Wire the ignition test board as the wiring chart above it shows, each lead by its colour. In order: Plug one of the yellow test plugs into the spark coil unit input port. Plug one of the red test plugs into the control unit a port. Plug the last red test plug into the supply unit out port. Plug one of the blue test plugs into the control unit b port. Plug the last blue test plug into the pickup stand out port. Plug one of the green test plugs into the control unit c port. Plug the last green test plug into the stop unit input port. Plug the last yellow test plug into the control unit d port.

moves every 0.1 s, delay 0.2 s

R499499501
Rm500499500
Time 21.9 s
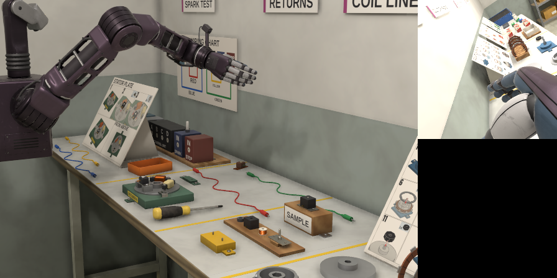C512 R528543668592533521518511402081t513490603i518589604m503590605r489590602l476588586e445512631

Ri498500500m500484499r500491501l500498501
Ri496500500m500463488r500464495l502480506
Ri496500500m501454468r502447472l505455497
Rm502466464r502458456l506449473
Rm501486475r502482464l503470461
Rl501491472
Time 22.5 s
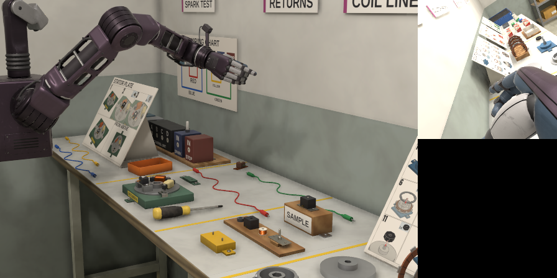C512 R528543668592533521518511402062t513490603i514588604m504540576r491536575l481541581e445512631

Rm500499494l500501487
Rt500501500i499498500r500501496l501500495
R492499502503500501500t500508501i499491499
R483498504508499504500t500512496i500488492
R472502507512498507500t500514490i500489489e490491487
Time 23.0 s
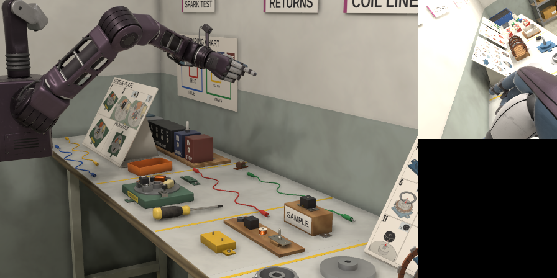C512 R527543668592533521518512402055t513492604i512583606m505536563r492534556l482533550e445512630

R464510509513498510500t500512487i500491488e485487491
R459517512514499512500t500511490i500490493e484486494
R457521513513500514500t500511495i501490497e489491493
R458522513512501516500t501510498i501492499e490492496
R459523512511502517500t501504500e490492500
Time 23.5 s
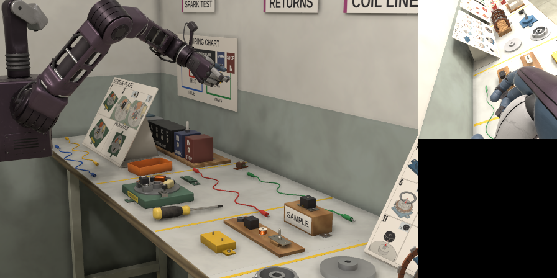C512 R510549673585542531516537408024t513513591i513564592m505536563r492534556l482532550e439507626

R459524513509504518500i500496500e493494503
R458524514507505518500i500497500e497496506
R459523514505506519500t500501500e494494513
R461523514503508519500t500504500i500499500e495495517
R461522514502510519500t500502499i500498499m500500499e500498519
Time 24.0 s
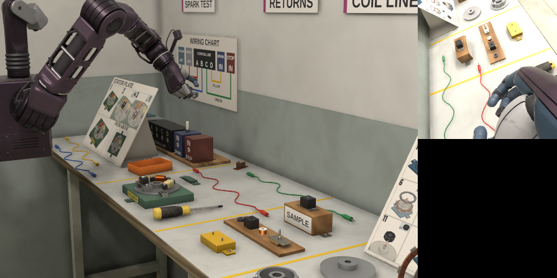C512 R489561680572561533496552415016t514518591i514557591m505536563r492534556l482532550e435503628

R461522515501512519500t500505498i501494498m500500498r500500498l500501499e499497523
R463522514500513518500t500501500i500498500m500501500r500500499l500501500e497497527
R463522515498515517500t501505499i501496499m500501499r500500499l500500499
R463521514498516516500t500500501i499503501m500500501r500500501l500500501
R464521514498517515500
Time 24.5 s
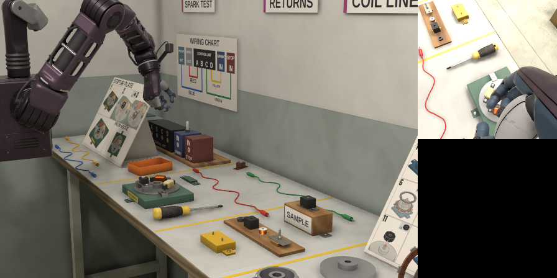C512 R469573686557580521463547420010t514523590i515554591m505537561r492534554l482533549e434502640

R464521514497518514500
R464522515496519513500
R463522515496520512500
R463522515496520511500
R464521514496520509500
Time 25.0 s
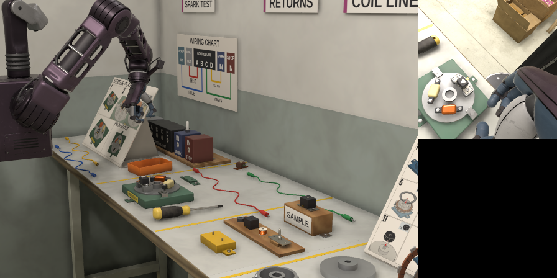C512 R451584692540592500430531436011t514522591i514557591m505536562r492534555l482533550e437506653

R465521513497519507500
R467520512497517506500
R472517511497514504500e508514513
R481511508498509503500e510513507
R491505503
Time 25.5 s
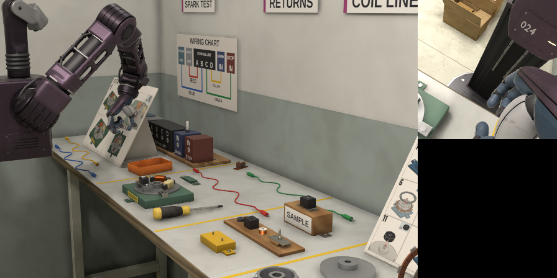C512 R434594698527595484411519459011t514522591i514557591m505536562r492534555l482533550e439512663

hold
R499500500
R499500501
B500501502
B503508511
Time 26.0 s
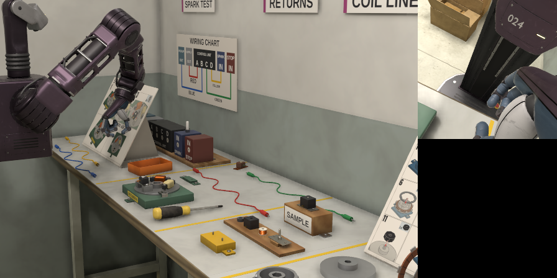C512 R432595699525595483409517462011t514522591i514557591m505536562r492534555l482533550e441514664

R499500501500501500500 B508519527
B513531545
B516541558
B517546565
B516546565
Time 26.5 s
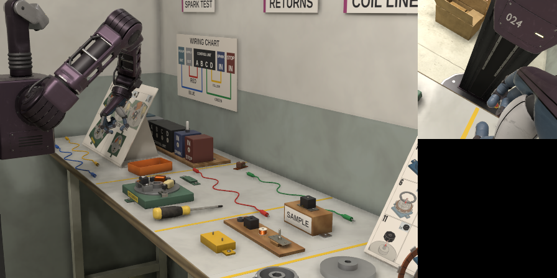C512 R427596720527595486414517452011t514522591i514557591m505536562r492534555l482533550e440514687

B515541559
B512533547
B508521530
B504509513
hold
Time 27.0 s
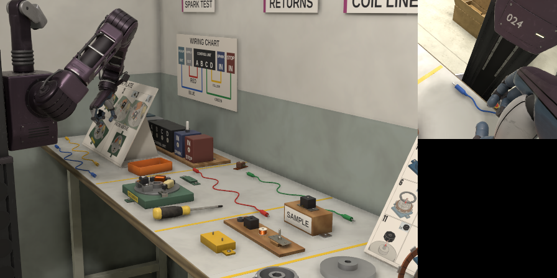C512 R412596754529595491425517436011t514522591i514557591m505536562r492534555l482533550e432514722

hold
hold
hold
hold
hold
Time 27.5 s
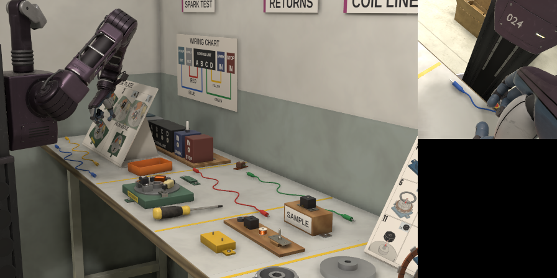C512 R413595753529595491425517436011t514522591i514557591m505536562r492534555l482533550e432514723

hold
R495510503499504500500e505510507
R490520508498508501500e509520514
R486526515496513501500e508528521
R484526521495516501500e508534523
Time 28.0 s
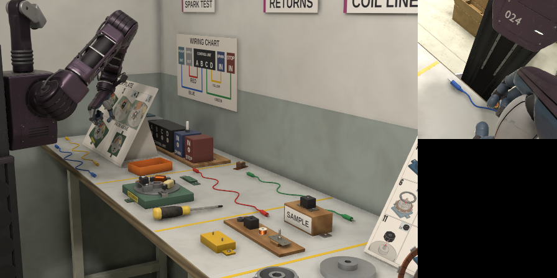C512 R411599755528595489422516440011t514522591i514557591m505536562r492534555l482533550e434518726

R482525524496518501500e508538523
R483525524496518501500e508539520
R486524520496516500500e507536516
R489524513497513499500e506532512
R493523504499509499500e509527505
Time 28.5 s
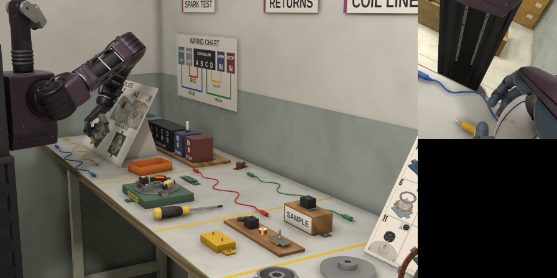C512 R403612765521594473407510464011t514522591i514557591m505536562r492534555l482533550e437536737

R497520497e510521500
R500512496500501500500e507513499
R499504498
hold
hold
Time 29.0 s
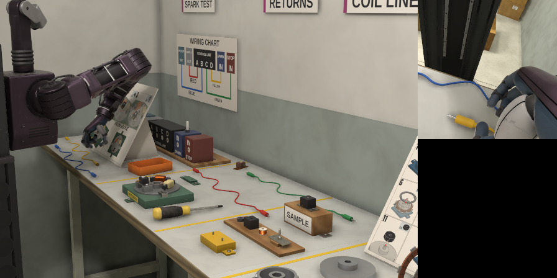C512 R402620766519593470405511471011t514522591i514557591m505536562r492534555l482533550e441545738

hold
hold
R499506496500497500500
R499513493500495500500
R499518491500492500500e503515502
R499519492500492500500e504519502
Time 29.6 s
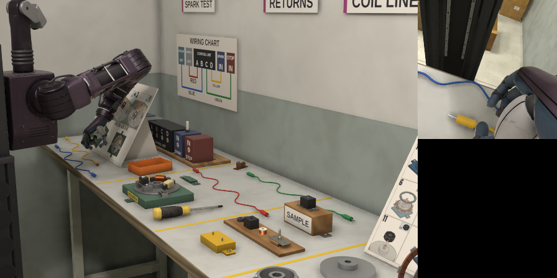C512 R401623764520593471406510468011t514522591i514557591m505536562r492534555l482533550e441546738

R499520494500493500500e503519502
R500518496500496500500
R500514497
R499510499501499500500e502509500
R499507499e504510498
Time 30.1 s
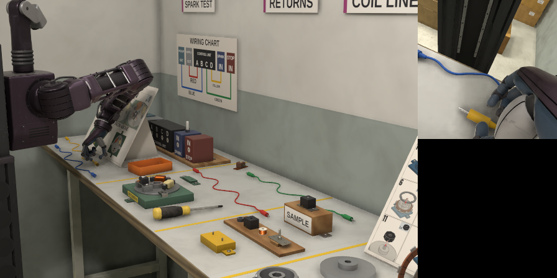C512 R402632762523593473409510459011t514522591i514557591m505536562r492534555l482533550e442554739

R499505500500500500500e504511498
hold
hold
hold
hold
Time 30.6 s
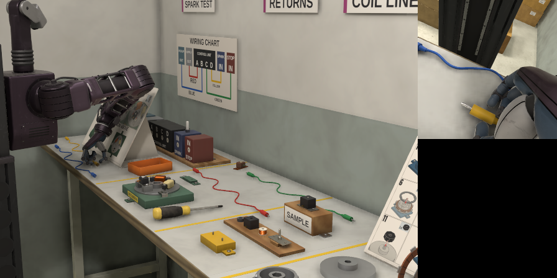C512 R402634762523594473409510459011t514522591i514557591m505536562r492534555l482533550e443558739

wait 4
R498502500500498500500t500505500i500495500
R498504500500496500500
Ri500495500
Ri500495500
Ri500496501
Rt500498500i500496501
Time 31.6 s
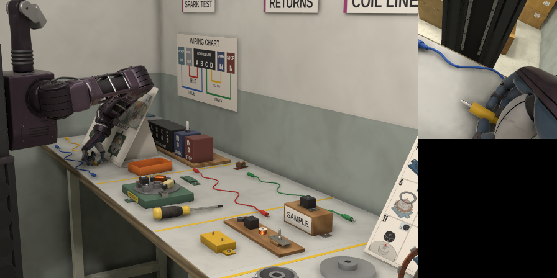C512 R401635762524594474411510456004t514527591i515551591m505536562r492534555l482533550e442559740

Rt500499499i500499499
Rt501505497i501496497m500501498r500500498l500500498
Rt501509495i501492495m500500497
Rt501509496r500500497l501500498
Rt501506498i501494498m500500497l501500498
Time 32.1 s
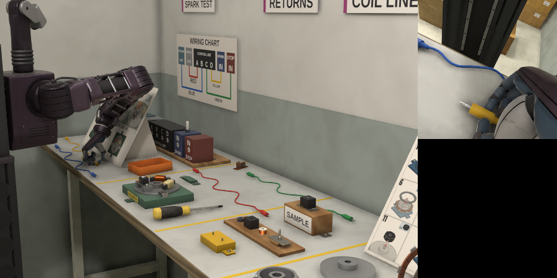C512 R401635762524594474411510456001t515528589i516548590m505537560r492534554l482533549e442559740

Rt500503500i500497500r500500498
Rm500500497r500500498l500500498
Ri501496499r500500498l500500498
Rt501505498i501495497m500500497r500500498
Rt501506497i501494497r500500498l500501498
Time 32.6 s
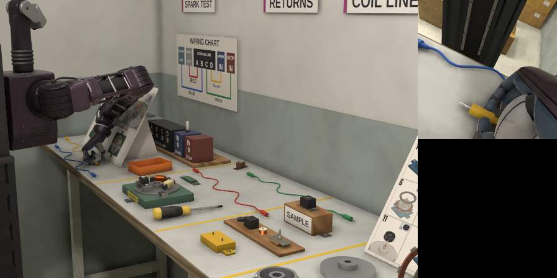C512 R401635762524594474411510456002t514528590i516547591m505536556r492534550l482533546e442559740

Rt501505498i501495498m500500498r500501498
Rt501504498i501497498m500501498l500501498
Rr500501499
Rt500504499r500501499l500501499
Ri500496498
hold
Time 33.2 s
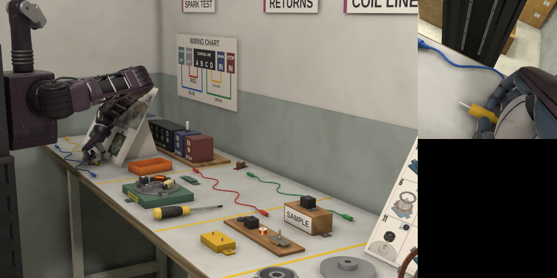C512 R401635762524594474411510456002t515528590i516548591m505537553r492535548l482535543e442559740

hold
hold
R499491498502497497500e500495500
R498481497504493494500e499482498
R498473496507489491500e497474498
R499469496509487489500t501506498i501494498r499501499e495468497
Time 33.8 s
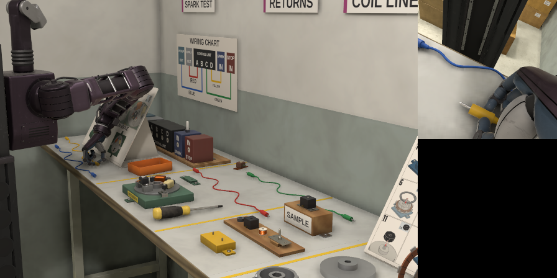C512 R401633761527593476412513453002t514528590i515548591m505537553r492535548l482535543e442556739

R502464495512485488500t501505498i501495498e492457494
R504463494514483487500t501506498i501494498e488448490
R506462494515482487500t501505498i501495498
R507461493515483488500t501506498i501494497
R508461493516484489500t501508497i501493496
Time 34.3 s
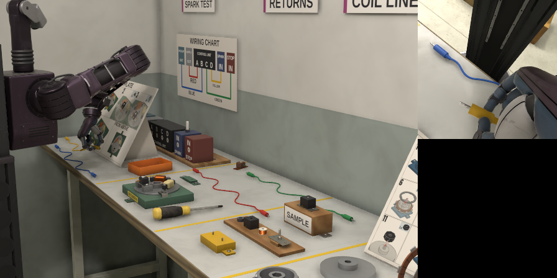C512 R403616760548588504432540439002t514528590i515547592m505537553r491536547l482535543e438534735

R509460492517484490500t501509496i502492495
R508459492516485491500t501510495i502491494
R508459491515487492500t501511495i502490494
R508463492513489494500i501489493
R507469494509492496500e499478466
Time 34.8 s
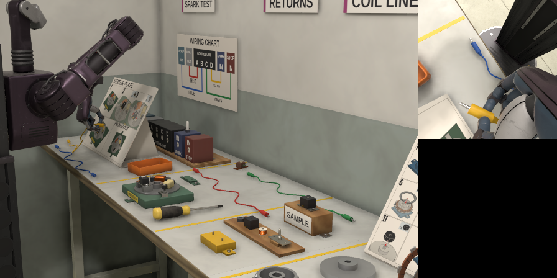C512 R408595757556572542459568439001t514529590i516547591m505537553r491536547l482535543e437514719

R504481497505496498500t501509496i501491495e496485479
Rt501505497i499494496
Rt502504498i500495497
hold
hold
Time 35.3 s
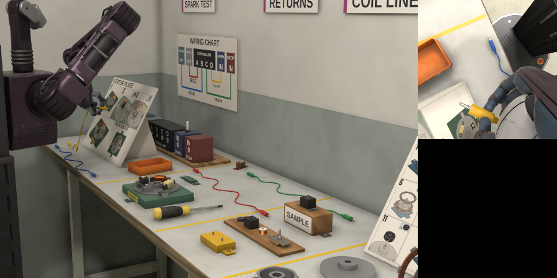C512 R410584755555563555468577444002t514528590i515547591m505537553r491536547l482535543e436508709

hold
hold
hold
hold
hold
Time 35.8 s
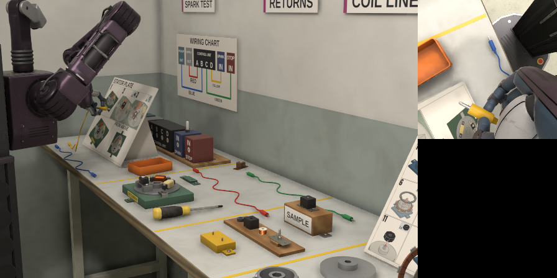C512 R410584756555563555468576444002t515528590i516547591m505537553r491536547l482535543e436508710

B499496496
B497485484
B495471469
B492458455
B490449446
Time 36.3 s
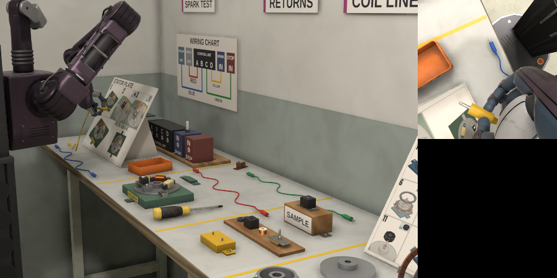C512 R413584752557563553467576444002t515528590i516547591m505537553r491536547l482535543e440508701

B489447443
B489450446
B491460456
B495473471
B498488487
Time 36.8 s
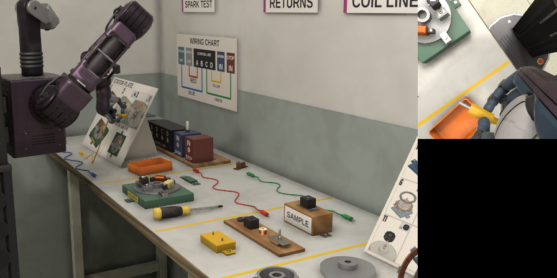C512 R435584713565563542456576453002t515528590i516547591m505537553r491536547l482535543e450508661

hold
hold
hold
hold
hold
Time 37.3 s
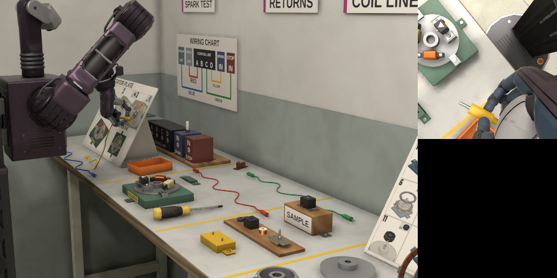C512 R437584708567563539455576454002t515528590i516547591m505537553r491536547l482535543e451508656

hold
hold
R504487496502498499500e497494484
R510474491504497497500e491486467
R515462487506495496500e491487453
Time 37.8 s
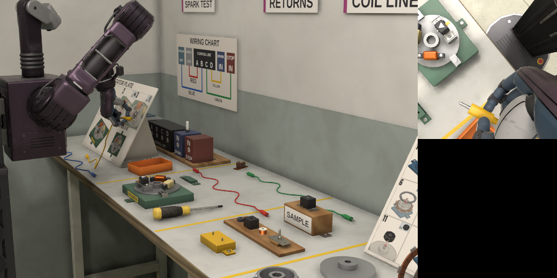C512 R438584707567563539455576454002t515528590i516547591m505537553r491536547l482535543e451508654

R516457485508493495500t501506498e495494446
R517455485510492494500t501507497i501493496
R517455484511492493500t501508497
R516455485512492492500t501509496i502491495
R514455485513491492500t501510495i502490494
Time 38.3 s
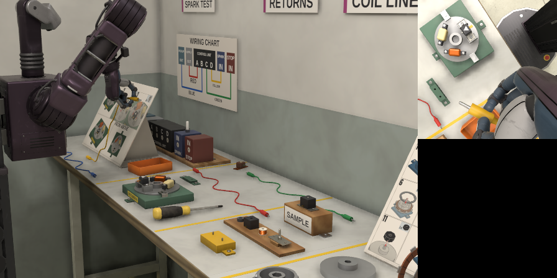C512 R446564700566551555466585461002t515528590i516547591m505537553r491536547l482535543e448506627

R512456485513491493500t501511495i501489493
R510458485513492493500e495519458
R508462486512493494500t502511495e494517465
R504466488510494495500
R503473491508495496500t503509496i501491495
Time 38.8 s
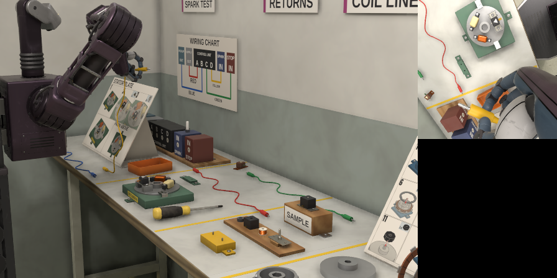C512 R452541692561529573482596477001t514528590i517547591m505537553r491536547l482535543e447515605

R502480493506496497500t502506498i500494497
R502489497t502505498i498495497
R500495499501500499500
hold
Ri500495497
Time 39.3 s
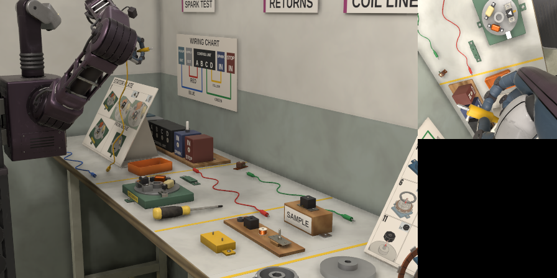C512 R454530688557518580488598487002t515528591i516547592m505537553r491536547l482535543e446518599

hold
hold
R500501502
R500501503
hold
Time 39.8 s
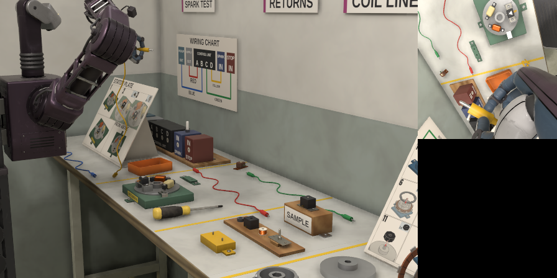C512 R453530688558517580488598487002t515528590i515547591m505537553r491536547l482535543e446518599

hold
hold
hold
hold
hold
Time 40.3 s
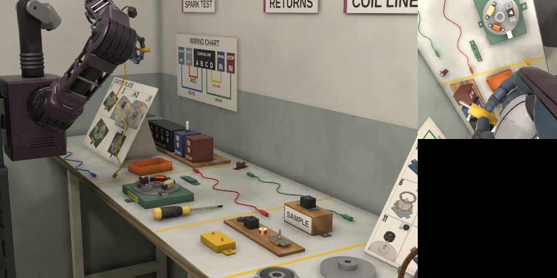C512 R454530689558518580488598487002t515528590i515547591m505537553r491536547l482535543e446518599

R500499502501499500500
R501493508503497499500
R503490516504494499500
R504505527505491498500
R506525535506488497500
R507540537507487497500e519514510
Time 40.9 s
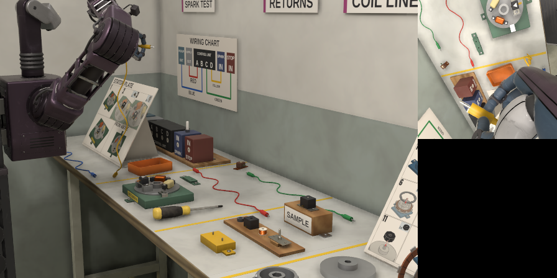C512 R455529694552513585491599491002t515528590i515547591m505537553r491536547l482535543e448518601

R507545535506487497500t500507497i501493496
R505546534504487496500t501508496i502492495
R504547535502486496500t501509496i502491495
R504546535501486496500t501510495i502490494
R503546535499486496500t501511495i501489493e522516530
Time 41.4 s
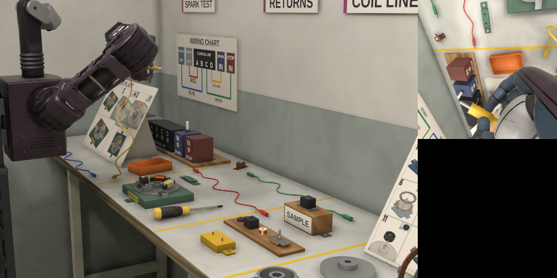C512 R458550713532503595498600498001t515528590i517547591m505537553r491536547l482535543e459526610

R503545536497487496500e520514535
R502544538496488497500e519514539
R502543539494488497500e516514543
R502543539492489498500e512511545
R501542539490489498500
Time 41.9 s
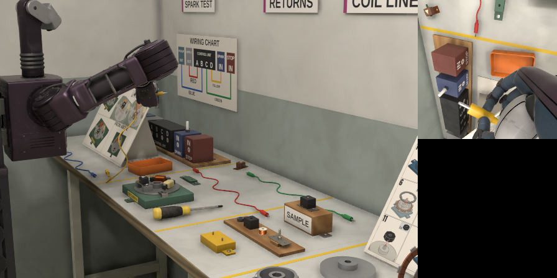C512 R459572731511507599505600493001t515528590i517547591m505537553r491536547l482535543e470533628

R500540540489490499500
R499539541489491499500
R499538541488492500500
R499538540488493500500
R500538539488494500500
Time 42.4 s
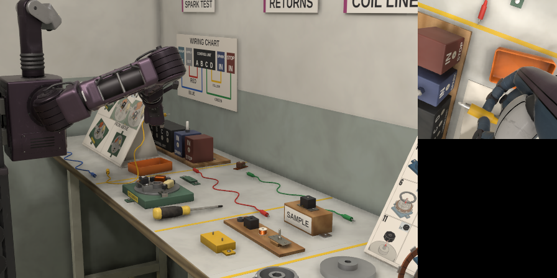C512 R459593751494525597509597476001t515528590i517547591m505537553r491536547l482535543e472539654

R500536536490495501500
R501533530493497501500
R502529522496498500500
R503523515
R502513508
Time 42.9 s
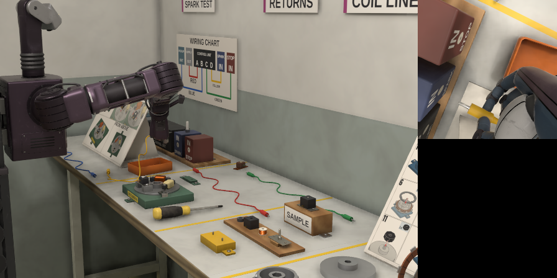C512 R460611768486538591510592463001t515528590i517547591m505537553r491536547l482535543e469552674

Rt502509496i501491494
Rt502506498i500494496
Rt501504499i499495497
R500500500
Rt501505498
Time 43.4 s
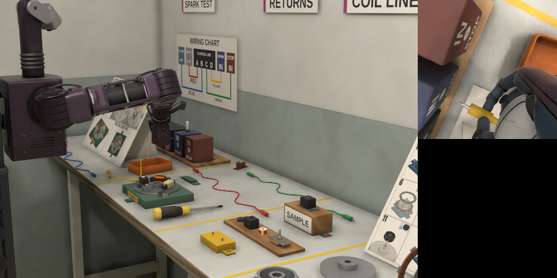C512 R461614770486539591510592462002t515528591i516547591m505537553r491536547l482535543e468554676

hold
hold
hold
R498506505501500498500
R498513510502499496500
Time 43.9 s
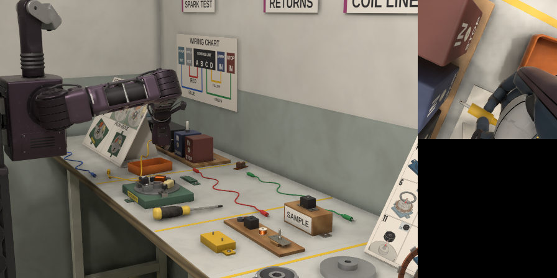C512 R461614770486539591510592462002t516527591i515547591m505537553r491536547l482535543e468555676

R499517513503497494500
R501515513503497494500e494508511
R505511511503498495500e495508510
R507507509e496506507
R505503505e498504504
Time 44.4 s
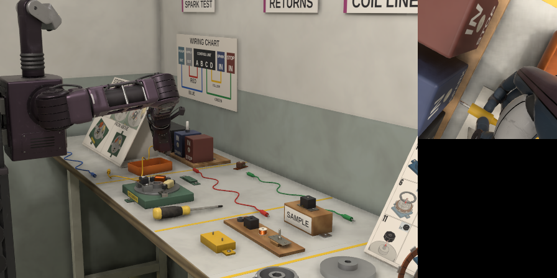C512 R462621775486536592519592467002t516527591i515547591m505537553r491536547l482535543e466559681

Re499501502
hold
hold
hold
hold
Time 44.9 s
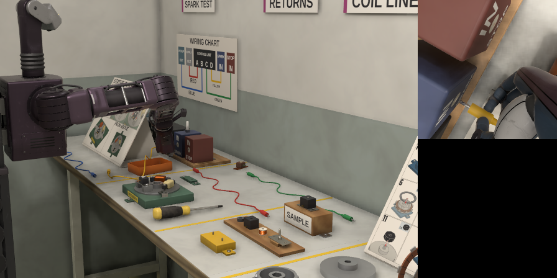C512 R463622777486536592519592467002t516527591i515547591m505537553r491536547l482535543e465560682

hold
R499499499
Rt499505497
hold
R499499500
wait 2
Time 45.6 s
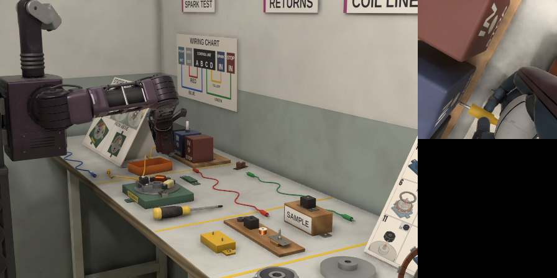C512 R463622776486536592519592467002t514527590i515547591m505537553r491536547l482535543e465560682

hold
hold
R501500501
R503501501
R503501501
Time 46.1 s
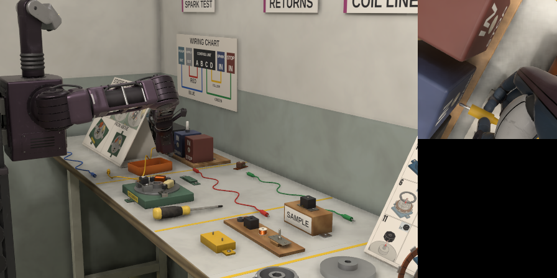C512 R463622776486536592520592467002t514528590i515547591m505537553r491536547l482535543e465560682

R503500501
R503499502
R502499502
hold
hold
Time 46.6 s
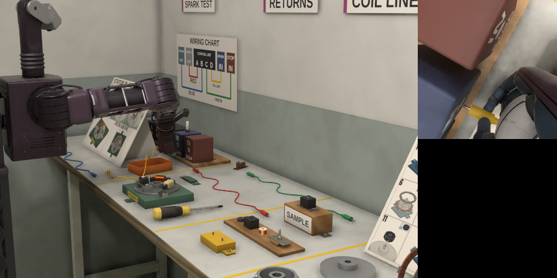C512 R465622777486536592519592467002t514528590i515547591m505537553r491536547l482535543e465561682

Rt501506498i501494497
Rt502509497i502492495
R501499502499500501500t503514494i503487492m500500501r500500501
R502499503499501502500t503518490i504484488
R503498504499501502500t503519489i504482486
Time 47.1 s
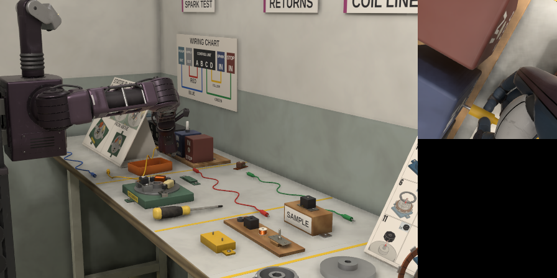C512 R465622777486536592519592467001t514528590i516547591m505537553r491536547l482535543e465561683

R504499503499501503500r500500499
R505500503498502504500m500500499
R505500503498502504500e499509503
R507499504498502504500e498511503
R508500505498502504500e497511504
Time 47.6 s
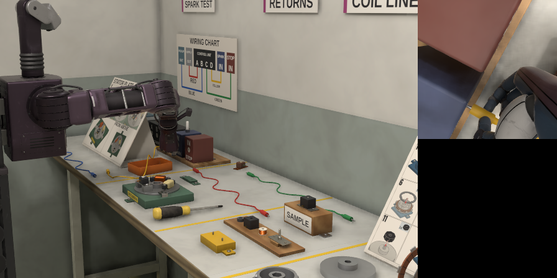C512 R466621778486538592513592464001t514529590i515547591m505537553r491536547l482535543e464564684

R509500505498502503500e497511503
R510500505499502502500e497509504
R510500505e498510502
R508499504
hold
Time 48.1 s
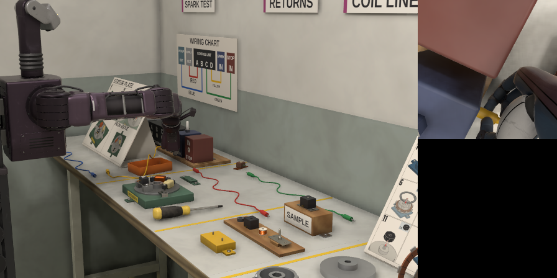C512 R468621780486539591507592461000t511530589i515548591m505537552r491536547l482535543e463569685

R508499503
hold
hold
hold
R504500501
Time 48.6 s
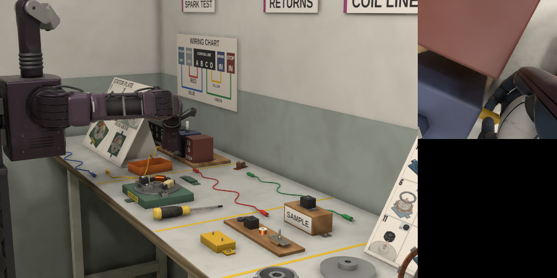C512 R468621780486539591507592461000t510530589i515548592m505537552r491536547l482535543e463569685

R500500499
R497500498
R496500497
R496500497t505518489i504482487
hold
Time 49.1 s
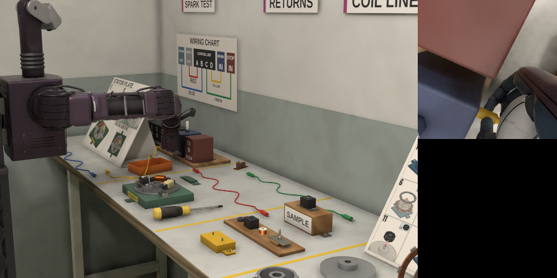C512 R468621779487539591507592462000t512530590i515547591m505537552r491536547l482535543e464568684

hold
R499499499500500500500
hold
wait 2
R499499500
hold
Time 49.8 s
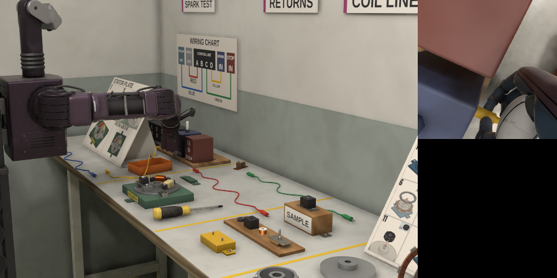C512 R468621779487539591508592462000t513530590i516547592m505537552r491536547l482535543e464568684

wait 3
R499500499t502509495i502491495
R498500499t500499500i500499500
R498500499499500500500t500498500i499502500
Rt500496500i498504499
Rt500492501i498509499m500499503r500500501l500499502
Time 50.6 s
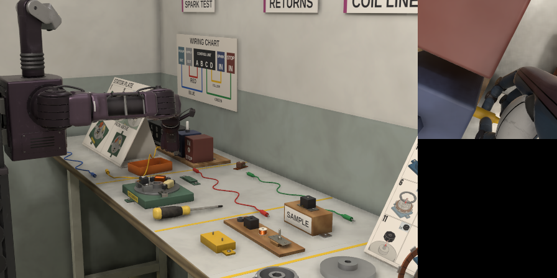C512 R468621779487539591507592461003t513528590i516549592m505537552r491536547l482535543e464568684

Rt501492501i498508499m500499506r500499503
Rt501497500m500499506r501497504l501498505
Ri499501500m500500505r500499505l500500503
Rt501502500m500500504l500500503
Rr500501503
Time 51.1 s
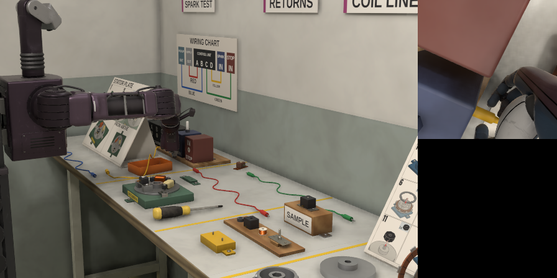C512 R467622779486540591507592461013t513521590i514557591m505536559r492534551l482534547e464568684

R499499498r500500502
R499497496m500501501l500500501
R499494493r500500501
R500491489r500500501
R501488485l501499501
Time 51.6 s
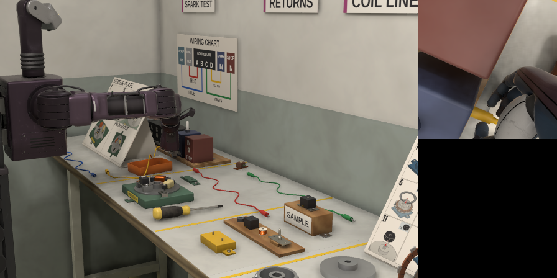C512 R467621778487540591507592461012t514522591i514557591m505537562r492534555l481534549e465567682

R502486482
R501489485
R500494493
hold
hold
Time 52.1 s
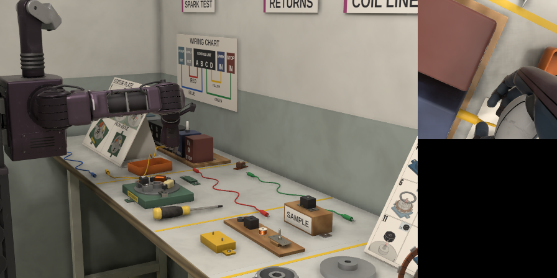C512 R468616771487540591507592461012t514522591i514557591m505537562r492534555l482533550e469563675

hold
R499492495502494497500
R497484489504488494500
R492480484505484491500
R485483482505481488500
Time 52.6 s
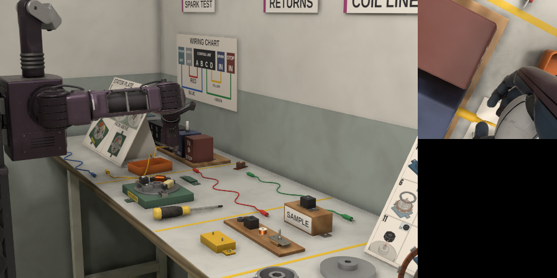C512 R468613769481538591514592464012t514522591i514557591m505537562r492534555l482533550e471562672

R479486482506480486500
R477490482506479485500
R476493483506480484500
R476495484506481483500
R477497487506483484500
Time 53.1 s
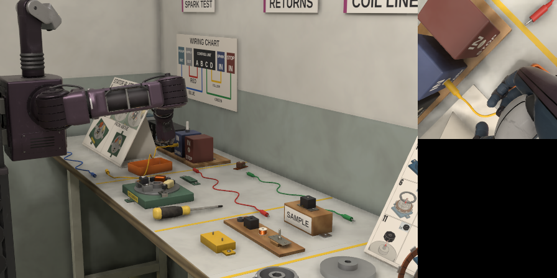C512 R458606760460537584545587483012t514522591i514557591m505537562r492534555l482533550e474556662

R479499488505484485500
R480501489504484485500
R480503490504484485500
R480506493504483485500e500498499
R480508496504483486500e499499503
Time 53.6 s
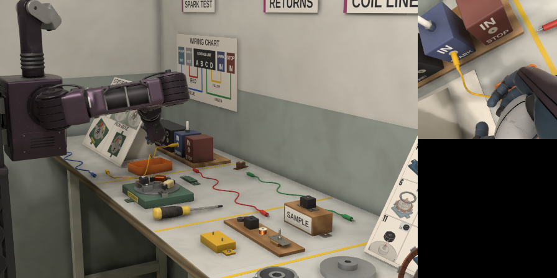C512 R447606753448543574569572507012t514522591i514557591m505537562r492534555l482533550e475554658

R480509501503484488500
R481509505502485489500
R482508509501487491500
R485507511501489493500
R487506512501492495500
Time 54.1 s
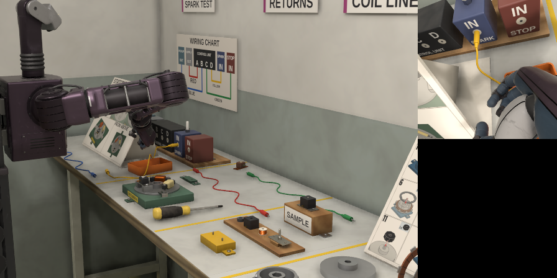C512 R438611753440551561578555530012t514522591i514557591m505537562r492534555l482533550e474555662

R489505512501493496500
R489504512500493497500
R490504512500494497500
R494502508
R497501503500499499500
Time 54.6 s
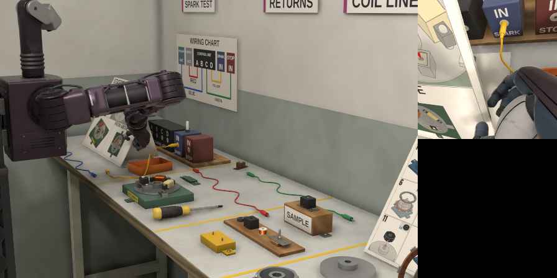C512 R432614759436555553576550541012t514522591i514557591m505537562r492534555l482533550e471555670

hold
hold
Rt500505499i500495500
hold
Rt500504500i500495500
Ri500495500
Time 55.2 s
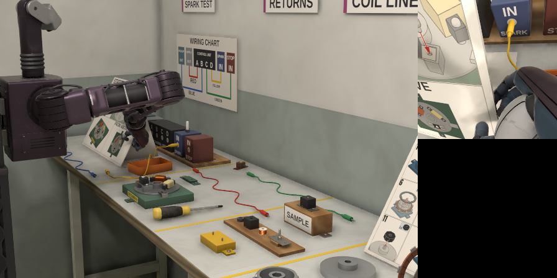C512 R432614760435556552576549542009t514525590i514555592m505537562r492534555l482533550e471555671

Ri500495500
Rt500501500i501495500
Rt500502500i501495500
Rt500503500i500495500
Rt500504500i500495500
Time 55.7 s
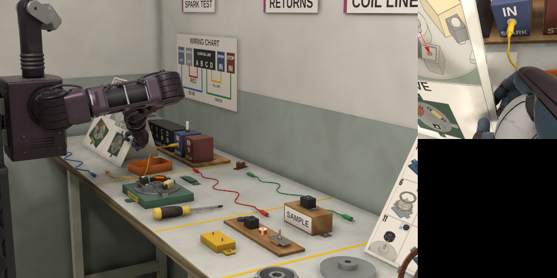C512 R432614760435556552576549542002t514528591i516548592m505537562r492534555l482533550e471555671

Rt500504500i500500499
Rt500504500
Rt501502499i501496498
Rt501505496i502491496m500500498r500500498l500500498
Rt501509494i502488494m500500497
R498500500t501510494i502489493r500500497l501500498
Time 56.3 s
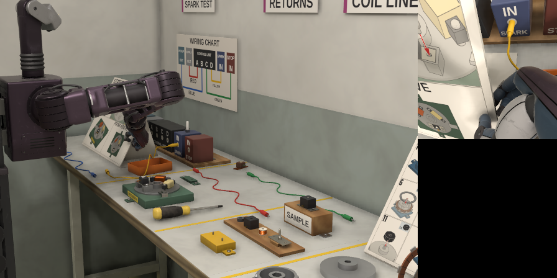C512 R432614760436556552576549542000t515532590i516543592m505537561r492534554l482533549e471555671

R495499499500501500500t502511494m500500497l501501498
R493499498r500500498
R493499498500502500500m500500497r500500498l500500498
R493499498r500500498l500500498
R493499498500502500500
R493500497m500500498r500500498l500500498
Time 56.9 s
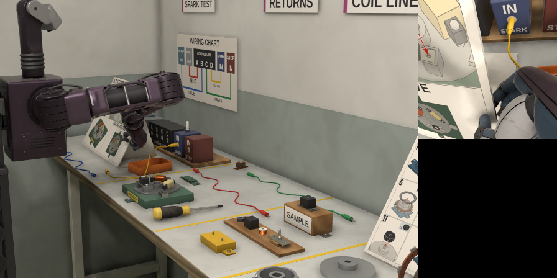C512 R430614759437556554577549540000t514532591i516543592m505537557r492534551l482534546e471557671

R493500497500501500500
R493500498500501500500
R493499498500502500500m500501498r500501499l500501499
R493499498
R493499498500502500500
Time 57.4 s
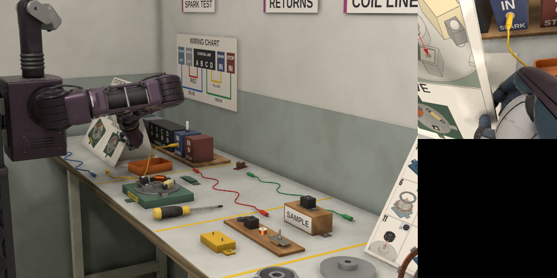C512 R427614758438556555578549538000t515532591i516543592m505537554r492534549l482534544e471558672

R493500498r500501499e498499504
R493500498500502500500
R493499498
R493499498500501500500
R493499498500501500500
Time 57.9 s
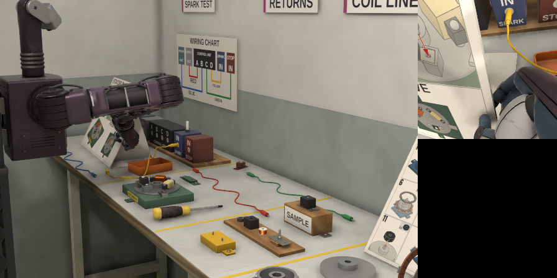C512 R424614757440556557579549536000t515532591i516543592m505538553r492535547l482535543e470559673

R493500498500502500500
R493500498
R493500498500502500500
R492499498
R492499498500501500500
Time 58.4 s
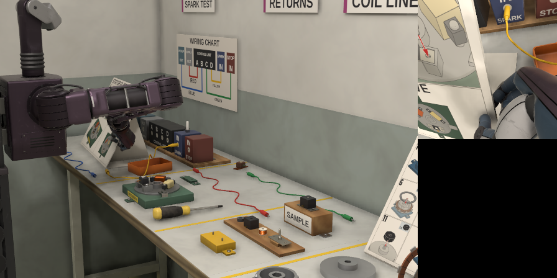C512 R421614756441555559580549534000t515532591i516543592m505538553r492535547l482535543e469560675

R493499498500501500500
R493500498500502500500
R493500499
R493500499500502500500
hold
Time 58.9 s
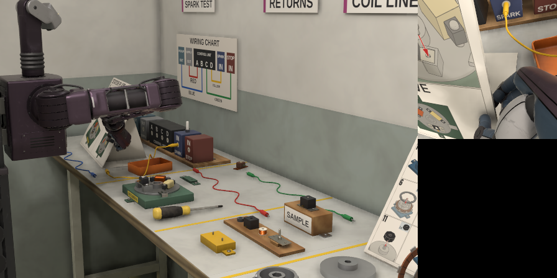C512 R417614755443555560581549532000t515532591i516543592m505538553r492535547l482535543e469561677

Ri503489492r499501499
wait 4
R499500499
hold
hold
Rt501509496i502491494
Rt501503499i501496498
Rt500499500i500501500
Rt500497500i499503500
Rt500495500i499505500
Rt499488500i498514499m500500503r500500501l500499502
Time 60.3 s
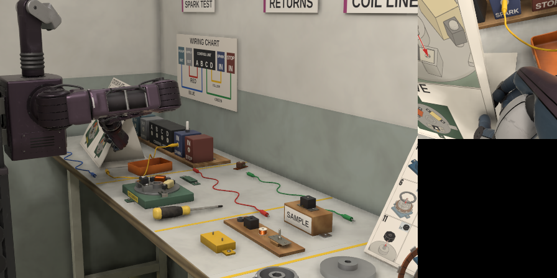C512 R416614755444555561581549530000t515531591i516544592m505538553r491536547l482535543e468562677

Rt500493500i499511500m500499506r500498505l500499505
Rm500500505r500499504l501498504
Rm500500505r500499505l500500501
Rm500499504r500499504l501499502
hold
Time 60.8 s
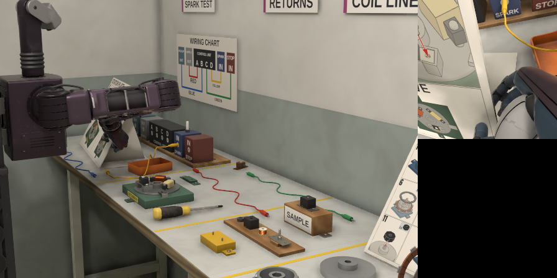C512 R416614755444555561581549530013t514522591i514557592m505538558r491535551l482533547e468562677

R501499498
R503498495m500500501r500500501l500500501
R506495490
R508493485
R511491482l500501501e508488480
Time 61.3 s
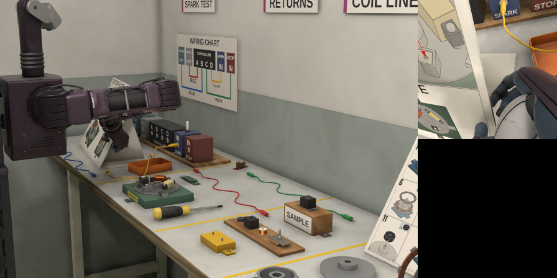C512 R417613754444555561581549530013t515522591i515557592m505537562r491534555l482532549e469561675

R511491482
R507494488
hold
hold
hold
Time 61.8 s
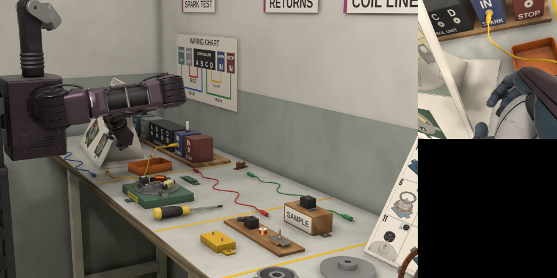C512 R422610746444555561581549530013t515522591i515557592m505537562r491534555l482533550e473557667

hold
R508493498497499496500
R519486495495498493500
R532488492492498491500
R540496489491498489500
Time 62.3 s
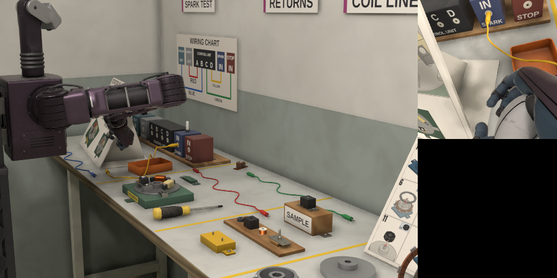C512 R424608746445559559583547530013t515522591i515557592m505537562r491534555l482533550e472552665

R544501488490497487500
R544503488489497486500
R542502490488497485500e494476493
R540502490487497484500
R540503489487497484500
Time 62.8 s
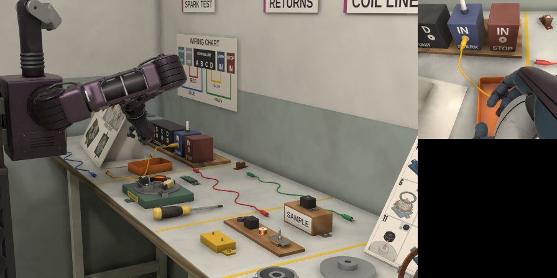C512 R445608739456578546590534527013t515522591i515557592m505537562r491534555l482533550e471540657

R541505486487497485500
R542507485488498486500
R542509484489498486500
R541510485490498486500
R541511487490498487500
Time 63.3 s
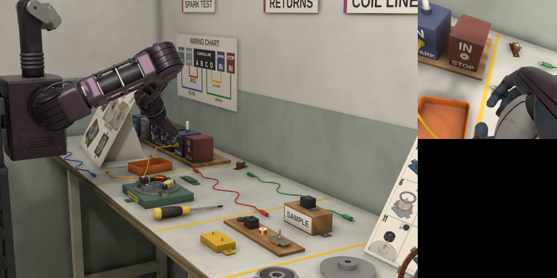C512 R467611732477594525595517526013t515522591i515557592m505537562r491534555l482533550e470535656

R537514490491498489500e505514500
R531517495492498491500e508522501
R521519501494499493500e508526504
R511516506496499494500
R503510505
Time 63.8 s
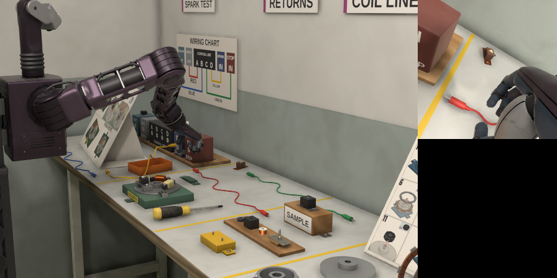C512 R487618726494599509596503529013t515522591i515557592m505537562r491534555l482533550e473542656

R500503502499500498500
hold
hold
hold
hold
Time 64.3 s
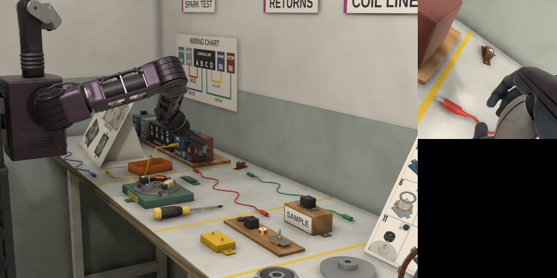C512 R489622727498600506596500529013t515522591i515557592m505537562r491534555l482533550e473545658

R498499501
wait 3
R500505507500499500500
R501510513499497500500
R501516516498495499500
R501518515498494499500
R500519511499495499500
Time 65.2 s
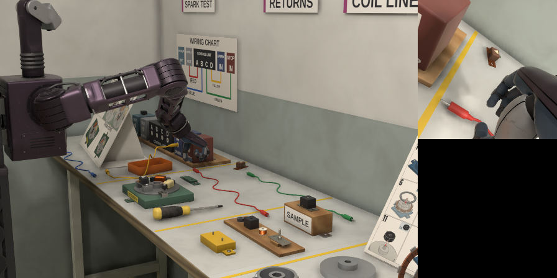C512 R490626731498600505595500533013t515522591i515557592m505537562r491534555l482533550e472548662

R500517508e501518507
R499513504e503519500
R499510501e503515497
R499507500500500500500e502510497
R499505500e501506499
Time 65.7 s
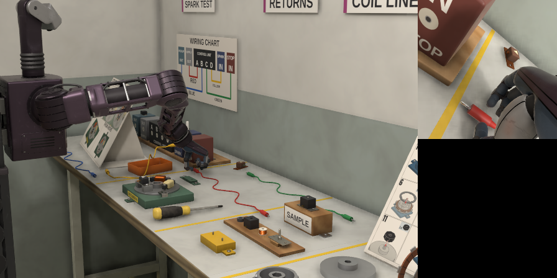C512 R490634735498600504593500537013t515522591i515557592m505537562r491534555l482533550e473556665

Re500501500
R499501500
hold
Rt500501500
hold
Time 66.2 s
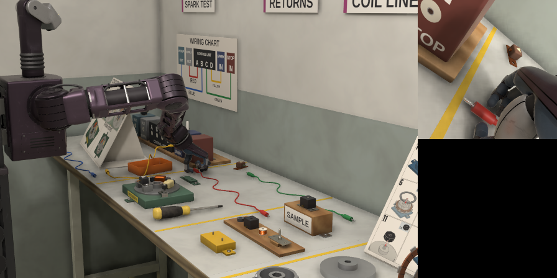C512 R490635735499600504593500537012t515522591i515557591m505537562r491534555l482533550e473557665

Rt500505500i500495500
hold
Ri500495500
Rt500502500i501495500
hold
Rt500502500i501496500
Rt500499499i500499499
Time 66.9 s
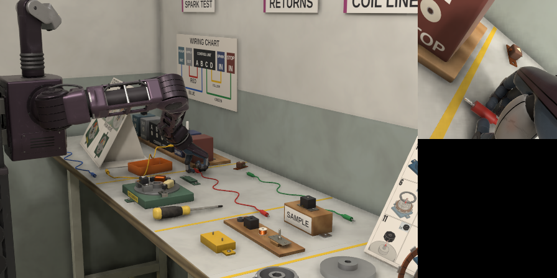C512 R490635735499600504593500537004t515527591i515550591m505537562r491534555l482533550e473557665

Rt500504497i500495497m500500498r500500498l501500498
Rt501508495i501492495m500500497
Rt501509496r500500497l501500498
Rt501509497i501491496m500500497l501500498
Ri502491496r500500498
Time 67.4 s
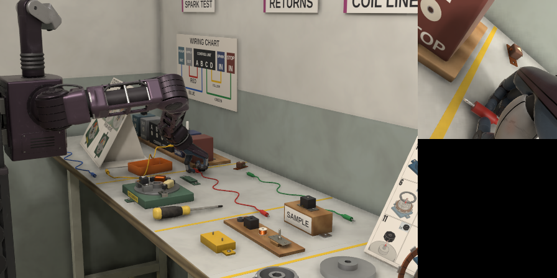C512 R490635735498600504593500537001t515528589i516548590m505537560r491534554l482533548e473557665

Rt501509497m500500497r500500498l500500498
Rr500500498l500500498
hold
Rt502510496i499491495m500500498r500501498l500501498
hold
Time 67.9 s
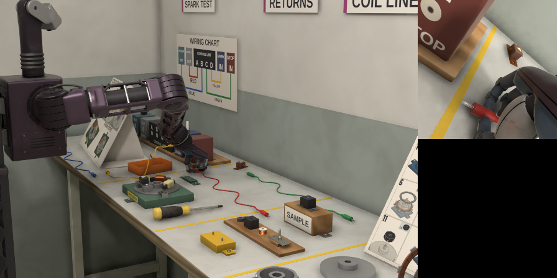C512 R490635734499600504593500537001t514529589i518547591m505537556r492534550l482533545e473557665

hold
Rm500501498r500501498l500501499
R497491500
R495475499
R490463497501503503500
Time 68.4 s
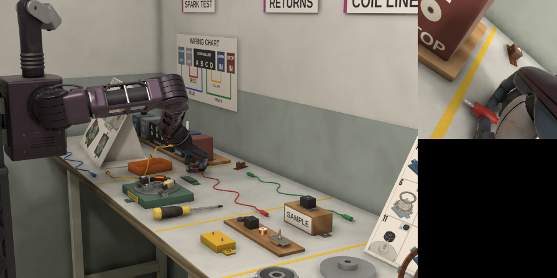C512 R490635734498600504593500537001t514528590i516547591m505537554r492535548l482535543e473557665

R485462495504509508500
R481468493506515513500
R480476492507518517500
R480481493506519519500
R480483494506520520500
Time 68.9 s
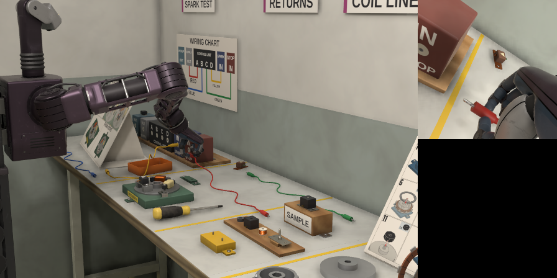C512 R483619732487599511597510523001t514529590i516547591m505538553r492535547l482535543e473547658

R479483496505520521500
R479483498505520521500
R480482501505520522500
R480481503505520522500
R480480504504520521500
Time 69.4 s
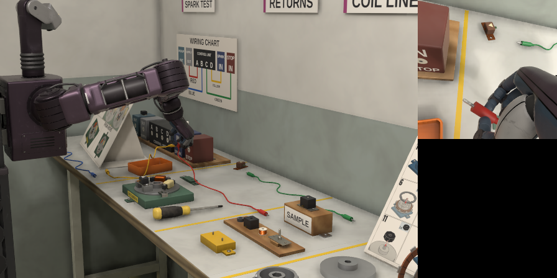C512 R473610731461587530590543493001t514529590i516547591m505538553r492535547l482535543e474546652

R479479506503520520500
R479478507503520519500e499495498
R479477509503520517500e498492500
R479477509503518514500
R481479509502515511500
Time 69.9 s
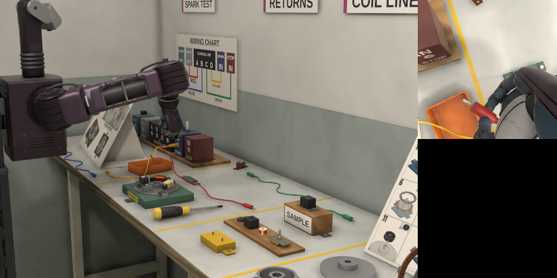C512 R463599734448568553563572469001t514529590i516547591m505538553r492535547l482535543e474545651

R486484507501510507500
R492492504
hold
hold
hold
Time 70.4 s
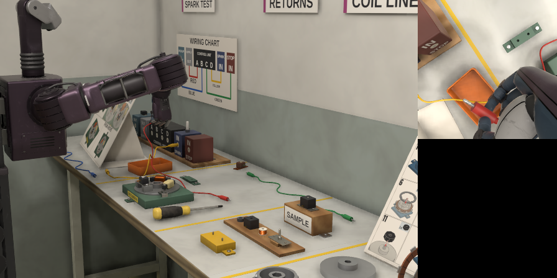C512 R456591737451559564545580461001t514529590i516547591m505538553r492535547l482535543e473542652

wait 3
Rt503509496r500501499
B501501501
B506505506
B516513515
B527522526
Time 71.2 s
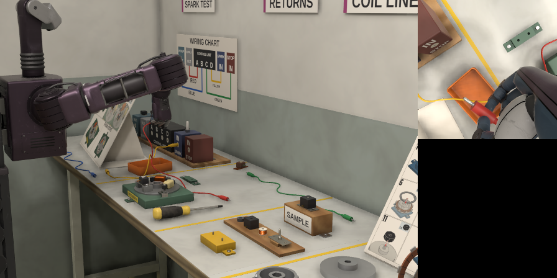C512 R456591738450559564546580461002t516528590i516547591m505538553r492536547l482535543e474542654

B536530535
B542537541
B545540545
B545540545
B542537542
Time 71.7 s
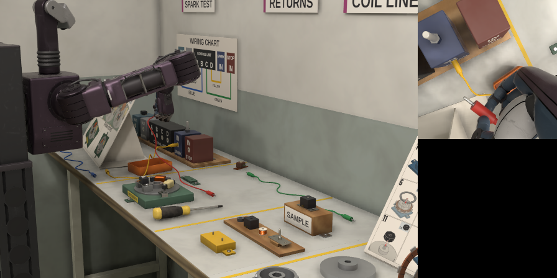C512 R455591774442559556550580467002t516528590i516547591m505538553r492536547l482535543e483542692

B538532537
B529524529
B519516519
hold
hold
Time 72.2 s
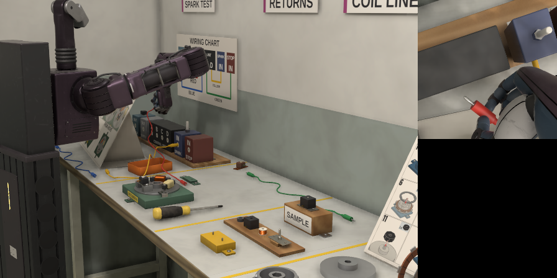C512 R450592806436559549554580473002t516528590i516547591m505538553r492536547l482535543e488542727

hold
hold
R500501503
hold
hold
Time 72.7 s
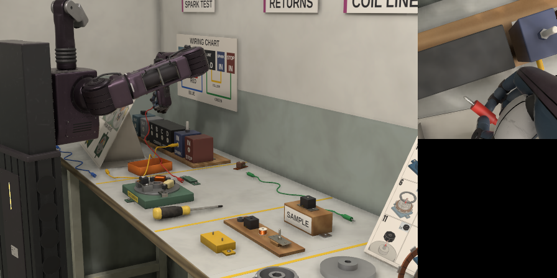C512 R450591806436559549554580474002t516528590i516547591m505538553r492536547l482535543e488542727

hold
R489506505500503502500
R479514511500507504500
R472521517499512506500
R471523520499516507500
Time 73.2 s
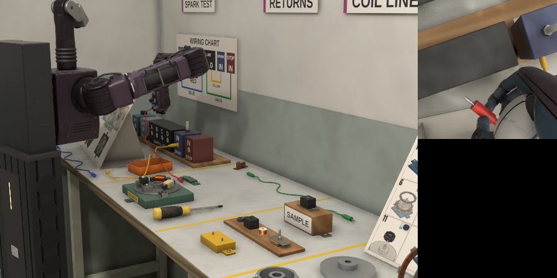C512 R446594808437557552551581471002t516528590i516547591m505538553r492536547l482535543e487543730

R474525522499518507500
R479525522500519507500
R486524521500518505500
R491522520500517504500
R494520519500515503500
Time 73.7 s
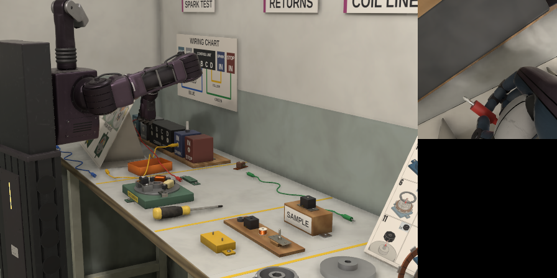C512 R435606819448551568530586458002t516528590i516547591m505538553r492536547l482535543e481549742

R495520517500514502500
R495520514500512500500
R495520512500511500500t500509496i502490494e488505514
R496520509500508500500
R496519506
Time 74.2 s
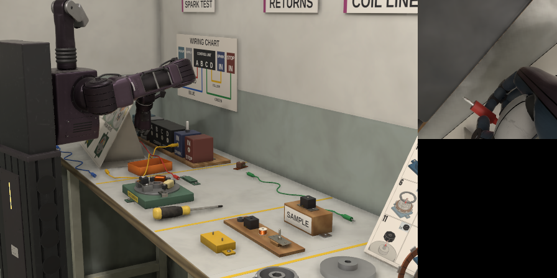C512 R434617828464550579517586452002t516528590i516547591m505538553r492536547l482535543e476554751

R497513503
hold
hold
hold
hold
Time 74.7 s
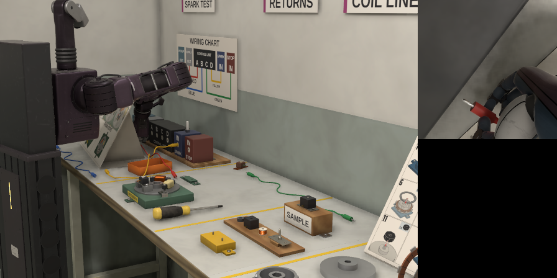C512 R433622830467550580515586452001t515528590i516547591m505538553r492536547l482535543e474556753

hold
R500499499500501500500
hold
hold
R499500500
hold
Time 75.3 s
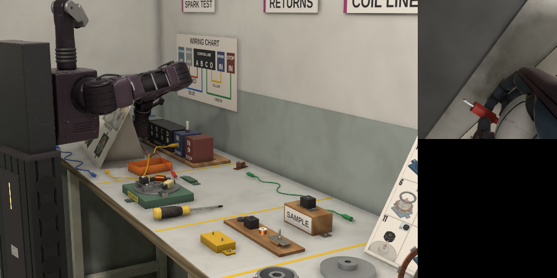C512 R433622829467550580515586452001t515528590i516547591m505538553r492536547l482535543e474556753

hold
hold
hold
hold
hold
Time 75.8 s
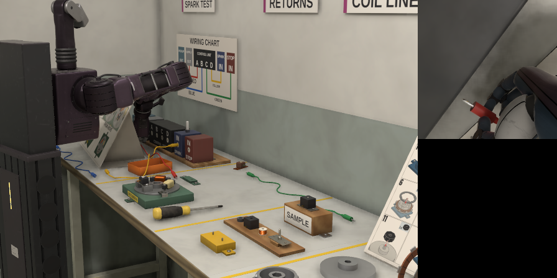C512 R433622830467550580515586452001t515528590i516547591m505538553r492536547l482535543e474556753

hold
R502500502500499500500
R505500504
R504500503500499500500
hold
hold
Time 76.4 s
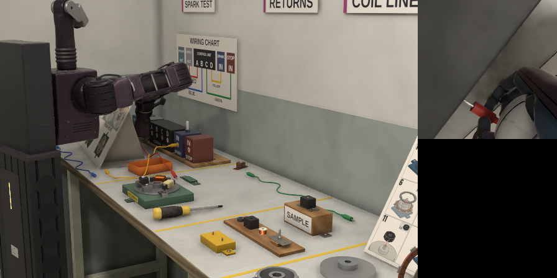C512 R435622831466550579515586452001t515528590i516547591m505538553r492536547l482535543e474557753

hold
hold
hold
R501499500
R502498500t502509497
R502499501
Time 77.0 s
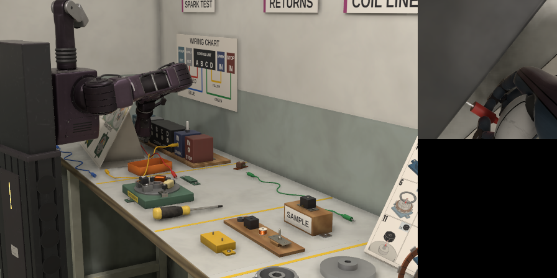C512 R435622831466550579515586452001t515528590i516547591m505538553r492536547l482535543e474557753

R502499502
R502500502
R502500501
hold
hold
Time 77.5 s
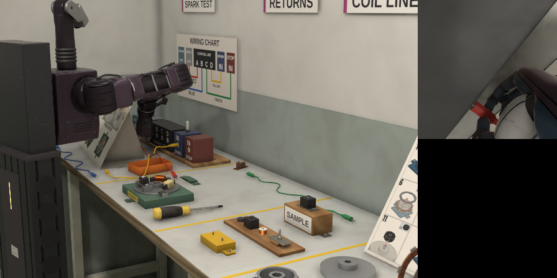C512 R436622831466550579515586452002t515528590i516547591m505538553r492536547l482535543e474558752

hold
hold
hold
hold
hold
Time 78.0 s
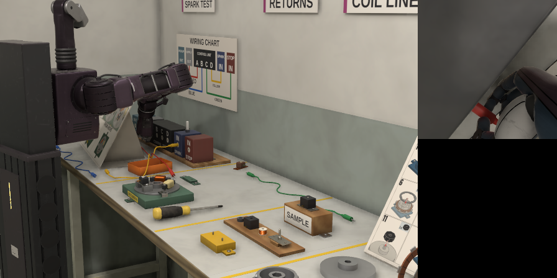C512 R436622831466550580515586452002t515528590i516547591m505538553r492536547l482535543e474558752

hold
R502499501500501500500t503512494i502488492
R503500501499502501500t503518490i503483488r500500501
R504500502499503502500t504519489i504483487
R505500502498503502500t504520489i504482487
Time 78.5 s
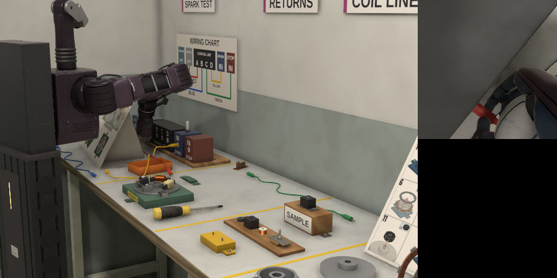C512 R437622831467550580514586451001t515528590i516547591m505538553r492536547l482535543e474558752

R506499503498504502500
R506500503498504503500r500500499
R507500504498504503500
R509499505498504503500
R509499505499504502500
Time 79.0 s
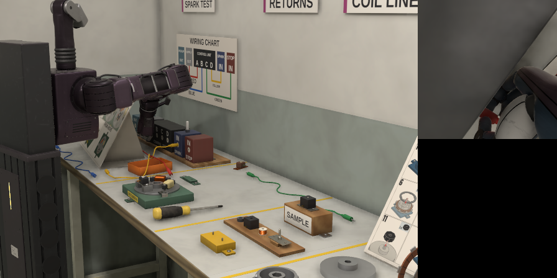C512 R438622832469551580507585448000t513529590i516547591m505538553r492536547l482535543e475559752

R510499506499503502500
R511500506500502501500
R512500506t506518489
hold
hold
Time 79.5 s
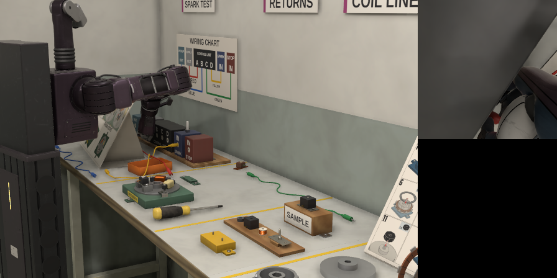C512 R440622833471552581503585447000t511531589i515548592m505538553r492536547l482535543e475560752

hold
hold
hold
R502499500
R500500499
R498500499
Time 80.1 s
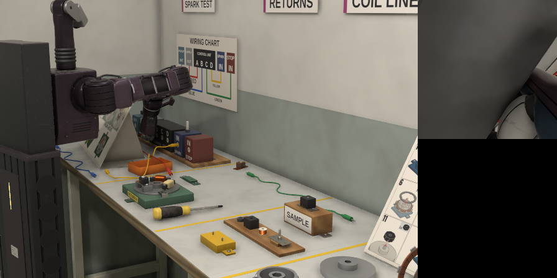C512 R441622834471552581503585447000t511532588i515548592m505538553r492536547l482535543e475560753

R497500498
hold
hold
Rt504513493i503484489
R499499499t501505498i501494497
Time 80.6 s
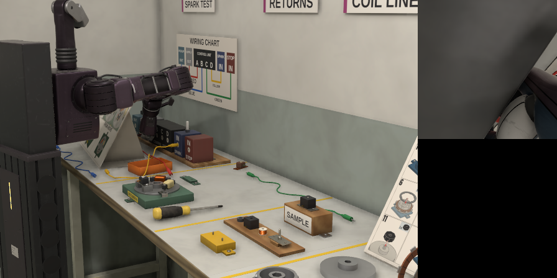C512 R440622834471552581503585447000t512531589i516547592m505538553r492536547l482535543e475560753

Rt500499500i500501500
R499499499t500497500i499503500
R499498497t500496500i499504500
R499496495t501492501i499509499m500499504r500499503l501498502
R501492492t502494501i499509498m500498506l501498503
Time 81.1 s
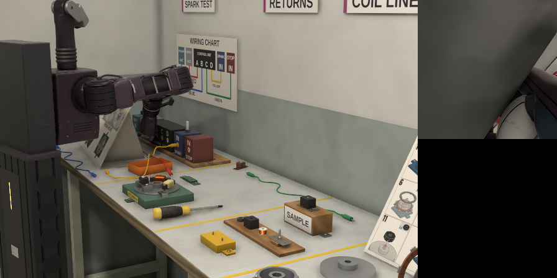C512 R440622833471552581503585447003t512528589i515550593m505538553r492536547l482535543e475559752

R503488489t502497501i499504499m500499506r500498506l500499504
R505485485m500500505
R505484484t501500500r500500503l500500502
R503489489i500499500m500500502r500500502
Rl500500501
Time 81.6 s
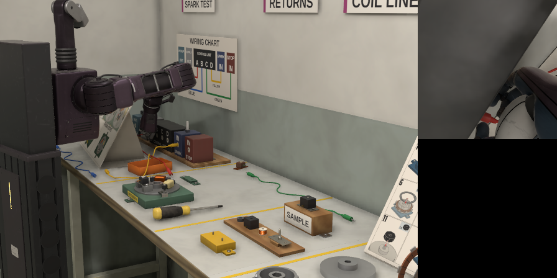C512 R442617828471551581503585447012t514522590i514558591m505536561r492534553l482533547e479555747

Rr500500502l500500501
Rl500500501
Rl500500501
R500495496499501500500
R502486489498502501500l501500501
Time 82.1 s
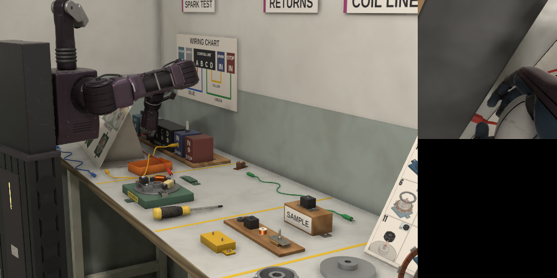C512 R443615826471552581503585447012t514522590i514557591m505536562r492534555l482533549e480554746

R505481481497503502500
R507483474495505503500
R509486468493508504500e511484478
R510489463491510505500
R510491459489511506500
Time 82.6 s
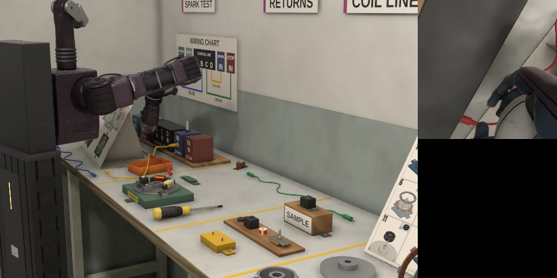C512 R445608818474555579497582442012t514522590i514557591m505536562r492534556l482533550e484548738

R511493457487512507500
R510495456486513508500
R509498456485514509500
R509501457484514510500
R509503457484514510500
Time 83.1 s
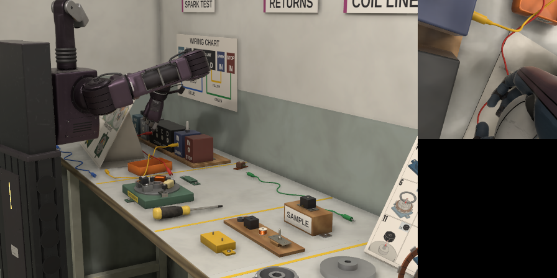C512 R451605796483567572474567431012t514522590i514557591m505536562r492534556l483533550e490544723

R508504458484514510500
R507505459485514510500
R507506458485514510500e506504469
R507507458485515510500
R507506458486515510500
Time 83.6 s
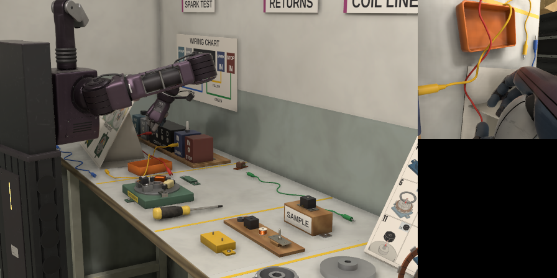C512 R456607774485581556447542426012t514522590i514557591m505536562r492534556l483533550e495546707

R507507457487515510500
R507508457488515509500
R507509458489514508500
R506510461490513507500
R506513464492512506500
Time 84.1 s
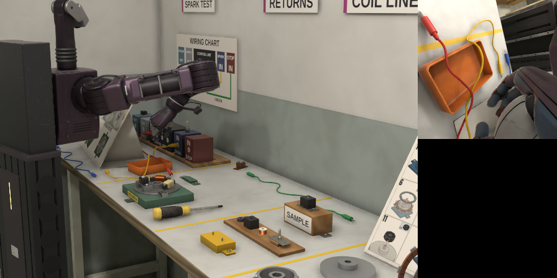C512 R460611752484590541423515438012t514522590i514557591m505536562r492534556l483533550e496552687

R505515471494510505500
R504516479495508504500
R502512487497505502500
hold
R500501499
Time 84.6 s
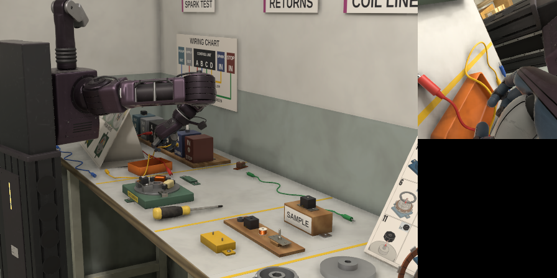C512 R463618736482592534412500452012t514522590i514557591m505536562r492534556l483533550e493558673

hold
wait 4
R499500502
hold
hold
R499499500
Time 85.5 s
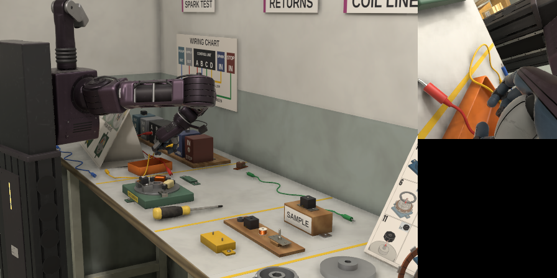C512 R463619736482592534412500452012t514522590i514557591m505536562r492534556l483533550e493558673

hold
R499500499
R502505494499501500500
R505510487498502500500
R507515483498503499500
R506518482498503499500
R504519487498502499500e497504493
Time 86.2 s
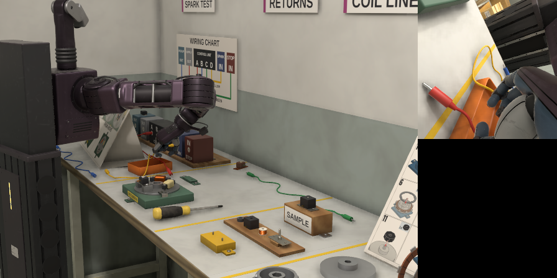C512 R464622732483593533411500454012t514522590i514557591m505536562r492534556l483533550e492560669

R503518493
R501515498499501499500
R500511499
R499507500
R499505501
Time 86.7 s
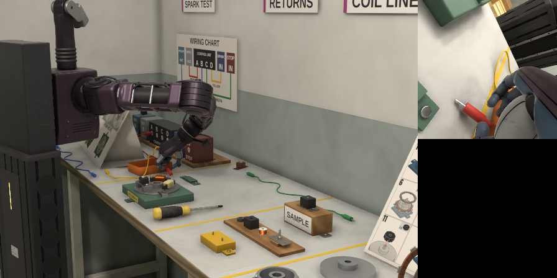C512 R466630728484594532410500457012t514522590i514557591m505536562r492534556l483533550e491562667

hold
hold
hold
R499501501500499500500t500505500i500496500
R499502501500497500500
Ri500495500
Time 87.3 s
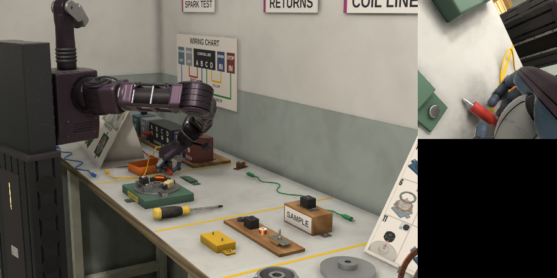C512 R466632728485594532410500457012t514522590i514557591m505536562r492534556l483533550e491562668

R499500501i500495500
Ri500495500
Rt500496500i500495500
Ri500495500
Rt501501499i501498498
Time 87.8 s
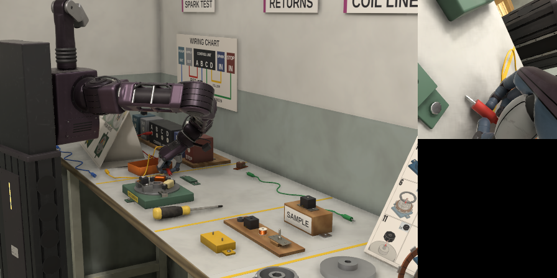C512 R466633728484594531411500454004t514527590i515550592m505536562r492534556l483533550e492562669

Rt501508498i501495497m500500498r500500498l500500498
Rt502512496i502492495m500500497
Rt501511496r500500497l500500498
Rt501510496i501491495m500500497l500500498
Rt501510496r500500498
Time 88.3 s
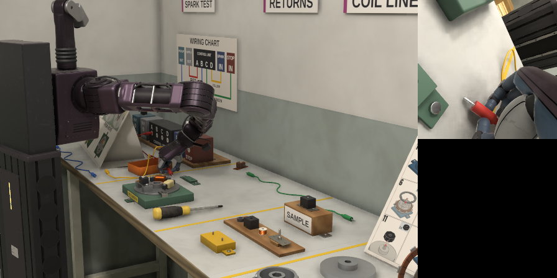C512 R466633728484594531411500454001t515527590i517546591m506536560r492534554l482533548e492562669

Ri500490495m500500497r500500498l500500498
Rr500500498
hold
Rt502510495m500500498r499500498l500501498
hold
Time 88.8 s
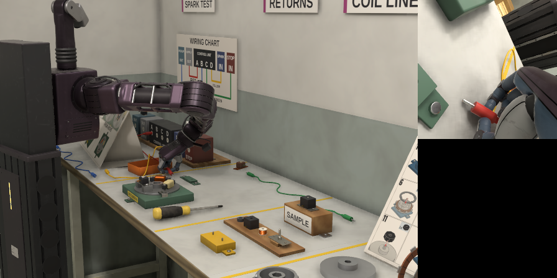C512 R466633728484594531411500454001t514528590i516546591m506536556r492534551l482533546e492562669

R499493501502499499500
R499483503504497497500m500501499r500501498l500501499
R498474506507495495500
R499469511509493494500
R499466517510492493500
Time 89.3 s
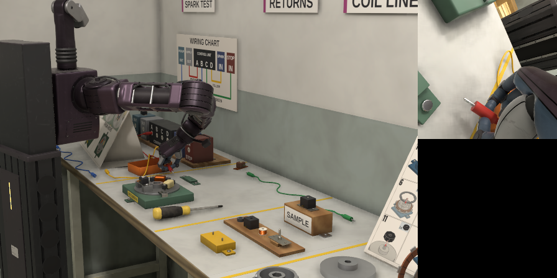C512 R466627729486592536413506451001t514528590i516546591m506537553r491535548l482535543e491561667

R499466521512491492500
R498466525513490490500
R499467528514490489500e502482511
R499468530514490488500
R499469532515490488500
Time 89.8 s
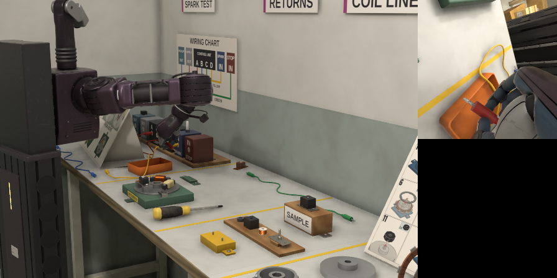C512 R466610740493585553424530442001t514528590i516546591m506537553r492535548l482535543e491554669

R497471533515489488500
R496474535515489487500
R494479537515488487500
R492483540515488487500
R489487541514488487500e501484530
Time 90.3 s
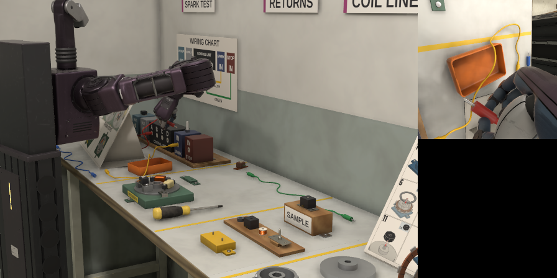C512 R465596758498570572446560441001t514528590i516546591m506537553r492535548l482535543e493545679

R487491542513488488500e501485532
R485496543513487488500e500489536
R484499544513486489500e499493539
R482503544512485490500
R481506544510485491500
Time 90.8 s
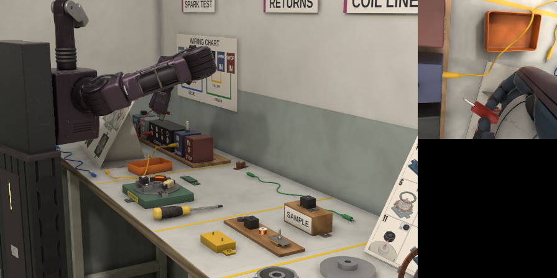C512 R459591780494553585474581448001t514528590i516546591m506537553r492535548l482535543e493539697

R479510544509485492500
R479512544508486493500
R478514543507486494500
R478515543506486495500e489510543
R477516543504486497500e487511542
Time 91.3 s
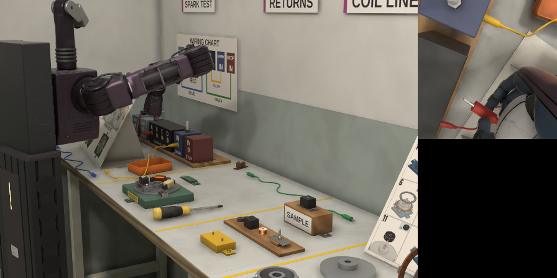C512 R449596802477542588498590457001t514528590i516546591m506537553r492535548l482535543e491541720

R477518544503487497500
R476519545502491498500
R475519544501495499500
R476517541
R478516538
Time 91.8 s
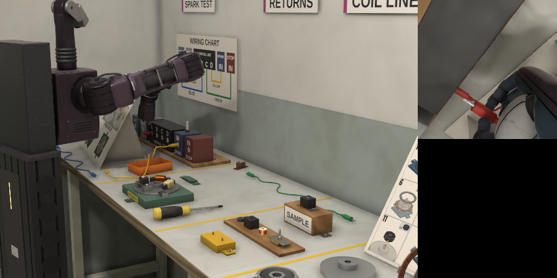C512 R437604825462539584510592462001t514528590i516546591m506537553r492535548l482535543e482549742

R480515533
R482515530
R484515526e479522522
R486515521e484525515
R491511512e490519509
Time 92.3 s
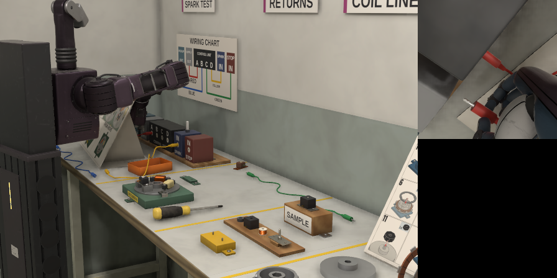C512 R427611842462539584510592462001t514528590i516546591m506537553r492535548l482535543e470558757

R496505505e496509503
hold
hold
hold
hold
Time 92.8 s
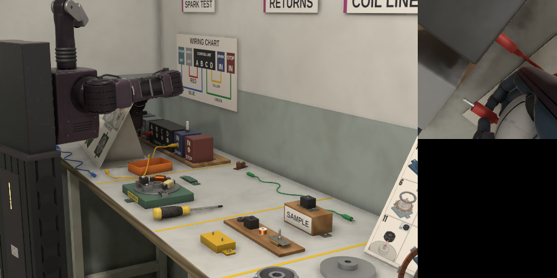C512 R425614845462539584510592462001t514528590i516546591m506537553r492535548l482535543e467563759

hold
R500500499
hold
hold
R499499499t502511494i502491495m500501499r500501499
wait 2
R497506503e497509503
R496512508501500499500
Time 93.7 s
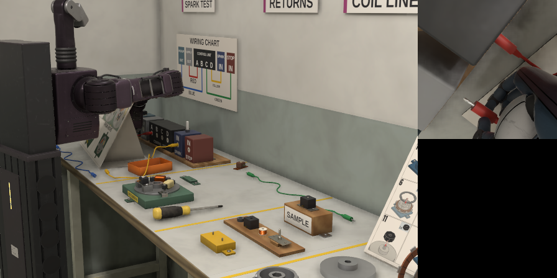C512 R425614845462539584510592462001t515528590i516546591m506538553r492536547l482535543e467563759

R496515511501500498500e491524505
R497514511502500498500e490526506
R499512509501501498500e491521504
R501509507e493513503
R501504504
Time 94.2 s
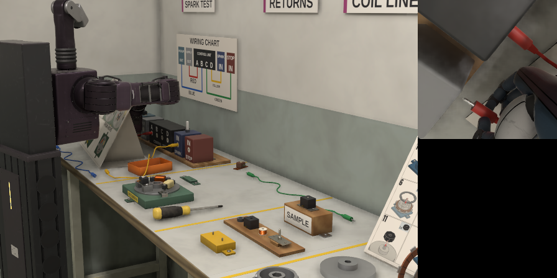C512 R423620849463538585511592463001t515528590i516546591m506538552r492536547l482535543e463573762

hold
R500500500
hold
hold
hold
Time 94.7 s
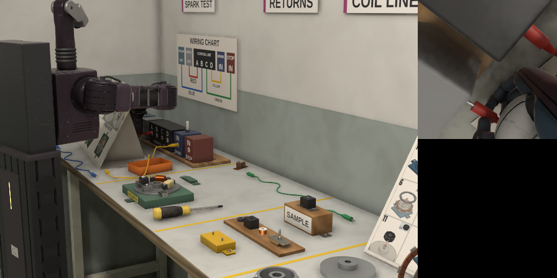C512 R424622851464539585512592463001t515528590i516546591m506538552r492536547l482535543e462575762

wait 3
R500500501e500504498
R502500501e500508498
R503500501e499508500
R503499501e500505499
R502499502
R501500501
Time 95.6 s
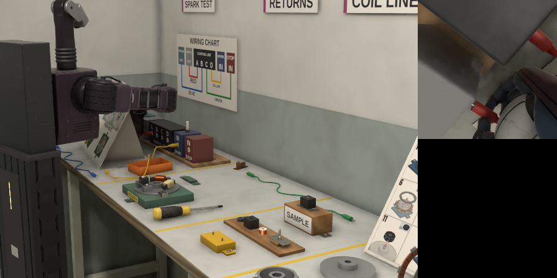C512 R425622851464539585512592463001t514528590i516546591m506538552r492536547l482535543e462577762

hold
hold
R502499501500500501500t503515492i503486491m500500501
R503499502499501502500t503519489i504483488
R504499502499501503500i504482487r500501500
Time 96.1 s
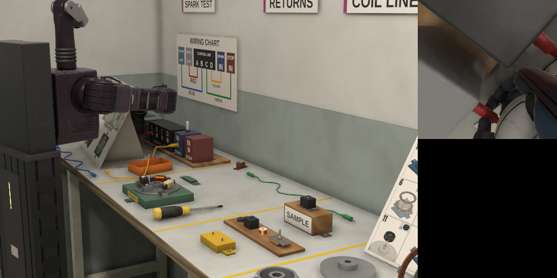C512 R426622852464539585512592463001t514528589i516546591m506538552r492536547l482535543e462578762

R504499502499502503500
R506499503498502503500m500500499
R507499503498502504500
R507499503498502505500t505516492i505481485
R509499503498502504500
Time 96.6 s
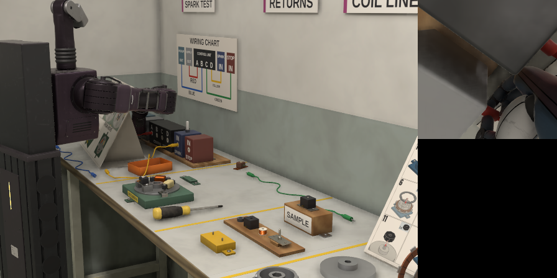C512 R427622853464539585506592461000t513531587i516547592m506538553r492536547l482535543e461578762

R510500503498502503500t506515494i505480484
R512500503t505516493i505482485
R513500503499501501500
R513500503t506517491i505481484
hold
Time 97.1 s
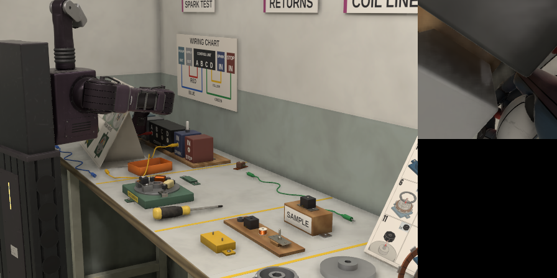C512 R428622854464539585500591458000t512534587i516544593m506539552r492536547l482535543e459579763

hold
Rt506518490i505481483
hold
hold
Rt506515490i504484485
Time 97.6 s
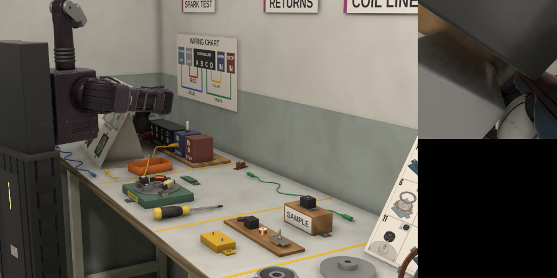C512 R429622855464539585500591458000t511535589i516542593m506539552r492536547l482535543e459579763

R510500500t504505497i501496494m500498505r500500502l501499503
Rt503493501i499510499m500498508r500497505l501498504
R510500499t502487501i498515499m500498510r500498507
R510499498t503486501i499513498m499500509
R510496497t504488501i499508499m499501506r500500504l500500501
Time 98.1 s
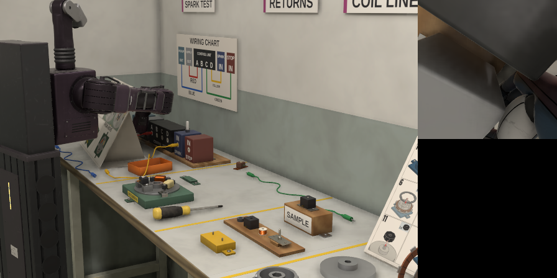C512 R429622854465540585500591458002t511529590i515551592m506536557r492534552l482533547e459578763

R511492494t505493500i500502500m500501503r500500502l500500501
R512488490t505497499i500499500m500500501l500500501
R514482486m500500499l500500501
R515480485t506500500l500500501
R512486490t507500500l500500502
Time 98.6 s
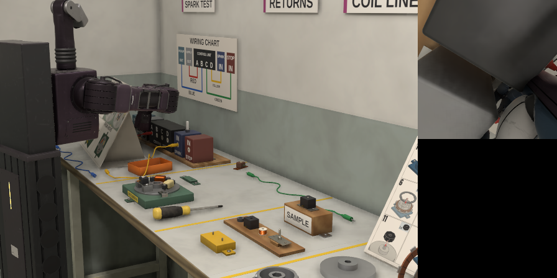C512 R433617851465540585501591458016t512519590i514557592m505537563r492534555l482533548e465576760

R509494496t507501500
Rt500502500
Rt497503500
hold
R502499498t498501500
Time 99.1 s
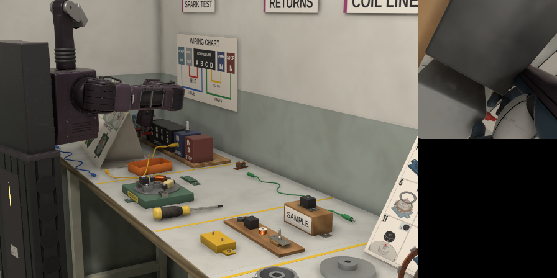C512 R435613848466539585499591458014t516521590i514557591m505537562r492534556l482533550e468574757

R498497496
R494492494
R491484494
R492483496
R495489498
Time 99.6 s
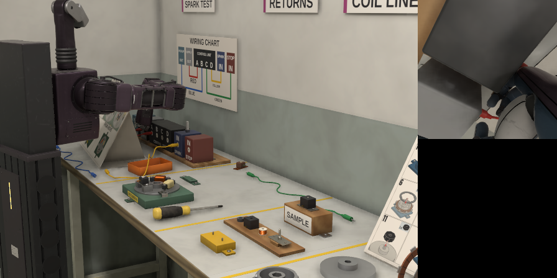C512 R433610846465539585499591458013t514522590i514557591m505537562r492534556l482533550e469572757

R498497499
hold
hold
R501487497
R504474493
R508463488
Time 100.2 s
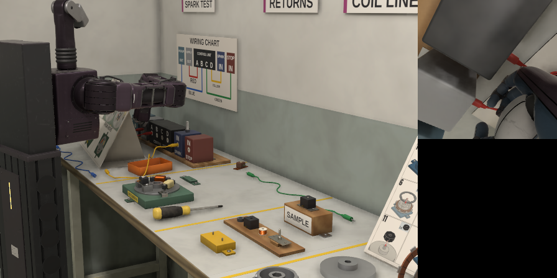C512 R432608846464539585500591458013t514522590i514557591m505537562r492534556l482533550e470570757

R511458484
R515453481e516467483
R516449478e515456480
R512446476e512452477
R504444475e506452478
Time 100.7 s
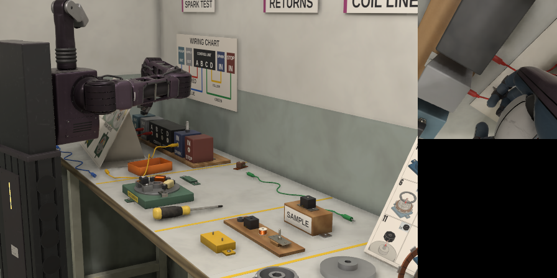C512 R438587839464539585500591458013t514522590i514557591m505537562r492534556l482533550e477555750

R491446477e498451481
R478448480e491453486
R466455484e485462494
R460461488e481465498
R462472492e479469499
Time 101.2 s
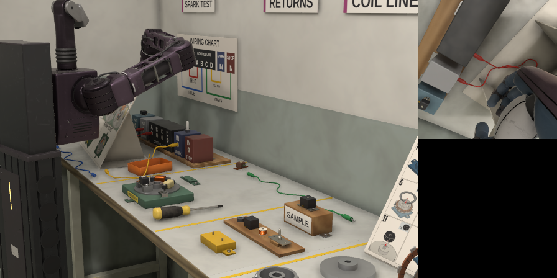C512 R435561827464539585500591458013t514522590i514557591m505537562r492534556l482533550e475532741

R468479494e482476500
R480489497
R492495499
hold
hold
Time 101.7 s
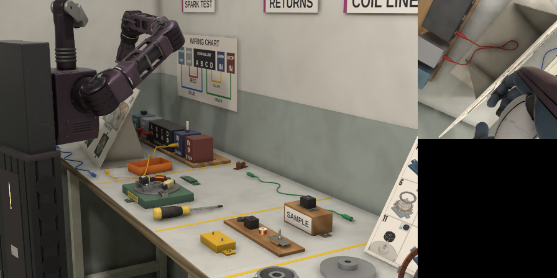C512 R421550824464540585500591458013t514522590i514557591m505537562r492534556l482533550e468522742

B499497503
B495487512
B489473525
B484459536
B481450544
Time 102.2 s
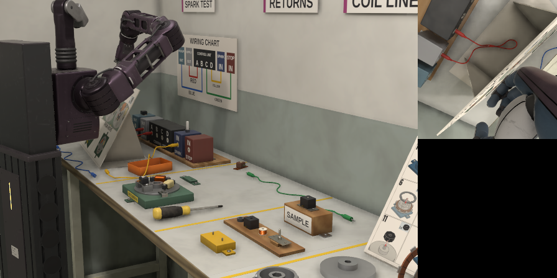C512 R419550823462540584501590457013t514522590i514557591m505537562r492534556l482533550e469523739

B480445549
B480445549
B481449546
B484458538
B488470528
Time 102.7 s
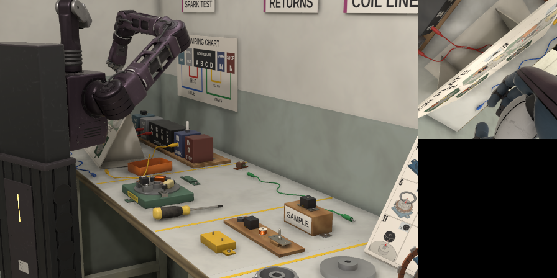C512 R413549800449539576508591458013t514522590i514557591m505537562r492534556l482533550e476523728

B493484515
hold
hold
hold
hold
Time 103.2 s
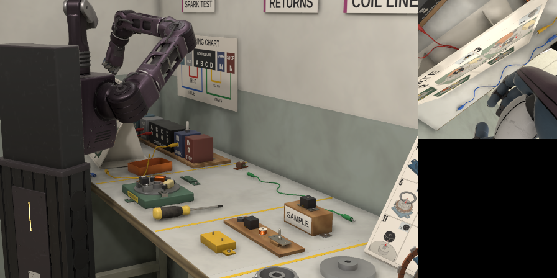C512 R411549791444539573511591459013t514522590i514557591m505537562r492534556l482533550e478523724

hold
hold
R498500500
hold
hold
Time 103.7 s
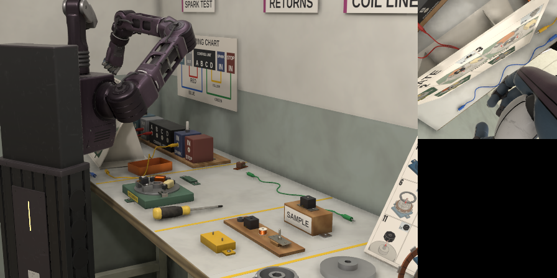C512 R412549792444539573511591459013t514522590i514557591m505537562r492534556l482533550e478523724

R499501498
R497510490499504499500
R494519480497508498500
R491527471495512496500
R490531466493515496500
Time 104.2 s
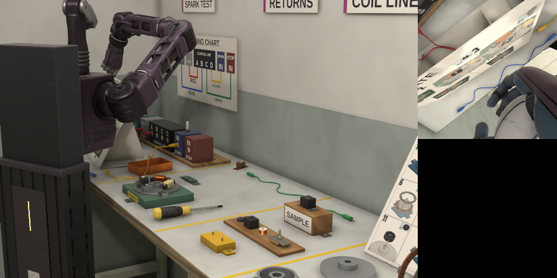C512 R411553788448541575509590457013t514522590i514557591m505537562r492534556l482533550e479521723

R490532466491517496500
R491531467489518497500
R491531468488519497500
R491529470487520498500
R491528472486520499500
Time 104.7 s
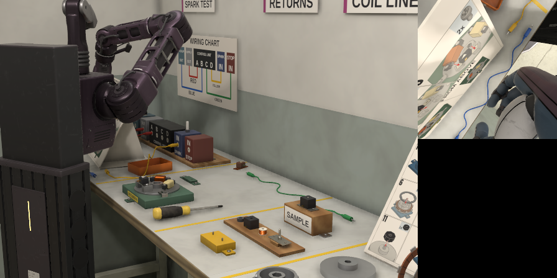C512 R407570772474556579499582442013t514522590i514557591m505537562r492534556l482533550e473514720

R491527473485520500500
R492526473484519501500e488506511
R493525474484519501500e495517518
R493525475483519502500e501526522
R493525476483520503500e503529522
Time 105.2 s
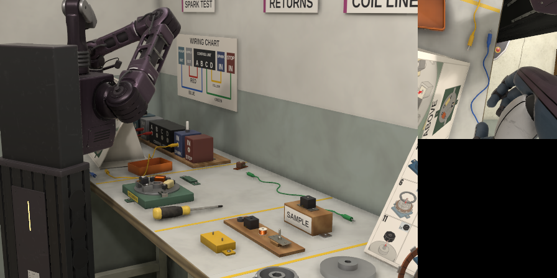C512 R404584757499575567477565427013t514522590i514557591m505537562r492534556l482533550e466515725

R493524476483520504500e504529519
R494523476483520504500e507531517
R495523477483519505500e511536516
R495523477483519505500e513538514
R496523478484520506500e515539511
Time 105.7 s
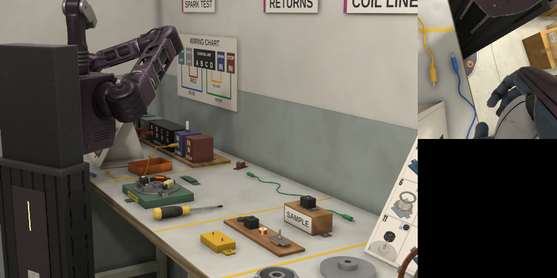C512 R401597744513591539447540425013t514522590i514557591m505537562r492534556l482533550e468531734

R497523478484521506500e519543508
R498524479485520507500e519546505
R498525480485519507500
R500524482487518506500
R501523485489516506500
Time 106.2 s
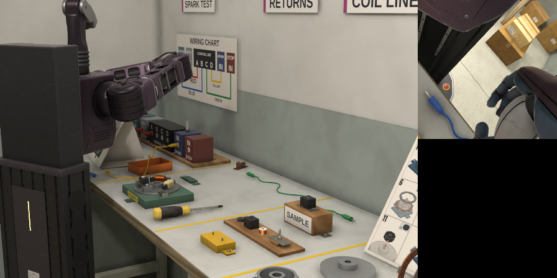C512 R400609733510599509420513441013t514522590i514557591m505537562r492534556l482533550e477551738

R502520490492513505500
R502516494494510504500
R501509497
hold
hold
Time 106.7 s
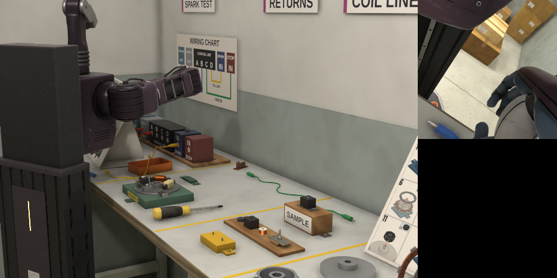C512 R401618727503600494409500458013t514522590i514557591m505537562r492534556l482533550e483560735

hold
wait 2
R502508499
R506518499501499500500
R508525498502498501500
R508527498502498501500
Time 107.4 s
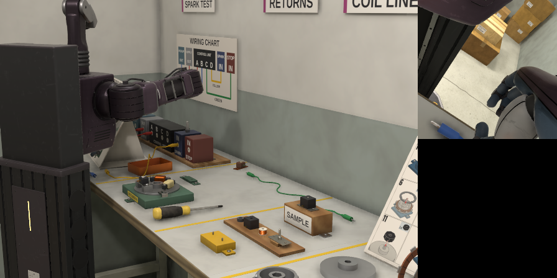C512 R402621727503600494409500458013t514522590i514557591m505537562r492534556l482533550e484562735

R505525498502499501500
R503522498
R501516499501499500500
R500511500
R499508500
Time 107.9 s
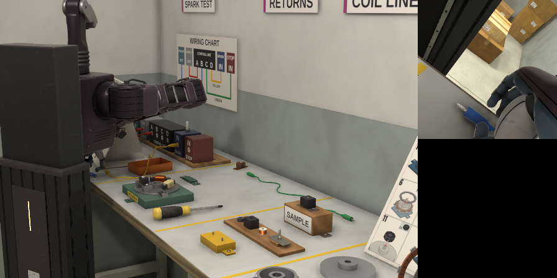C512 R404633726501600497410500456013t514522590i514557591m505537562r492534556l482533550e486569734

R499506500
hold
hold
Rt500505500i500496501
hold
Ri500496501
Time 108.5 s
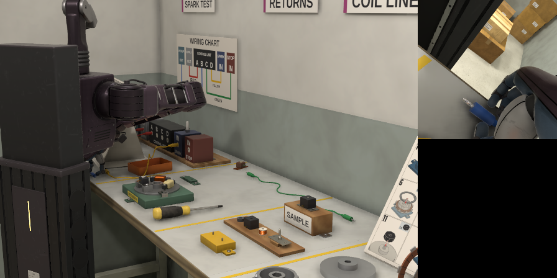C512 R404635726501600497410500455011t514522590i514556591m505537562r492534556l482533550e486570734

Ri500496501
Ri500496501
Rt500502501i500496501
Ri500496501
Rt500498500i500500501
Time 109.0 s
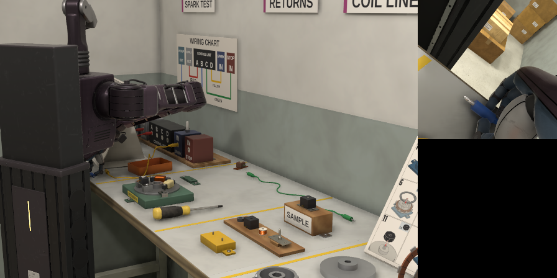C512 R404635726501600497410500455004t514527590i515550591m505537562r492534556l482533550e486570734

Rt501503498i501497498m500500499r500500499l500500499
R500502500t501507496i501494496m500500497r500500497l500500498
Rt501510495i501491495l501500498
Rt501509496m500500497r500500498l501501498
Rt501509497i502491497m500500497r500500498l501501498
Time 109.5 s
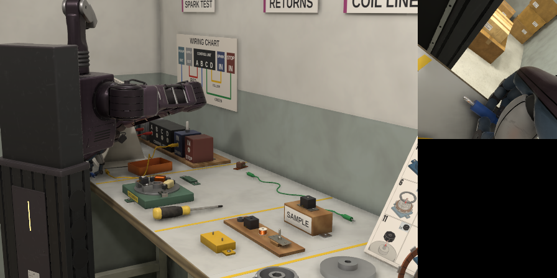C512 R404635726501600497410500455001t515528589i516548590m505537560r492534553l482533548e486571734

Rr500500498l500500498
Rm500500497r500500498l500500498
Rt501510496i500491496r500500498l500500498
hold
Rm500500498r500500498l500500498
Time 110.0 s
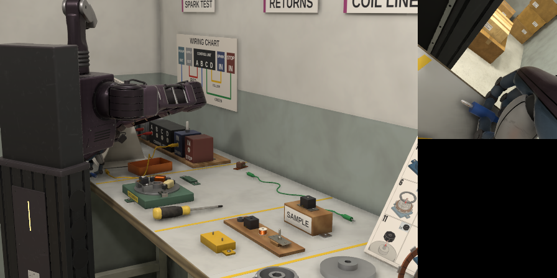C512 R404635726502600497410500455001t514528590i517547591m505537555r492534550l482534545e486570734

hold
hold
R501493501502499499500t503510495m500501499r500501499l500501499
R503485501503497498500
R507479502504495498500
R511477502505494497500
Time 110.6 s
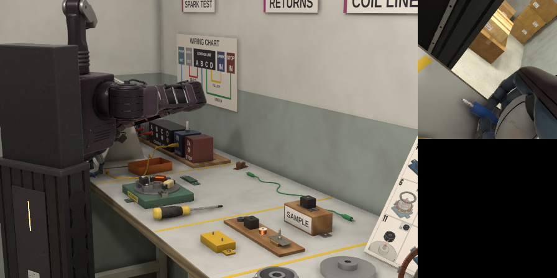C512 R405633727502600499411501455001t515528590i515547591m505538553r492534548l482534543e486568734

R517476503506493497500i502491494r499501499
R521476504506492496500
R525478505507492496500
R528479506508491495500
R532479507509490494500
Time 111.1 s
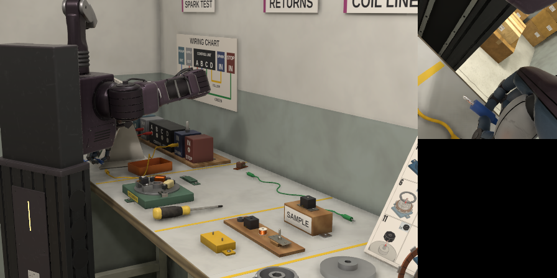C512 R413622728507599509417511445001t515529589i516547591m505538553r491536547l482535543e491557729

R535479507510489493500
R538480508511488493500
R541480509512487493500
R542480511512487492500
R542480512513487491500t501509496r500501500
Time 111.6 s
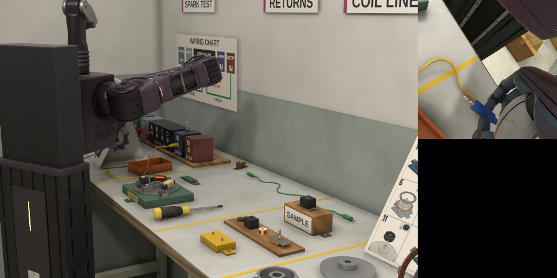C512 R431611732513595528431529434001t515529589i516547591m505538553r491536547l482535543e502546716

R540480516513486491500e514477467
R539479521514485492500e507470467
R534479526514485492500e503473473
R529479530514486492500e502483481
R523480536513486492500e497484490
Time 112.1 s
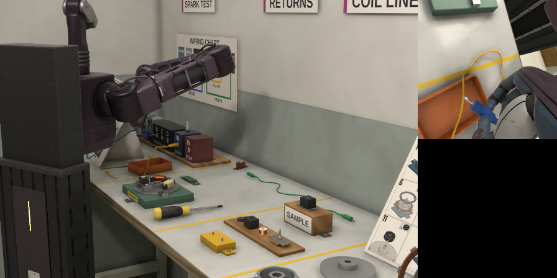C512 R452601741515584553453553429001t515529589i516547591m505538553r491536547l482535543e508535700

R517480540513486493500e494487498
R510481545513485493500e493492507
R503483547513485494500e492498514
R497486548512485495500
R492489547511486495500
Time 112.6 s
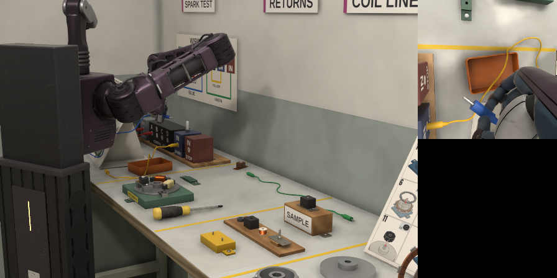C512 R462590761508568573479573435001t515529589i516547591m505538553r491536547l482535543e505531701

R489493548510486496500
R486498550510486497500
R483507551509486498500
R481515550508486498500
R478525546507486499500
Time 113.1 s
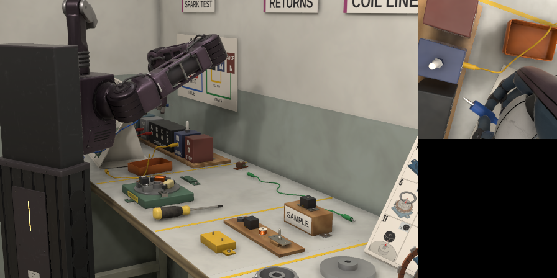C512 R458586787492554584499584446001t515529589i516547591m505538553r491536547l482535543e499535714

R476534539506487500500
R476540531505489500500
R478541525504491501500
R480539519502494501500
R482535516
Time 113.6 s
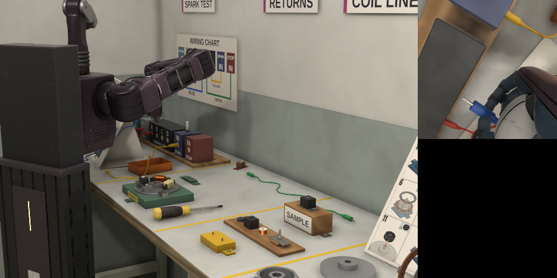C512 R447600807474546585512589455001t515529589i516547591m505538553r491536547l482535543e490549729

R484531514
R485529512
R489527510
R492524508
R495515504
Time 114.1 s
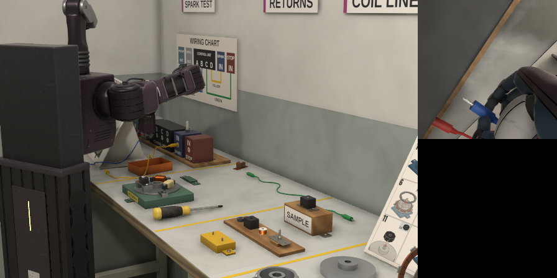C512 R440617815471545584512589456001t515529589i516547591m505538553r491536547l482535543e482560736

Rt501509497i502490493
hold
hold
hold
hold
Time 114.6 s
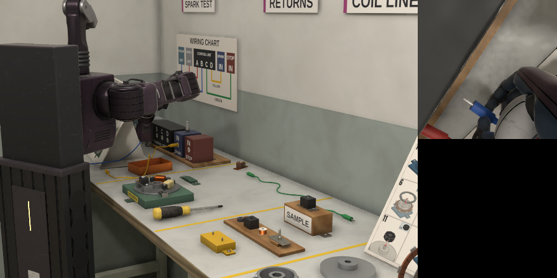C512 R438622817471545584512589457002t515528590i516547590m505538553r491536547l482535543e481563737

R501499503501497498500i502491495
R502499505502495497500
R504499506502495497500
R505500504501496498500
R504500502
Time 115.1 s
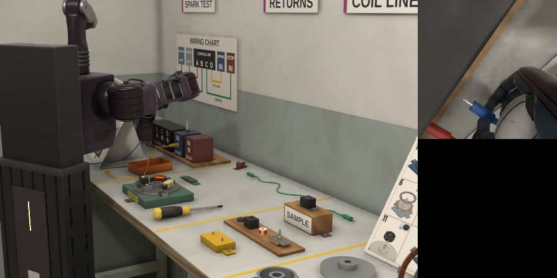C512 R439622818468544584516590459002t515528590i516547590m505538553r491536547l482535543e480563737

hold
hold
R499499500
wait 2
R501499500
R502499500
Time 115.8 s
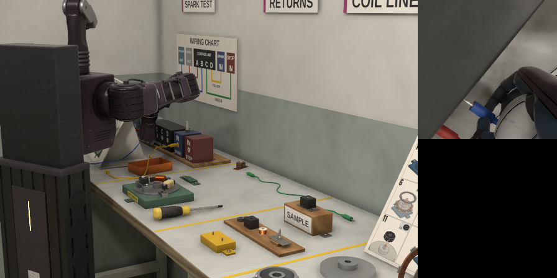C512 R441622819467544583518590459002t515528590i516547590m505538553r491536547l482535543e480564737

R503499500
R502500501
R502500501
R501499501
hold
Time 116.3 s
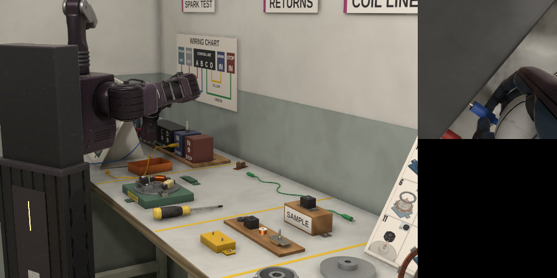C512 R442622820467544583518590460002t515528590i516547590m505538553r491536547l482535543e481564737

hold
R500500500
hold
Rt502512494i502490494
R501499500t503518489i504485489
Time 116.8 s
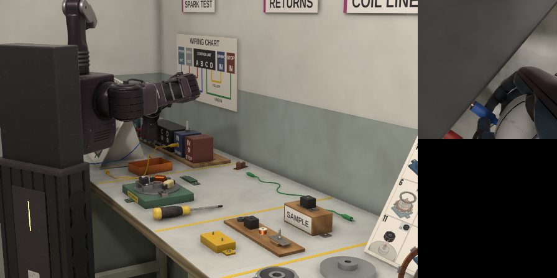C512 R442622820467544583518590460002t514528590i516547590m505538553r491536547l482535543e481564737

R502499501499501501500t503519489i503484489
R504499502499502503500t503520489i504483488
R504499502499502503500
R506499503498502503500i504482488
R507499503498502504500
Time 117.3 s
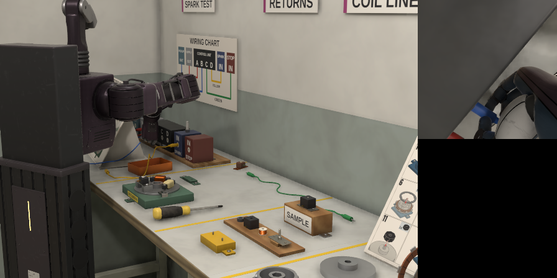C512 R443622820467545583515590458000t513530590i516547591m505538553r491536547l482535543e481565737

R506499504498502504500
R508499504498503504500
R509499504498502503500
R510499505499502502500
R510499505
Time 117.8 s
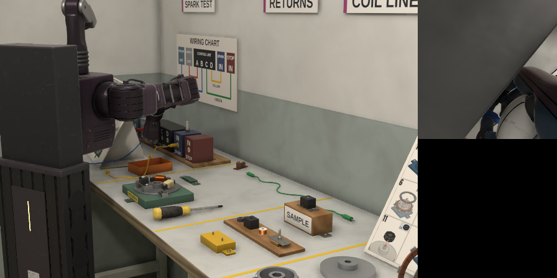C512 R444622821467546582507588454000t511531589i515548592m505538553r491536547l482535543e481567737

R510500505t508517490i505481486
hold
hold
R504500502
R501500500
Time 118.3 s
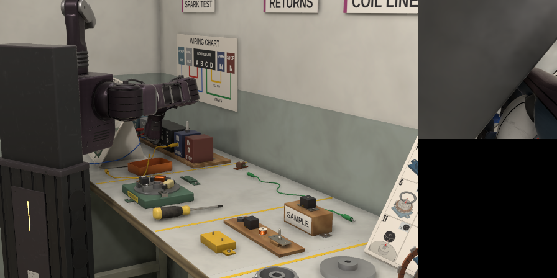C512 R445622822467546583506588454000t511531589i515548592m505538553r491536547l482535543e481567737

R499500499
R498500498
hold
hold
Rt505514493i503485490
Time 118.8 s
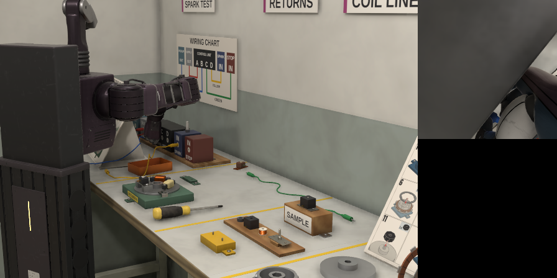C512 R445622821467545583506589454000t513530589i515547592m505538553r491536547l482535543e481566737

R500500500t502505498i501494497
Rt500499500i500501500
R500499500t500497500i499503500
R499497498t500496500i499505500
R498494495t501492500i499509499m500499504r500498502l500500502
R499489489t501495501m500500505r500499502l500499503
R500484485i500503500m500500505r500498505l501498505
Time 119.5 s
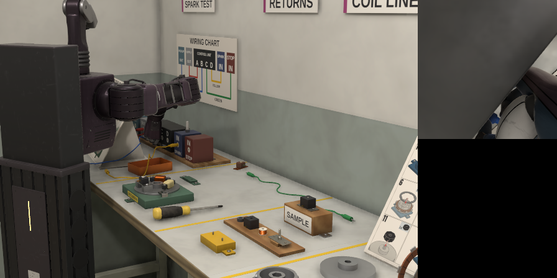C512 R445621821467546583506588454007t512525590i515552592m505538553r491536547l482535543e482566736

R500480482t501501500m500500505l500499503
R500479482t501501500m500499504l500500503
R500486487m500499503r500500502
hold
R499499499m500500501r500500502l501500501
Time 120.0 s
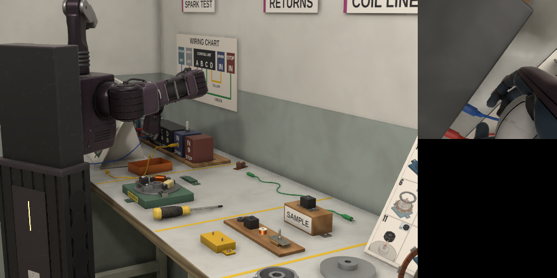C512 R445613813467545583506589454012t514522590i515557592m505537561r491534553l482533548e489558732

Rr500500502
hold
hold
R502484497
R506466493
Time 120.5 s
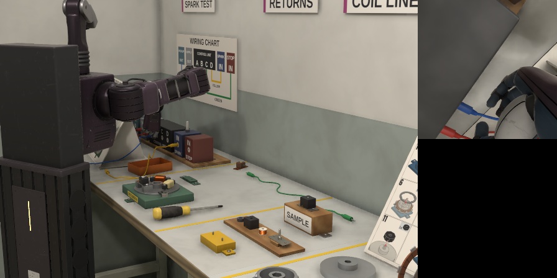C512 R445612813467545583506589454012t514522590i515557592m505537562r492534555l482533549e489558731

R512451487l500499501
R515447483
R514443479e514467478
R510441477e511466477
R503440475e508467477
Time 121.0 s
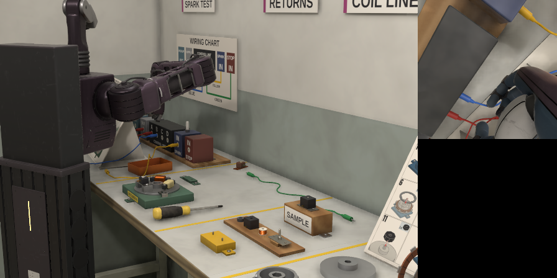C512 R451590806467545583506589454012t514522590i515557592m505537562r492534555l482532550e495546724

R497444475e504470480
R493451478
R492461482e497476487
R494478489e497484491
Re499493496
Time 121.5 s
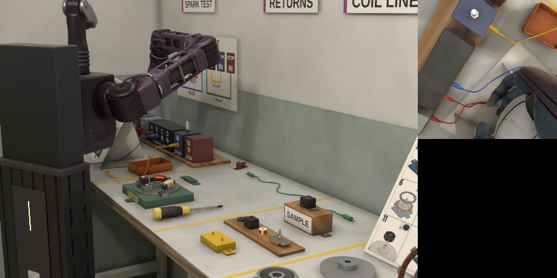C512 R451564795467545583506589454012t514522590i515557592m505537562r492534555l482532550e497531714

hold
hold
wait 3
R498499501
hold
hold
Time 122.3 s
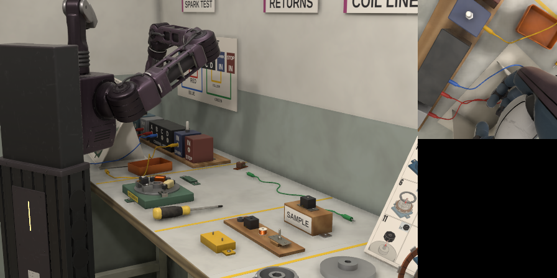C512 R450562794467545583506589454012t514522590i515557592m505537562r492534555l482532550e496529714

hold
R498499499
R498494499e500494499
R498486500e500486499
R499479500e500479500
R498476500e500477500
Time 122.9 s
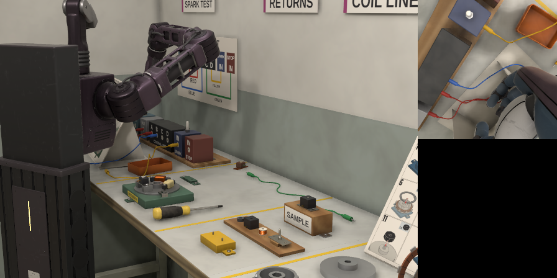C512 R450560794467545583506589454012t514522590i515557592m505537562r492534555l482532550e496527714

R499476500e500477500
R499481500e501480500
R499489499e501488500
R498497499e501496499
hold
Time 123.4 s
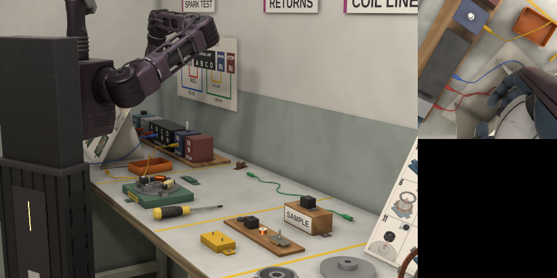C512 R450550794467545583506589454012t514522590i515557592m505537562r492534555l482532550e496517714

hold
hold
hold
B497504500
B489511500
B480520500
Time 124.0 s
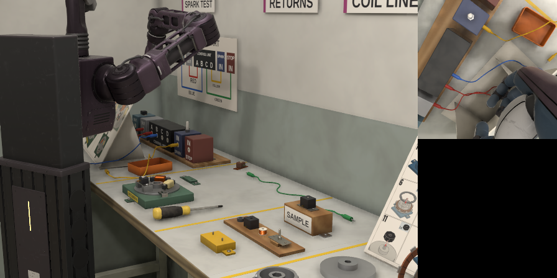C512 R450550794467545583506589454012t514522590i515557592m505537562r492534555l482532550e495517713

B471528501
R495498499 B464535501
B459540501
B455544500
B454546500
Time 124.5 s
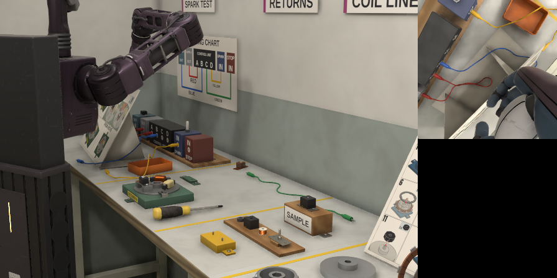C512 R431549790467545583507589454012t514522590i515557592m505537562r492534555l482532550e474516709

B454546501
B456544501
B460539501
B466533500
B473526500
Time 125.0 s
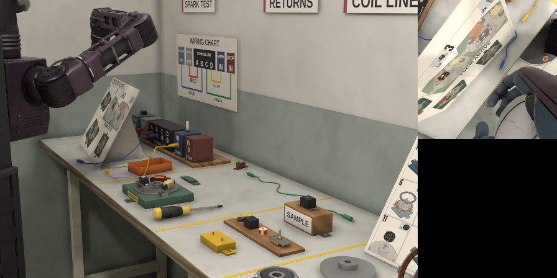C512 R397549783467546583507589454012t514522590i515557592m505537562r492534555l482532550e441517702

B482518500
B491509500
hold
hold
hold
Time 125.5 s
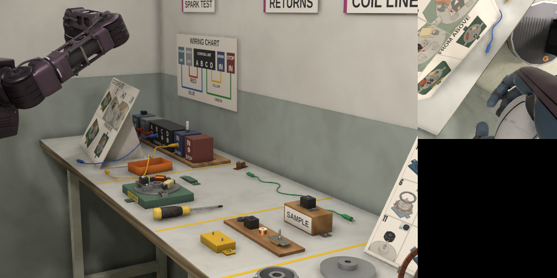C512 R383549779467546583507589454012t514522590i515557592m505537562r492534555l482532550e430517699

hold
hold
hold
hold
R500503497500494498500
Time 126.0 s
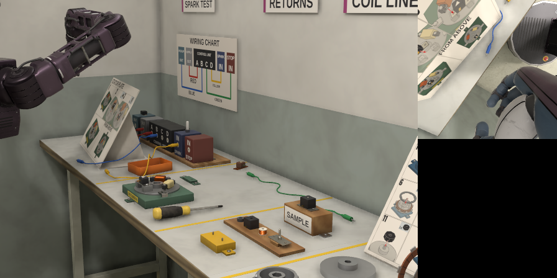C512 R384549780467545583507589454012t514522590i515557592m505537562r492534555l482532550e430517699

R502509494500487496500e504502497
R503520492500482493500e506503495
R503529492499480491500e506508498
R503535492498479488500
R503535492498478487500
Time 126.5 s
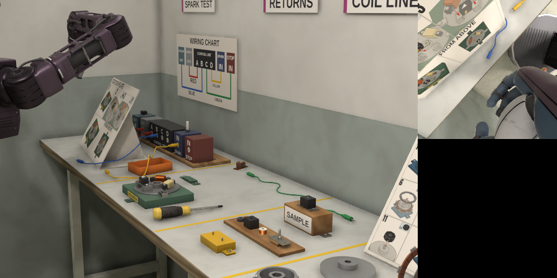C512 R385555777456548576521588456012t514522590i515557592m505537562r492534555l482532550e432519698

R502533493498478485500e499503504
R502531493498478484500e494497506
R501529494498479483500e492497508
R500528494497480482500e492500509
R500526495497480481500e487494510
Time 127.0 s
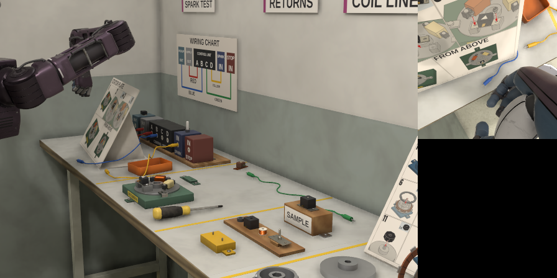C512 R386572773444563554556577468012t514522590i515557592m505537562r492534555l482532550e432521701

R500525495498479481500e484490510
R501523495498479480500
R501523493498480480500
R501524492498480481500
R501526491498480481500
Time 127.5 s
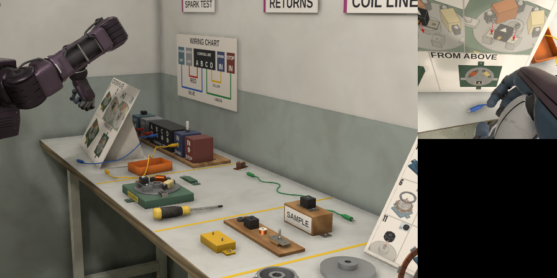C512 R388586769453582531585552492012t514522590i515557592m505537562r492534555l482532550e425519706

R502526490499480482500
R503527489499479482500
R503529488499479483500e495510510
R503530488499479484500
R502532489499478486500
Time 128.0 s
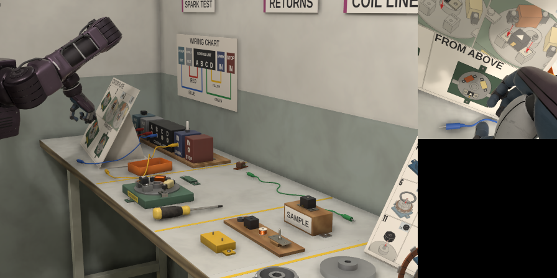C512 R390600764473595515594523524012t514522590i515557592m505537562r492534555l482532550e421521711

R501532491498478487500
R500531495499480489500
R498529498499483492500e500523509
R497523502499487494500e505526506
R497517504499490496500e502520505
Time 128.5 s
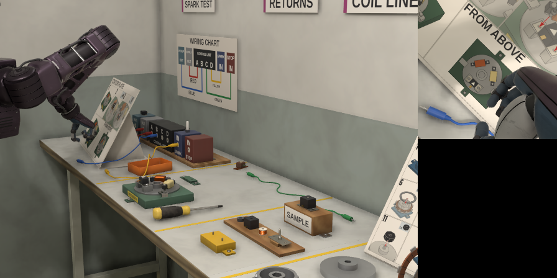C512 R392616760492599507582503557012t514522590i515557592m505537562r492534555l482532550e419529716

R498509504500494498500e499509503
hold
hold
hold
R499500500
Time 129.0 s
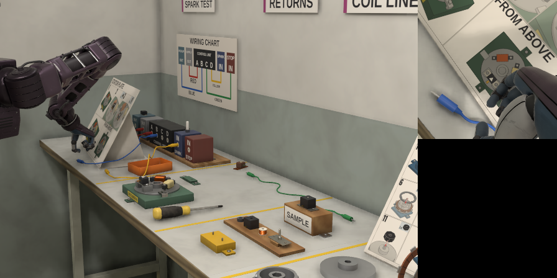C512 R391622761496600505574500567012t514522590i515557592m505537562r492534555l482532550e419534718

R497503503
R494507509
R491512514500501500500
R490516517e494525509
R491519515e495529508
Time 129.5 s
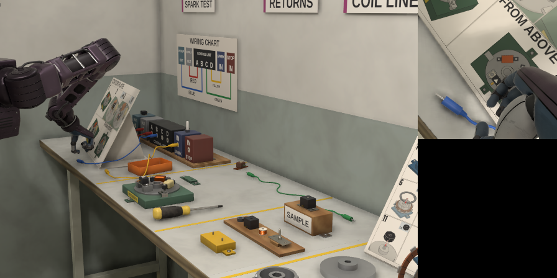C512 R389625764495600505575500566012t514522590i515557592m505537562r492534555l482532550e417537720

R494519510e495523506
R496516505e494517505
R498512502
R499508500
R499506500
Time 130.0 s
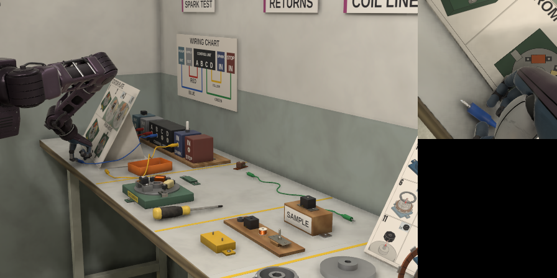C512 R387634769495600505575500566012t514522590i515557592m505537562r492534555l482532550e415548723

hold
R499502499
hold
Rt500499500
Ri499501501
Rt500504501i500496501
hold
Rt500504500i500496500
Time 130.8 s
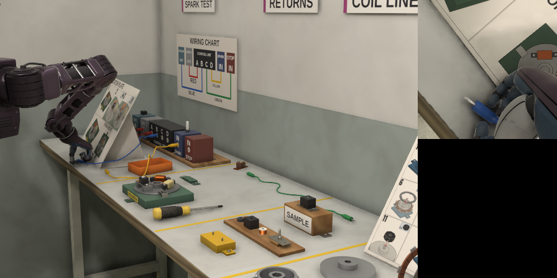C512 R387635769496600505575500566012t514522590i515556591m505537562r492534555l482532550e415549723

Ri500495500
Rt500502500
Ri500496501
Rt500497501
Rt500501499i500497499m500500499r500500499l500501499
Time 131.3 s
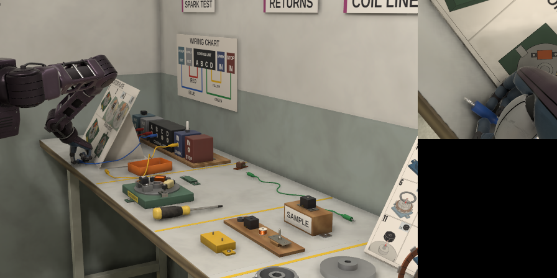C512 R387635769495600505575500566003t514527590i515550591m505537562r492534555l482532550e415549723

Rt501506497i501494497m500500497r500500497l501500498
Rt502510495i502492495l501500498
Rt501509496m500500497l501500498
Rt501510496i501491496m500500497r500500498l501500498
Rr500500498l500500498
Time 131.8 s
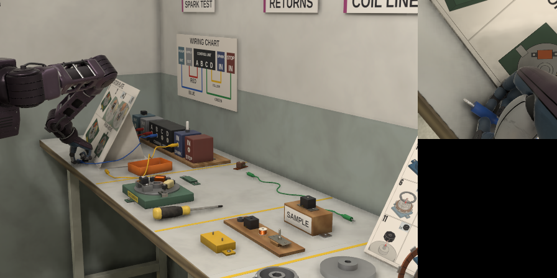C512 R387635769495600505575500566001t515528589i516548590m505537559r492534553l483533548e415549723

Rm500500497r500500498l500500498
Rr500500498l500500498
hold
Rm500500498r500500498l500501498
hold
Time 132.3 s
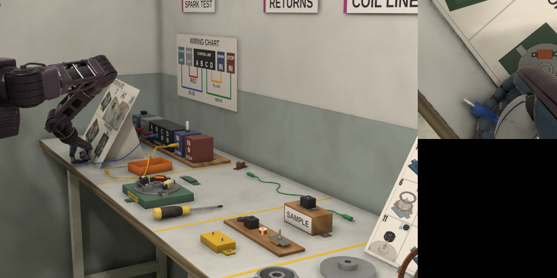C512 R387635769495600505575500566001t514528589i516547590m505537555r492533549l482533545e415549723

hold
R499495499499504500500m500501499r500501499l500501499
R500489499499507500500
R501485498499509500500
R502484496500510501500
R503484493500512501500i502491495r500501499
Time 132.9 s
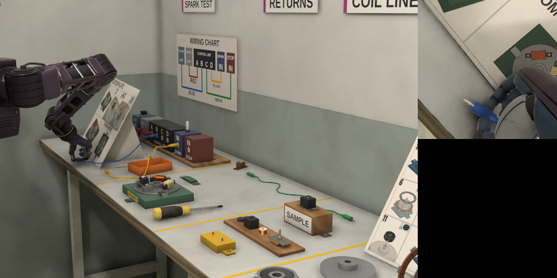C512 R387632769496600504580501560001t514529589i515547591m505538553r492534548l482535543e415547723

R504484491499513501500e499486499
R505485489499514502500e497481499
R506486488500515503500e500481497
R507486486500516503500e503483495
R509487484500516504500e503481494
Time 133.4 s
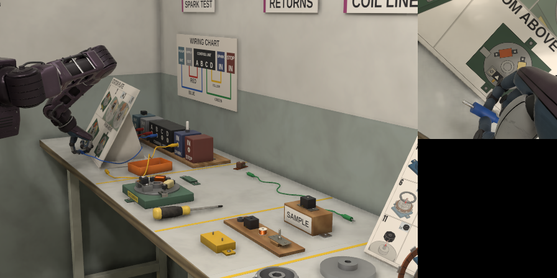C512 R389625764493600506591504540001t514529589i517547591m505538553r492535547l482535543e415539722

R509489483501516504500e507485492
R509490482501517505500e511488490
R509492482501516505500e510488490
R510492482502516506500e508484489
R510493481503516506500e512487487
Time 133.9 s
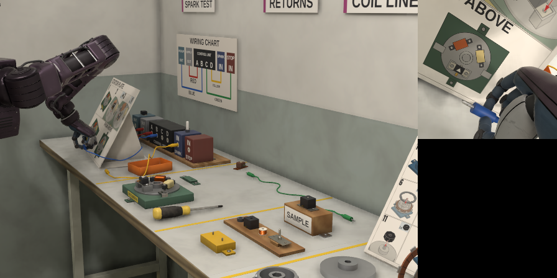C512 R394619756487599510599512513001t514529589i517547591m505538553r492535547l482535543e419532717

R510493481503516507500e516492485
R511494481503516507500
R512493481503516508500t503509496r499501500l500501500
R513492480504517509500
R514491479506519510500
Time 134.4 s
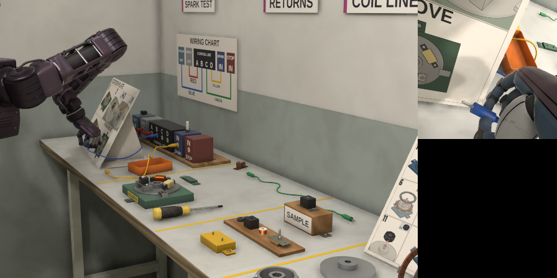C512 R400616747479596521596524486001t514529589i517547591m505538553r492535547l482535543e427528709

R517489479507520511500
R520487479508521513500
R522486480509521514500
R523485481510521514500
R524484484511520514500
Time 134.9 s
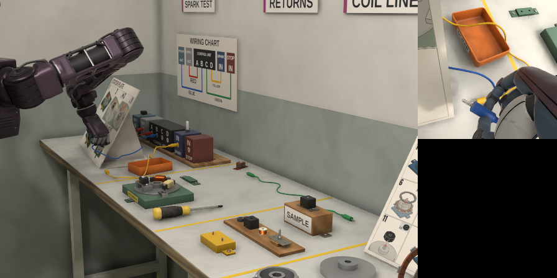C512 R409610737471586542579546459001t515529589i517547591m505538553r491536547l482536543e442527689

R525483488511519514500
R526482492511519514500e518521441
R528481494511518514500e513524443
R530481495511518514500
R532481497511517513500
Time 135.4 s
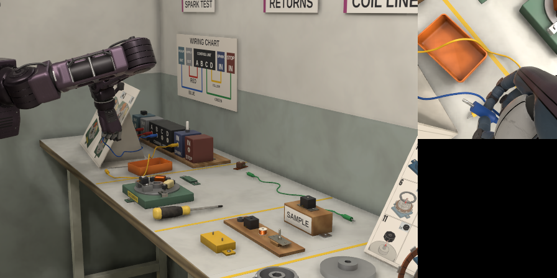C512 R423600732470568567548572449001t515529589i517547591m505538553r491536547l482536543e453534659

R534482499511517513500
R536482500510516513500
R538483500509515512500
R538484501508513510500
R535487502506511507500
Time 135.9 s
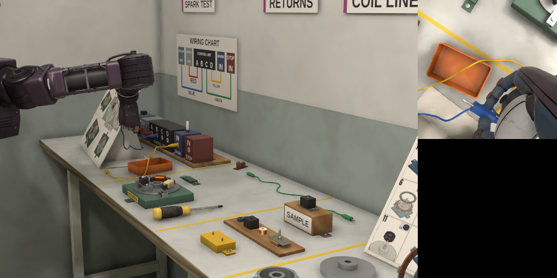C512 R441590731479548585515588455001t515529589i517547591m505538553r491536547l482536543e452541640

R529490502504509505500
R517494501503505503500
R506498500t503509497i501490494
R500499500
hold
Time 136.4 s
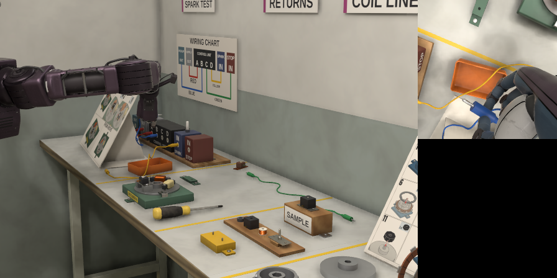C512 R454586732486540591501592460001t515529590i516547591m505538553r491536547l482536543e452543636

hold
hold
B503500501
B510501505
B521503510
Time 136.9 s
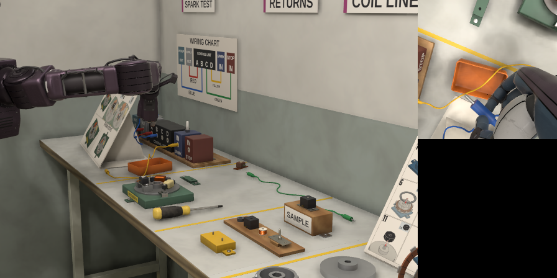C512 R454586732486540591502592460001t517528590i516547591m505538553r491536547l482536543e452543636

B532506515
B543508519
Rt500510496i502491495 B551509524
B557510527
B563511529
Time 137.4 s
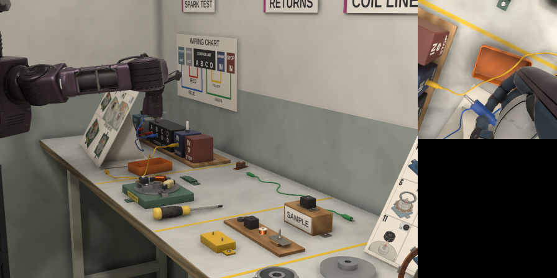C512 R456586756481540590504592460001t517528590i516547591m505538553r491536547l482536543e460543661

B566511530
R499500501i499490493 B568512531
B566512531
B564512530
B557510527
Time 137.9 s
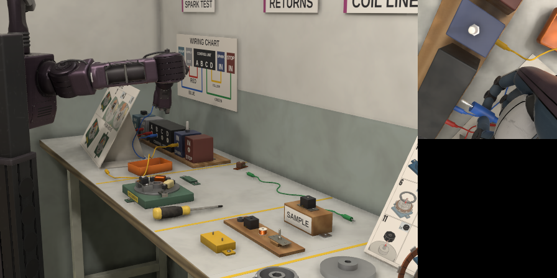C512 R458586802471540587508592461001t515528590i519547591m505538553r491536547l482536543e472543707

B551509524
B543507520
B534506516
B522504511
Rt503510495 B511502505
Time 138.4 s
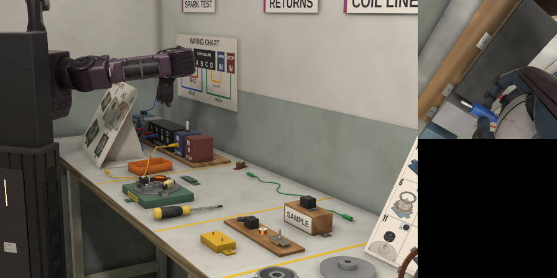C512 R456586836464540584511592462001t515528590i519547591m505538553r491536547l482536543e478543742

hold
hold
hold
hold
hold
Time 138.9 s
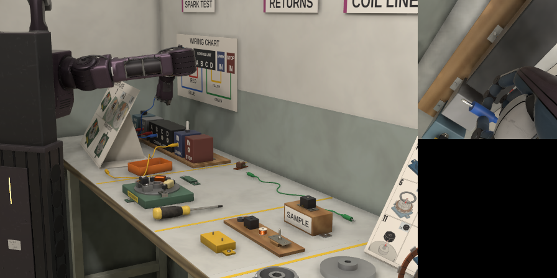C512 R455586839463539584512592462001t516528590i519547591m505538553r491536547l482536543e478543746

hold
hold
hold
hold
hold
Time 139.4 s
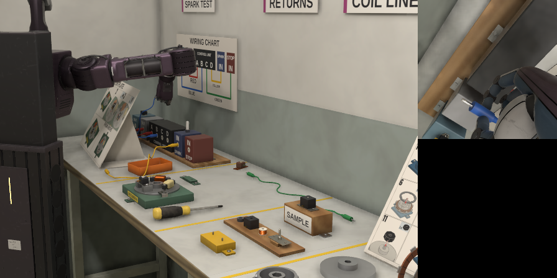C512 R455586839463540584512592462001t516528590i519547591m505538553r491536547l482536543e478543746

R487502510500499501500
R474502520499498502500
R461493526498497503500
R454482525497496504500
R450475522497496504500e488479538
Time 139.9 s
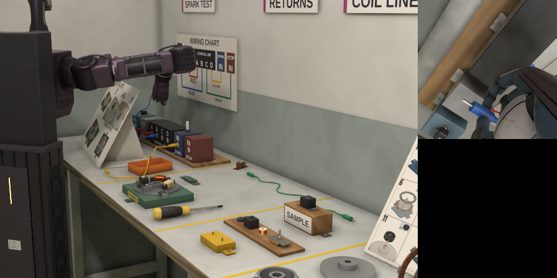C512 R446586846460540583510591461001t516528590i519547591m505538553r491536547l482536543e477540755

R450478521498497504500e486480537
R455501523498499502500t503510494i498490494e485488538
R463528524498500501500e485500539
R473544522498501499500
R482547519499502498500
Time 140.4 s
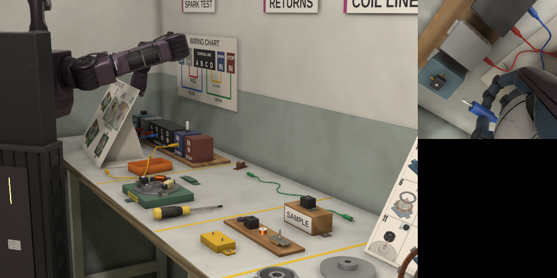C512 R423584858455542579507590457001t517528590i521546591m505538553r491536547l482536543e470533776

R486547515500503497500
R488544513500503497500
R490538511
R491534509500502499500
R492531507e490512515
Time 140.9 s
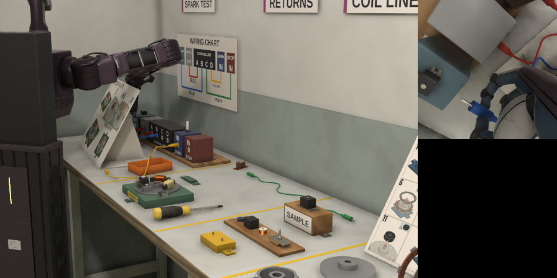C512 R416606866460544580509589455001t517528590i521546591m505538553r491536547l482536543e463541790

R492529506e490511514
R492526504e492513511
R492523502500500499500
R495515500
R498505500
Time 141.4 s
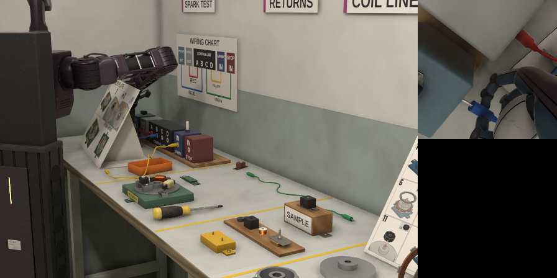C512 R413620869461545580509589455001t517528590i521546591m505538553r491536547l482536543e459548797

hold
hold
hold
R499499500499498503500
R499499500497496506500
R501500500497496507500
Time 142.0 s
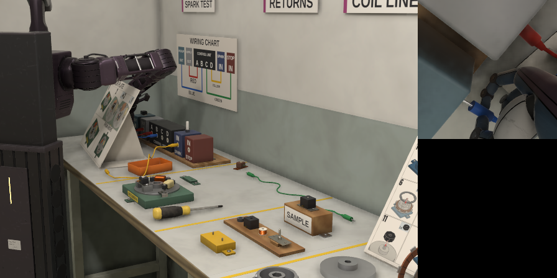C512 R412622870460545580509589455001t517528590i521546591m505538553r491536547l482536543e458549797

R502500500497496505500
R502499500
R500499499500499501500
hold
hold
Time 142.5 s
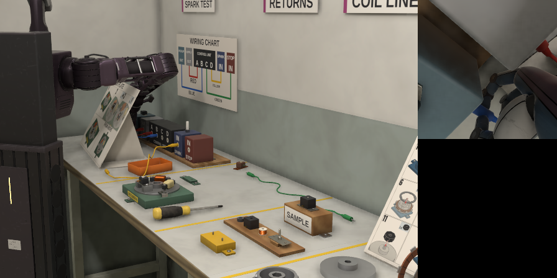C512 R413622870452544576504587452001t517528590i521546591m505538553r491536547l482536543e460552796

hold
R500500500
hold
R501499501
R502499501
R503499501
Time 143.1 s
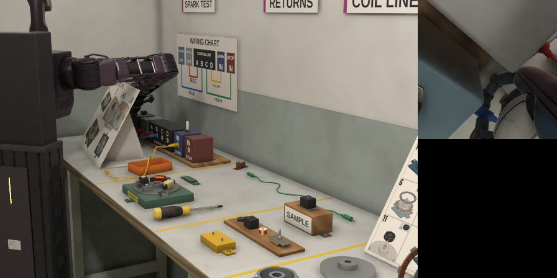C512 R413622870452544576504588452001t517528590i521546591m505538553r491536547l482536543e460552795

R502500501
R501500500
hold
hold
R500499500
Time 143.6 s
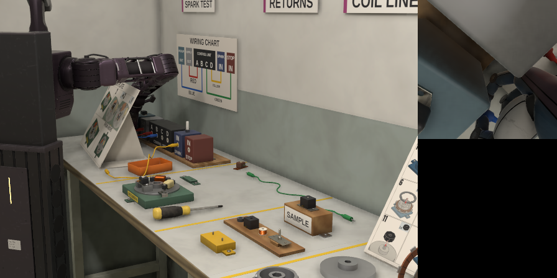C512 R415622870452544576504588452001t517528590i521546591m505538553r491536547l482536543e460553795

R500499501499501500500t503516492i498486490
R501499501499503500500t504519489i499483487
R502499502499504501500t504521488i500482487
R503500501499505501500i503484490
R504501502498506501500
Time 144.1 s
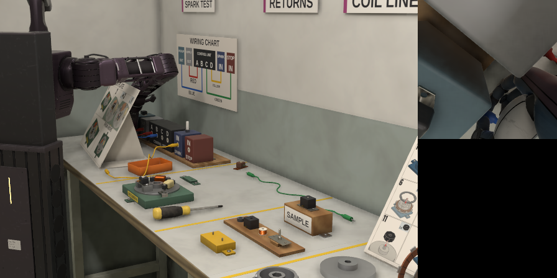C512 R415621871455544577502587451001t516528589i516546590m505538553r491536547l482536543e460552795

R505500503498507501500
R506500504497507501500
R506500504497507502500
R507500504498507501500
R508501505498506501500
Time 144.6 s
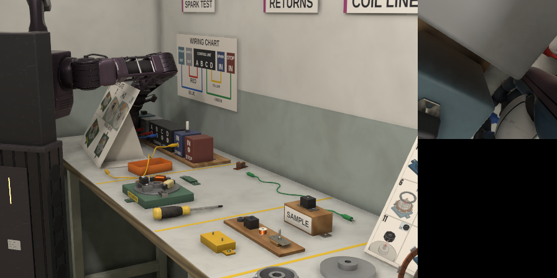C512 R417621872462547580495585448000t514530589i515547592m505538553r491536547l482536543e460552796

R509501505499504500500i505482487
R511501506t505517489i505481485
hold
hold
R506500502t506515493
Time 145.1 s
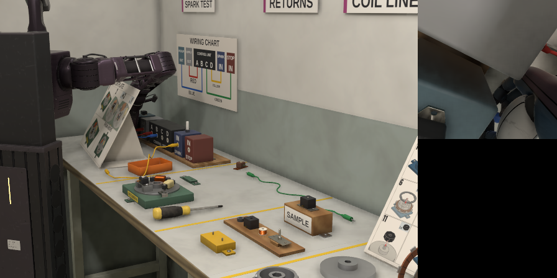C512 R418621873467548581492584447000t511532587i515548592m505538553r491536547l482536543e459552797

hold
hold
R502500500t504508497i502489494
R499500498t501500500i500499500
R498500498t501498500i500502500
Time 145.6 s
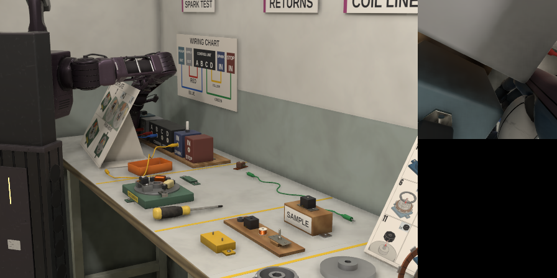C512 R419621873467548582492585447000t510532587i515548593m505538553r491536547l482536543e459551797

R498500499500499500500t500496501i500503499
R496500497501494500500t502495500i500505498m500499502r500500501l500500501
R494501494503488499500t503493502i499505498m500500505r500500503l501498504
R493502493504485498500t504494502i499502499m500500505r500499503l500499503
R493502493504486498500t503499502m500500505r500498505l501498504
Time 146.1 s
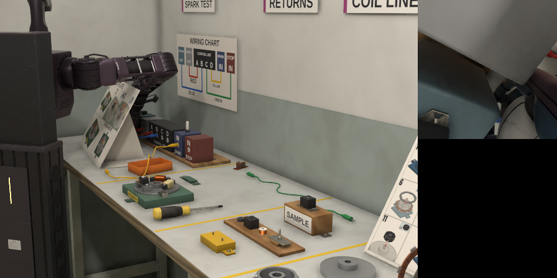C512 R418622872461546580496586448007t511526588i515554592m505537555r491536548l482535544e460552796

R495500496503491499500i500499500m500500504r500499503l500499503
R497500498m500500504r500501503
Rr500500502
Rl501500501
hold
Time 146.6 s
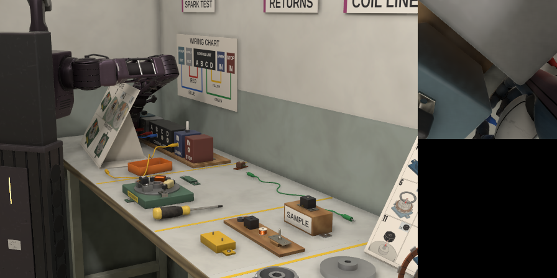C512 R416622870452544576504588452009t514524590i515555591m505537562r491535554l482533549e461554795

R499499500501502498500r500499501
R499499500503504494500l500500501e495487506
R499499500504506491500
R499499500504506490500
R499499500503505492500
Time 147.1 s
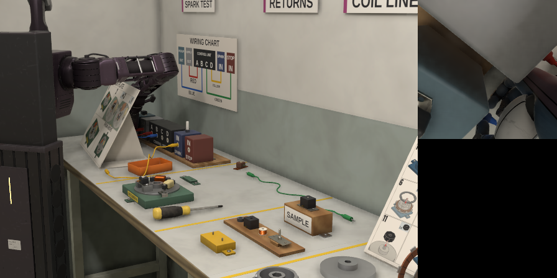C512 R416622871458544579508589454009t514524590i515555591m505537562r491533555l482533550e459549796

hold
R499499500
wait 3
Rt500504500i500495500
hold
Ri500495500
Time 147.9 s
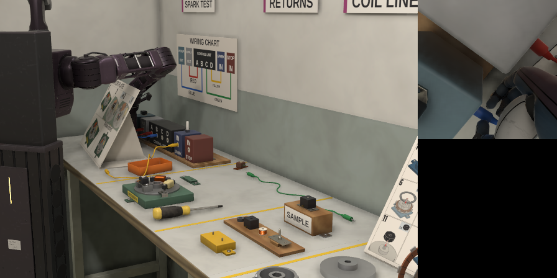C512 R416622871465545582512589456008t514525590i515554591m505537562r491533555l482533550e458547798

Rt500498500i500495500
Ri500495500
Rt501502498i501497498
Rt502512494i502491494m500500498r500501498l500500498
Rt502519489i503486489m500500497r500500497
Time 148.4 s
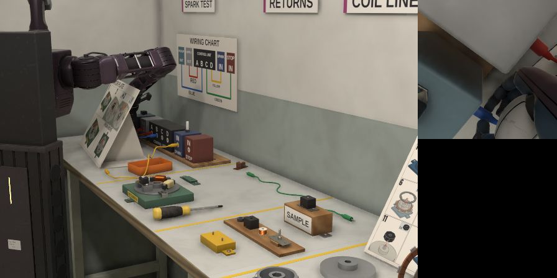C512 R416622871465545582512589456005t514525591i515547592m505537562r491533555l482533550e458547798

Rt502519489i503485489l501500498
Rt503519490i504483489m500500497r500500498l501501498
Rr500500498
Rm500500497r500500498l500500498
Ri504483488r500500498l500500498
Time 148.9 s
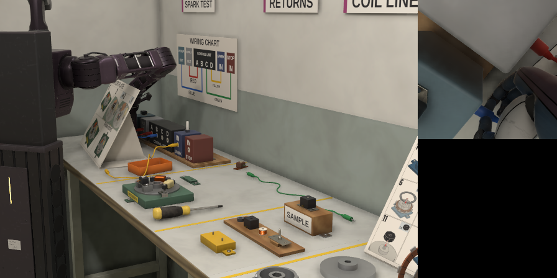C512 R416622871465545582512589456000t514529589i516547591m506537558r491534552l482534547e458547798

hold
Rm500500498r500501498l500501498
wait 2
R500499500500501501500m500500498r500501498l500501499
R501499501
R503499501499502502500
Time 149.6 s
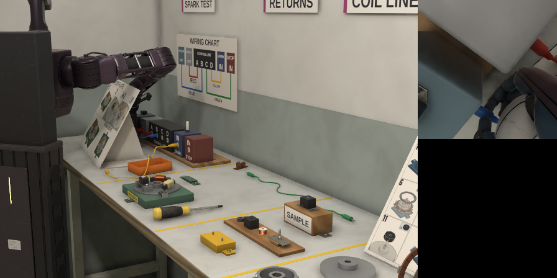C512 R416622871465545582512589456000t514529589i516547591m506537554r492535549l482535544e458547798

R504499502499502503500
R505499503498502504500
R506499504498502504500
R507499504498502504500
R509499505498502504500
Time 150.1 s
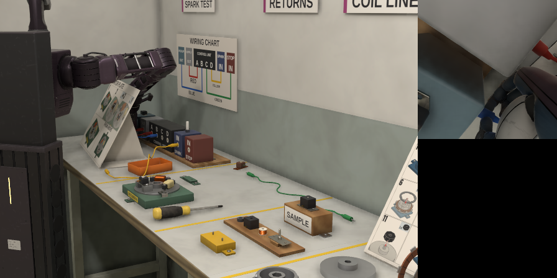C512 R417622871465545582506588454000t512529589i516547591m506537553r492535547l482535543e459548797

R509499505499502503500
R510499505499502502500t507518490i504482486m500501500r500501500
R507499504
R508499504
hold
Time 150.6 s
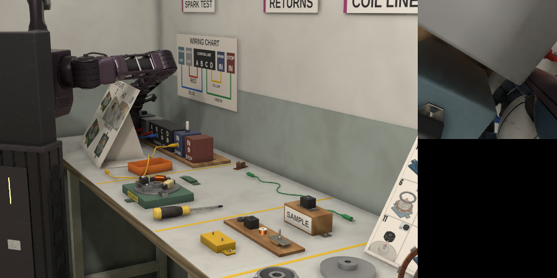C512 R418622872465546582499587451000t510530589i516547592m506538553r492536547l482535543e459550796

hold
hold
R503500502
R500500500
R498500498
R496500498
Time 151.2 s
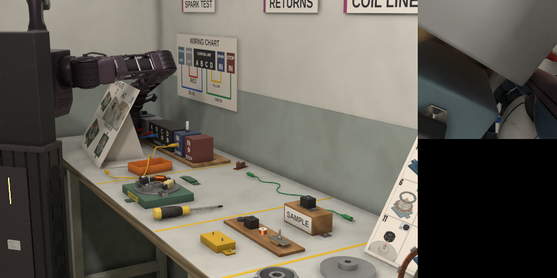C512 R418622872466546582499587451000t510530589i516547592m506538553r492536547l482535543e459550796

hold
Rt506518490i504482487
R498499498
hold
hold
R498499499t503510495i502490494
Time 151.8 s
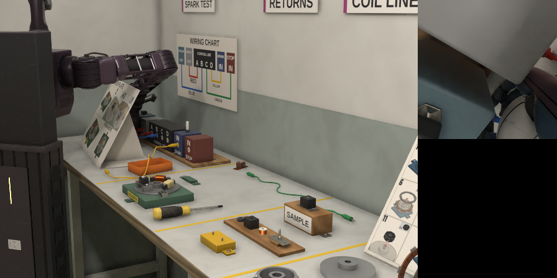C512 R418622872466546582499587451000t511530589i516547591m506538553r492536547l482535543e459549797

Rt500501500i500499500
Rt500498500i500502500
R498499499t500496500i499504499
R498497497t501493500i499509499m500499502r500500501l500500501
R498494495t502492500i499510499m500499505r500500503l501498503
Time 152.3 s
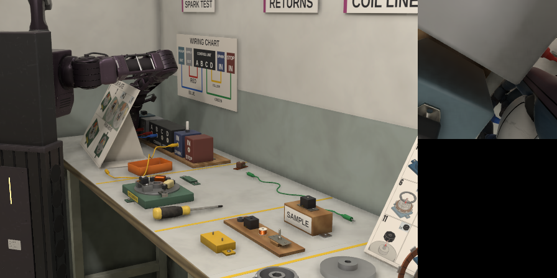C512 R418622872465546582499587451004t511527590i515549592m506538553r492536547l482535543e459549797

R500489490t502497501i499506500m500498506r500499503l500499503
R500485486t502501501i500501501m500499506r500498505l500498504
R500480482m500500504l500499503e510483485
R500479481t501501500i500499500r500500503e509482485
R500485487m500501502r500500502l501500501e506490490
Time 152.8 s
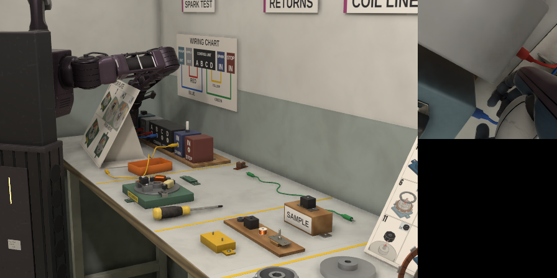C512 R418616866465545582499587451012t513522591i514557592m506536561r492534553l482533548e462545792

Rl501500501
hold
Rr500500501l500500501
hold
R500495499500497499500
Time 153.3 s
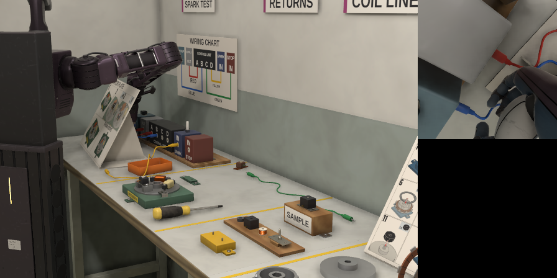C512 R418612863466546582499587451012t514522590i514557592m506537563r492534555l482533549e464542790

R502487497501491497500
R505482496501486495500
R507481494501483493500
R508482493500483492500
R508484493500484492500
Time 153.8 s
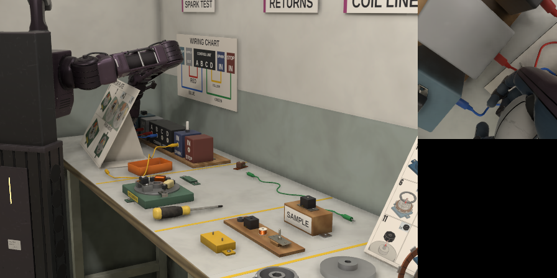C512 R420607862455547576513587453012t514522590i514557592m506537563r492534555l482533550e466540787

R508486493500486492500
R508487493500486491500
R509486492499485490500
R512485491499483488500
R516485490499481486500
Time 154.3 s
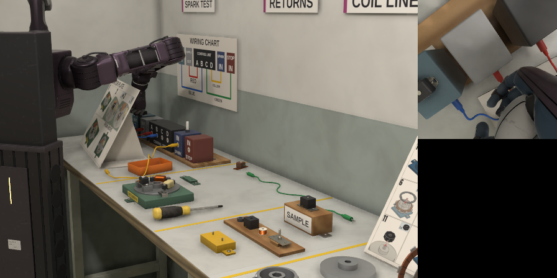C512 R424600858444555562538583459012t514522590i514557592m506537563r492534555l482533550e467536783

R519486489499479484500e500487493
R522488489499479482500
R525490490500479482500
R527492491500480482500
R529495492499481483500
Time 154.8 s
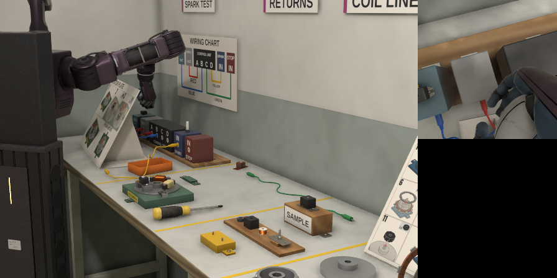C512 R435594852444572541571567478012t514522590i514557592m506537563r492534555l482533550e468531778

R528498493499484485500
R526500494500487487500
R519500495500492491500
R509500497500496496500
hold
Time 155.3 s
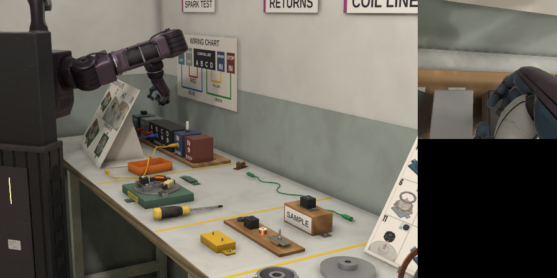C512 R449593848454585526588548498012t514522590i514557592m506537563r492534555l482533550e470530774

hold
R498499500
B500499499
B497495493
B491488480
B485479465
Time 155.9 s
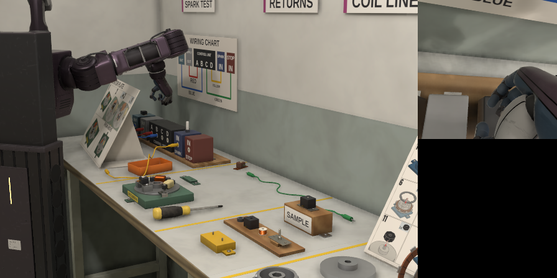C512 R451593847454585526588547499012t514522590i514557592m506537563r492534555l482533550e471530772

B479470452
B474463441
B469459432
B467456426
B466455425
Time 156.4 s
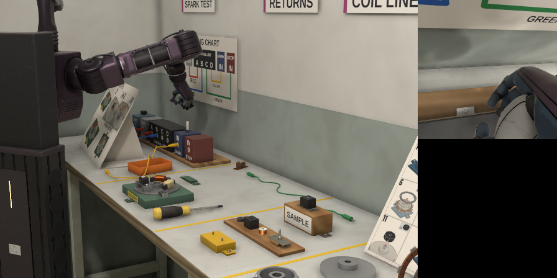C512 R480593811460585534586548483012t514522590i514557592m506537563r492534555l482533550e486530734

B467455426
B468458430
B472463438
B477468448
B483475460
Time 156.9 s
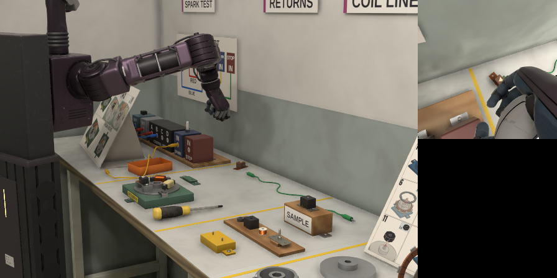C512 R509593753470585544579548461012t514522590i514557592m506537563r492534555l482533550e494530678

B489483473
B495493487
hold
hold
hold
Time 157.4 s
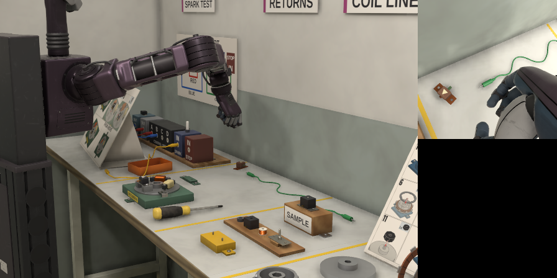C512 R514593732474585546575548454012t514522590i514557592m506537563r492534555l482533550e494530659

hold
hold
hold
hold
hold
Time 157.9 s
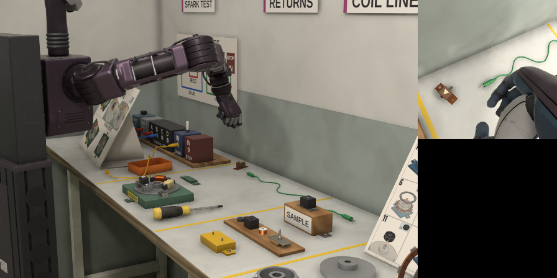C512 R515593733474585546575548454012t514522590i514557592m506537563r492534555l482533550e494530659

hold
R502506495498496497500
R505512490496491493500
R509516485494486489500
R511517482493483487500
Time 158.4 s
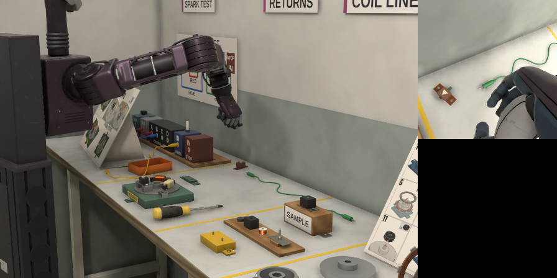C512 R516596731475587542579543457012t514522590i514557592m506537563r492534555l482533550e494531658

R513518480492481487500
R513517480492480487500e500515483
R514516480493480487500e499519479
R514516479494480488500e498523477
R515516479494479489500e496524474
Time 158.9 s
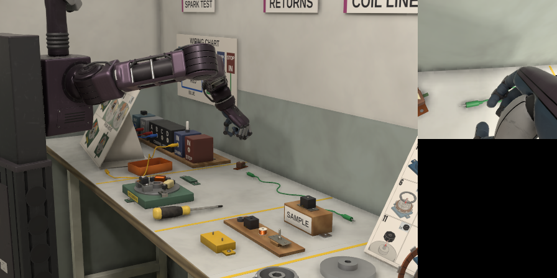C512 R523605720485596523597519483012t514522590i514557592m506537563r492534555l482533550e494537650

R515517479494478490500e495522476
R515519480495478491500e493520475
R514520482496478492500e493517479
R511521487497480494500
R508520492498482496500
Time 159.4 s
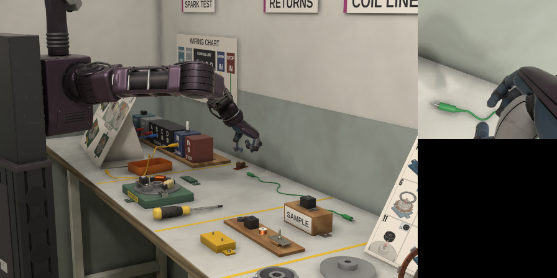C512 R531614710495599510598503520012t514522590i514557592m506537563r492534555l482533550e491548639

R505517498499486497500
R503514502499490498500
R500508503499494499500
hold
hold
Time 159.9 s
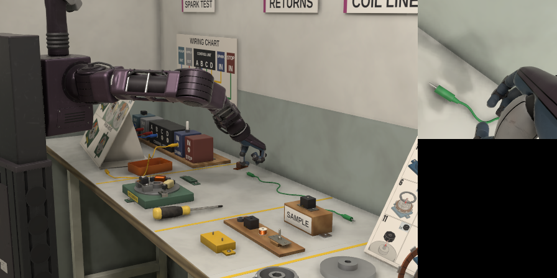C512 R534622708497600506591500541012t514522590i514557592m506537563r492534555l482533550e491551638

hold
R500504510
R500509519500499500500
R500514526501498501500
R500516526501498500500
R500519522501498500500
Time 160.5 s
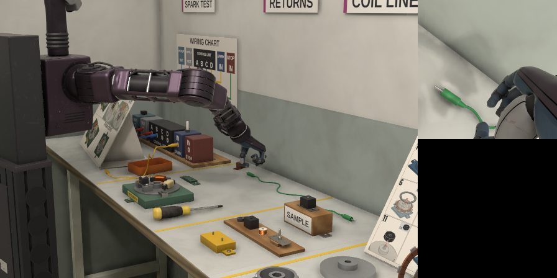C512 R534625713497600506591500543012t514522590i514557592m506537563r492534555l482533550e494552644

R499519514500498500500
R499515507
R499510502
R499506501
R499504500
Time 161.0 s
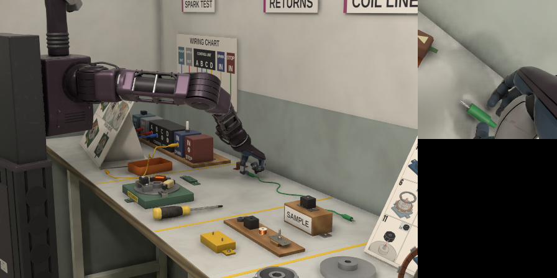C512 R535634721496600507589501545012t514522590i514557592m506537563r492534555l482533550e496556652

R499502500
hold
hold
Rt501505501i501496501
hold
Ri500496500
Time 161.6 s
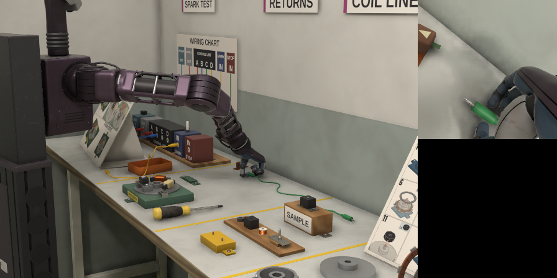C512 R535635721496600507589500545011t514523590i515556591m506537563r492534555l482533550e496556653

Rt500502500i500495500
hold
Rt500501500i501496500
Rt500499500i500499500
Rt501503498i501496498m500500498r500500498l500500499
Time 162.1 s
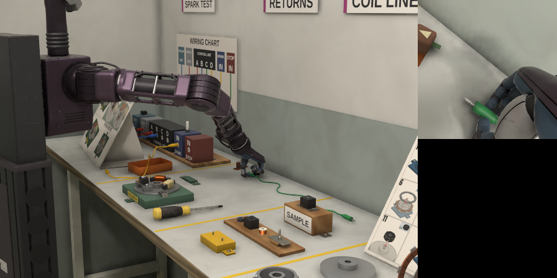C512 R534635721496600507589500545003t515527590i515550591m506537563r492534555l482533550e496556653

Rt501507496i501492496m500500497l500500498
Rt501509496i502492496r500500497l501500498
Rt501510496i502491496m500500497l501500498
Rr500500498l501500498
Ri500491496m500500497r500500498l500500498
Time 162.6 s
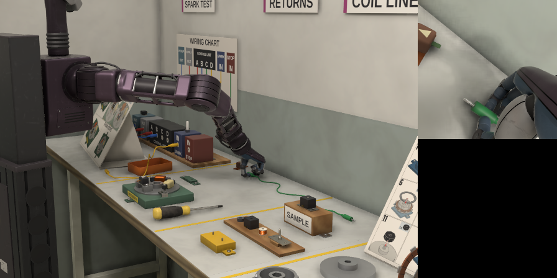C512 R535635721496600507589500545001t515529589i517548590m506537559r492534552l483533548e496556653

Rr500500498l500500498
Rm500500497r500500498l500500498
hold
Rm500500498r500500498l500501498
hold
Rm500501498r499501498
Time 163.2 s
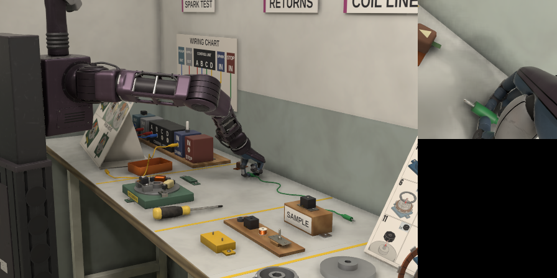C512 R534635721496600507589500545001t515529590i516548591m506537554r492534548l482534544e496556653

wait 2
R495486501500502501500
R488472502501504502500
R475462505502506504500
R462463506502507505500e496483488
R453468508502508507500
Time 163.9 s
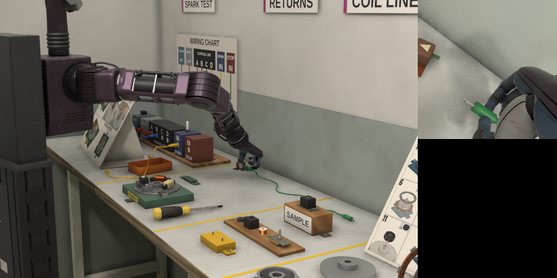C512 R530626722494599509591502541002t515529590i515548591m506538553r491535547l482534543e495553649

R449474509502510508500
R447480510502511509500
R447483513502511510500
R450484517501511511500
R453485521501512511500e505489530
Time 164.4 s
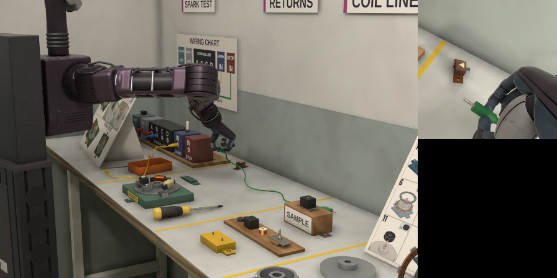C512 R505614727483597515596513525002t515529590i515548591m506538553r491535547l482534543e495548649

R456486526501513512500e505483536
R459487530501514513500e503476542
R464487532501514513500e500475543
R470489531501513512500e497481540
R475491528501511510500e496486533
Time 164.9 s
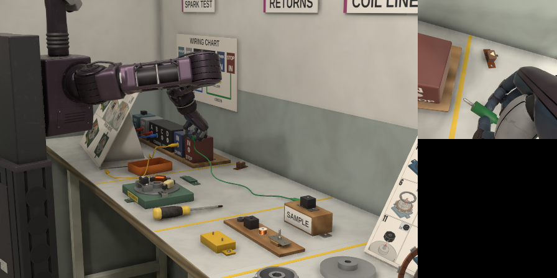C512 R484607740468592523595532503002t515529590i515548591m506538553r491535547l482534543e497539668

R481493523501509508500e495487527
R489496514501506505500e496490516
Re499496504
hold
hold
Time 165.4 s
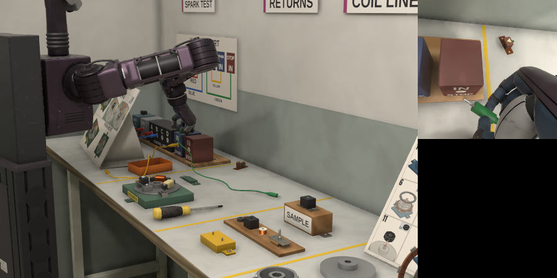C512 R476604750461587529590544491002t515529590i515548591m506538553r491535547l482534543e495533679

hold
R492497511500504503500
R485495522501508507500
R480494533501512510500
R477494537501515511500t502509496i502490494r500501499l500501500
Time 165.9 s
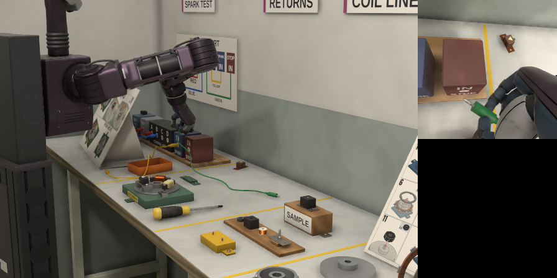C512 R473603754458585532587548487002t515529589i515548591m506538553r491535547l482534543e494533683

R476496540502517512500
R475498541502518512500
R475502540502518512500e487507535
R475505540502518511500
R476509539502518510500
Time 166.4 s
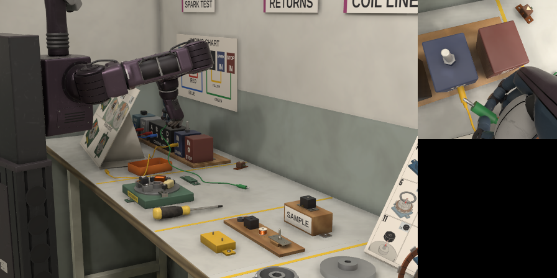C512 R462601774453575547568564465002t515529590i516547591m506538553r491536547l482535543e489537701

R477514537502518510500
R479518534502518509500
R481522531502517508500
R482524528502516506500
R484524525501515505500
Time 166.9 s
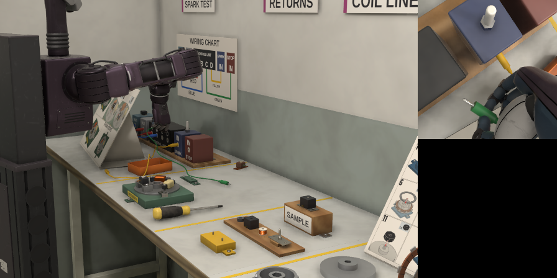C512 R451609793458566563543575450002t515529590i516547591m506538553r491536547l482535543e481545717

R486523523501514504500
R488521521501512504500
R490519517501510503500
R493516512501509502500
R496510506501506501500
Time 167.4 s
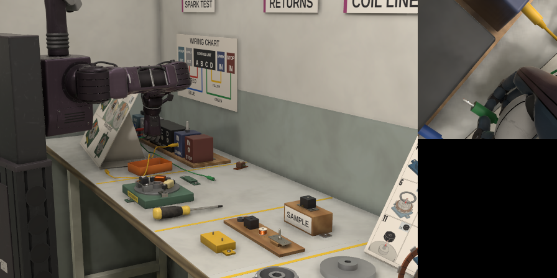C512 R445620805469562572524578443002t515529590i516547591m506538553r491536547l482535543e473555727

hold
R500500499500500500500
hold
hold
R501499501501500498500e501503498
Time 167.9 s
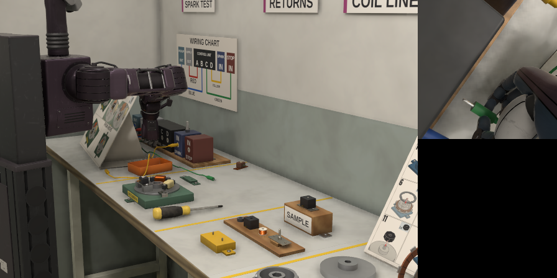C512 R445623806471561574521579442002t515529590i516547591m506538553r491536547l482535543e471557728

R503498502502500497500e501506499
R505498503e501507499
R505499503501500498500e500506500
hold
R500500501
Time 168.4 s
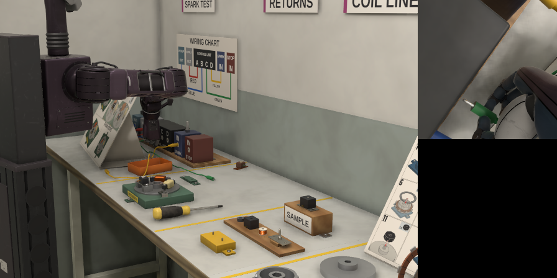C512 R447622808473561575523579443002t515529590i516547591m506538553r491536547l482535543e471559728

hold
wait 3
R500499500
Re500505500
R501499501
R502499501e500508499
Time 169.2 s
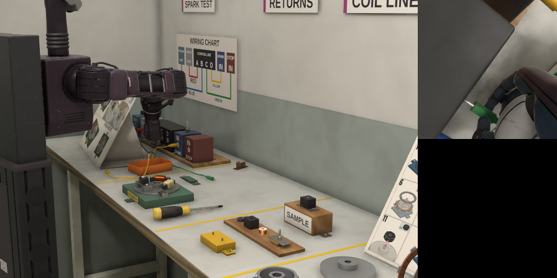C512 R447622808474561575523579444002t515529590i516547591m506538553r491536547l482535543e471560728

R503499502e500509498
hold
R501500501500500500500
hold
hold
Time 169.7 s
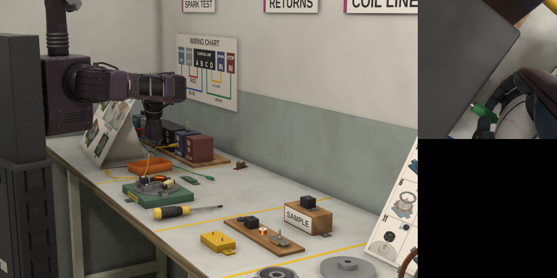C512 R448622809473561575523579444002t515529590i516547591m506538553r491536547l482535543e471563727

R501500501500501501500t502511496i502488492r500501500
R502500501499501502500t503517491i504483487e499506500
R504499502499502502500t503518490i504482486e499507499
R505499503498502502500t504519490i504482486
R505499503498503503500
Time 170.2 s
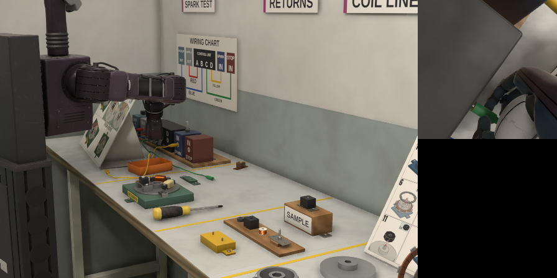C512 R449622809473561574521579443001t515529590i516547591m506538553r491536547l482535543e471565727

R505500503498503504500
R507500503498504503500
R508499504498504503500
R509499505499503503500
R510500505
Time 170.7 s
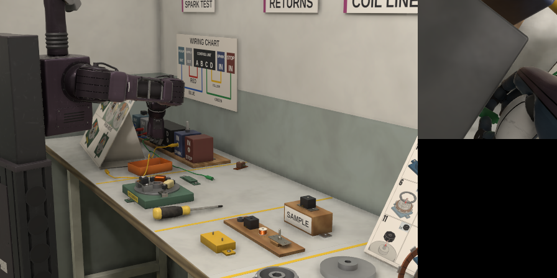C512 R450622810474562574514578439000t513530590i516547591m506538553r491536547l482535543e469566728

R511500505500501501500
R512500505t505518489i504481488
R511500505
hold
hold
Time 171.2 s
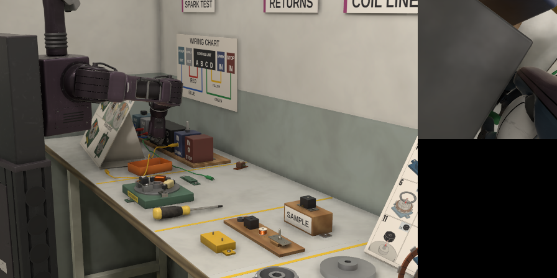C512 R452622811473562574510578438000t511531589i515548591m506538553r491536547l482535543e469566729

hold
R501500501i505481486
R499500499
R497500498
R496500498
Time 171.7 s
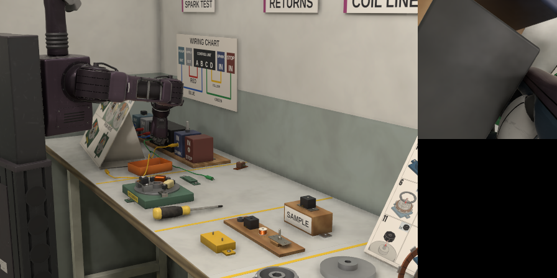C512 R453622811474562574510578438000t511531589i515548592m506538553r491536547l482535543e469566729

hold
hold
Rt504514492i503485490
Rt501505498i501494497
R498500500t500499500i500501500
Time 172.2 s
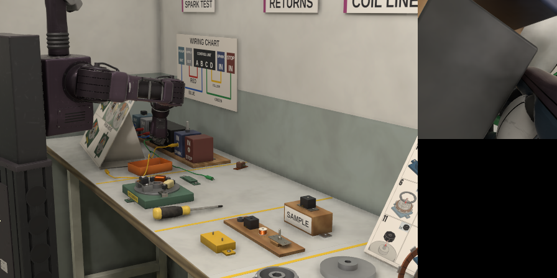C512 R453622811474562574510578438000t512530589i516547592m506538553r491536547l482535543e469566728

R498499500t500497500i499503500
R497497498t500495501i499505500
R497494495t501492501i499509499m500499504r500498502l500500501
R499488491t502495500i499508499m500498506r500499502l500498505
R500482487t502498500i499504500m500499506r500498505l500499503
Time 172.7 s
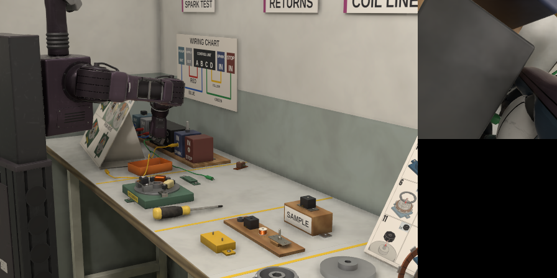C512 R452621810473562574510578438009t511524590i515554592m506538554r491536547l482535543e470565728

R499476484t502500500m500500505r500499504
R498476483i500499500m500500504l501499502e515475490
R499483488r500500502l501499503
R499493495i500499500
Rr500500502
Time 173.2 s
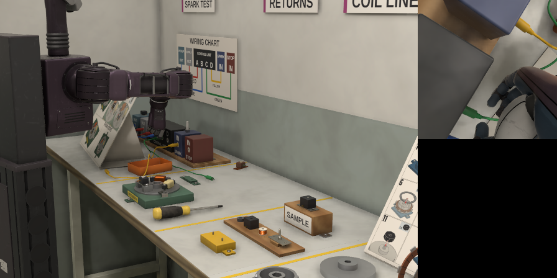C512 R452611803474562574511578439013t514522590i514557591m506536562r492534553l482533548e477557722

Rr500500502l500500501
hold
R500496496499503499500
R503489490498508499500
R507486482496512498500
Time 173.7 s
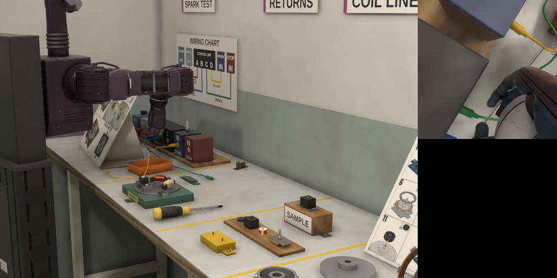C512 R452611803475562574510578438012t514522590i514557592m506536562r492534555l482533550e477556722

R510488473495516498500
R512493467494518499500e513474483
R514496464493519500500
R515497462492519500500e511473481
R515498461491519501500e509474481
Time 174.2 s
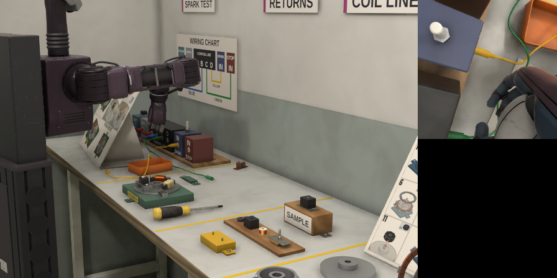C512 R458606789496569572493572431012t514522590i514557592m506536562r492534555l482533550e483546715

R515497462491519502500e508474480
R514496463491518502500
R512495466492515502500
R510494470493511502500e507489481
R507495479495508502500e504489486
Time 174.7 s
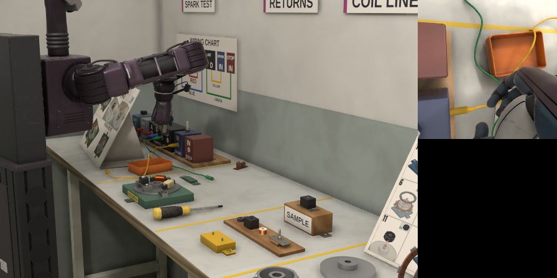C512 R466605770515578560469562427012t514522590i514557592m506536562r492534555l482533550e488536704

R503497490
hold
hold
hold
B500497503
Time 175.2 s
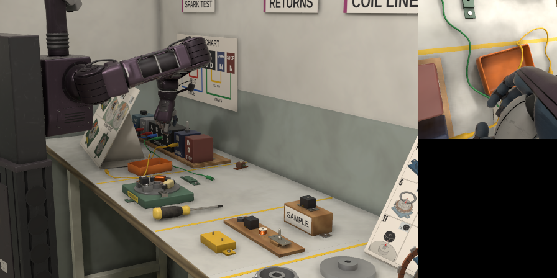C512 R469604764517581556463558427012t514522590i514557592m506536562r492534555l482533550e489534700

B498488510
B497474521
B496461532
B495451541
B495445546
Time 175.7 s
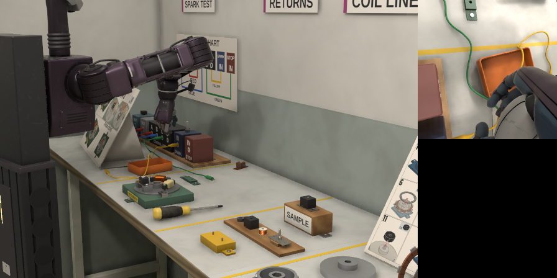C512 R469604762515581556467558425012t514522590i514557592m506536562r492534555l482533550e494534699

B495442549
B495444547
B495449543
B496457536
B496468526
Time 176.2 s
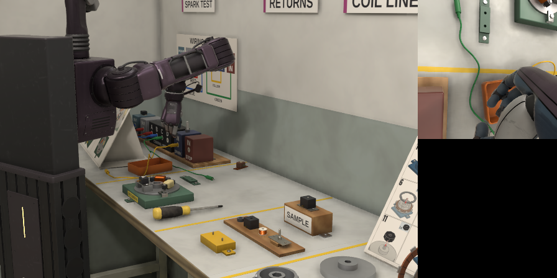C512 R475604752504581558480558421012t514522590i514557592m506536562r492534555l482533550e509534695

B498481515
hold
hold
hold
hold
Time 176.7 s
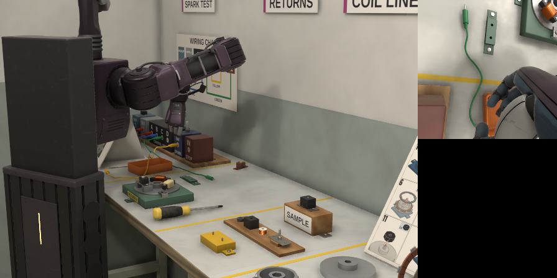C512 R476604750502581558484558420012t514522590i514557592m506536562r492534555l482533550e513534694

hold
hold
hold
hold
R505502492497505500500
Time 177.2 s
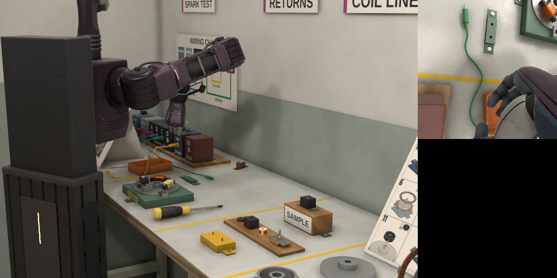C512 R476604750502581558484558420012t514522590i514557592m506536562r492534555l482533550e514534694

R513505484494511501500
R518508479490516502500e507497490
R519509478488519503500e505495491
R519509479486521504500
R518510480485522504500
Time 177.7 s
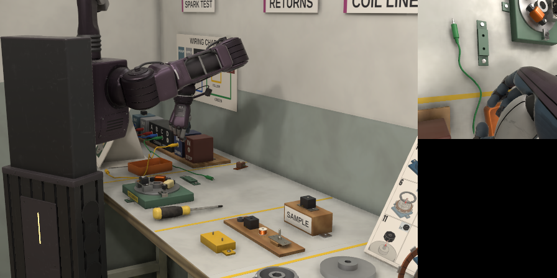C512 R483607742510588547467547418012t514522590i514557592m506536562r492534555l482533550e516533690

R517512481484522505500
R516514482484521506500
R514515482484521507500e505511497
R514516482484521507500e503509499
R512517484486518506500
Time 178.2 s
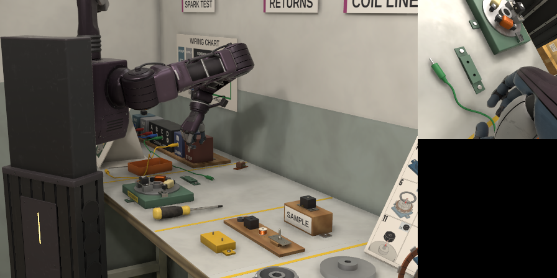C512 R492614731512598517434521428012t514522590i514557592m506536562r492534555l482533550e520539687

R509517485488515505500
R507516487491512504500
R505513489494509503500
R501507494497505502500
R499502497
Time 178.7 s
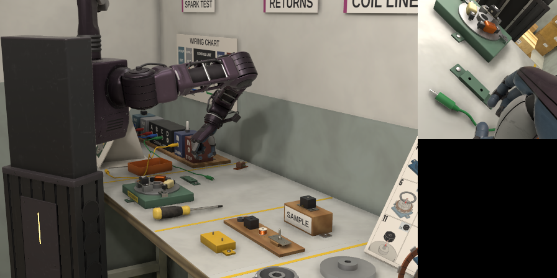C512 R497622724505600496416501445012t514522590i514557592m506536562r492534555l482533550e522545685

hold
R499500500
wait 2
R500504493500499500500
R502509486500498500500
R503514482500497500500
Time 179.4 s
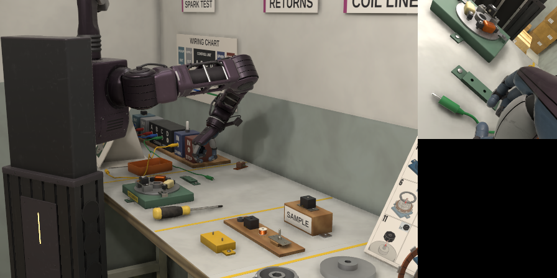C512 R497623722504600494416500446012t514522590i514557592m506536562r492534555l482533550e523546684

R503517483501496500500
R502519487501496500500
R501518492
R500514496500499500500
R499510498
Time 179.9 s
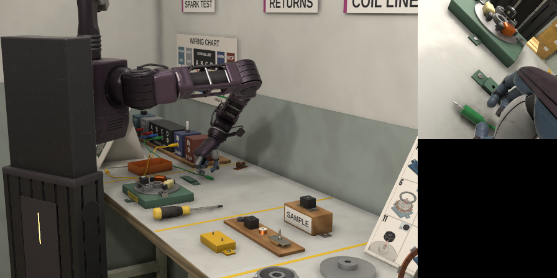C512 R499632715504600496419500442012t514522590i514557592m506536562r492534555l482533550e525550681

R499506500
R499505500
hold
hold
R499501500t500505501i500496501
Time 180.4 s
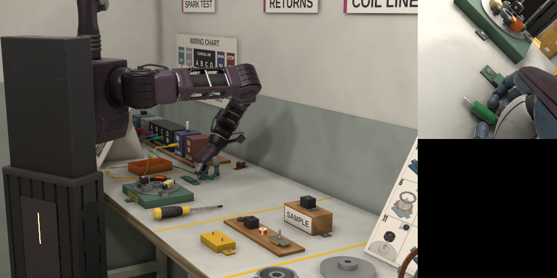C512 R499635715503600496419500442012t514522590i514556591m506536562r492534555l482533550e525552681

hold
Rt500504500i500496500
Ri500495500
Rt500501500
Rt500502501i500496501
Rt500500501i500500501
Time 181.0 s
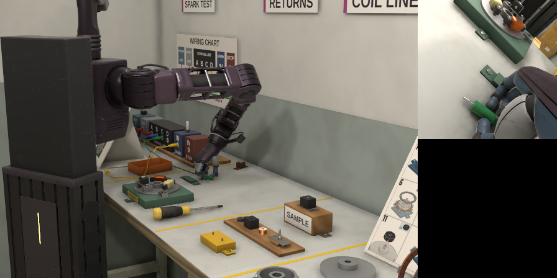C512 R499635715504600496419500442004t514527590i515550591m506536562r492534555l482533550e525552681

Rt501502499i501497499
Rt501506496i501494496m500500498r500500498l501500498
Rt501509495i502491495m500500497
Rr500500497l501500498
Rt501509496i501491496m500500497l501500498
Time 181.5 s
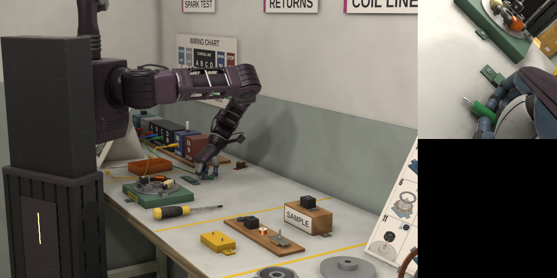C512 R499635715503600496419500442001t515528589i516548590m506536560r492534554l482533549e525553681

Rr500500498
Rm500500497r500500498l500500498
Rr500500498l500500498
hold
Rm500500498r500500498l500500498
hold
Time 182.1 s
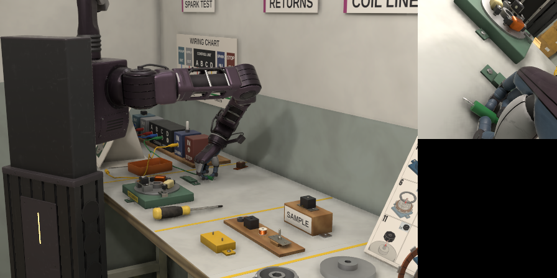C512 R499635715503600496419500442001t514529589i516547590m506536555r492534550l482533545e525553681

hold
R498491500502497499500i502491496m500501498r500501499l500501499
R497482501505493498500
R494475504508488497500
R490474508510486496500
R485479515512483495500r499501499l500501500
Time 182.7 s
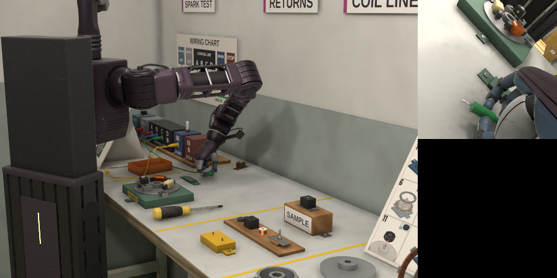C512 R498630716506600502424506435001t514529589i518547591m506537553r492534548l482534543e525548680

R481486521513481494500e490482514
R479493524513480494500e487485519
R479497525513479494500
R479498525513478493500
R480497523512478493500
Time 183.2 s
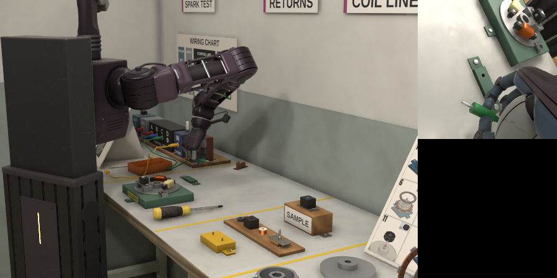C512 R490623727511596527451529418001t514529589i518547591m506537553r491535547l482535543e520539687

R481494522512478493500t503509497i499490494r500501499
R482492521511477494500
R482491521509477495500
R482490521508478495500
R480490523507478496500t504510496i495491494
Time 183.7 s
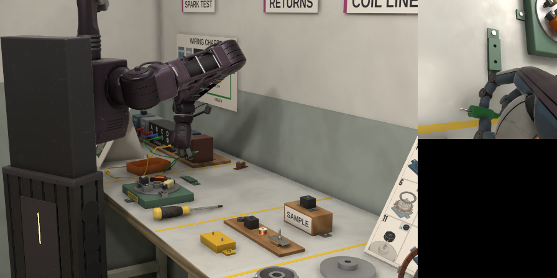C512 R481620739506587548490549413000t514529590i523546591m506537553r491536547l482535543e513535696

R478490524505478497500
R480493524503480498500
R484497523502482499500
R491505518501486500500
R498509512501490500500t503510495i500491495e501518504
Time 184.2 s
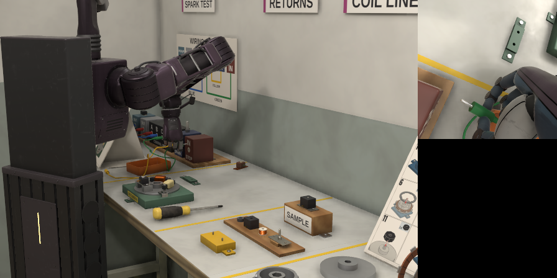C512 R471616751491583554523555420001t515528590i518547591m506537553r491536547l482535543e505535703

R501507505501495500500
R501503501
Rt503510495i498490493
hold
hold
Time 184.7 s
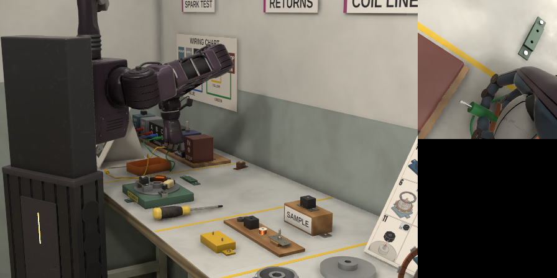C512 R471619754486583554530556423001t516528590i519547591m506537553r491536547l482535543e505539704

Ri502493496
hold
R499501500500498499500
R499503500501494497500
R500505501502490496500t500510495i500491495
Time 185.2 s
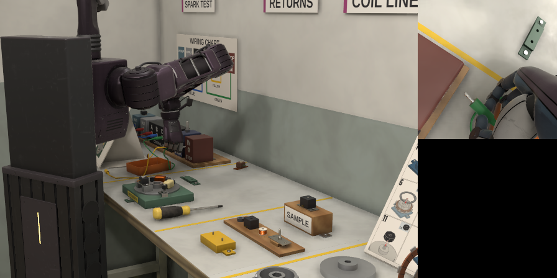C512 R471619754486583554531556423001t518528590i517547591m506537553r491536547l482535543e505539704

R501506501503487495500
R502506501503487495500
R502504501502487495500
R503502502502490496500e502504499
R504502503502493497500e506510497
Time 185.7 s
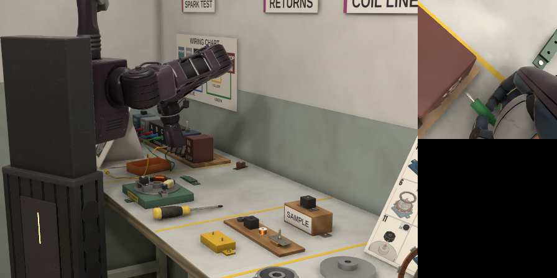C512 R472622755481582554550555433001t518528590i516547591m506537553r491536547l482535543e504540705

R504502502501497498500
R502501501
hold
hold
hold
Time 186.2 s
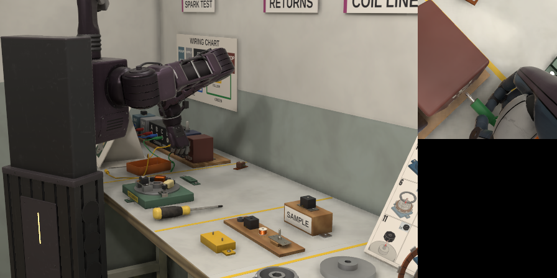C512 R474623756480582554556555437001t518528590i516547591m506537553r491536547l482535543e506542704

R500500500
R501500501
R502500502t499510495
R502500502
R502500501
R502500501
hold
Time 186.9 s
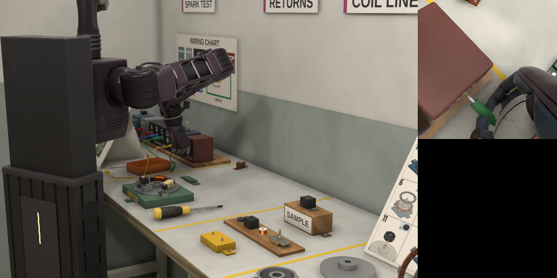C512 R475623757480582554556555437001t516528590i516547591m506537553r491536547l482535543e506543704

hold
R499499500
R498499499
R496499499
R495500498
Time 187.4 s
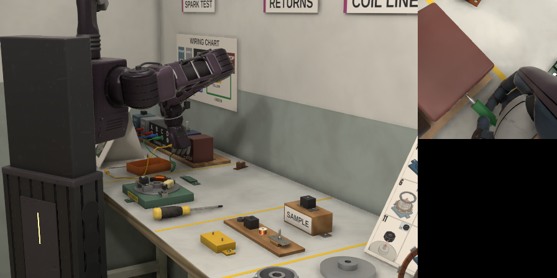C512 R475623756480582554556555437001t516528590i516547591m506537553r491536547l482535543e506543704

R496500498500499500500
hold
hold
R500499499
R501498498
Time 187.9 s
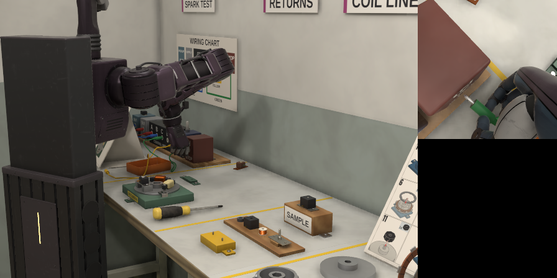C512 R474623756480582554556555438001t516528590i516547591m506537553r491536547l482535543e506543704

R502498499
hold
R501500501
R502500501
R503499501
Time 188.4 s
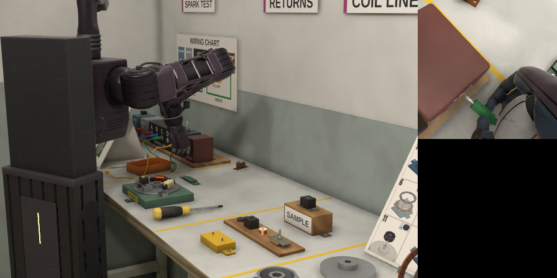C512 R475623756480582554556555438001t516528590i516547591m506537553r491536547l482535543e507542704

R503499501
R502499502
hold
hold
R500500501
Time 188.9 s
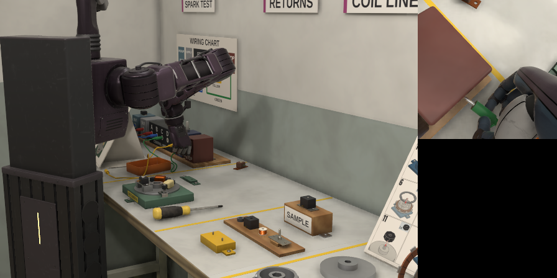C512 R475623756480582554556555438001t515529590i515547591m506537553r491536547l482535543e507543703

R498500500
R497500499
R496499498
R496499498t500509495
hold
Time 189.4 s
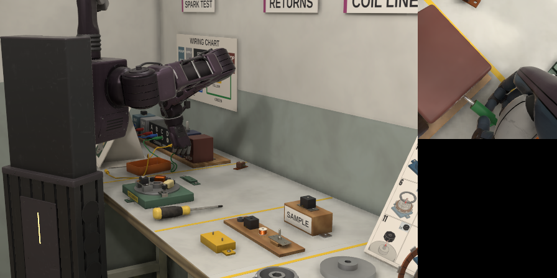C512 R475623756480582554556555438001t516529590i516547591m506537553r491536547l482535543e507542703

hold
hold
R499502499
R500505498
R500504499
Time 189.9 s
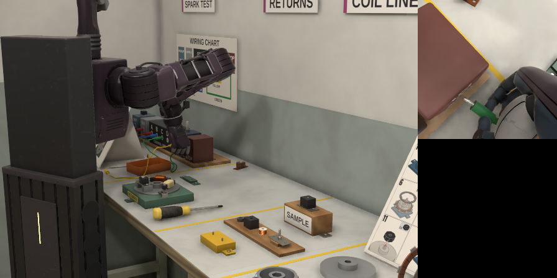C512 R474623755480582554556555438001t515528590i516547591m506537553r491536547l482535543e507543704

R501501500
R501500501
R502500501
R502500501
R502499501
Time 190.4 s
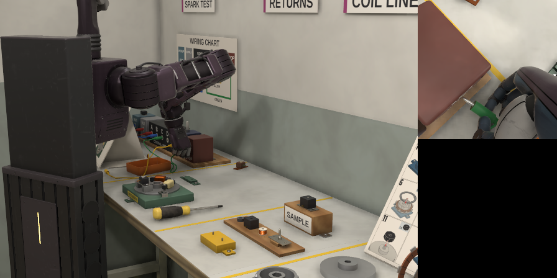C512 R475624756480582554556555438001t515529590i516547591m506537553r491536547l482535543e507543703

R501499501
hold
hold
R500498503500501500500t502514493i503486490
R500497505499502501500t503518490i504483487
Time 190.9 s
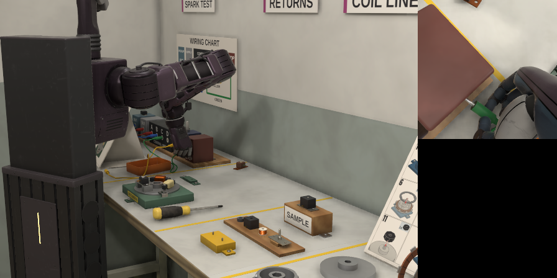C512 R476624756480582554556555438001t514529589i516547591m506537553r491536547l482535543e507543703

R501497505499503502500t503519490i504482487
R503498505499503502500
R505498505499504502500
R506498506499504502500
R507498506499504502500
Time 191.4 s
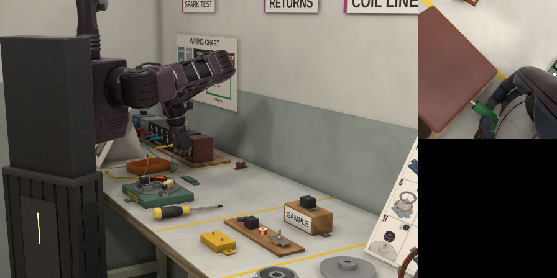C512 R476623757480582553551555434000t513530589i515548591m506537553r491536547l482535543e507544703

R508499506499504502500
R509499506500504502500
R510499507500503501500
R510499507
R510500507
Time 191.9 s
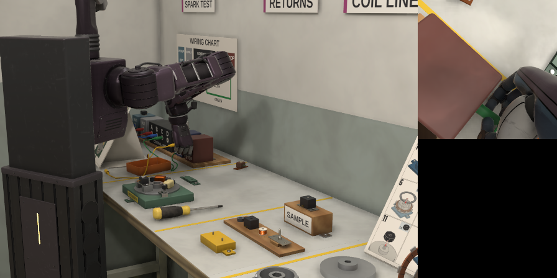C512 R478623758480582553545556430000t510530589i515548591m506537553r491536547l482535543e508545703

R509500506
hold
hold
R508499505
R508499506
R508499506
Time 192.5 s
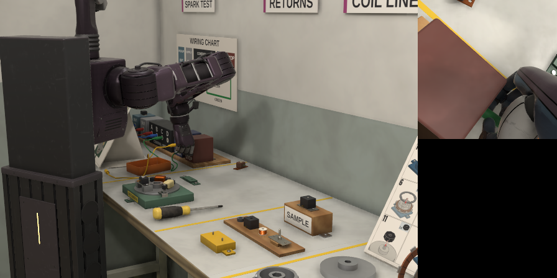C512 R479623759480583553544556430000t509530589i515548591m506537553r491536547l482535543e508545703

hold
R507499505
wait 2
R507498505
R507498506
hold
R507498506
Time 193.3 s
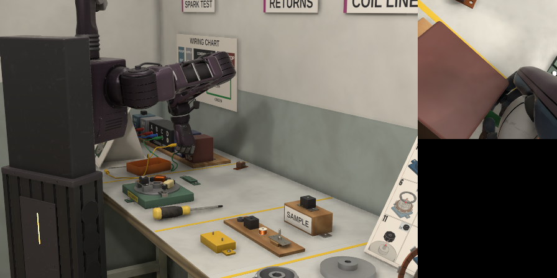C512 R479623759481583553544555430000t510530589i515548592m506537553r491536547l482535543e508545703

hold
hold
R501499502t504514492i503485490
R497499500t502505498i501494497
Rt500499500i500501500
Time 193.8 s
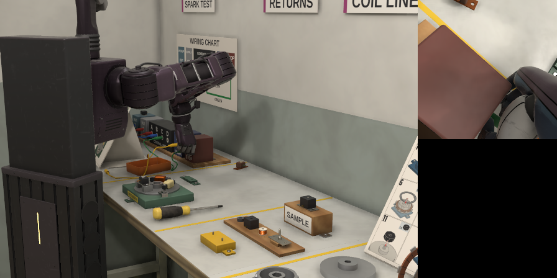C512 R480622759481583553544556430000t511530589i515548592m506537553r491536547l482535543e508545703

R497499500500499500500t500497500i500503500
R494499498501496498500t499495500i499504499
R491500495502493497500
R489500493503491495500t500499500i500501500
R490500493503492495500t502500500i500501500m500499504r500500501l500499503
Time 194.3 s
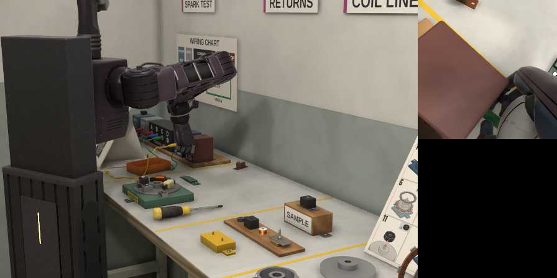C512 R478622759480582553549556433007t510525589i515553591m506537553r491536547l482535543e508544703

R492499496502495497500t503500501i500501500m500500505r500498505
R496500498t503499501m499500506r500499504l501498503
Rm499500505r500499505l501498503
Rm500500504r500499504
Rt501500500
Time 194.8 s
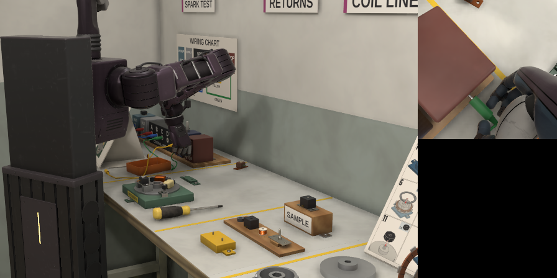C512 R475623757479581554556555438008t514525590i515554591m505537559r491535552l482532547e507543703

R500499500t501505500i501495500m500500502r500500502l500501502
R502499500
R503500500i500495500
Rt500497500i500499500
Rt501505496i501493496m500500499r500500499l500500499
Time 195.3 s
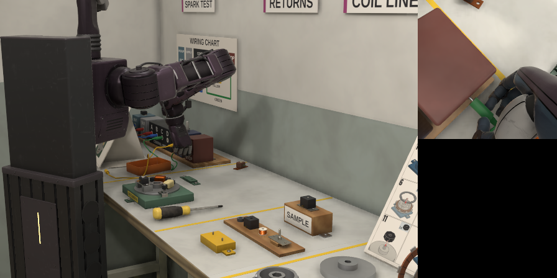C512 R476622757479581554556555438003t514528591i515550592m505537562r491534555l482533550e507543703

Rt502514492i503487492m500500497r500500497l501500498
Rt503519489i504483488
Rm500500497r500500498l501500498
Rt502519490i504483489m500500497r500500498l501500498
Rr500500498
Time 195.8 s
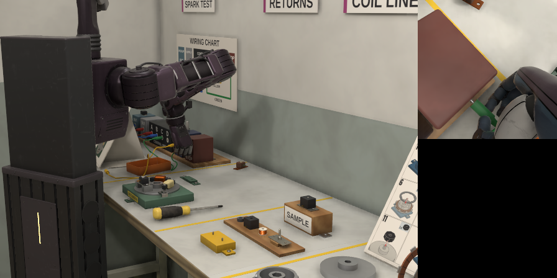C512 R476623757479582554556555438000t515529589i516547590m505537559r492534553l482533548e507543703

Rm500500497r500500498l500500498
Rt502518489i504483488r500500498l500500498
hold
Rm500500498r500501498l500501498
R500499501499501501500
R501499502499502501500
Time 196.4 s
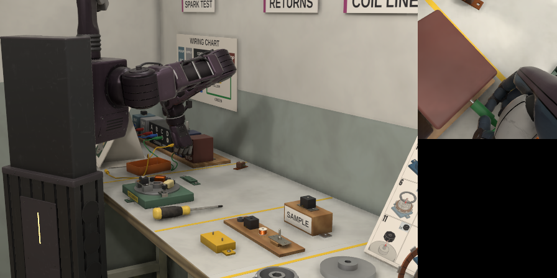C512 R476623757479582554556555438000t515529590i515547591m505537555r492534549l482533545e508543703

R503499502499503502500m500501499r500501499l500501499
R504499503499504502500
R505499504499504502500
R506499505499504502500
R507499505499504502500
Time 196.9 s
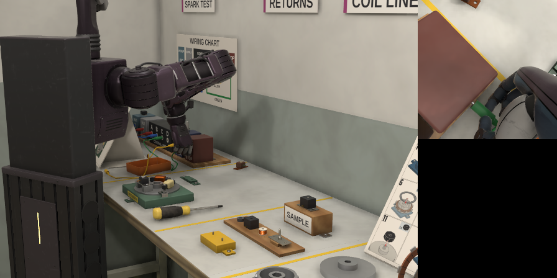C512 R477622757479582553551555435000t513530590i515548591m505538553r492535548l482535543e508544703

R508500506499504502500
R509500507499503502500
R510499507500502501500
R510499507
R510500506
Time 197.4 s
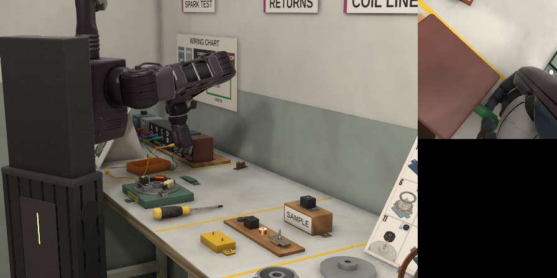C512 R477622758479582553545556430000t511530589i515548591m505538553r492535548l482535543e508545702

R509500506
hold
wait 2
R508499505
hold
R508498505
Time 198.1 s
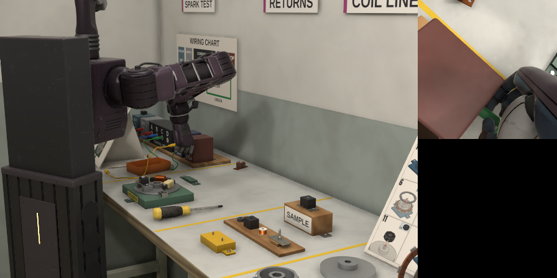C512 R478622758480582553545556430000t510530589i515548592m505538553r492535548l482535543e508545702

hold
R508499505
hold
hold
R508498505
R508498506
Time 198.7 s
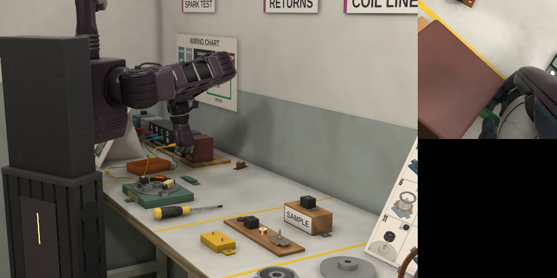C512 R478622758480582553545556430000t510530589i515548592m505538553r492535548l482535543e508545702

R508498506
R508497506
hold
hold
hold
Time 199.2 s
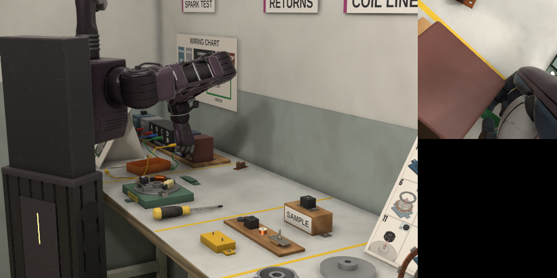C512 R479622759480582553545556430000t510530590i515548592m505538553r492535548l482535543e508545702

R507498506
R507499506
hold
R507499506
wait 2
R507500506
R508500505
hold
R508500504
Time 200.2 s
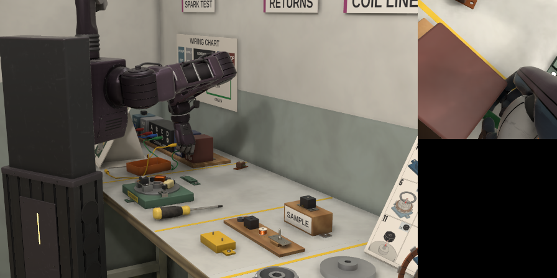C512 R479622759480582553545556430000t510530590i515548592m505538553r492535548l482535543e509545702

hold
hold
R503500502t504510495i502490494
R498500499t501500500i500499500
R498500499t500498500i500502500
R498500500499501500500t500496500i500504500
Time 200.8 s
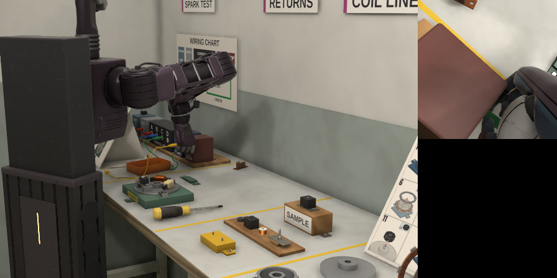C512 R479622759480582553545556430001t510529590i515548592m505538553r492535548l482535543e509545702

R495500498499504501500t501495500i499506499m500499502r500500501l500500501
R491501496498508503500t503496500m500500505r500499504l500499504
R490502494498510504500t503499500m500500505r500499503e497501503
R491502495498510503500t503501500i500500501m500500505r500498503
R493500496498507502500i500499500m500499504r500498503l501499503
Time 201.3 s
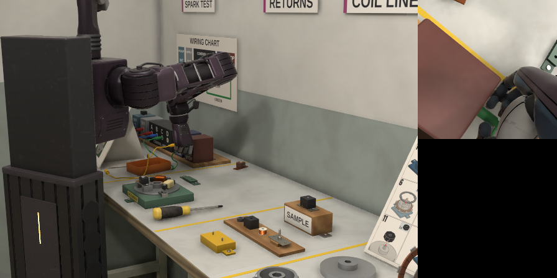C512 R477623758482583553536556425010t513524590i515555591m505537557r492535551l482534546e508545703

Rm500499503
Rm500500502r500500502
Rl500500502
Rr500501501
R500500500t500504500i500495500r500501501
R502500501
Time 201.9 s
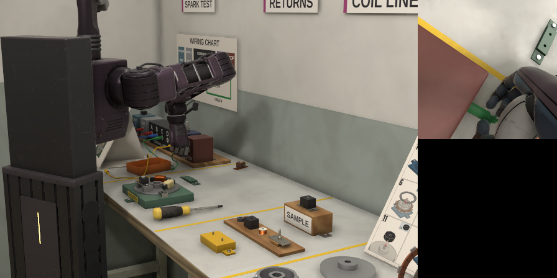C512 R475623757484583553530555422008t514525590i515554591m505537562r492533554l482533550e507545703

R502500501t500499500i500495500
Ri501495500
R500500500i501495500
Ri501495500
R499499500t501504499i500497498
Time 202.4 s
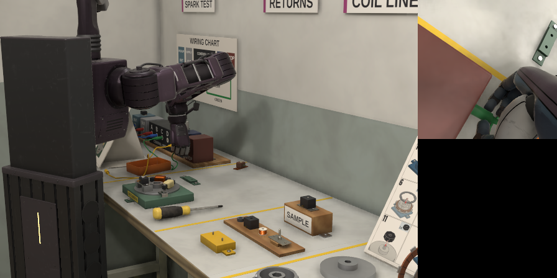C512 R476623757484583553530555422005t514524590i516547592m505537562r492534555l482533550e507545703

Rt502512495i502491493m500500498r500500498l500500498
Rt503519490i504485488m500500497
Rt503520489i504484487r500500497l501500498
Rt503520489i504482487m500500497l501501498
Rr500500498
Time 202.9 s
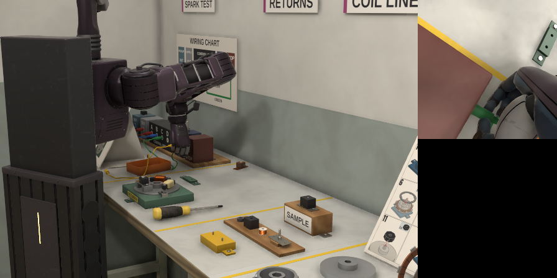C512 R476623757484583553530555422001t514527589i516545591m505537559r492534553l482533548e507545703

Rm500500497r500500498l500500498
Rr500500498l500500498
R500499499
Rm500500498r500500498l500500498
hold
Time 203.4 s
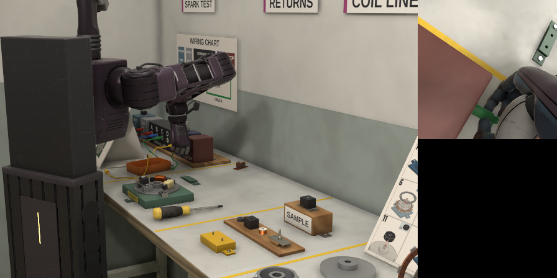C512 R476623757484583553530555422001t514528590i516545591m506537556r492534550l482534545e508545703

hold
R501500500500501500500m500501498r499501499l500501499
R502499501500502501500
R503499502499503501500
R504499502499503502500
R505499503499504502500r500501499l500501499
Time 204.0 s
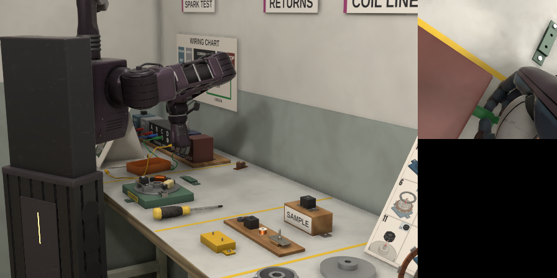C512 R476623757484583553529555422001t513528590i516545591m506538553r491535548l482534543e508546703

R506499504499504502500
R507499505499504502500
R508499505499504503500
R509499506500504502500
R510499506500503501500
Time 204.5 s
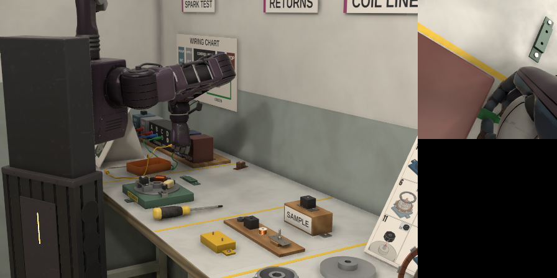C512 R477623758484584552522554419000t511529589i516546592m506538553r491535547l482535543e508547703

R510499506
R510500506
R509500505
hold
hold
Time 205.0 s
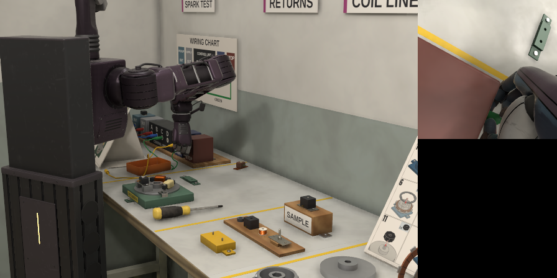C512 R479623759485584552518554418000t509530588i516546592m506538553r491535547l482535543e508547703

hold
R503499501
R500499499
R498499499
R497499498500500501500
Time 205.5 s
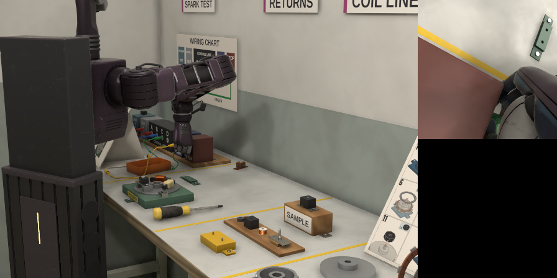C512 R479623759485584552518554418000t509529588i516546592m506538553r491535547l482535543e508547703

R497499498
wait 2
Rt503509496i502489494
R499499499t499500500i500499500
Rt500498500i500502500
R498499499t500496500i500504499
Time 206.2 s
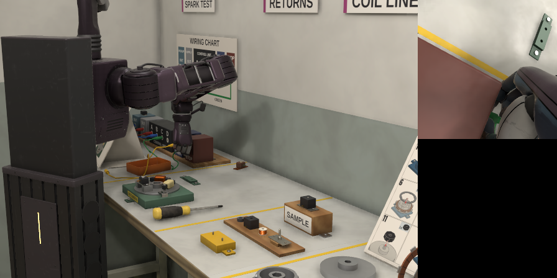C512 R479623758484584552518554418001t510528589i515546593m506538553r491535547l482535543e509547702

R497497498t501491500i499511498m500499502r500500501l500500501
R497493496t503491501i499511498m500499506r500499505l501497503
R497485493t504498501i499506499m500498506r500499504l500499503
R497478490m500500505l500499505e503478494
R497473488i500499501m500500504r500500502e501469493
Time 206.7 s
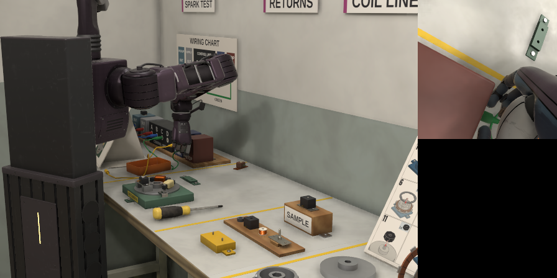C512 R478620757484584552517554418015t512519590i515558591m506536558r492534551l482533545e509545701

R497472487l501499503
R497480491r500500502l501499502
Rm500500501r500500502
Rl500500501
Rr500500502
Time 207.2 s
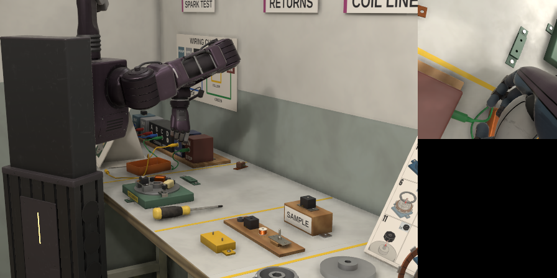C512 R477610752484584552517554418012t514522590i515557592m506536562r492534553l482532550e510535698

hold
hold
R496493495499494498500e496489500
R493487490497488497500e493480500
R489489483496481495500e492481501
R487497478494477493500e489482503
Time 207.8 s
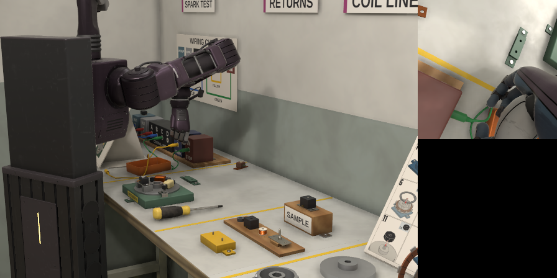C512 R476608751483585550523553418012t514522590i515557592m506536562r492534555l482533550e509531698

R486502473494474491500e485481505
R485503471494475491500e484481505
R484502468494475491500
R484500466494476491500
R484500465495477491500
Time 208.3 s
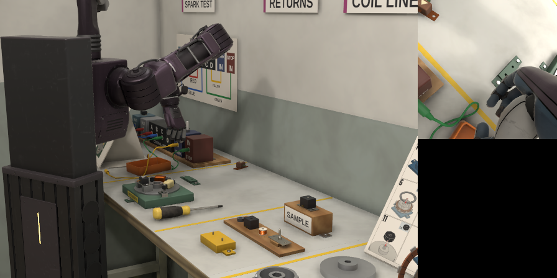C512 R470608738477591534560541431012t514522590i515557592m506536562r492534555l482533550e502522700

R484500465496479491500
R485500467497483493500
R488499471497488494500
R493499483498494497500
R497499493
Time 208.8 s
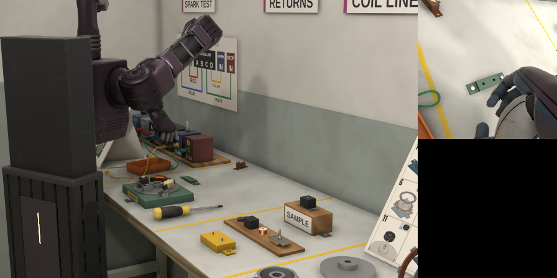C512 R462608721481596520586526455012t514522590i515557592m506536562r492534555l482533550e495518703

hold
R499500500
hold
hold
hold
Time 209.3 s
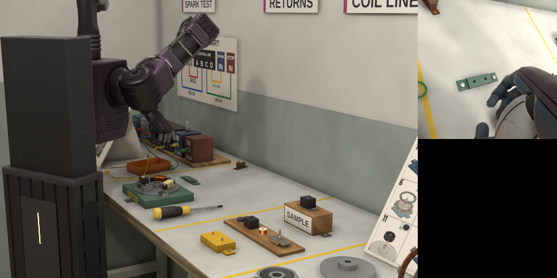C512 R461608718482597518587524458012t514522590i515557592m506536562r492534555l482533550e495517703

R498500501
hold
R498500500
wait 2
R499500500
B499503505
B494509518
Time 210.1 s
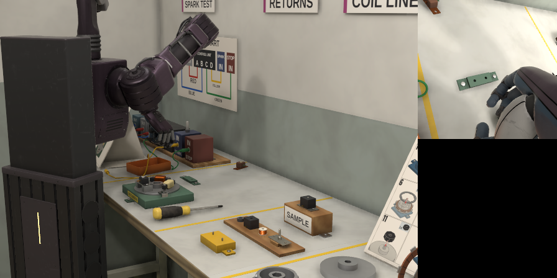C512 R461608718482597518587524458012t514522590i515557592m506536562r492534555l482533550e494518704

B488518536
B483527552
B480531560
B480531561
R501500499 B482528555
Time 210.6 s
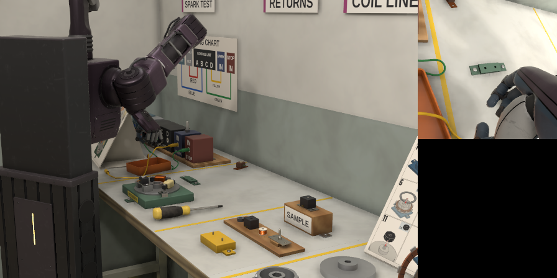C512 R443608723480597515592524468012t514522590i515557592m506536562r492534555l482533550e474518714

B487522542
B492512524
hold
hold
hold
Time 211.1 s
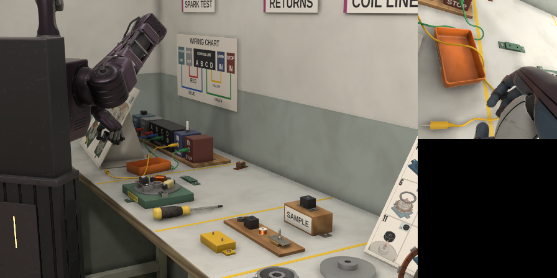C512 R418608727479597512596523483012t514522590i515557592m506536562r492534555l482533550e455518722

hold
hold
hold
hold
hold
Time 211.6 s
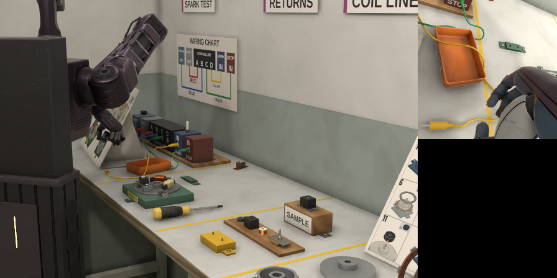C512 R419608726478597512596524482012t514522590i515557592m506536562r492534555l482533550e455518721

R499506497500494497500
R498511495500488495500
R497514492500482492500
R496514490500479491500e476513511
R494514489500476490500e481522514
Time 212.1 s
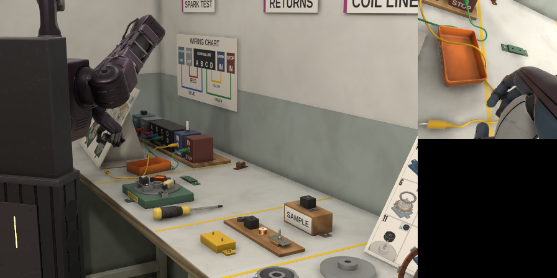C512 R419611725481598510598520493012t514522590i515557592m506536562r492534555l482533550e450520724

R494514491501476491500
R494515497501479492500
R494515502501482493500e474510506
R495514505501486495500e479508504
R497512505501490497500
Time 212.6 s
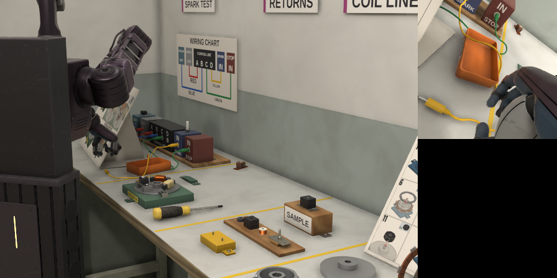C512 R417618722494600506595504531012t514522590i515557592m506536562r492534555l482533550e438528729

R499507504501495499500
hold
hold
hold
hold
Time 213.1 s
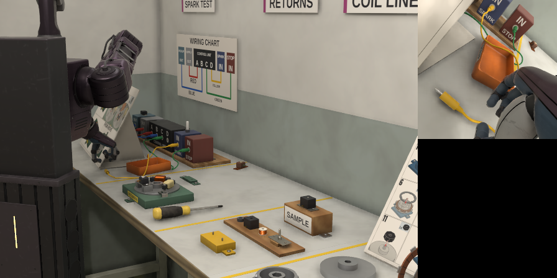C512 R416622724497600506591500542012t514522590i515557592m506536562r492534555l482533550e435530730

hold
R500500499
R501500499
hold
R500500500
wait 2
R499504507500501499500
R498510515500503499500e504510503
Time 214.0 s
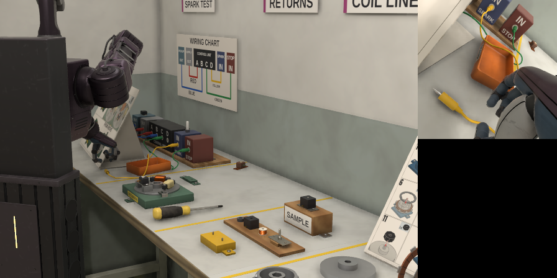C512 R417623724497600506591500542012t514522590i515557592m506536562r492534555l482533550e435530730

R497515520500504500500e506516504
R498518519500505500500e504519504
R498519515500504500500e502519504
R498518509500503500500e500519503
R499514504
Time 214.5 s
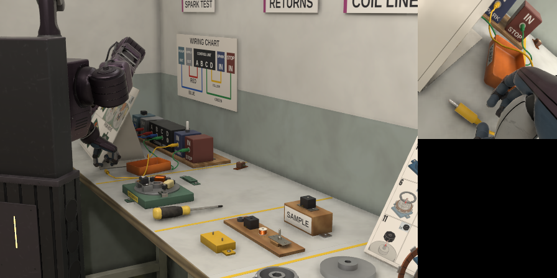C512 R416630732498600506593500536012t514522590i515557592m506536562r492534555l482533550e437538732

R499510501
R500507500
R500505499
hold
hold
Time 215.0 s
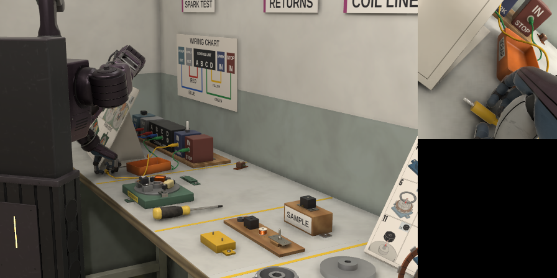C512 R416635733498600506594500535012t514522590i515557591m506536562r492534555l482533550e437542732

Rt501505500i500496500
hold
Ri500496500
R499501500i500496501
Ri500496501
Rt500502501i500496501
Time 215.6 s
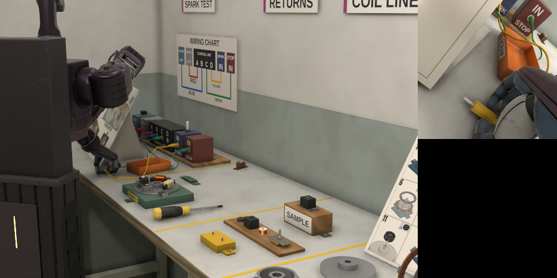C512 R416635733498600506594500535005t515526590i515552591m506536562r492534555l482533550e437543732

Rt500497501i501496501
Rt500500499i500499500
Rt501505498i501496498m500500498r500500498l500500498
Rt501510496i501493496m500500497l501500498
Rt501510496i501492496r500500498l501500498
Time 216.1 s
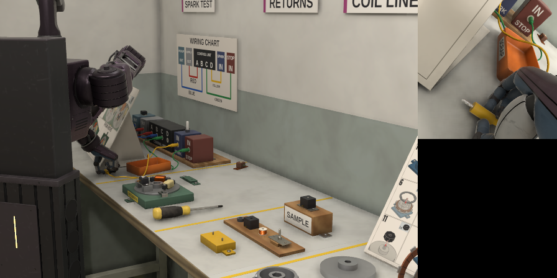C512 R416635733498600506594500535003t515527590i516548591m506536562r492534555l482533550e437543732

Rt501510496i502491496m500500497r500500498l501500498
Rr500500498
Rt501510496m500500497r500500498l500500498
Ri499491495r500500498l500500498
hold
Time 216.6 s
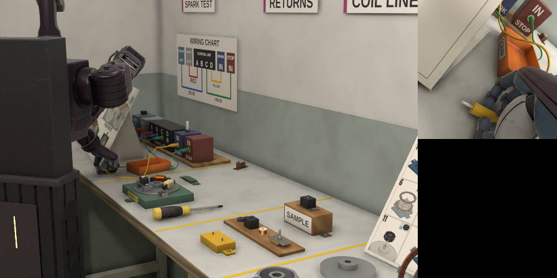C512 R416635733498600506594500535000t514529590i519547591m506536557r492534552l483533547e437543732

R499501499m500500497r500500498l500501498
hold
hold
R500488499500502501500t503510496m500501499r500501498l500501499
R501474498501504503500
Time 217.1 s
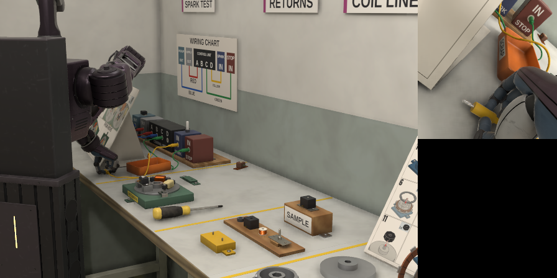C512 R416635733498600506594500535001t514529590i516547591m506536553r492534549l482534544e437543732

R504462498502506504500
R507456497502507505500
R511450496502509507500e525450481
R514446495502510508500t501510495m500501500r499501499l500501499e521437471
R516444495502511509500e524435462
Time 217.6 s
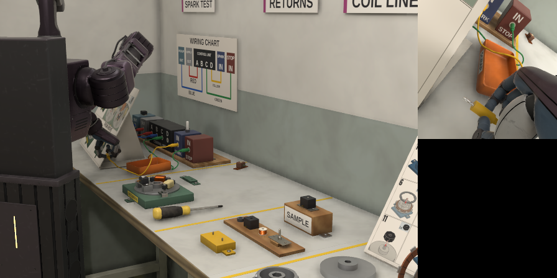C512 R419617732491599510597507525001t515528590i516547591m506537553r492535547l482534543e446526727

R518445495502511510500e536447456
R521447497502512510500e541456450
R523447500502512511500e540463445
R523448503502512511500e541474445
R523450505502513511500e543487448
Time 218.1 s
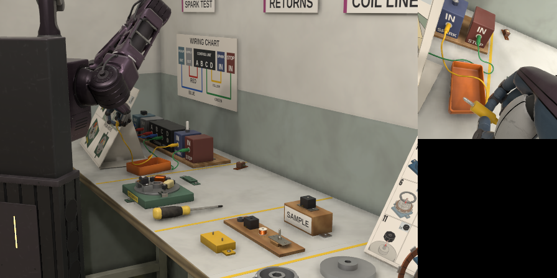C512 R428589731476596517597523506002t515529590i516547591m506538553r491536547l482535542e463500704

R524451507502513511500e539495452
R525453509502513512500e528494454
R526455513502513512500e521497461
R527460517502514511500
R529472527502514511500
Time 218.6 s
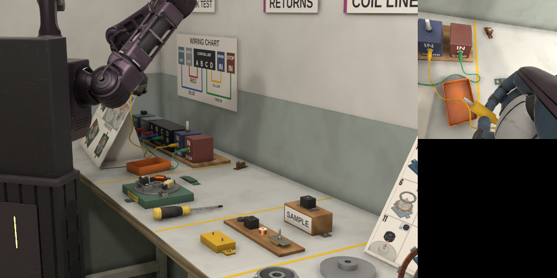C512 R441564735462588528589543486002t515529590i516547591m506538553r491536547l482535542e480495680

R529487536502514512500
R524507541502514511500
R519521543502515511500e505516523
R514531542503515510500e505521527
R510537540503515509500
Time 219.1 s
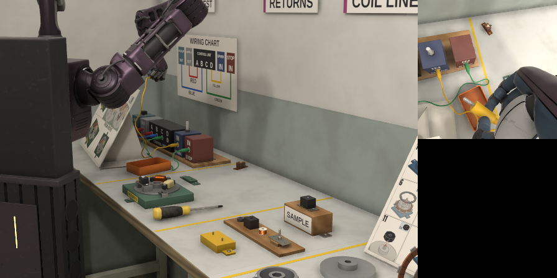C512 R454560753453578541573561468002t515529590i516547591m506538553r491536547l482535542e486503683

R507540538503515509500
R504542537502515509500e503532531
R500544537502515508500e503539532
R496545535502515507500e500539530
R491546533502515506500
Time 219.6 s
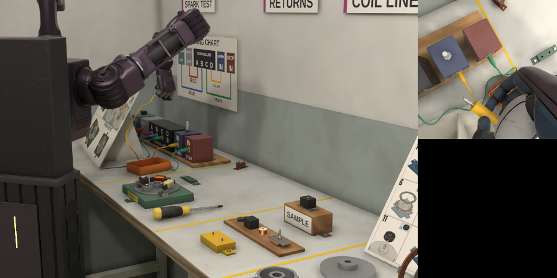C512 R458579773454569556551572453002t515529590i516547591m506538553r491536547l482535542e488518698

R486548531502515506500
R481549528502515505500
R479549525502514504500
R480546521502512503500
R483542517501510502500
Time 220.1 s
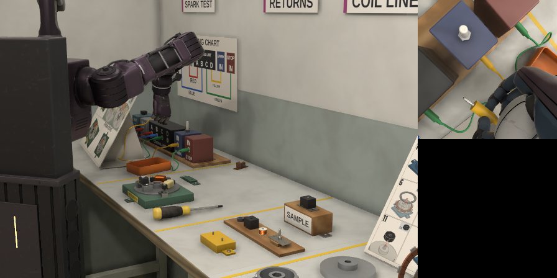C512 R453603789463564568531577444002t515529590i516547591m506538553r491536547l482535542e481534713

R488535512501509502500
R493527508501507501500
R497515503
hold
R498500499
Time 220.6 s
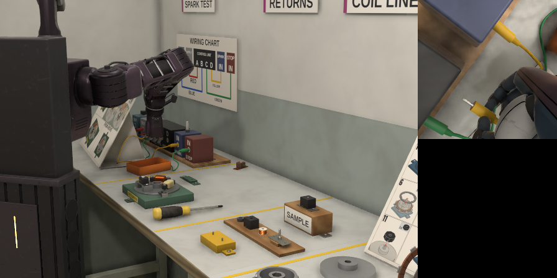C512 R449619795471562573521579442002t515529590i516547591m506538553r491536547l482535542e475544720

hold
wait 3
R498499499
hold
hold
hold
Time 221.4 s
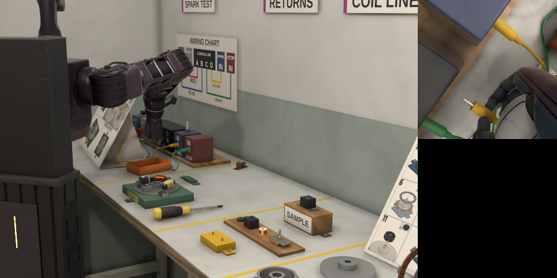C512 R449619795471562573521579442002t515529590i516547591m506538553r491536547l482535542e475544720

R501505501499498501500
R504509503499496502500
R507509504499496502500
R508505504500497502500
R505502502
hold
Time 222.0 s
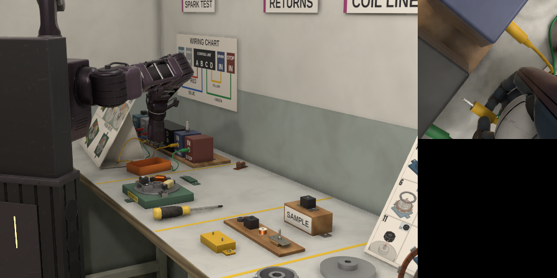C512 R451622796466562571522578442002t515529590i516547591m506538553r491536547l482535542e475549720

hold
hold
R500499500
R502500501
R502500501
R502500501
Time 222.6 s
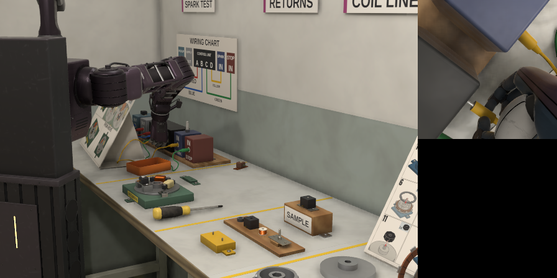C512 R452622797465561571521579442002t515529590i516547591m506538553r491536547l482535542e476550720

R502499501
R502499501
R502499501
hold
hold
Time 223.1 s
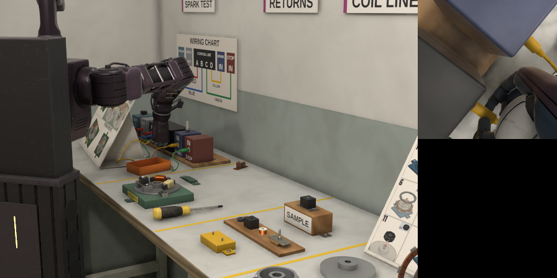C512 R453623797465561571522579442001t514529590i515547591m506538553r491536547l482535542e475550720

R500499500
R498499499
R497499498
R496500497
hold
R497499499
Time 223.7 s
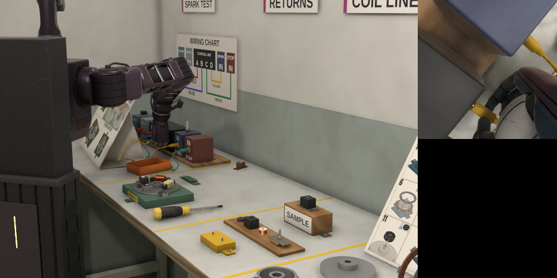C512 R453623797465561571521579442002t515529590i516547591m506538553r491536547l482535542e476550720

hold
hold
hold
R498501499
hold
R499501500
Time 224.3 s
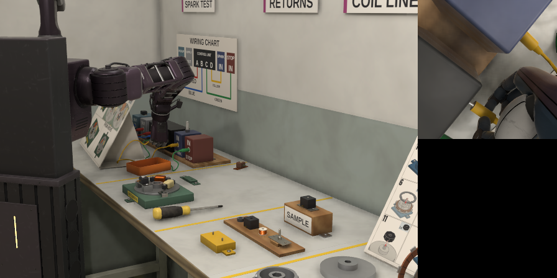C512 R452623797465561571521579442002t515529590i516547591m506538553r491536547l482535542e476550720

R500500501
R501500501
R502499501
R502499501
R502499501
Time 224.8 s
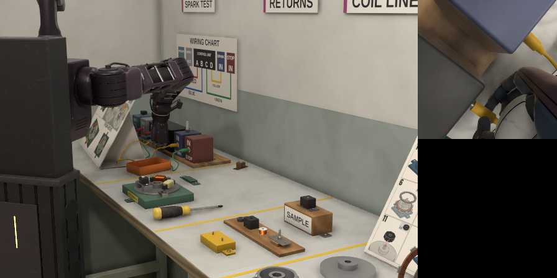C512 R453623797465561571521579442002t515529590i516547591m506538553r491536547l482535542e475551721

hold
R501500500
hold
Rt503510495
hold
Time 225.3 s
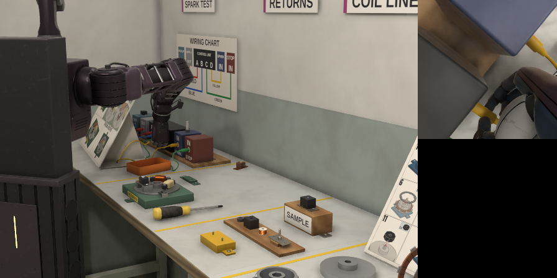C512 R453623798465561571521579442001t514529590i515547591m506538553r491536547l482535542e475551721

R500499500
R499499499
R497500498
R496500497
R495499497
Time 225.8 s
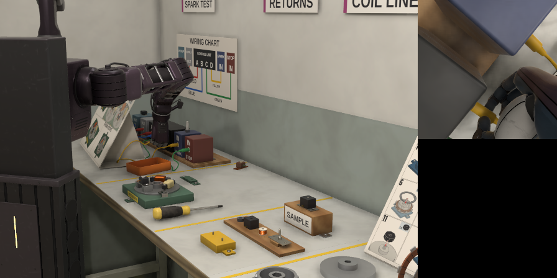C512 R453623797465561571521579442002t515529590i516547591m506538553r491536547l482535542e475551721

hold
R498499499
hold
hold
R499496500
R499493500
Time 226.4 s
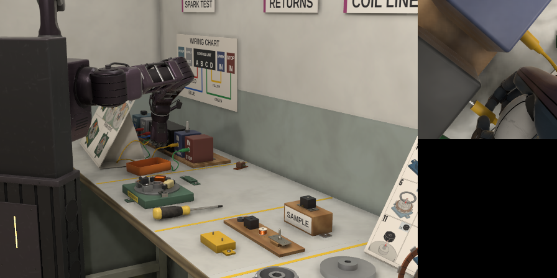C512 R452623797465561571521579442002t516529590i516547591m506538553r491536547l482535542e475550721

R500494500
R501497500
R502499501
R502500501
R502500501
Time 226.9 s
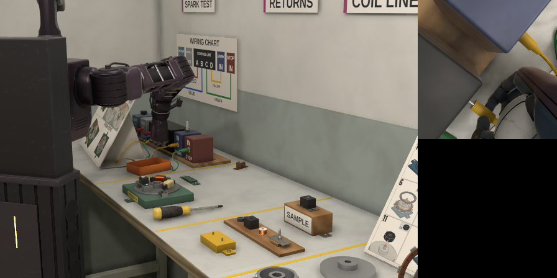C512 R453621797465561571521579442002t516529590i516547591m506538553r491536547l482535542e476549720

R502499501
hold
hold
hold
R501500500500501500500t502515492i503486491
R502501500499503500500t503519489i504483488
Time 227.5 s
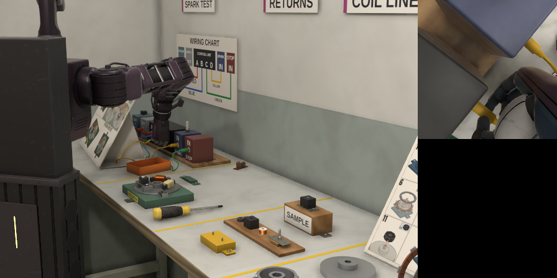C512 R454621798465561571521579442002t516529590i516547591m506538553r491536547l482535542e476550720

R503501501499504501500t503519489i504482488
R504500502499505501500t503519489
R505500503499506501500
R506499503499506501500i504482487
R506499503499506501500
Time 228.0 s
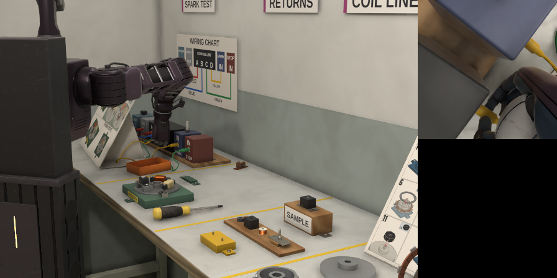C512 R455622798469562572516578439001t514530589i515547591m506538553r491536547l482535542e475551721

R507499504499506501500
R508499504499505501500
R509499505500504500500
R510499505
R509499504500501500500t507517490i504481485
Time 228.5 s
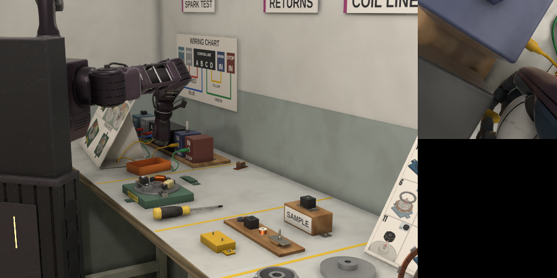C512 R457622799474563573510577437000t512531589i515548592m506538553r491536547l482535542e474552722

hold
hold
hold
R503499501
R500499499
R498499498t508517491i505480485
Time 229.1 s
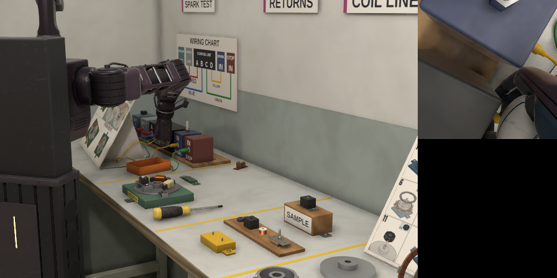C512 R458622800475563573509577437000t512531588i516548592m506538553r491536547l482535542e474552722

R497499498
hold
hold
hold
hold
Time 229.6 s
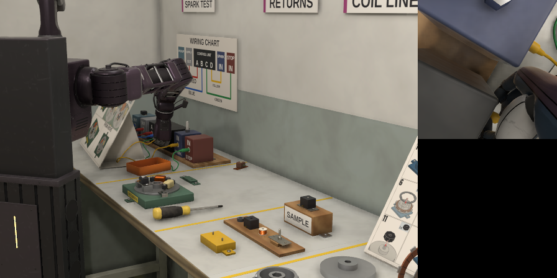C512 R457622799475563573509577437000t513530589i515547592m506538553r491536547l482535542e474551721

R498499499
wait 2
Rt503510496i502489493
Rt499500500i500499500
R499499499t500498500i499502500
R499499499t500496500i498503499
R498497497t500492501i498509499m500499502r500500501l500500501
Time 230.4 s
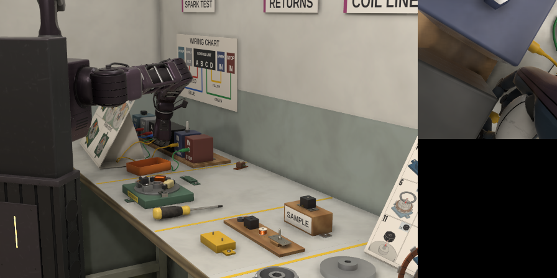C512 R457622799475563573509577437002t513529589i516548593m506538553r491536547l482535542e474551721

R498493495t501491502i499509499m500499505r500498505l501498503e502490499
R498487491t501497501i499506500r500499504l500499503
R499481487i500501500m500500505r501498504l501498505
R499477483i500499500m500500505r500500504l500499503
R499473482r500500504l500500502
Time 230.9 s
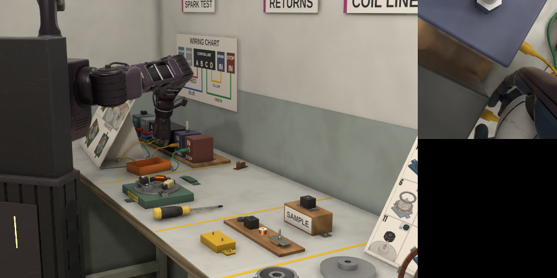C512 R456618797475563573509577437014t514521591i514558592m506537558r491534551l482534545e477545719

R498469488l500500501
R498467495l500500501
R499465500
R499464500l501500501
R499463500
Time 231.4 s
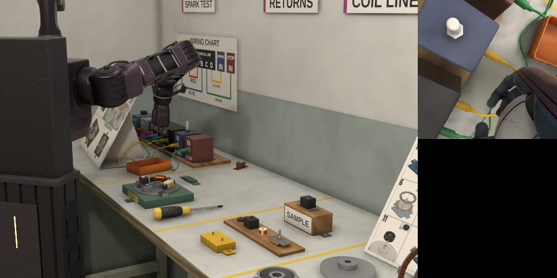C512 R456604791475563574509577437013t514522591i514557592m506537562r492534555l482533549e481535714

R498464499
R499469500
R499476500
R499484500
R499488500
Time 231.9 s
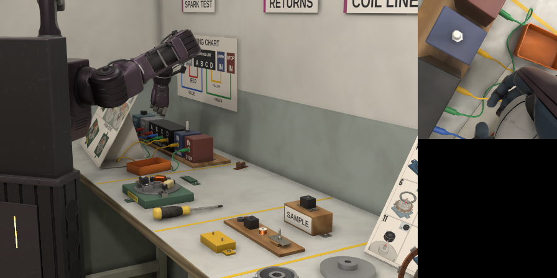C512 R457587791475563573509577437013t514522591i514557592m506537562r492534555l482533550e480528712

hold
hold
hold
hold
hold
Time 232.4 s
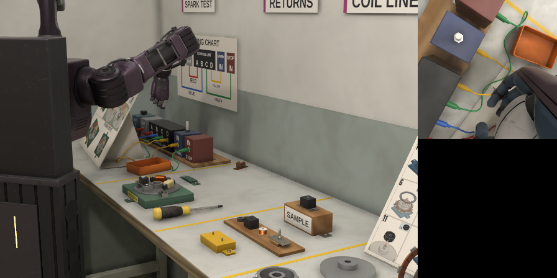C512 R457583792475563573509577437013t514522591i514557592m506537562r492534555l482533550e480526712

hold
hold
hold
hold
hold
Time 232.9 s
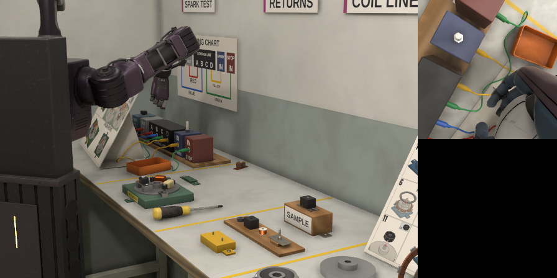C512 R457583792475563573509577437013t514522591i514557592m506537562r492534555l482533550e480526712

hold
hold
hold
hold
hold
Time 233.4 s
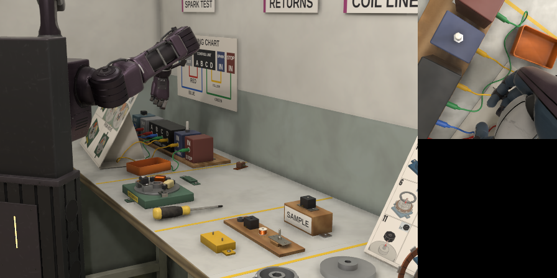C512 R457583792475563573509577437013t514522591i514557592m506537562r492534555l482533550e480526712

done
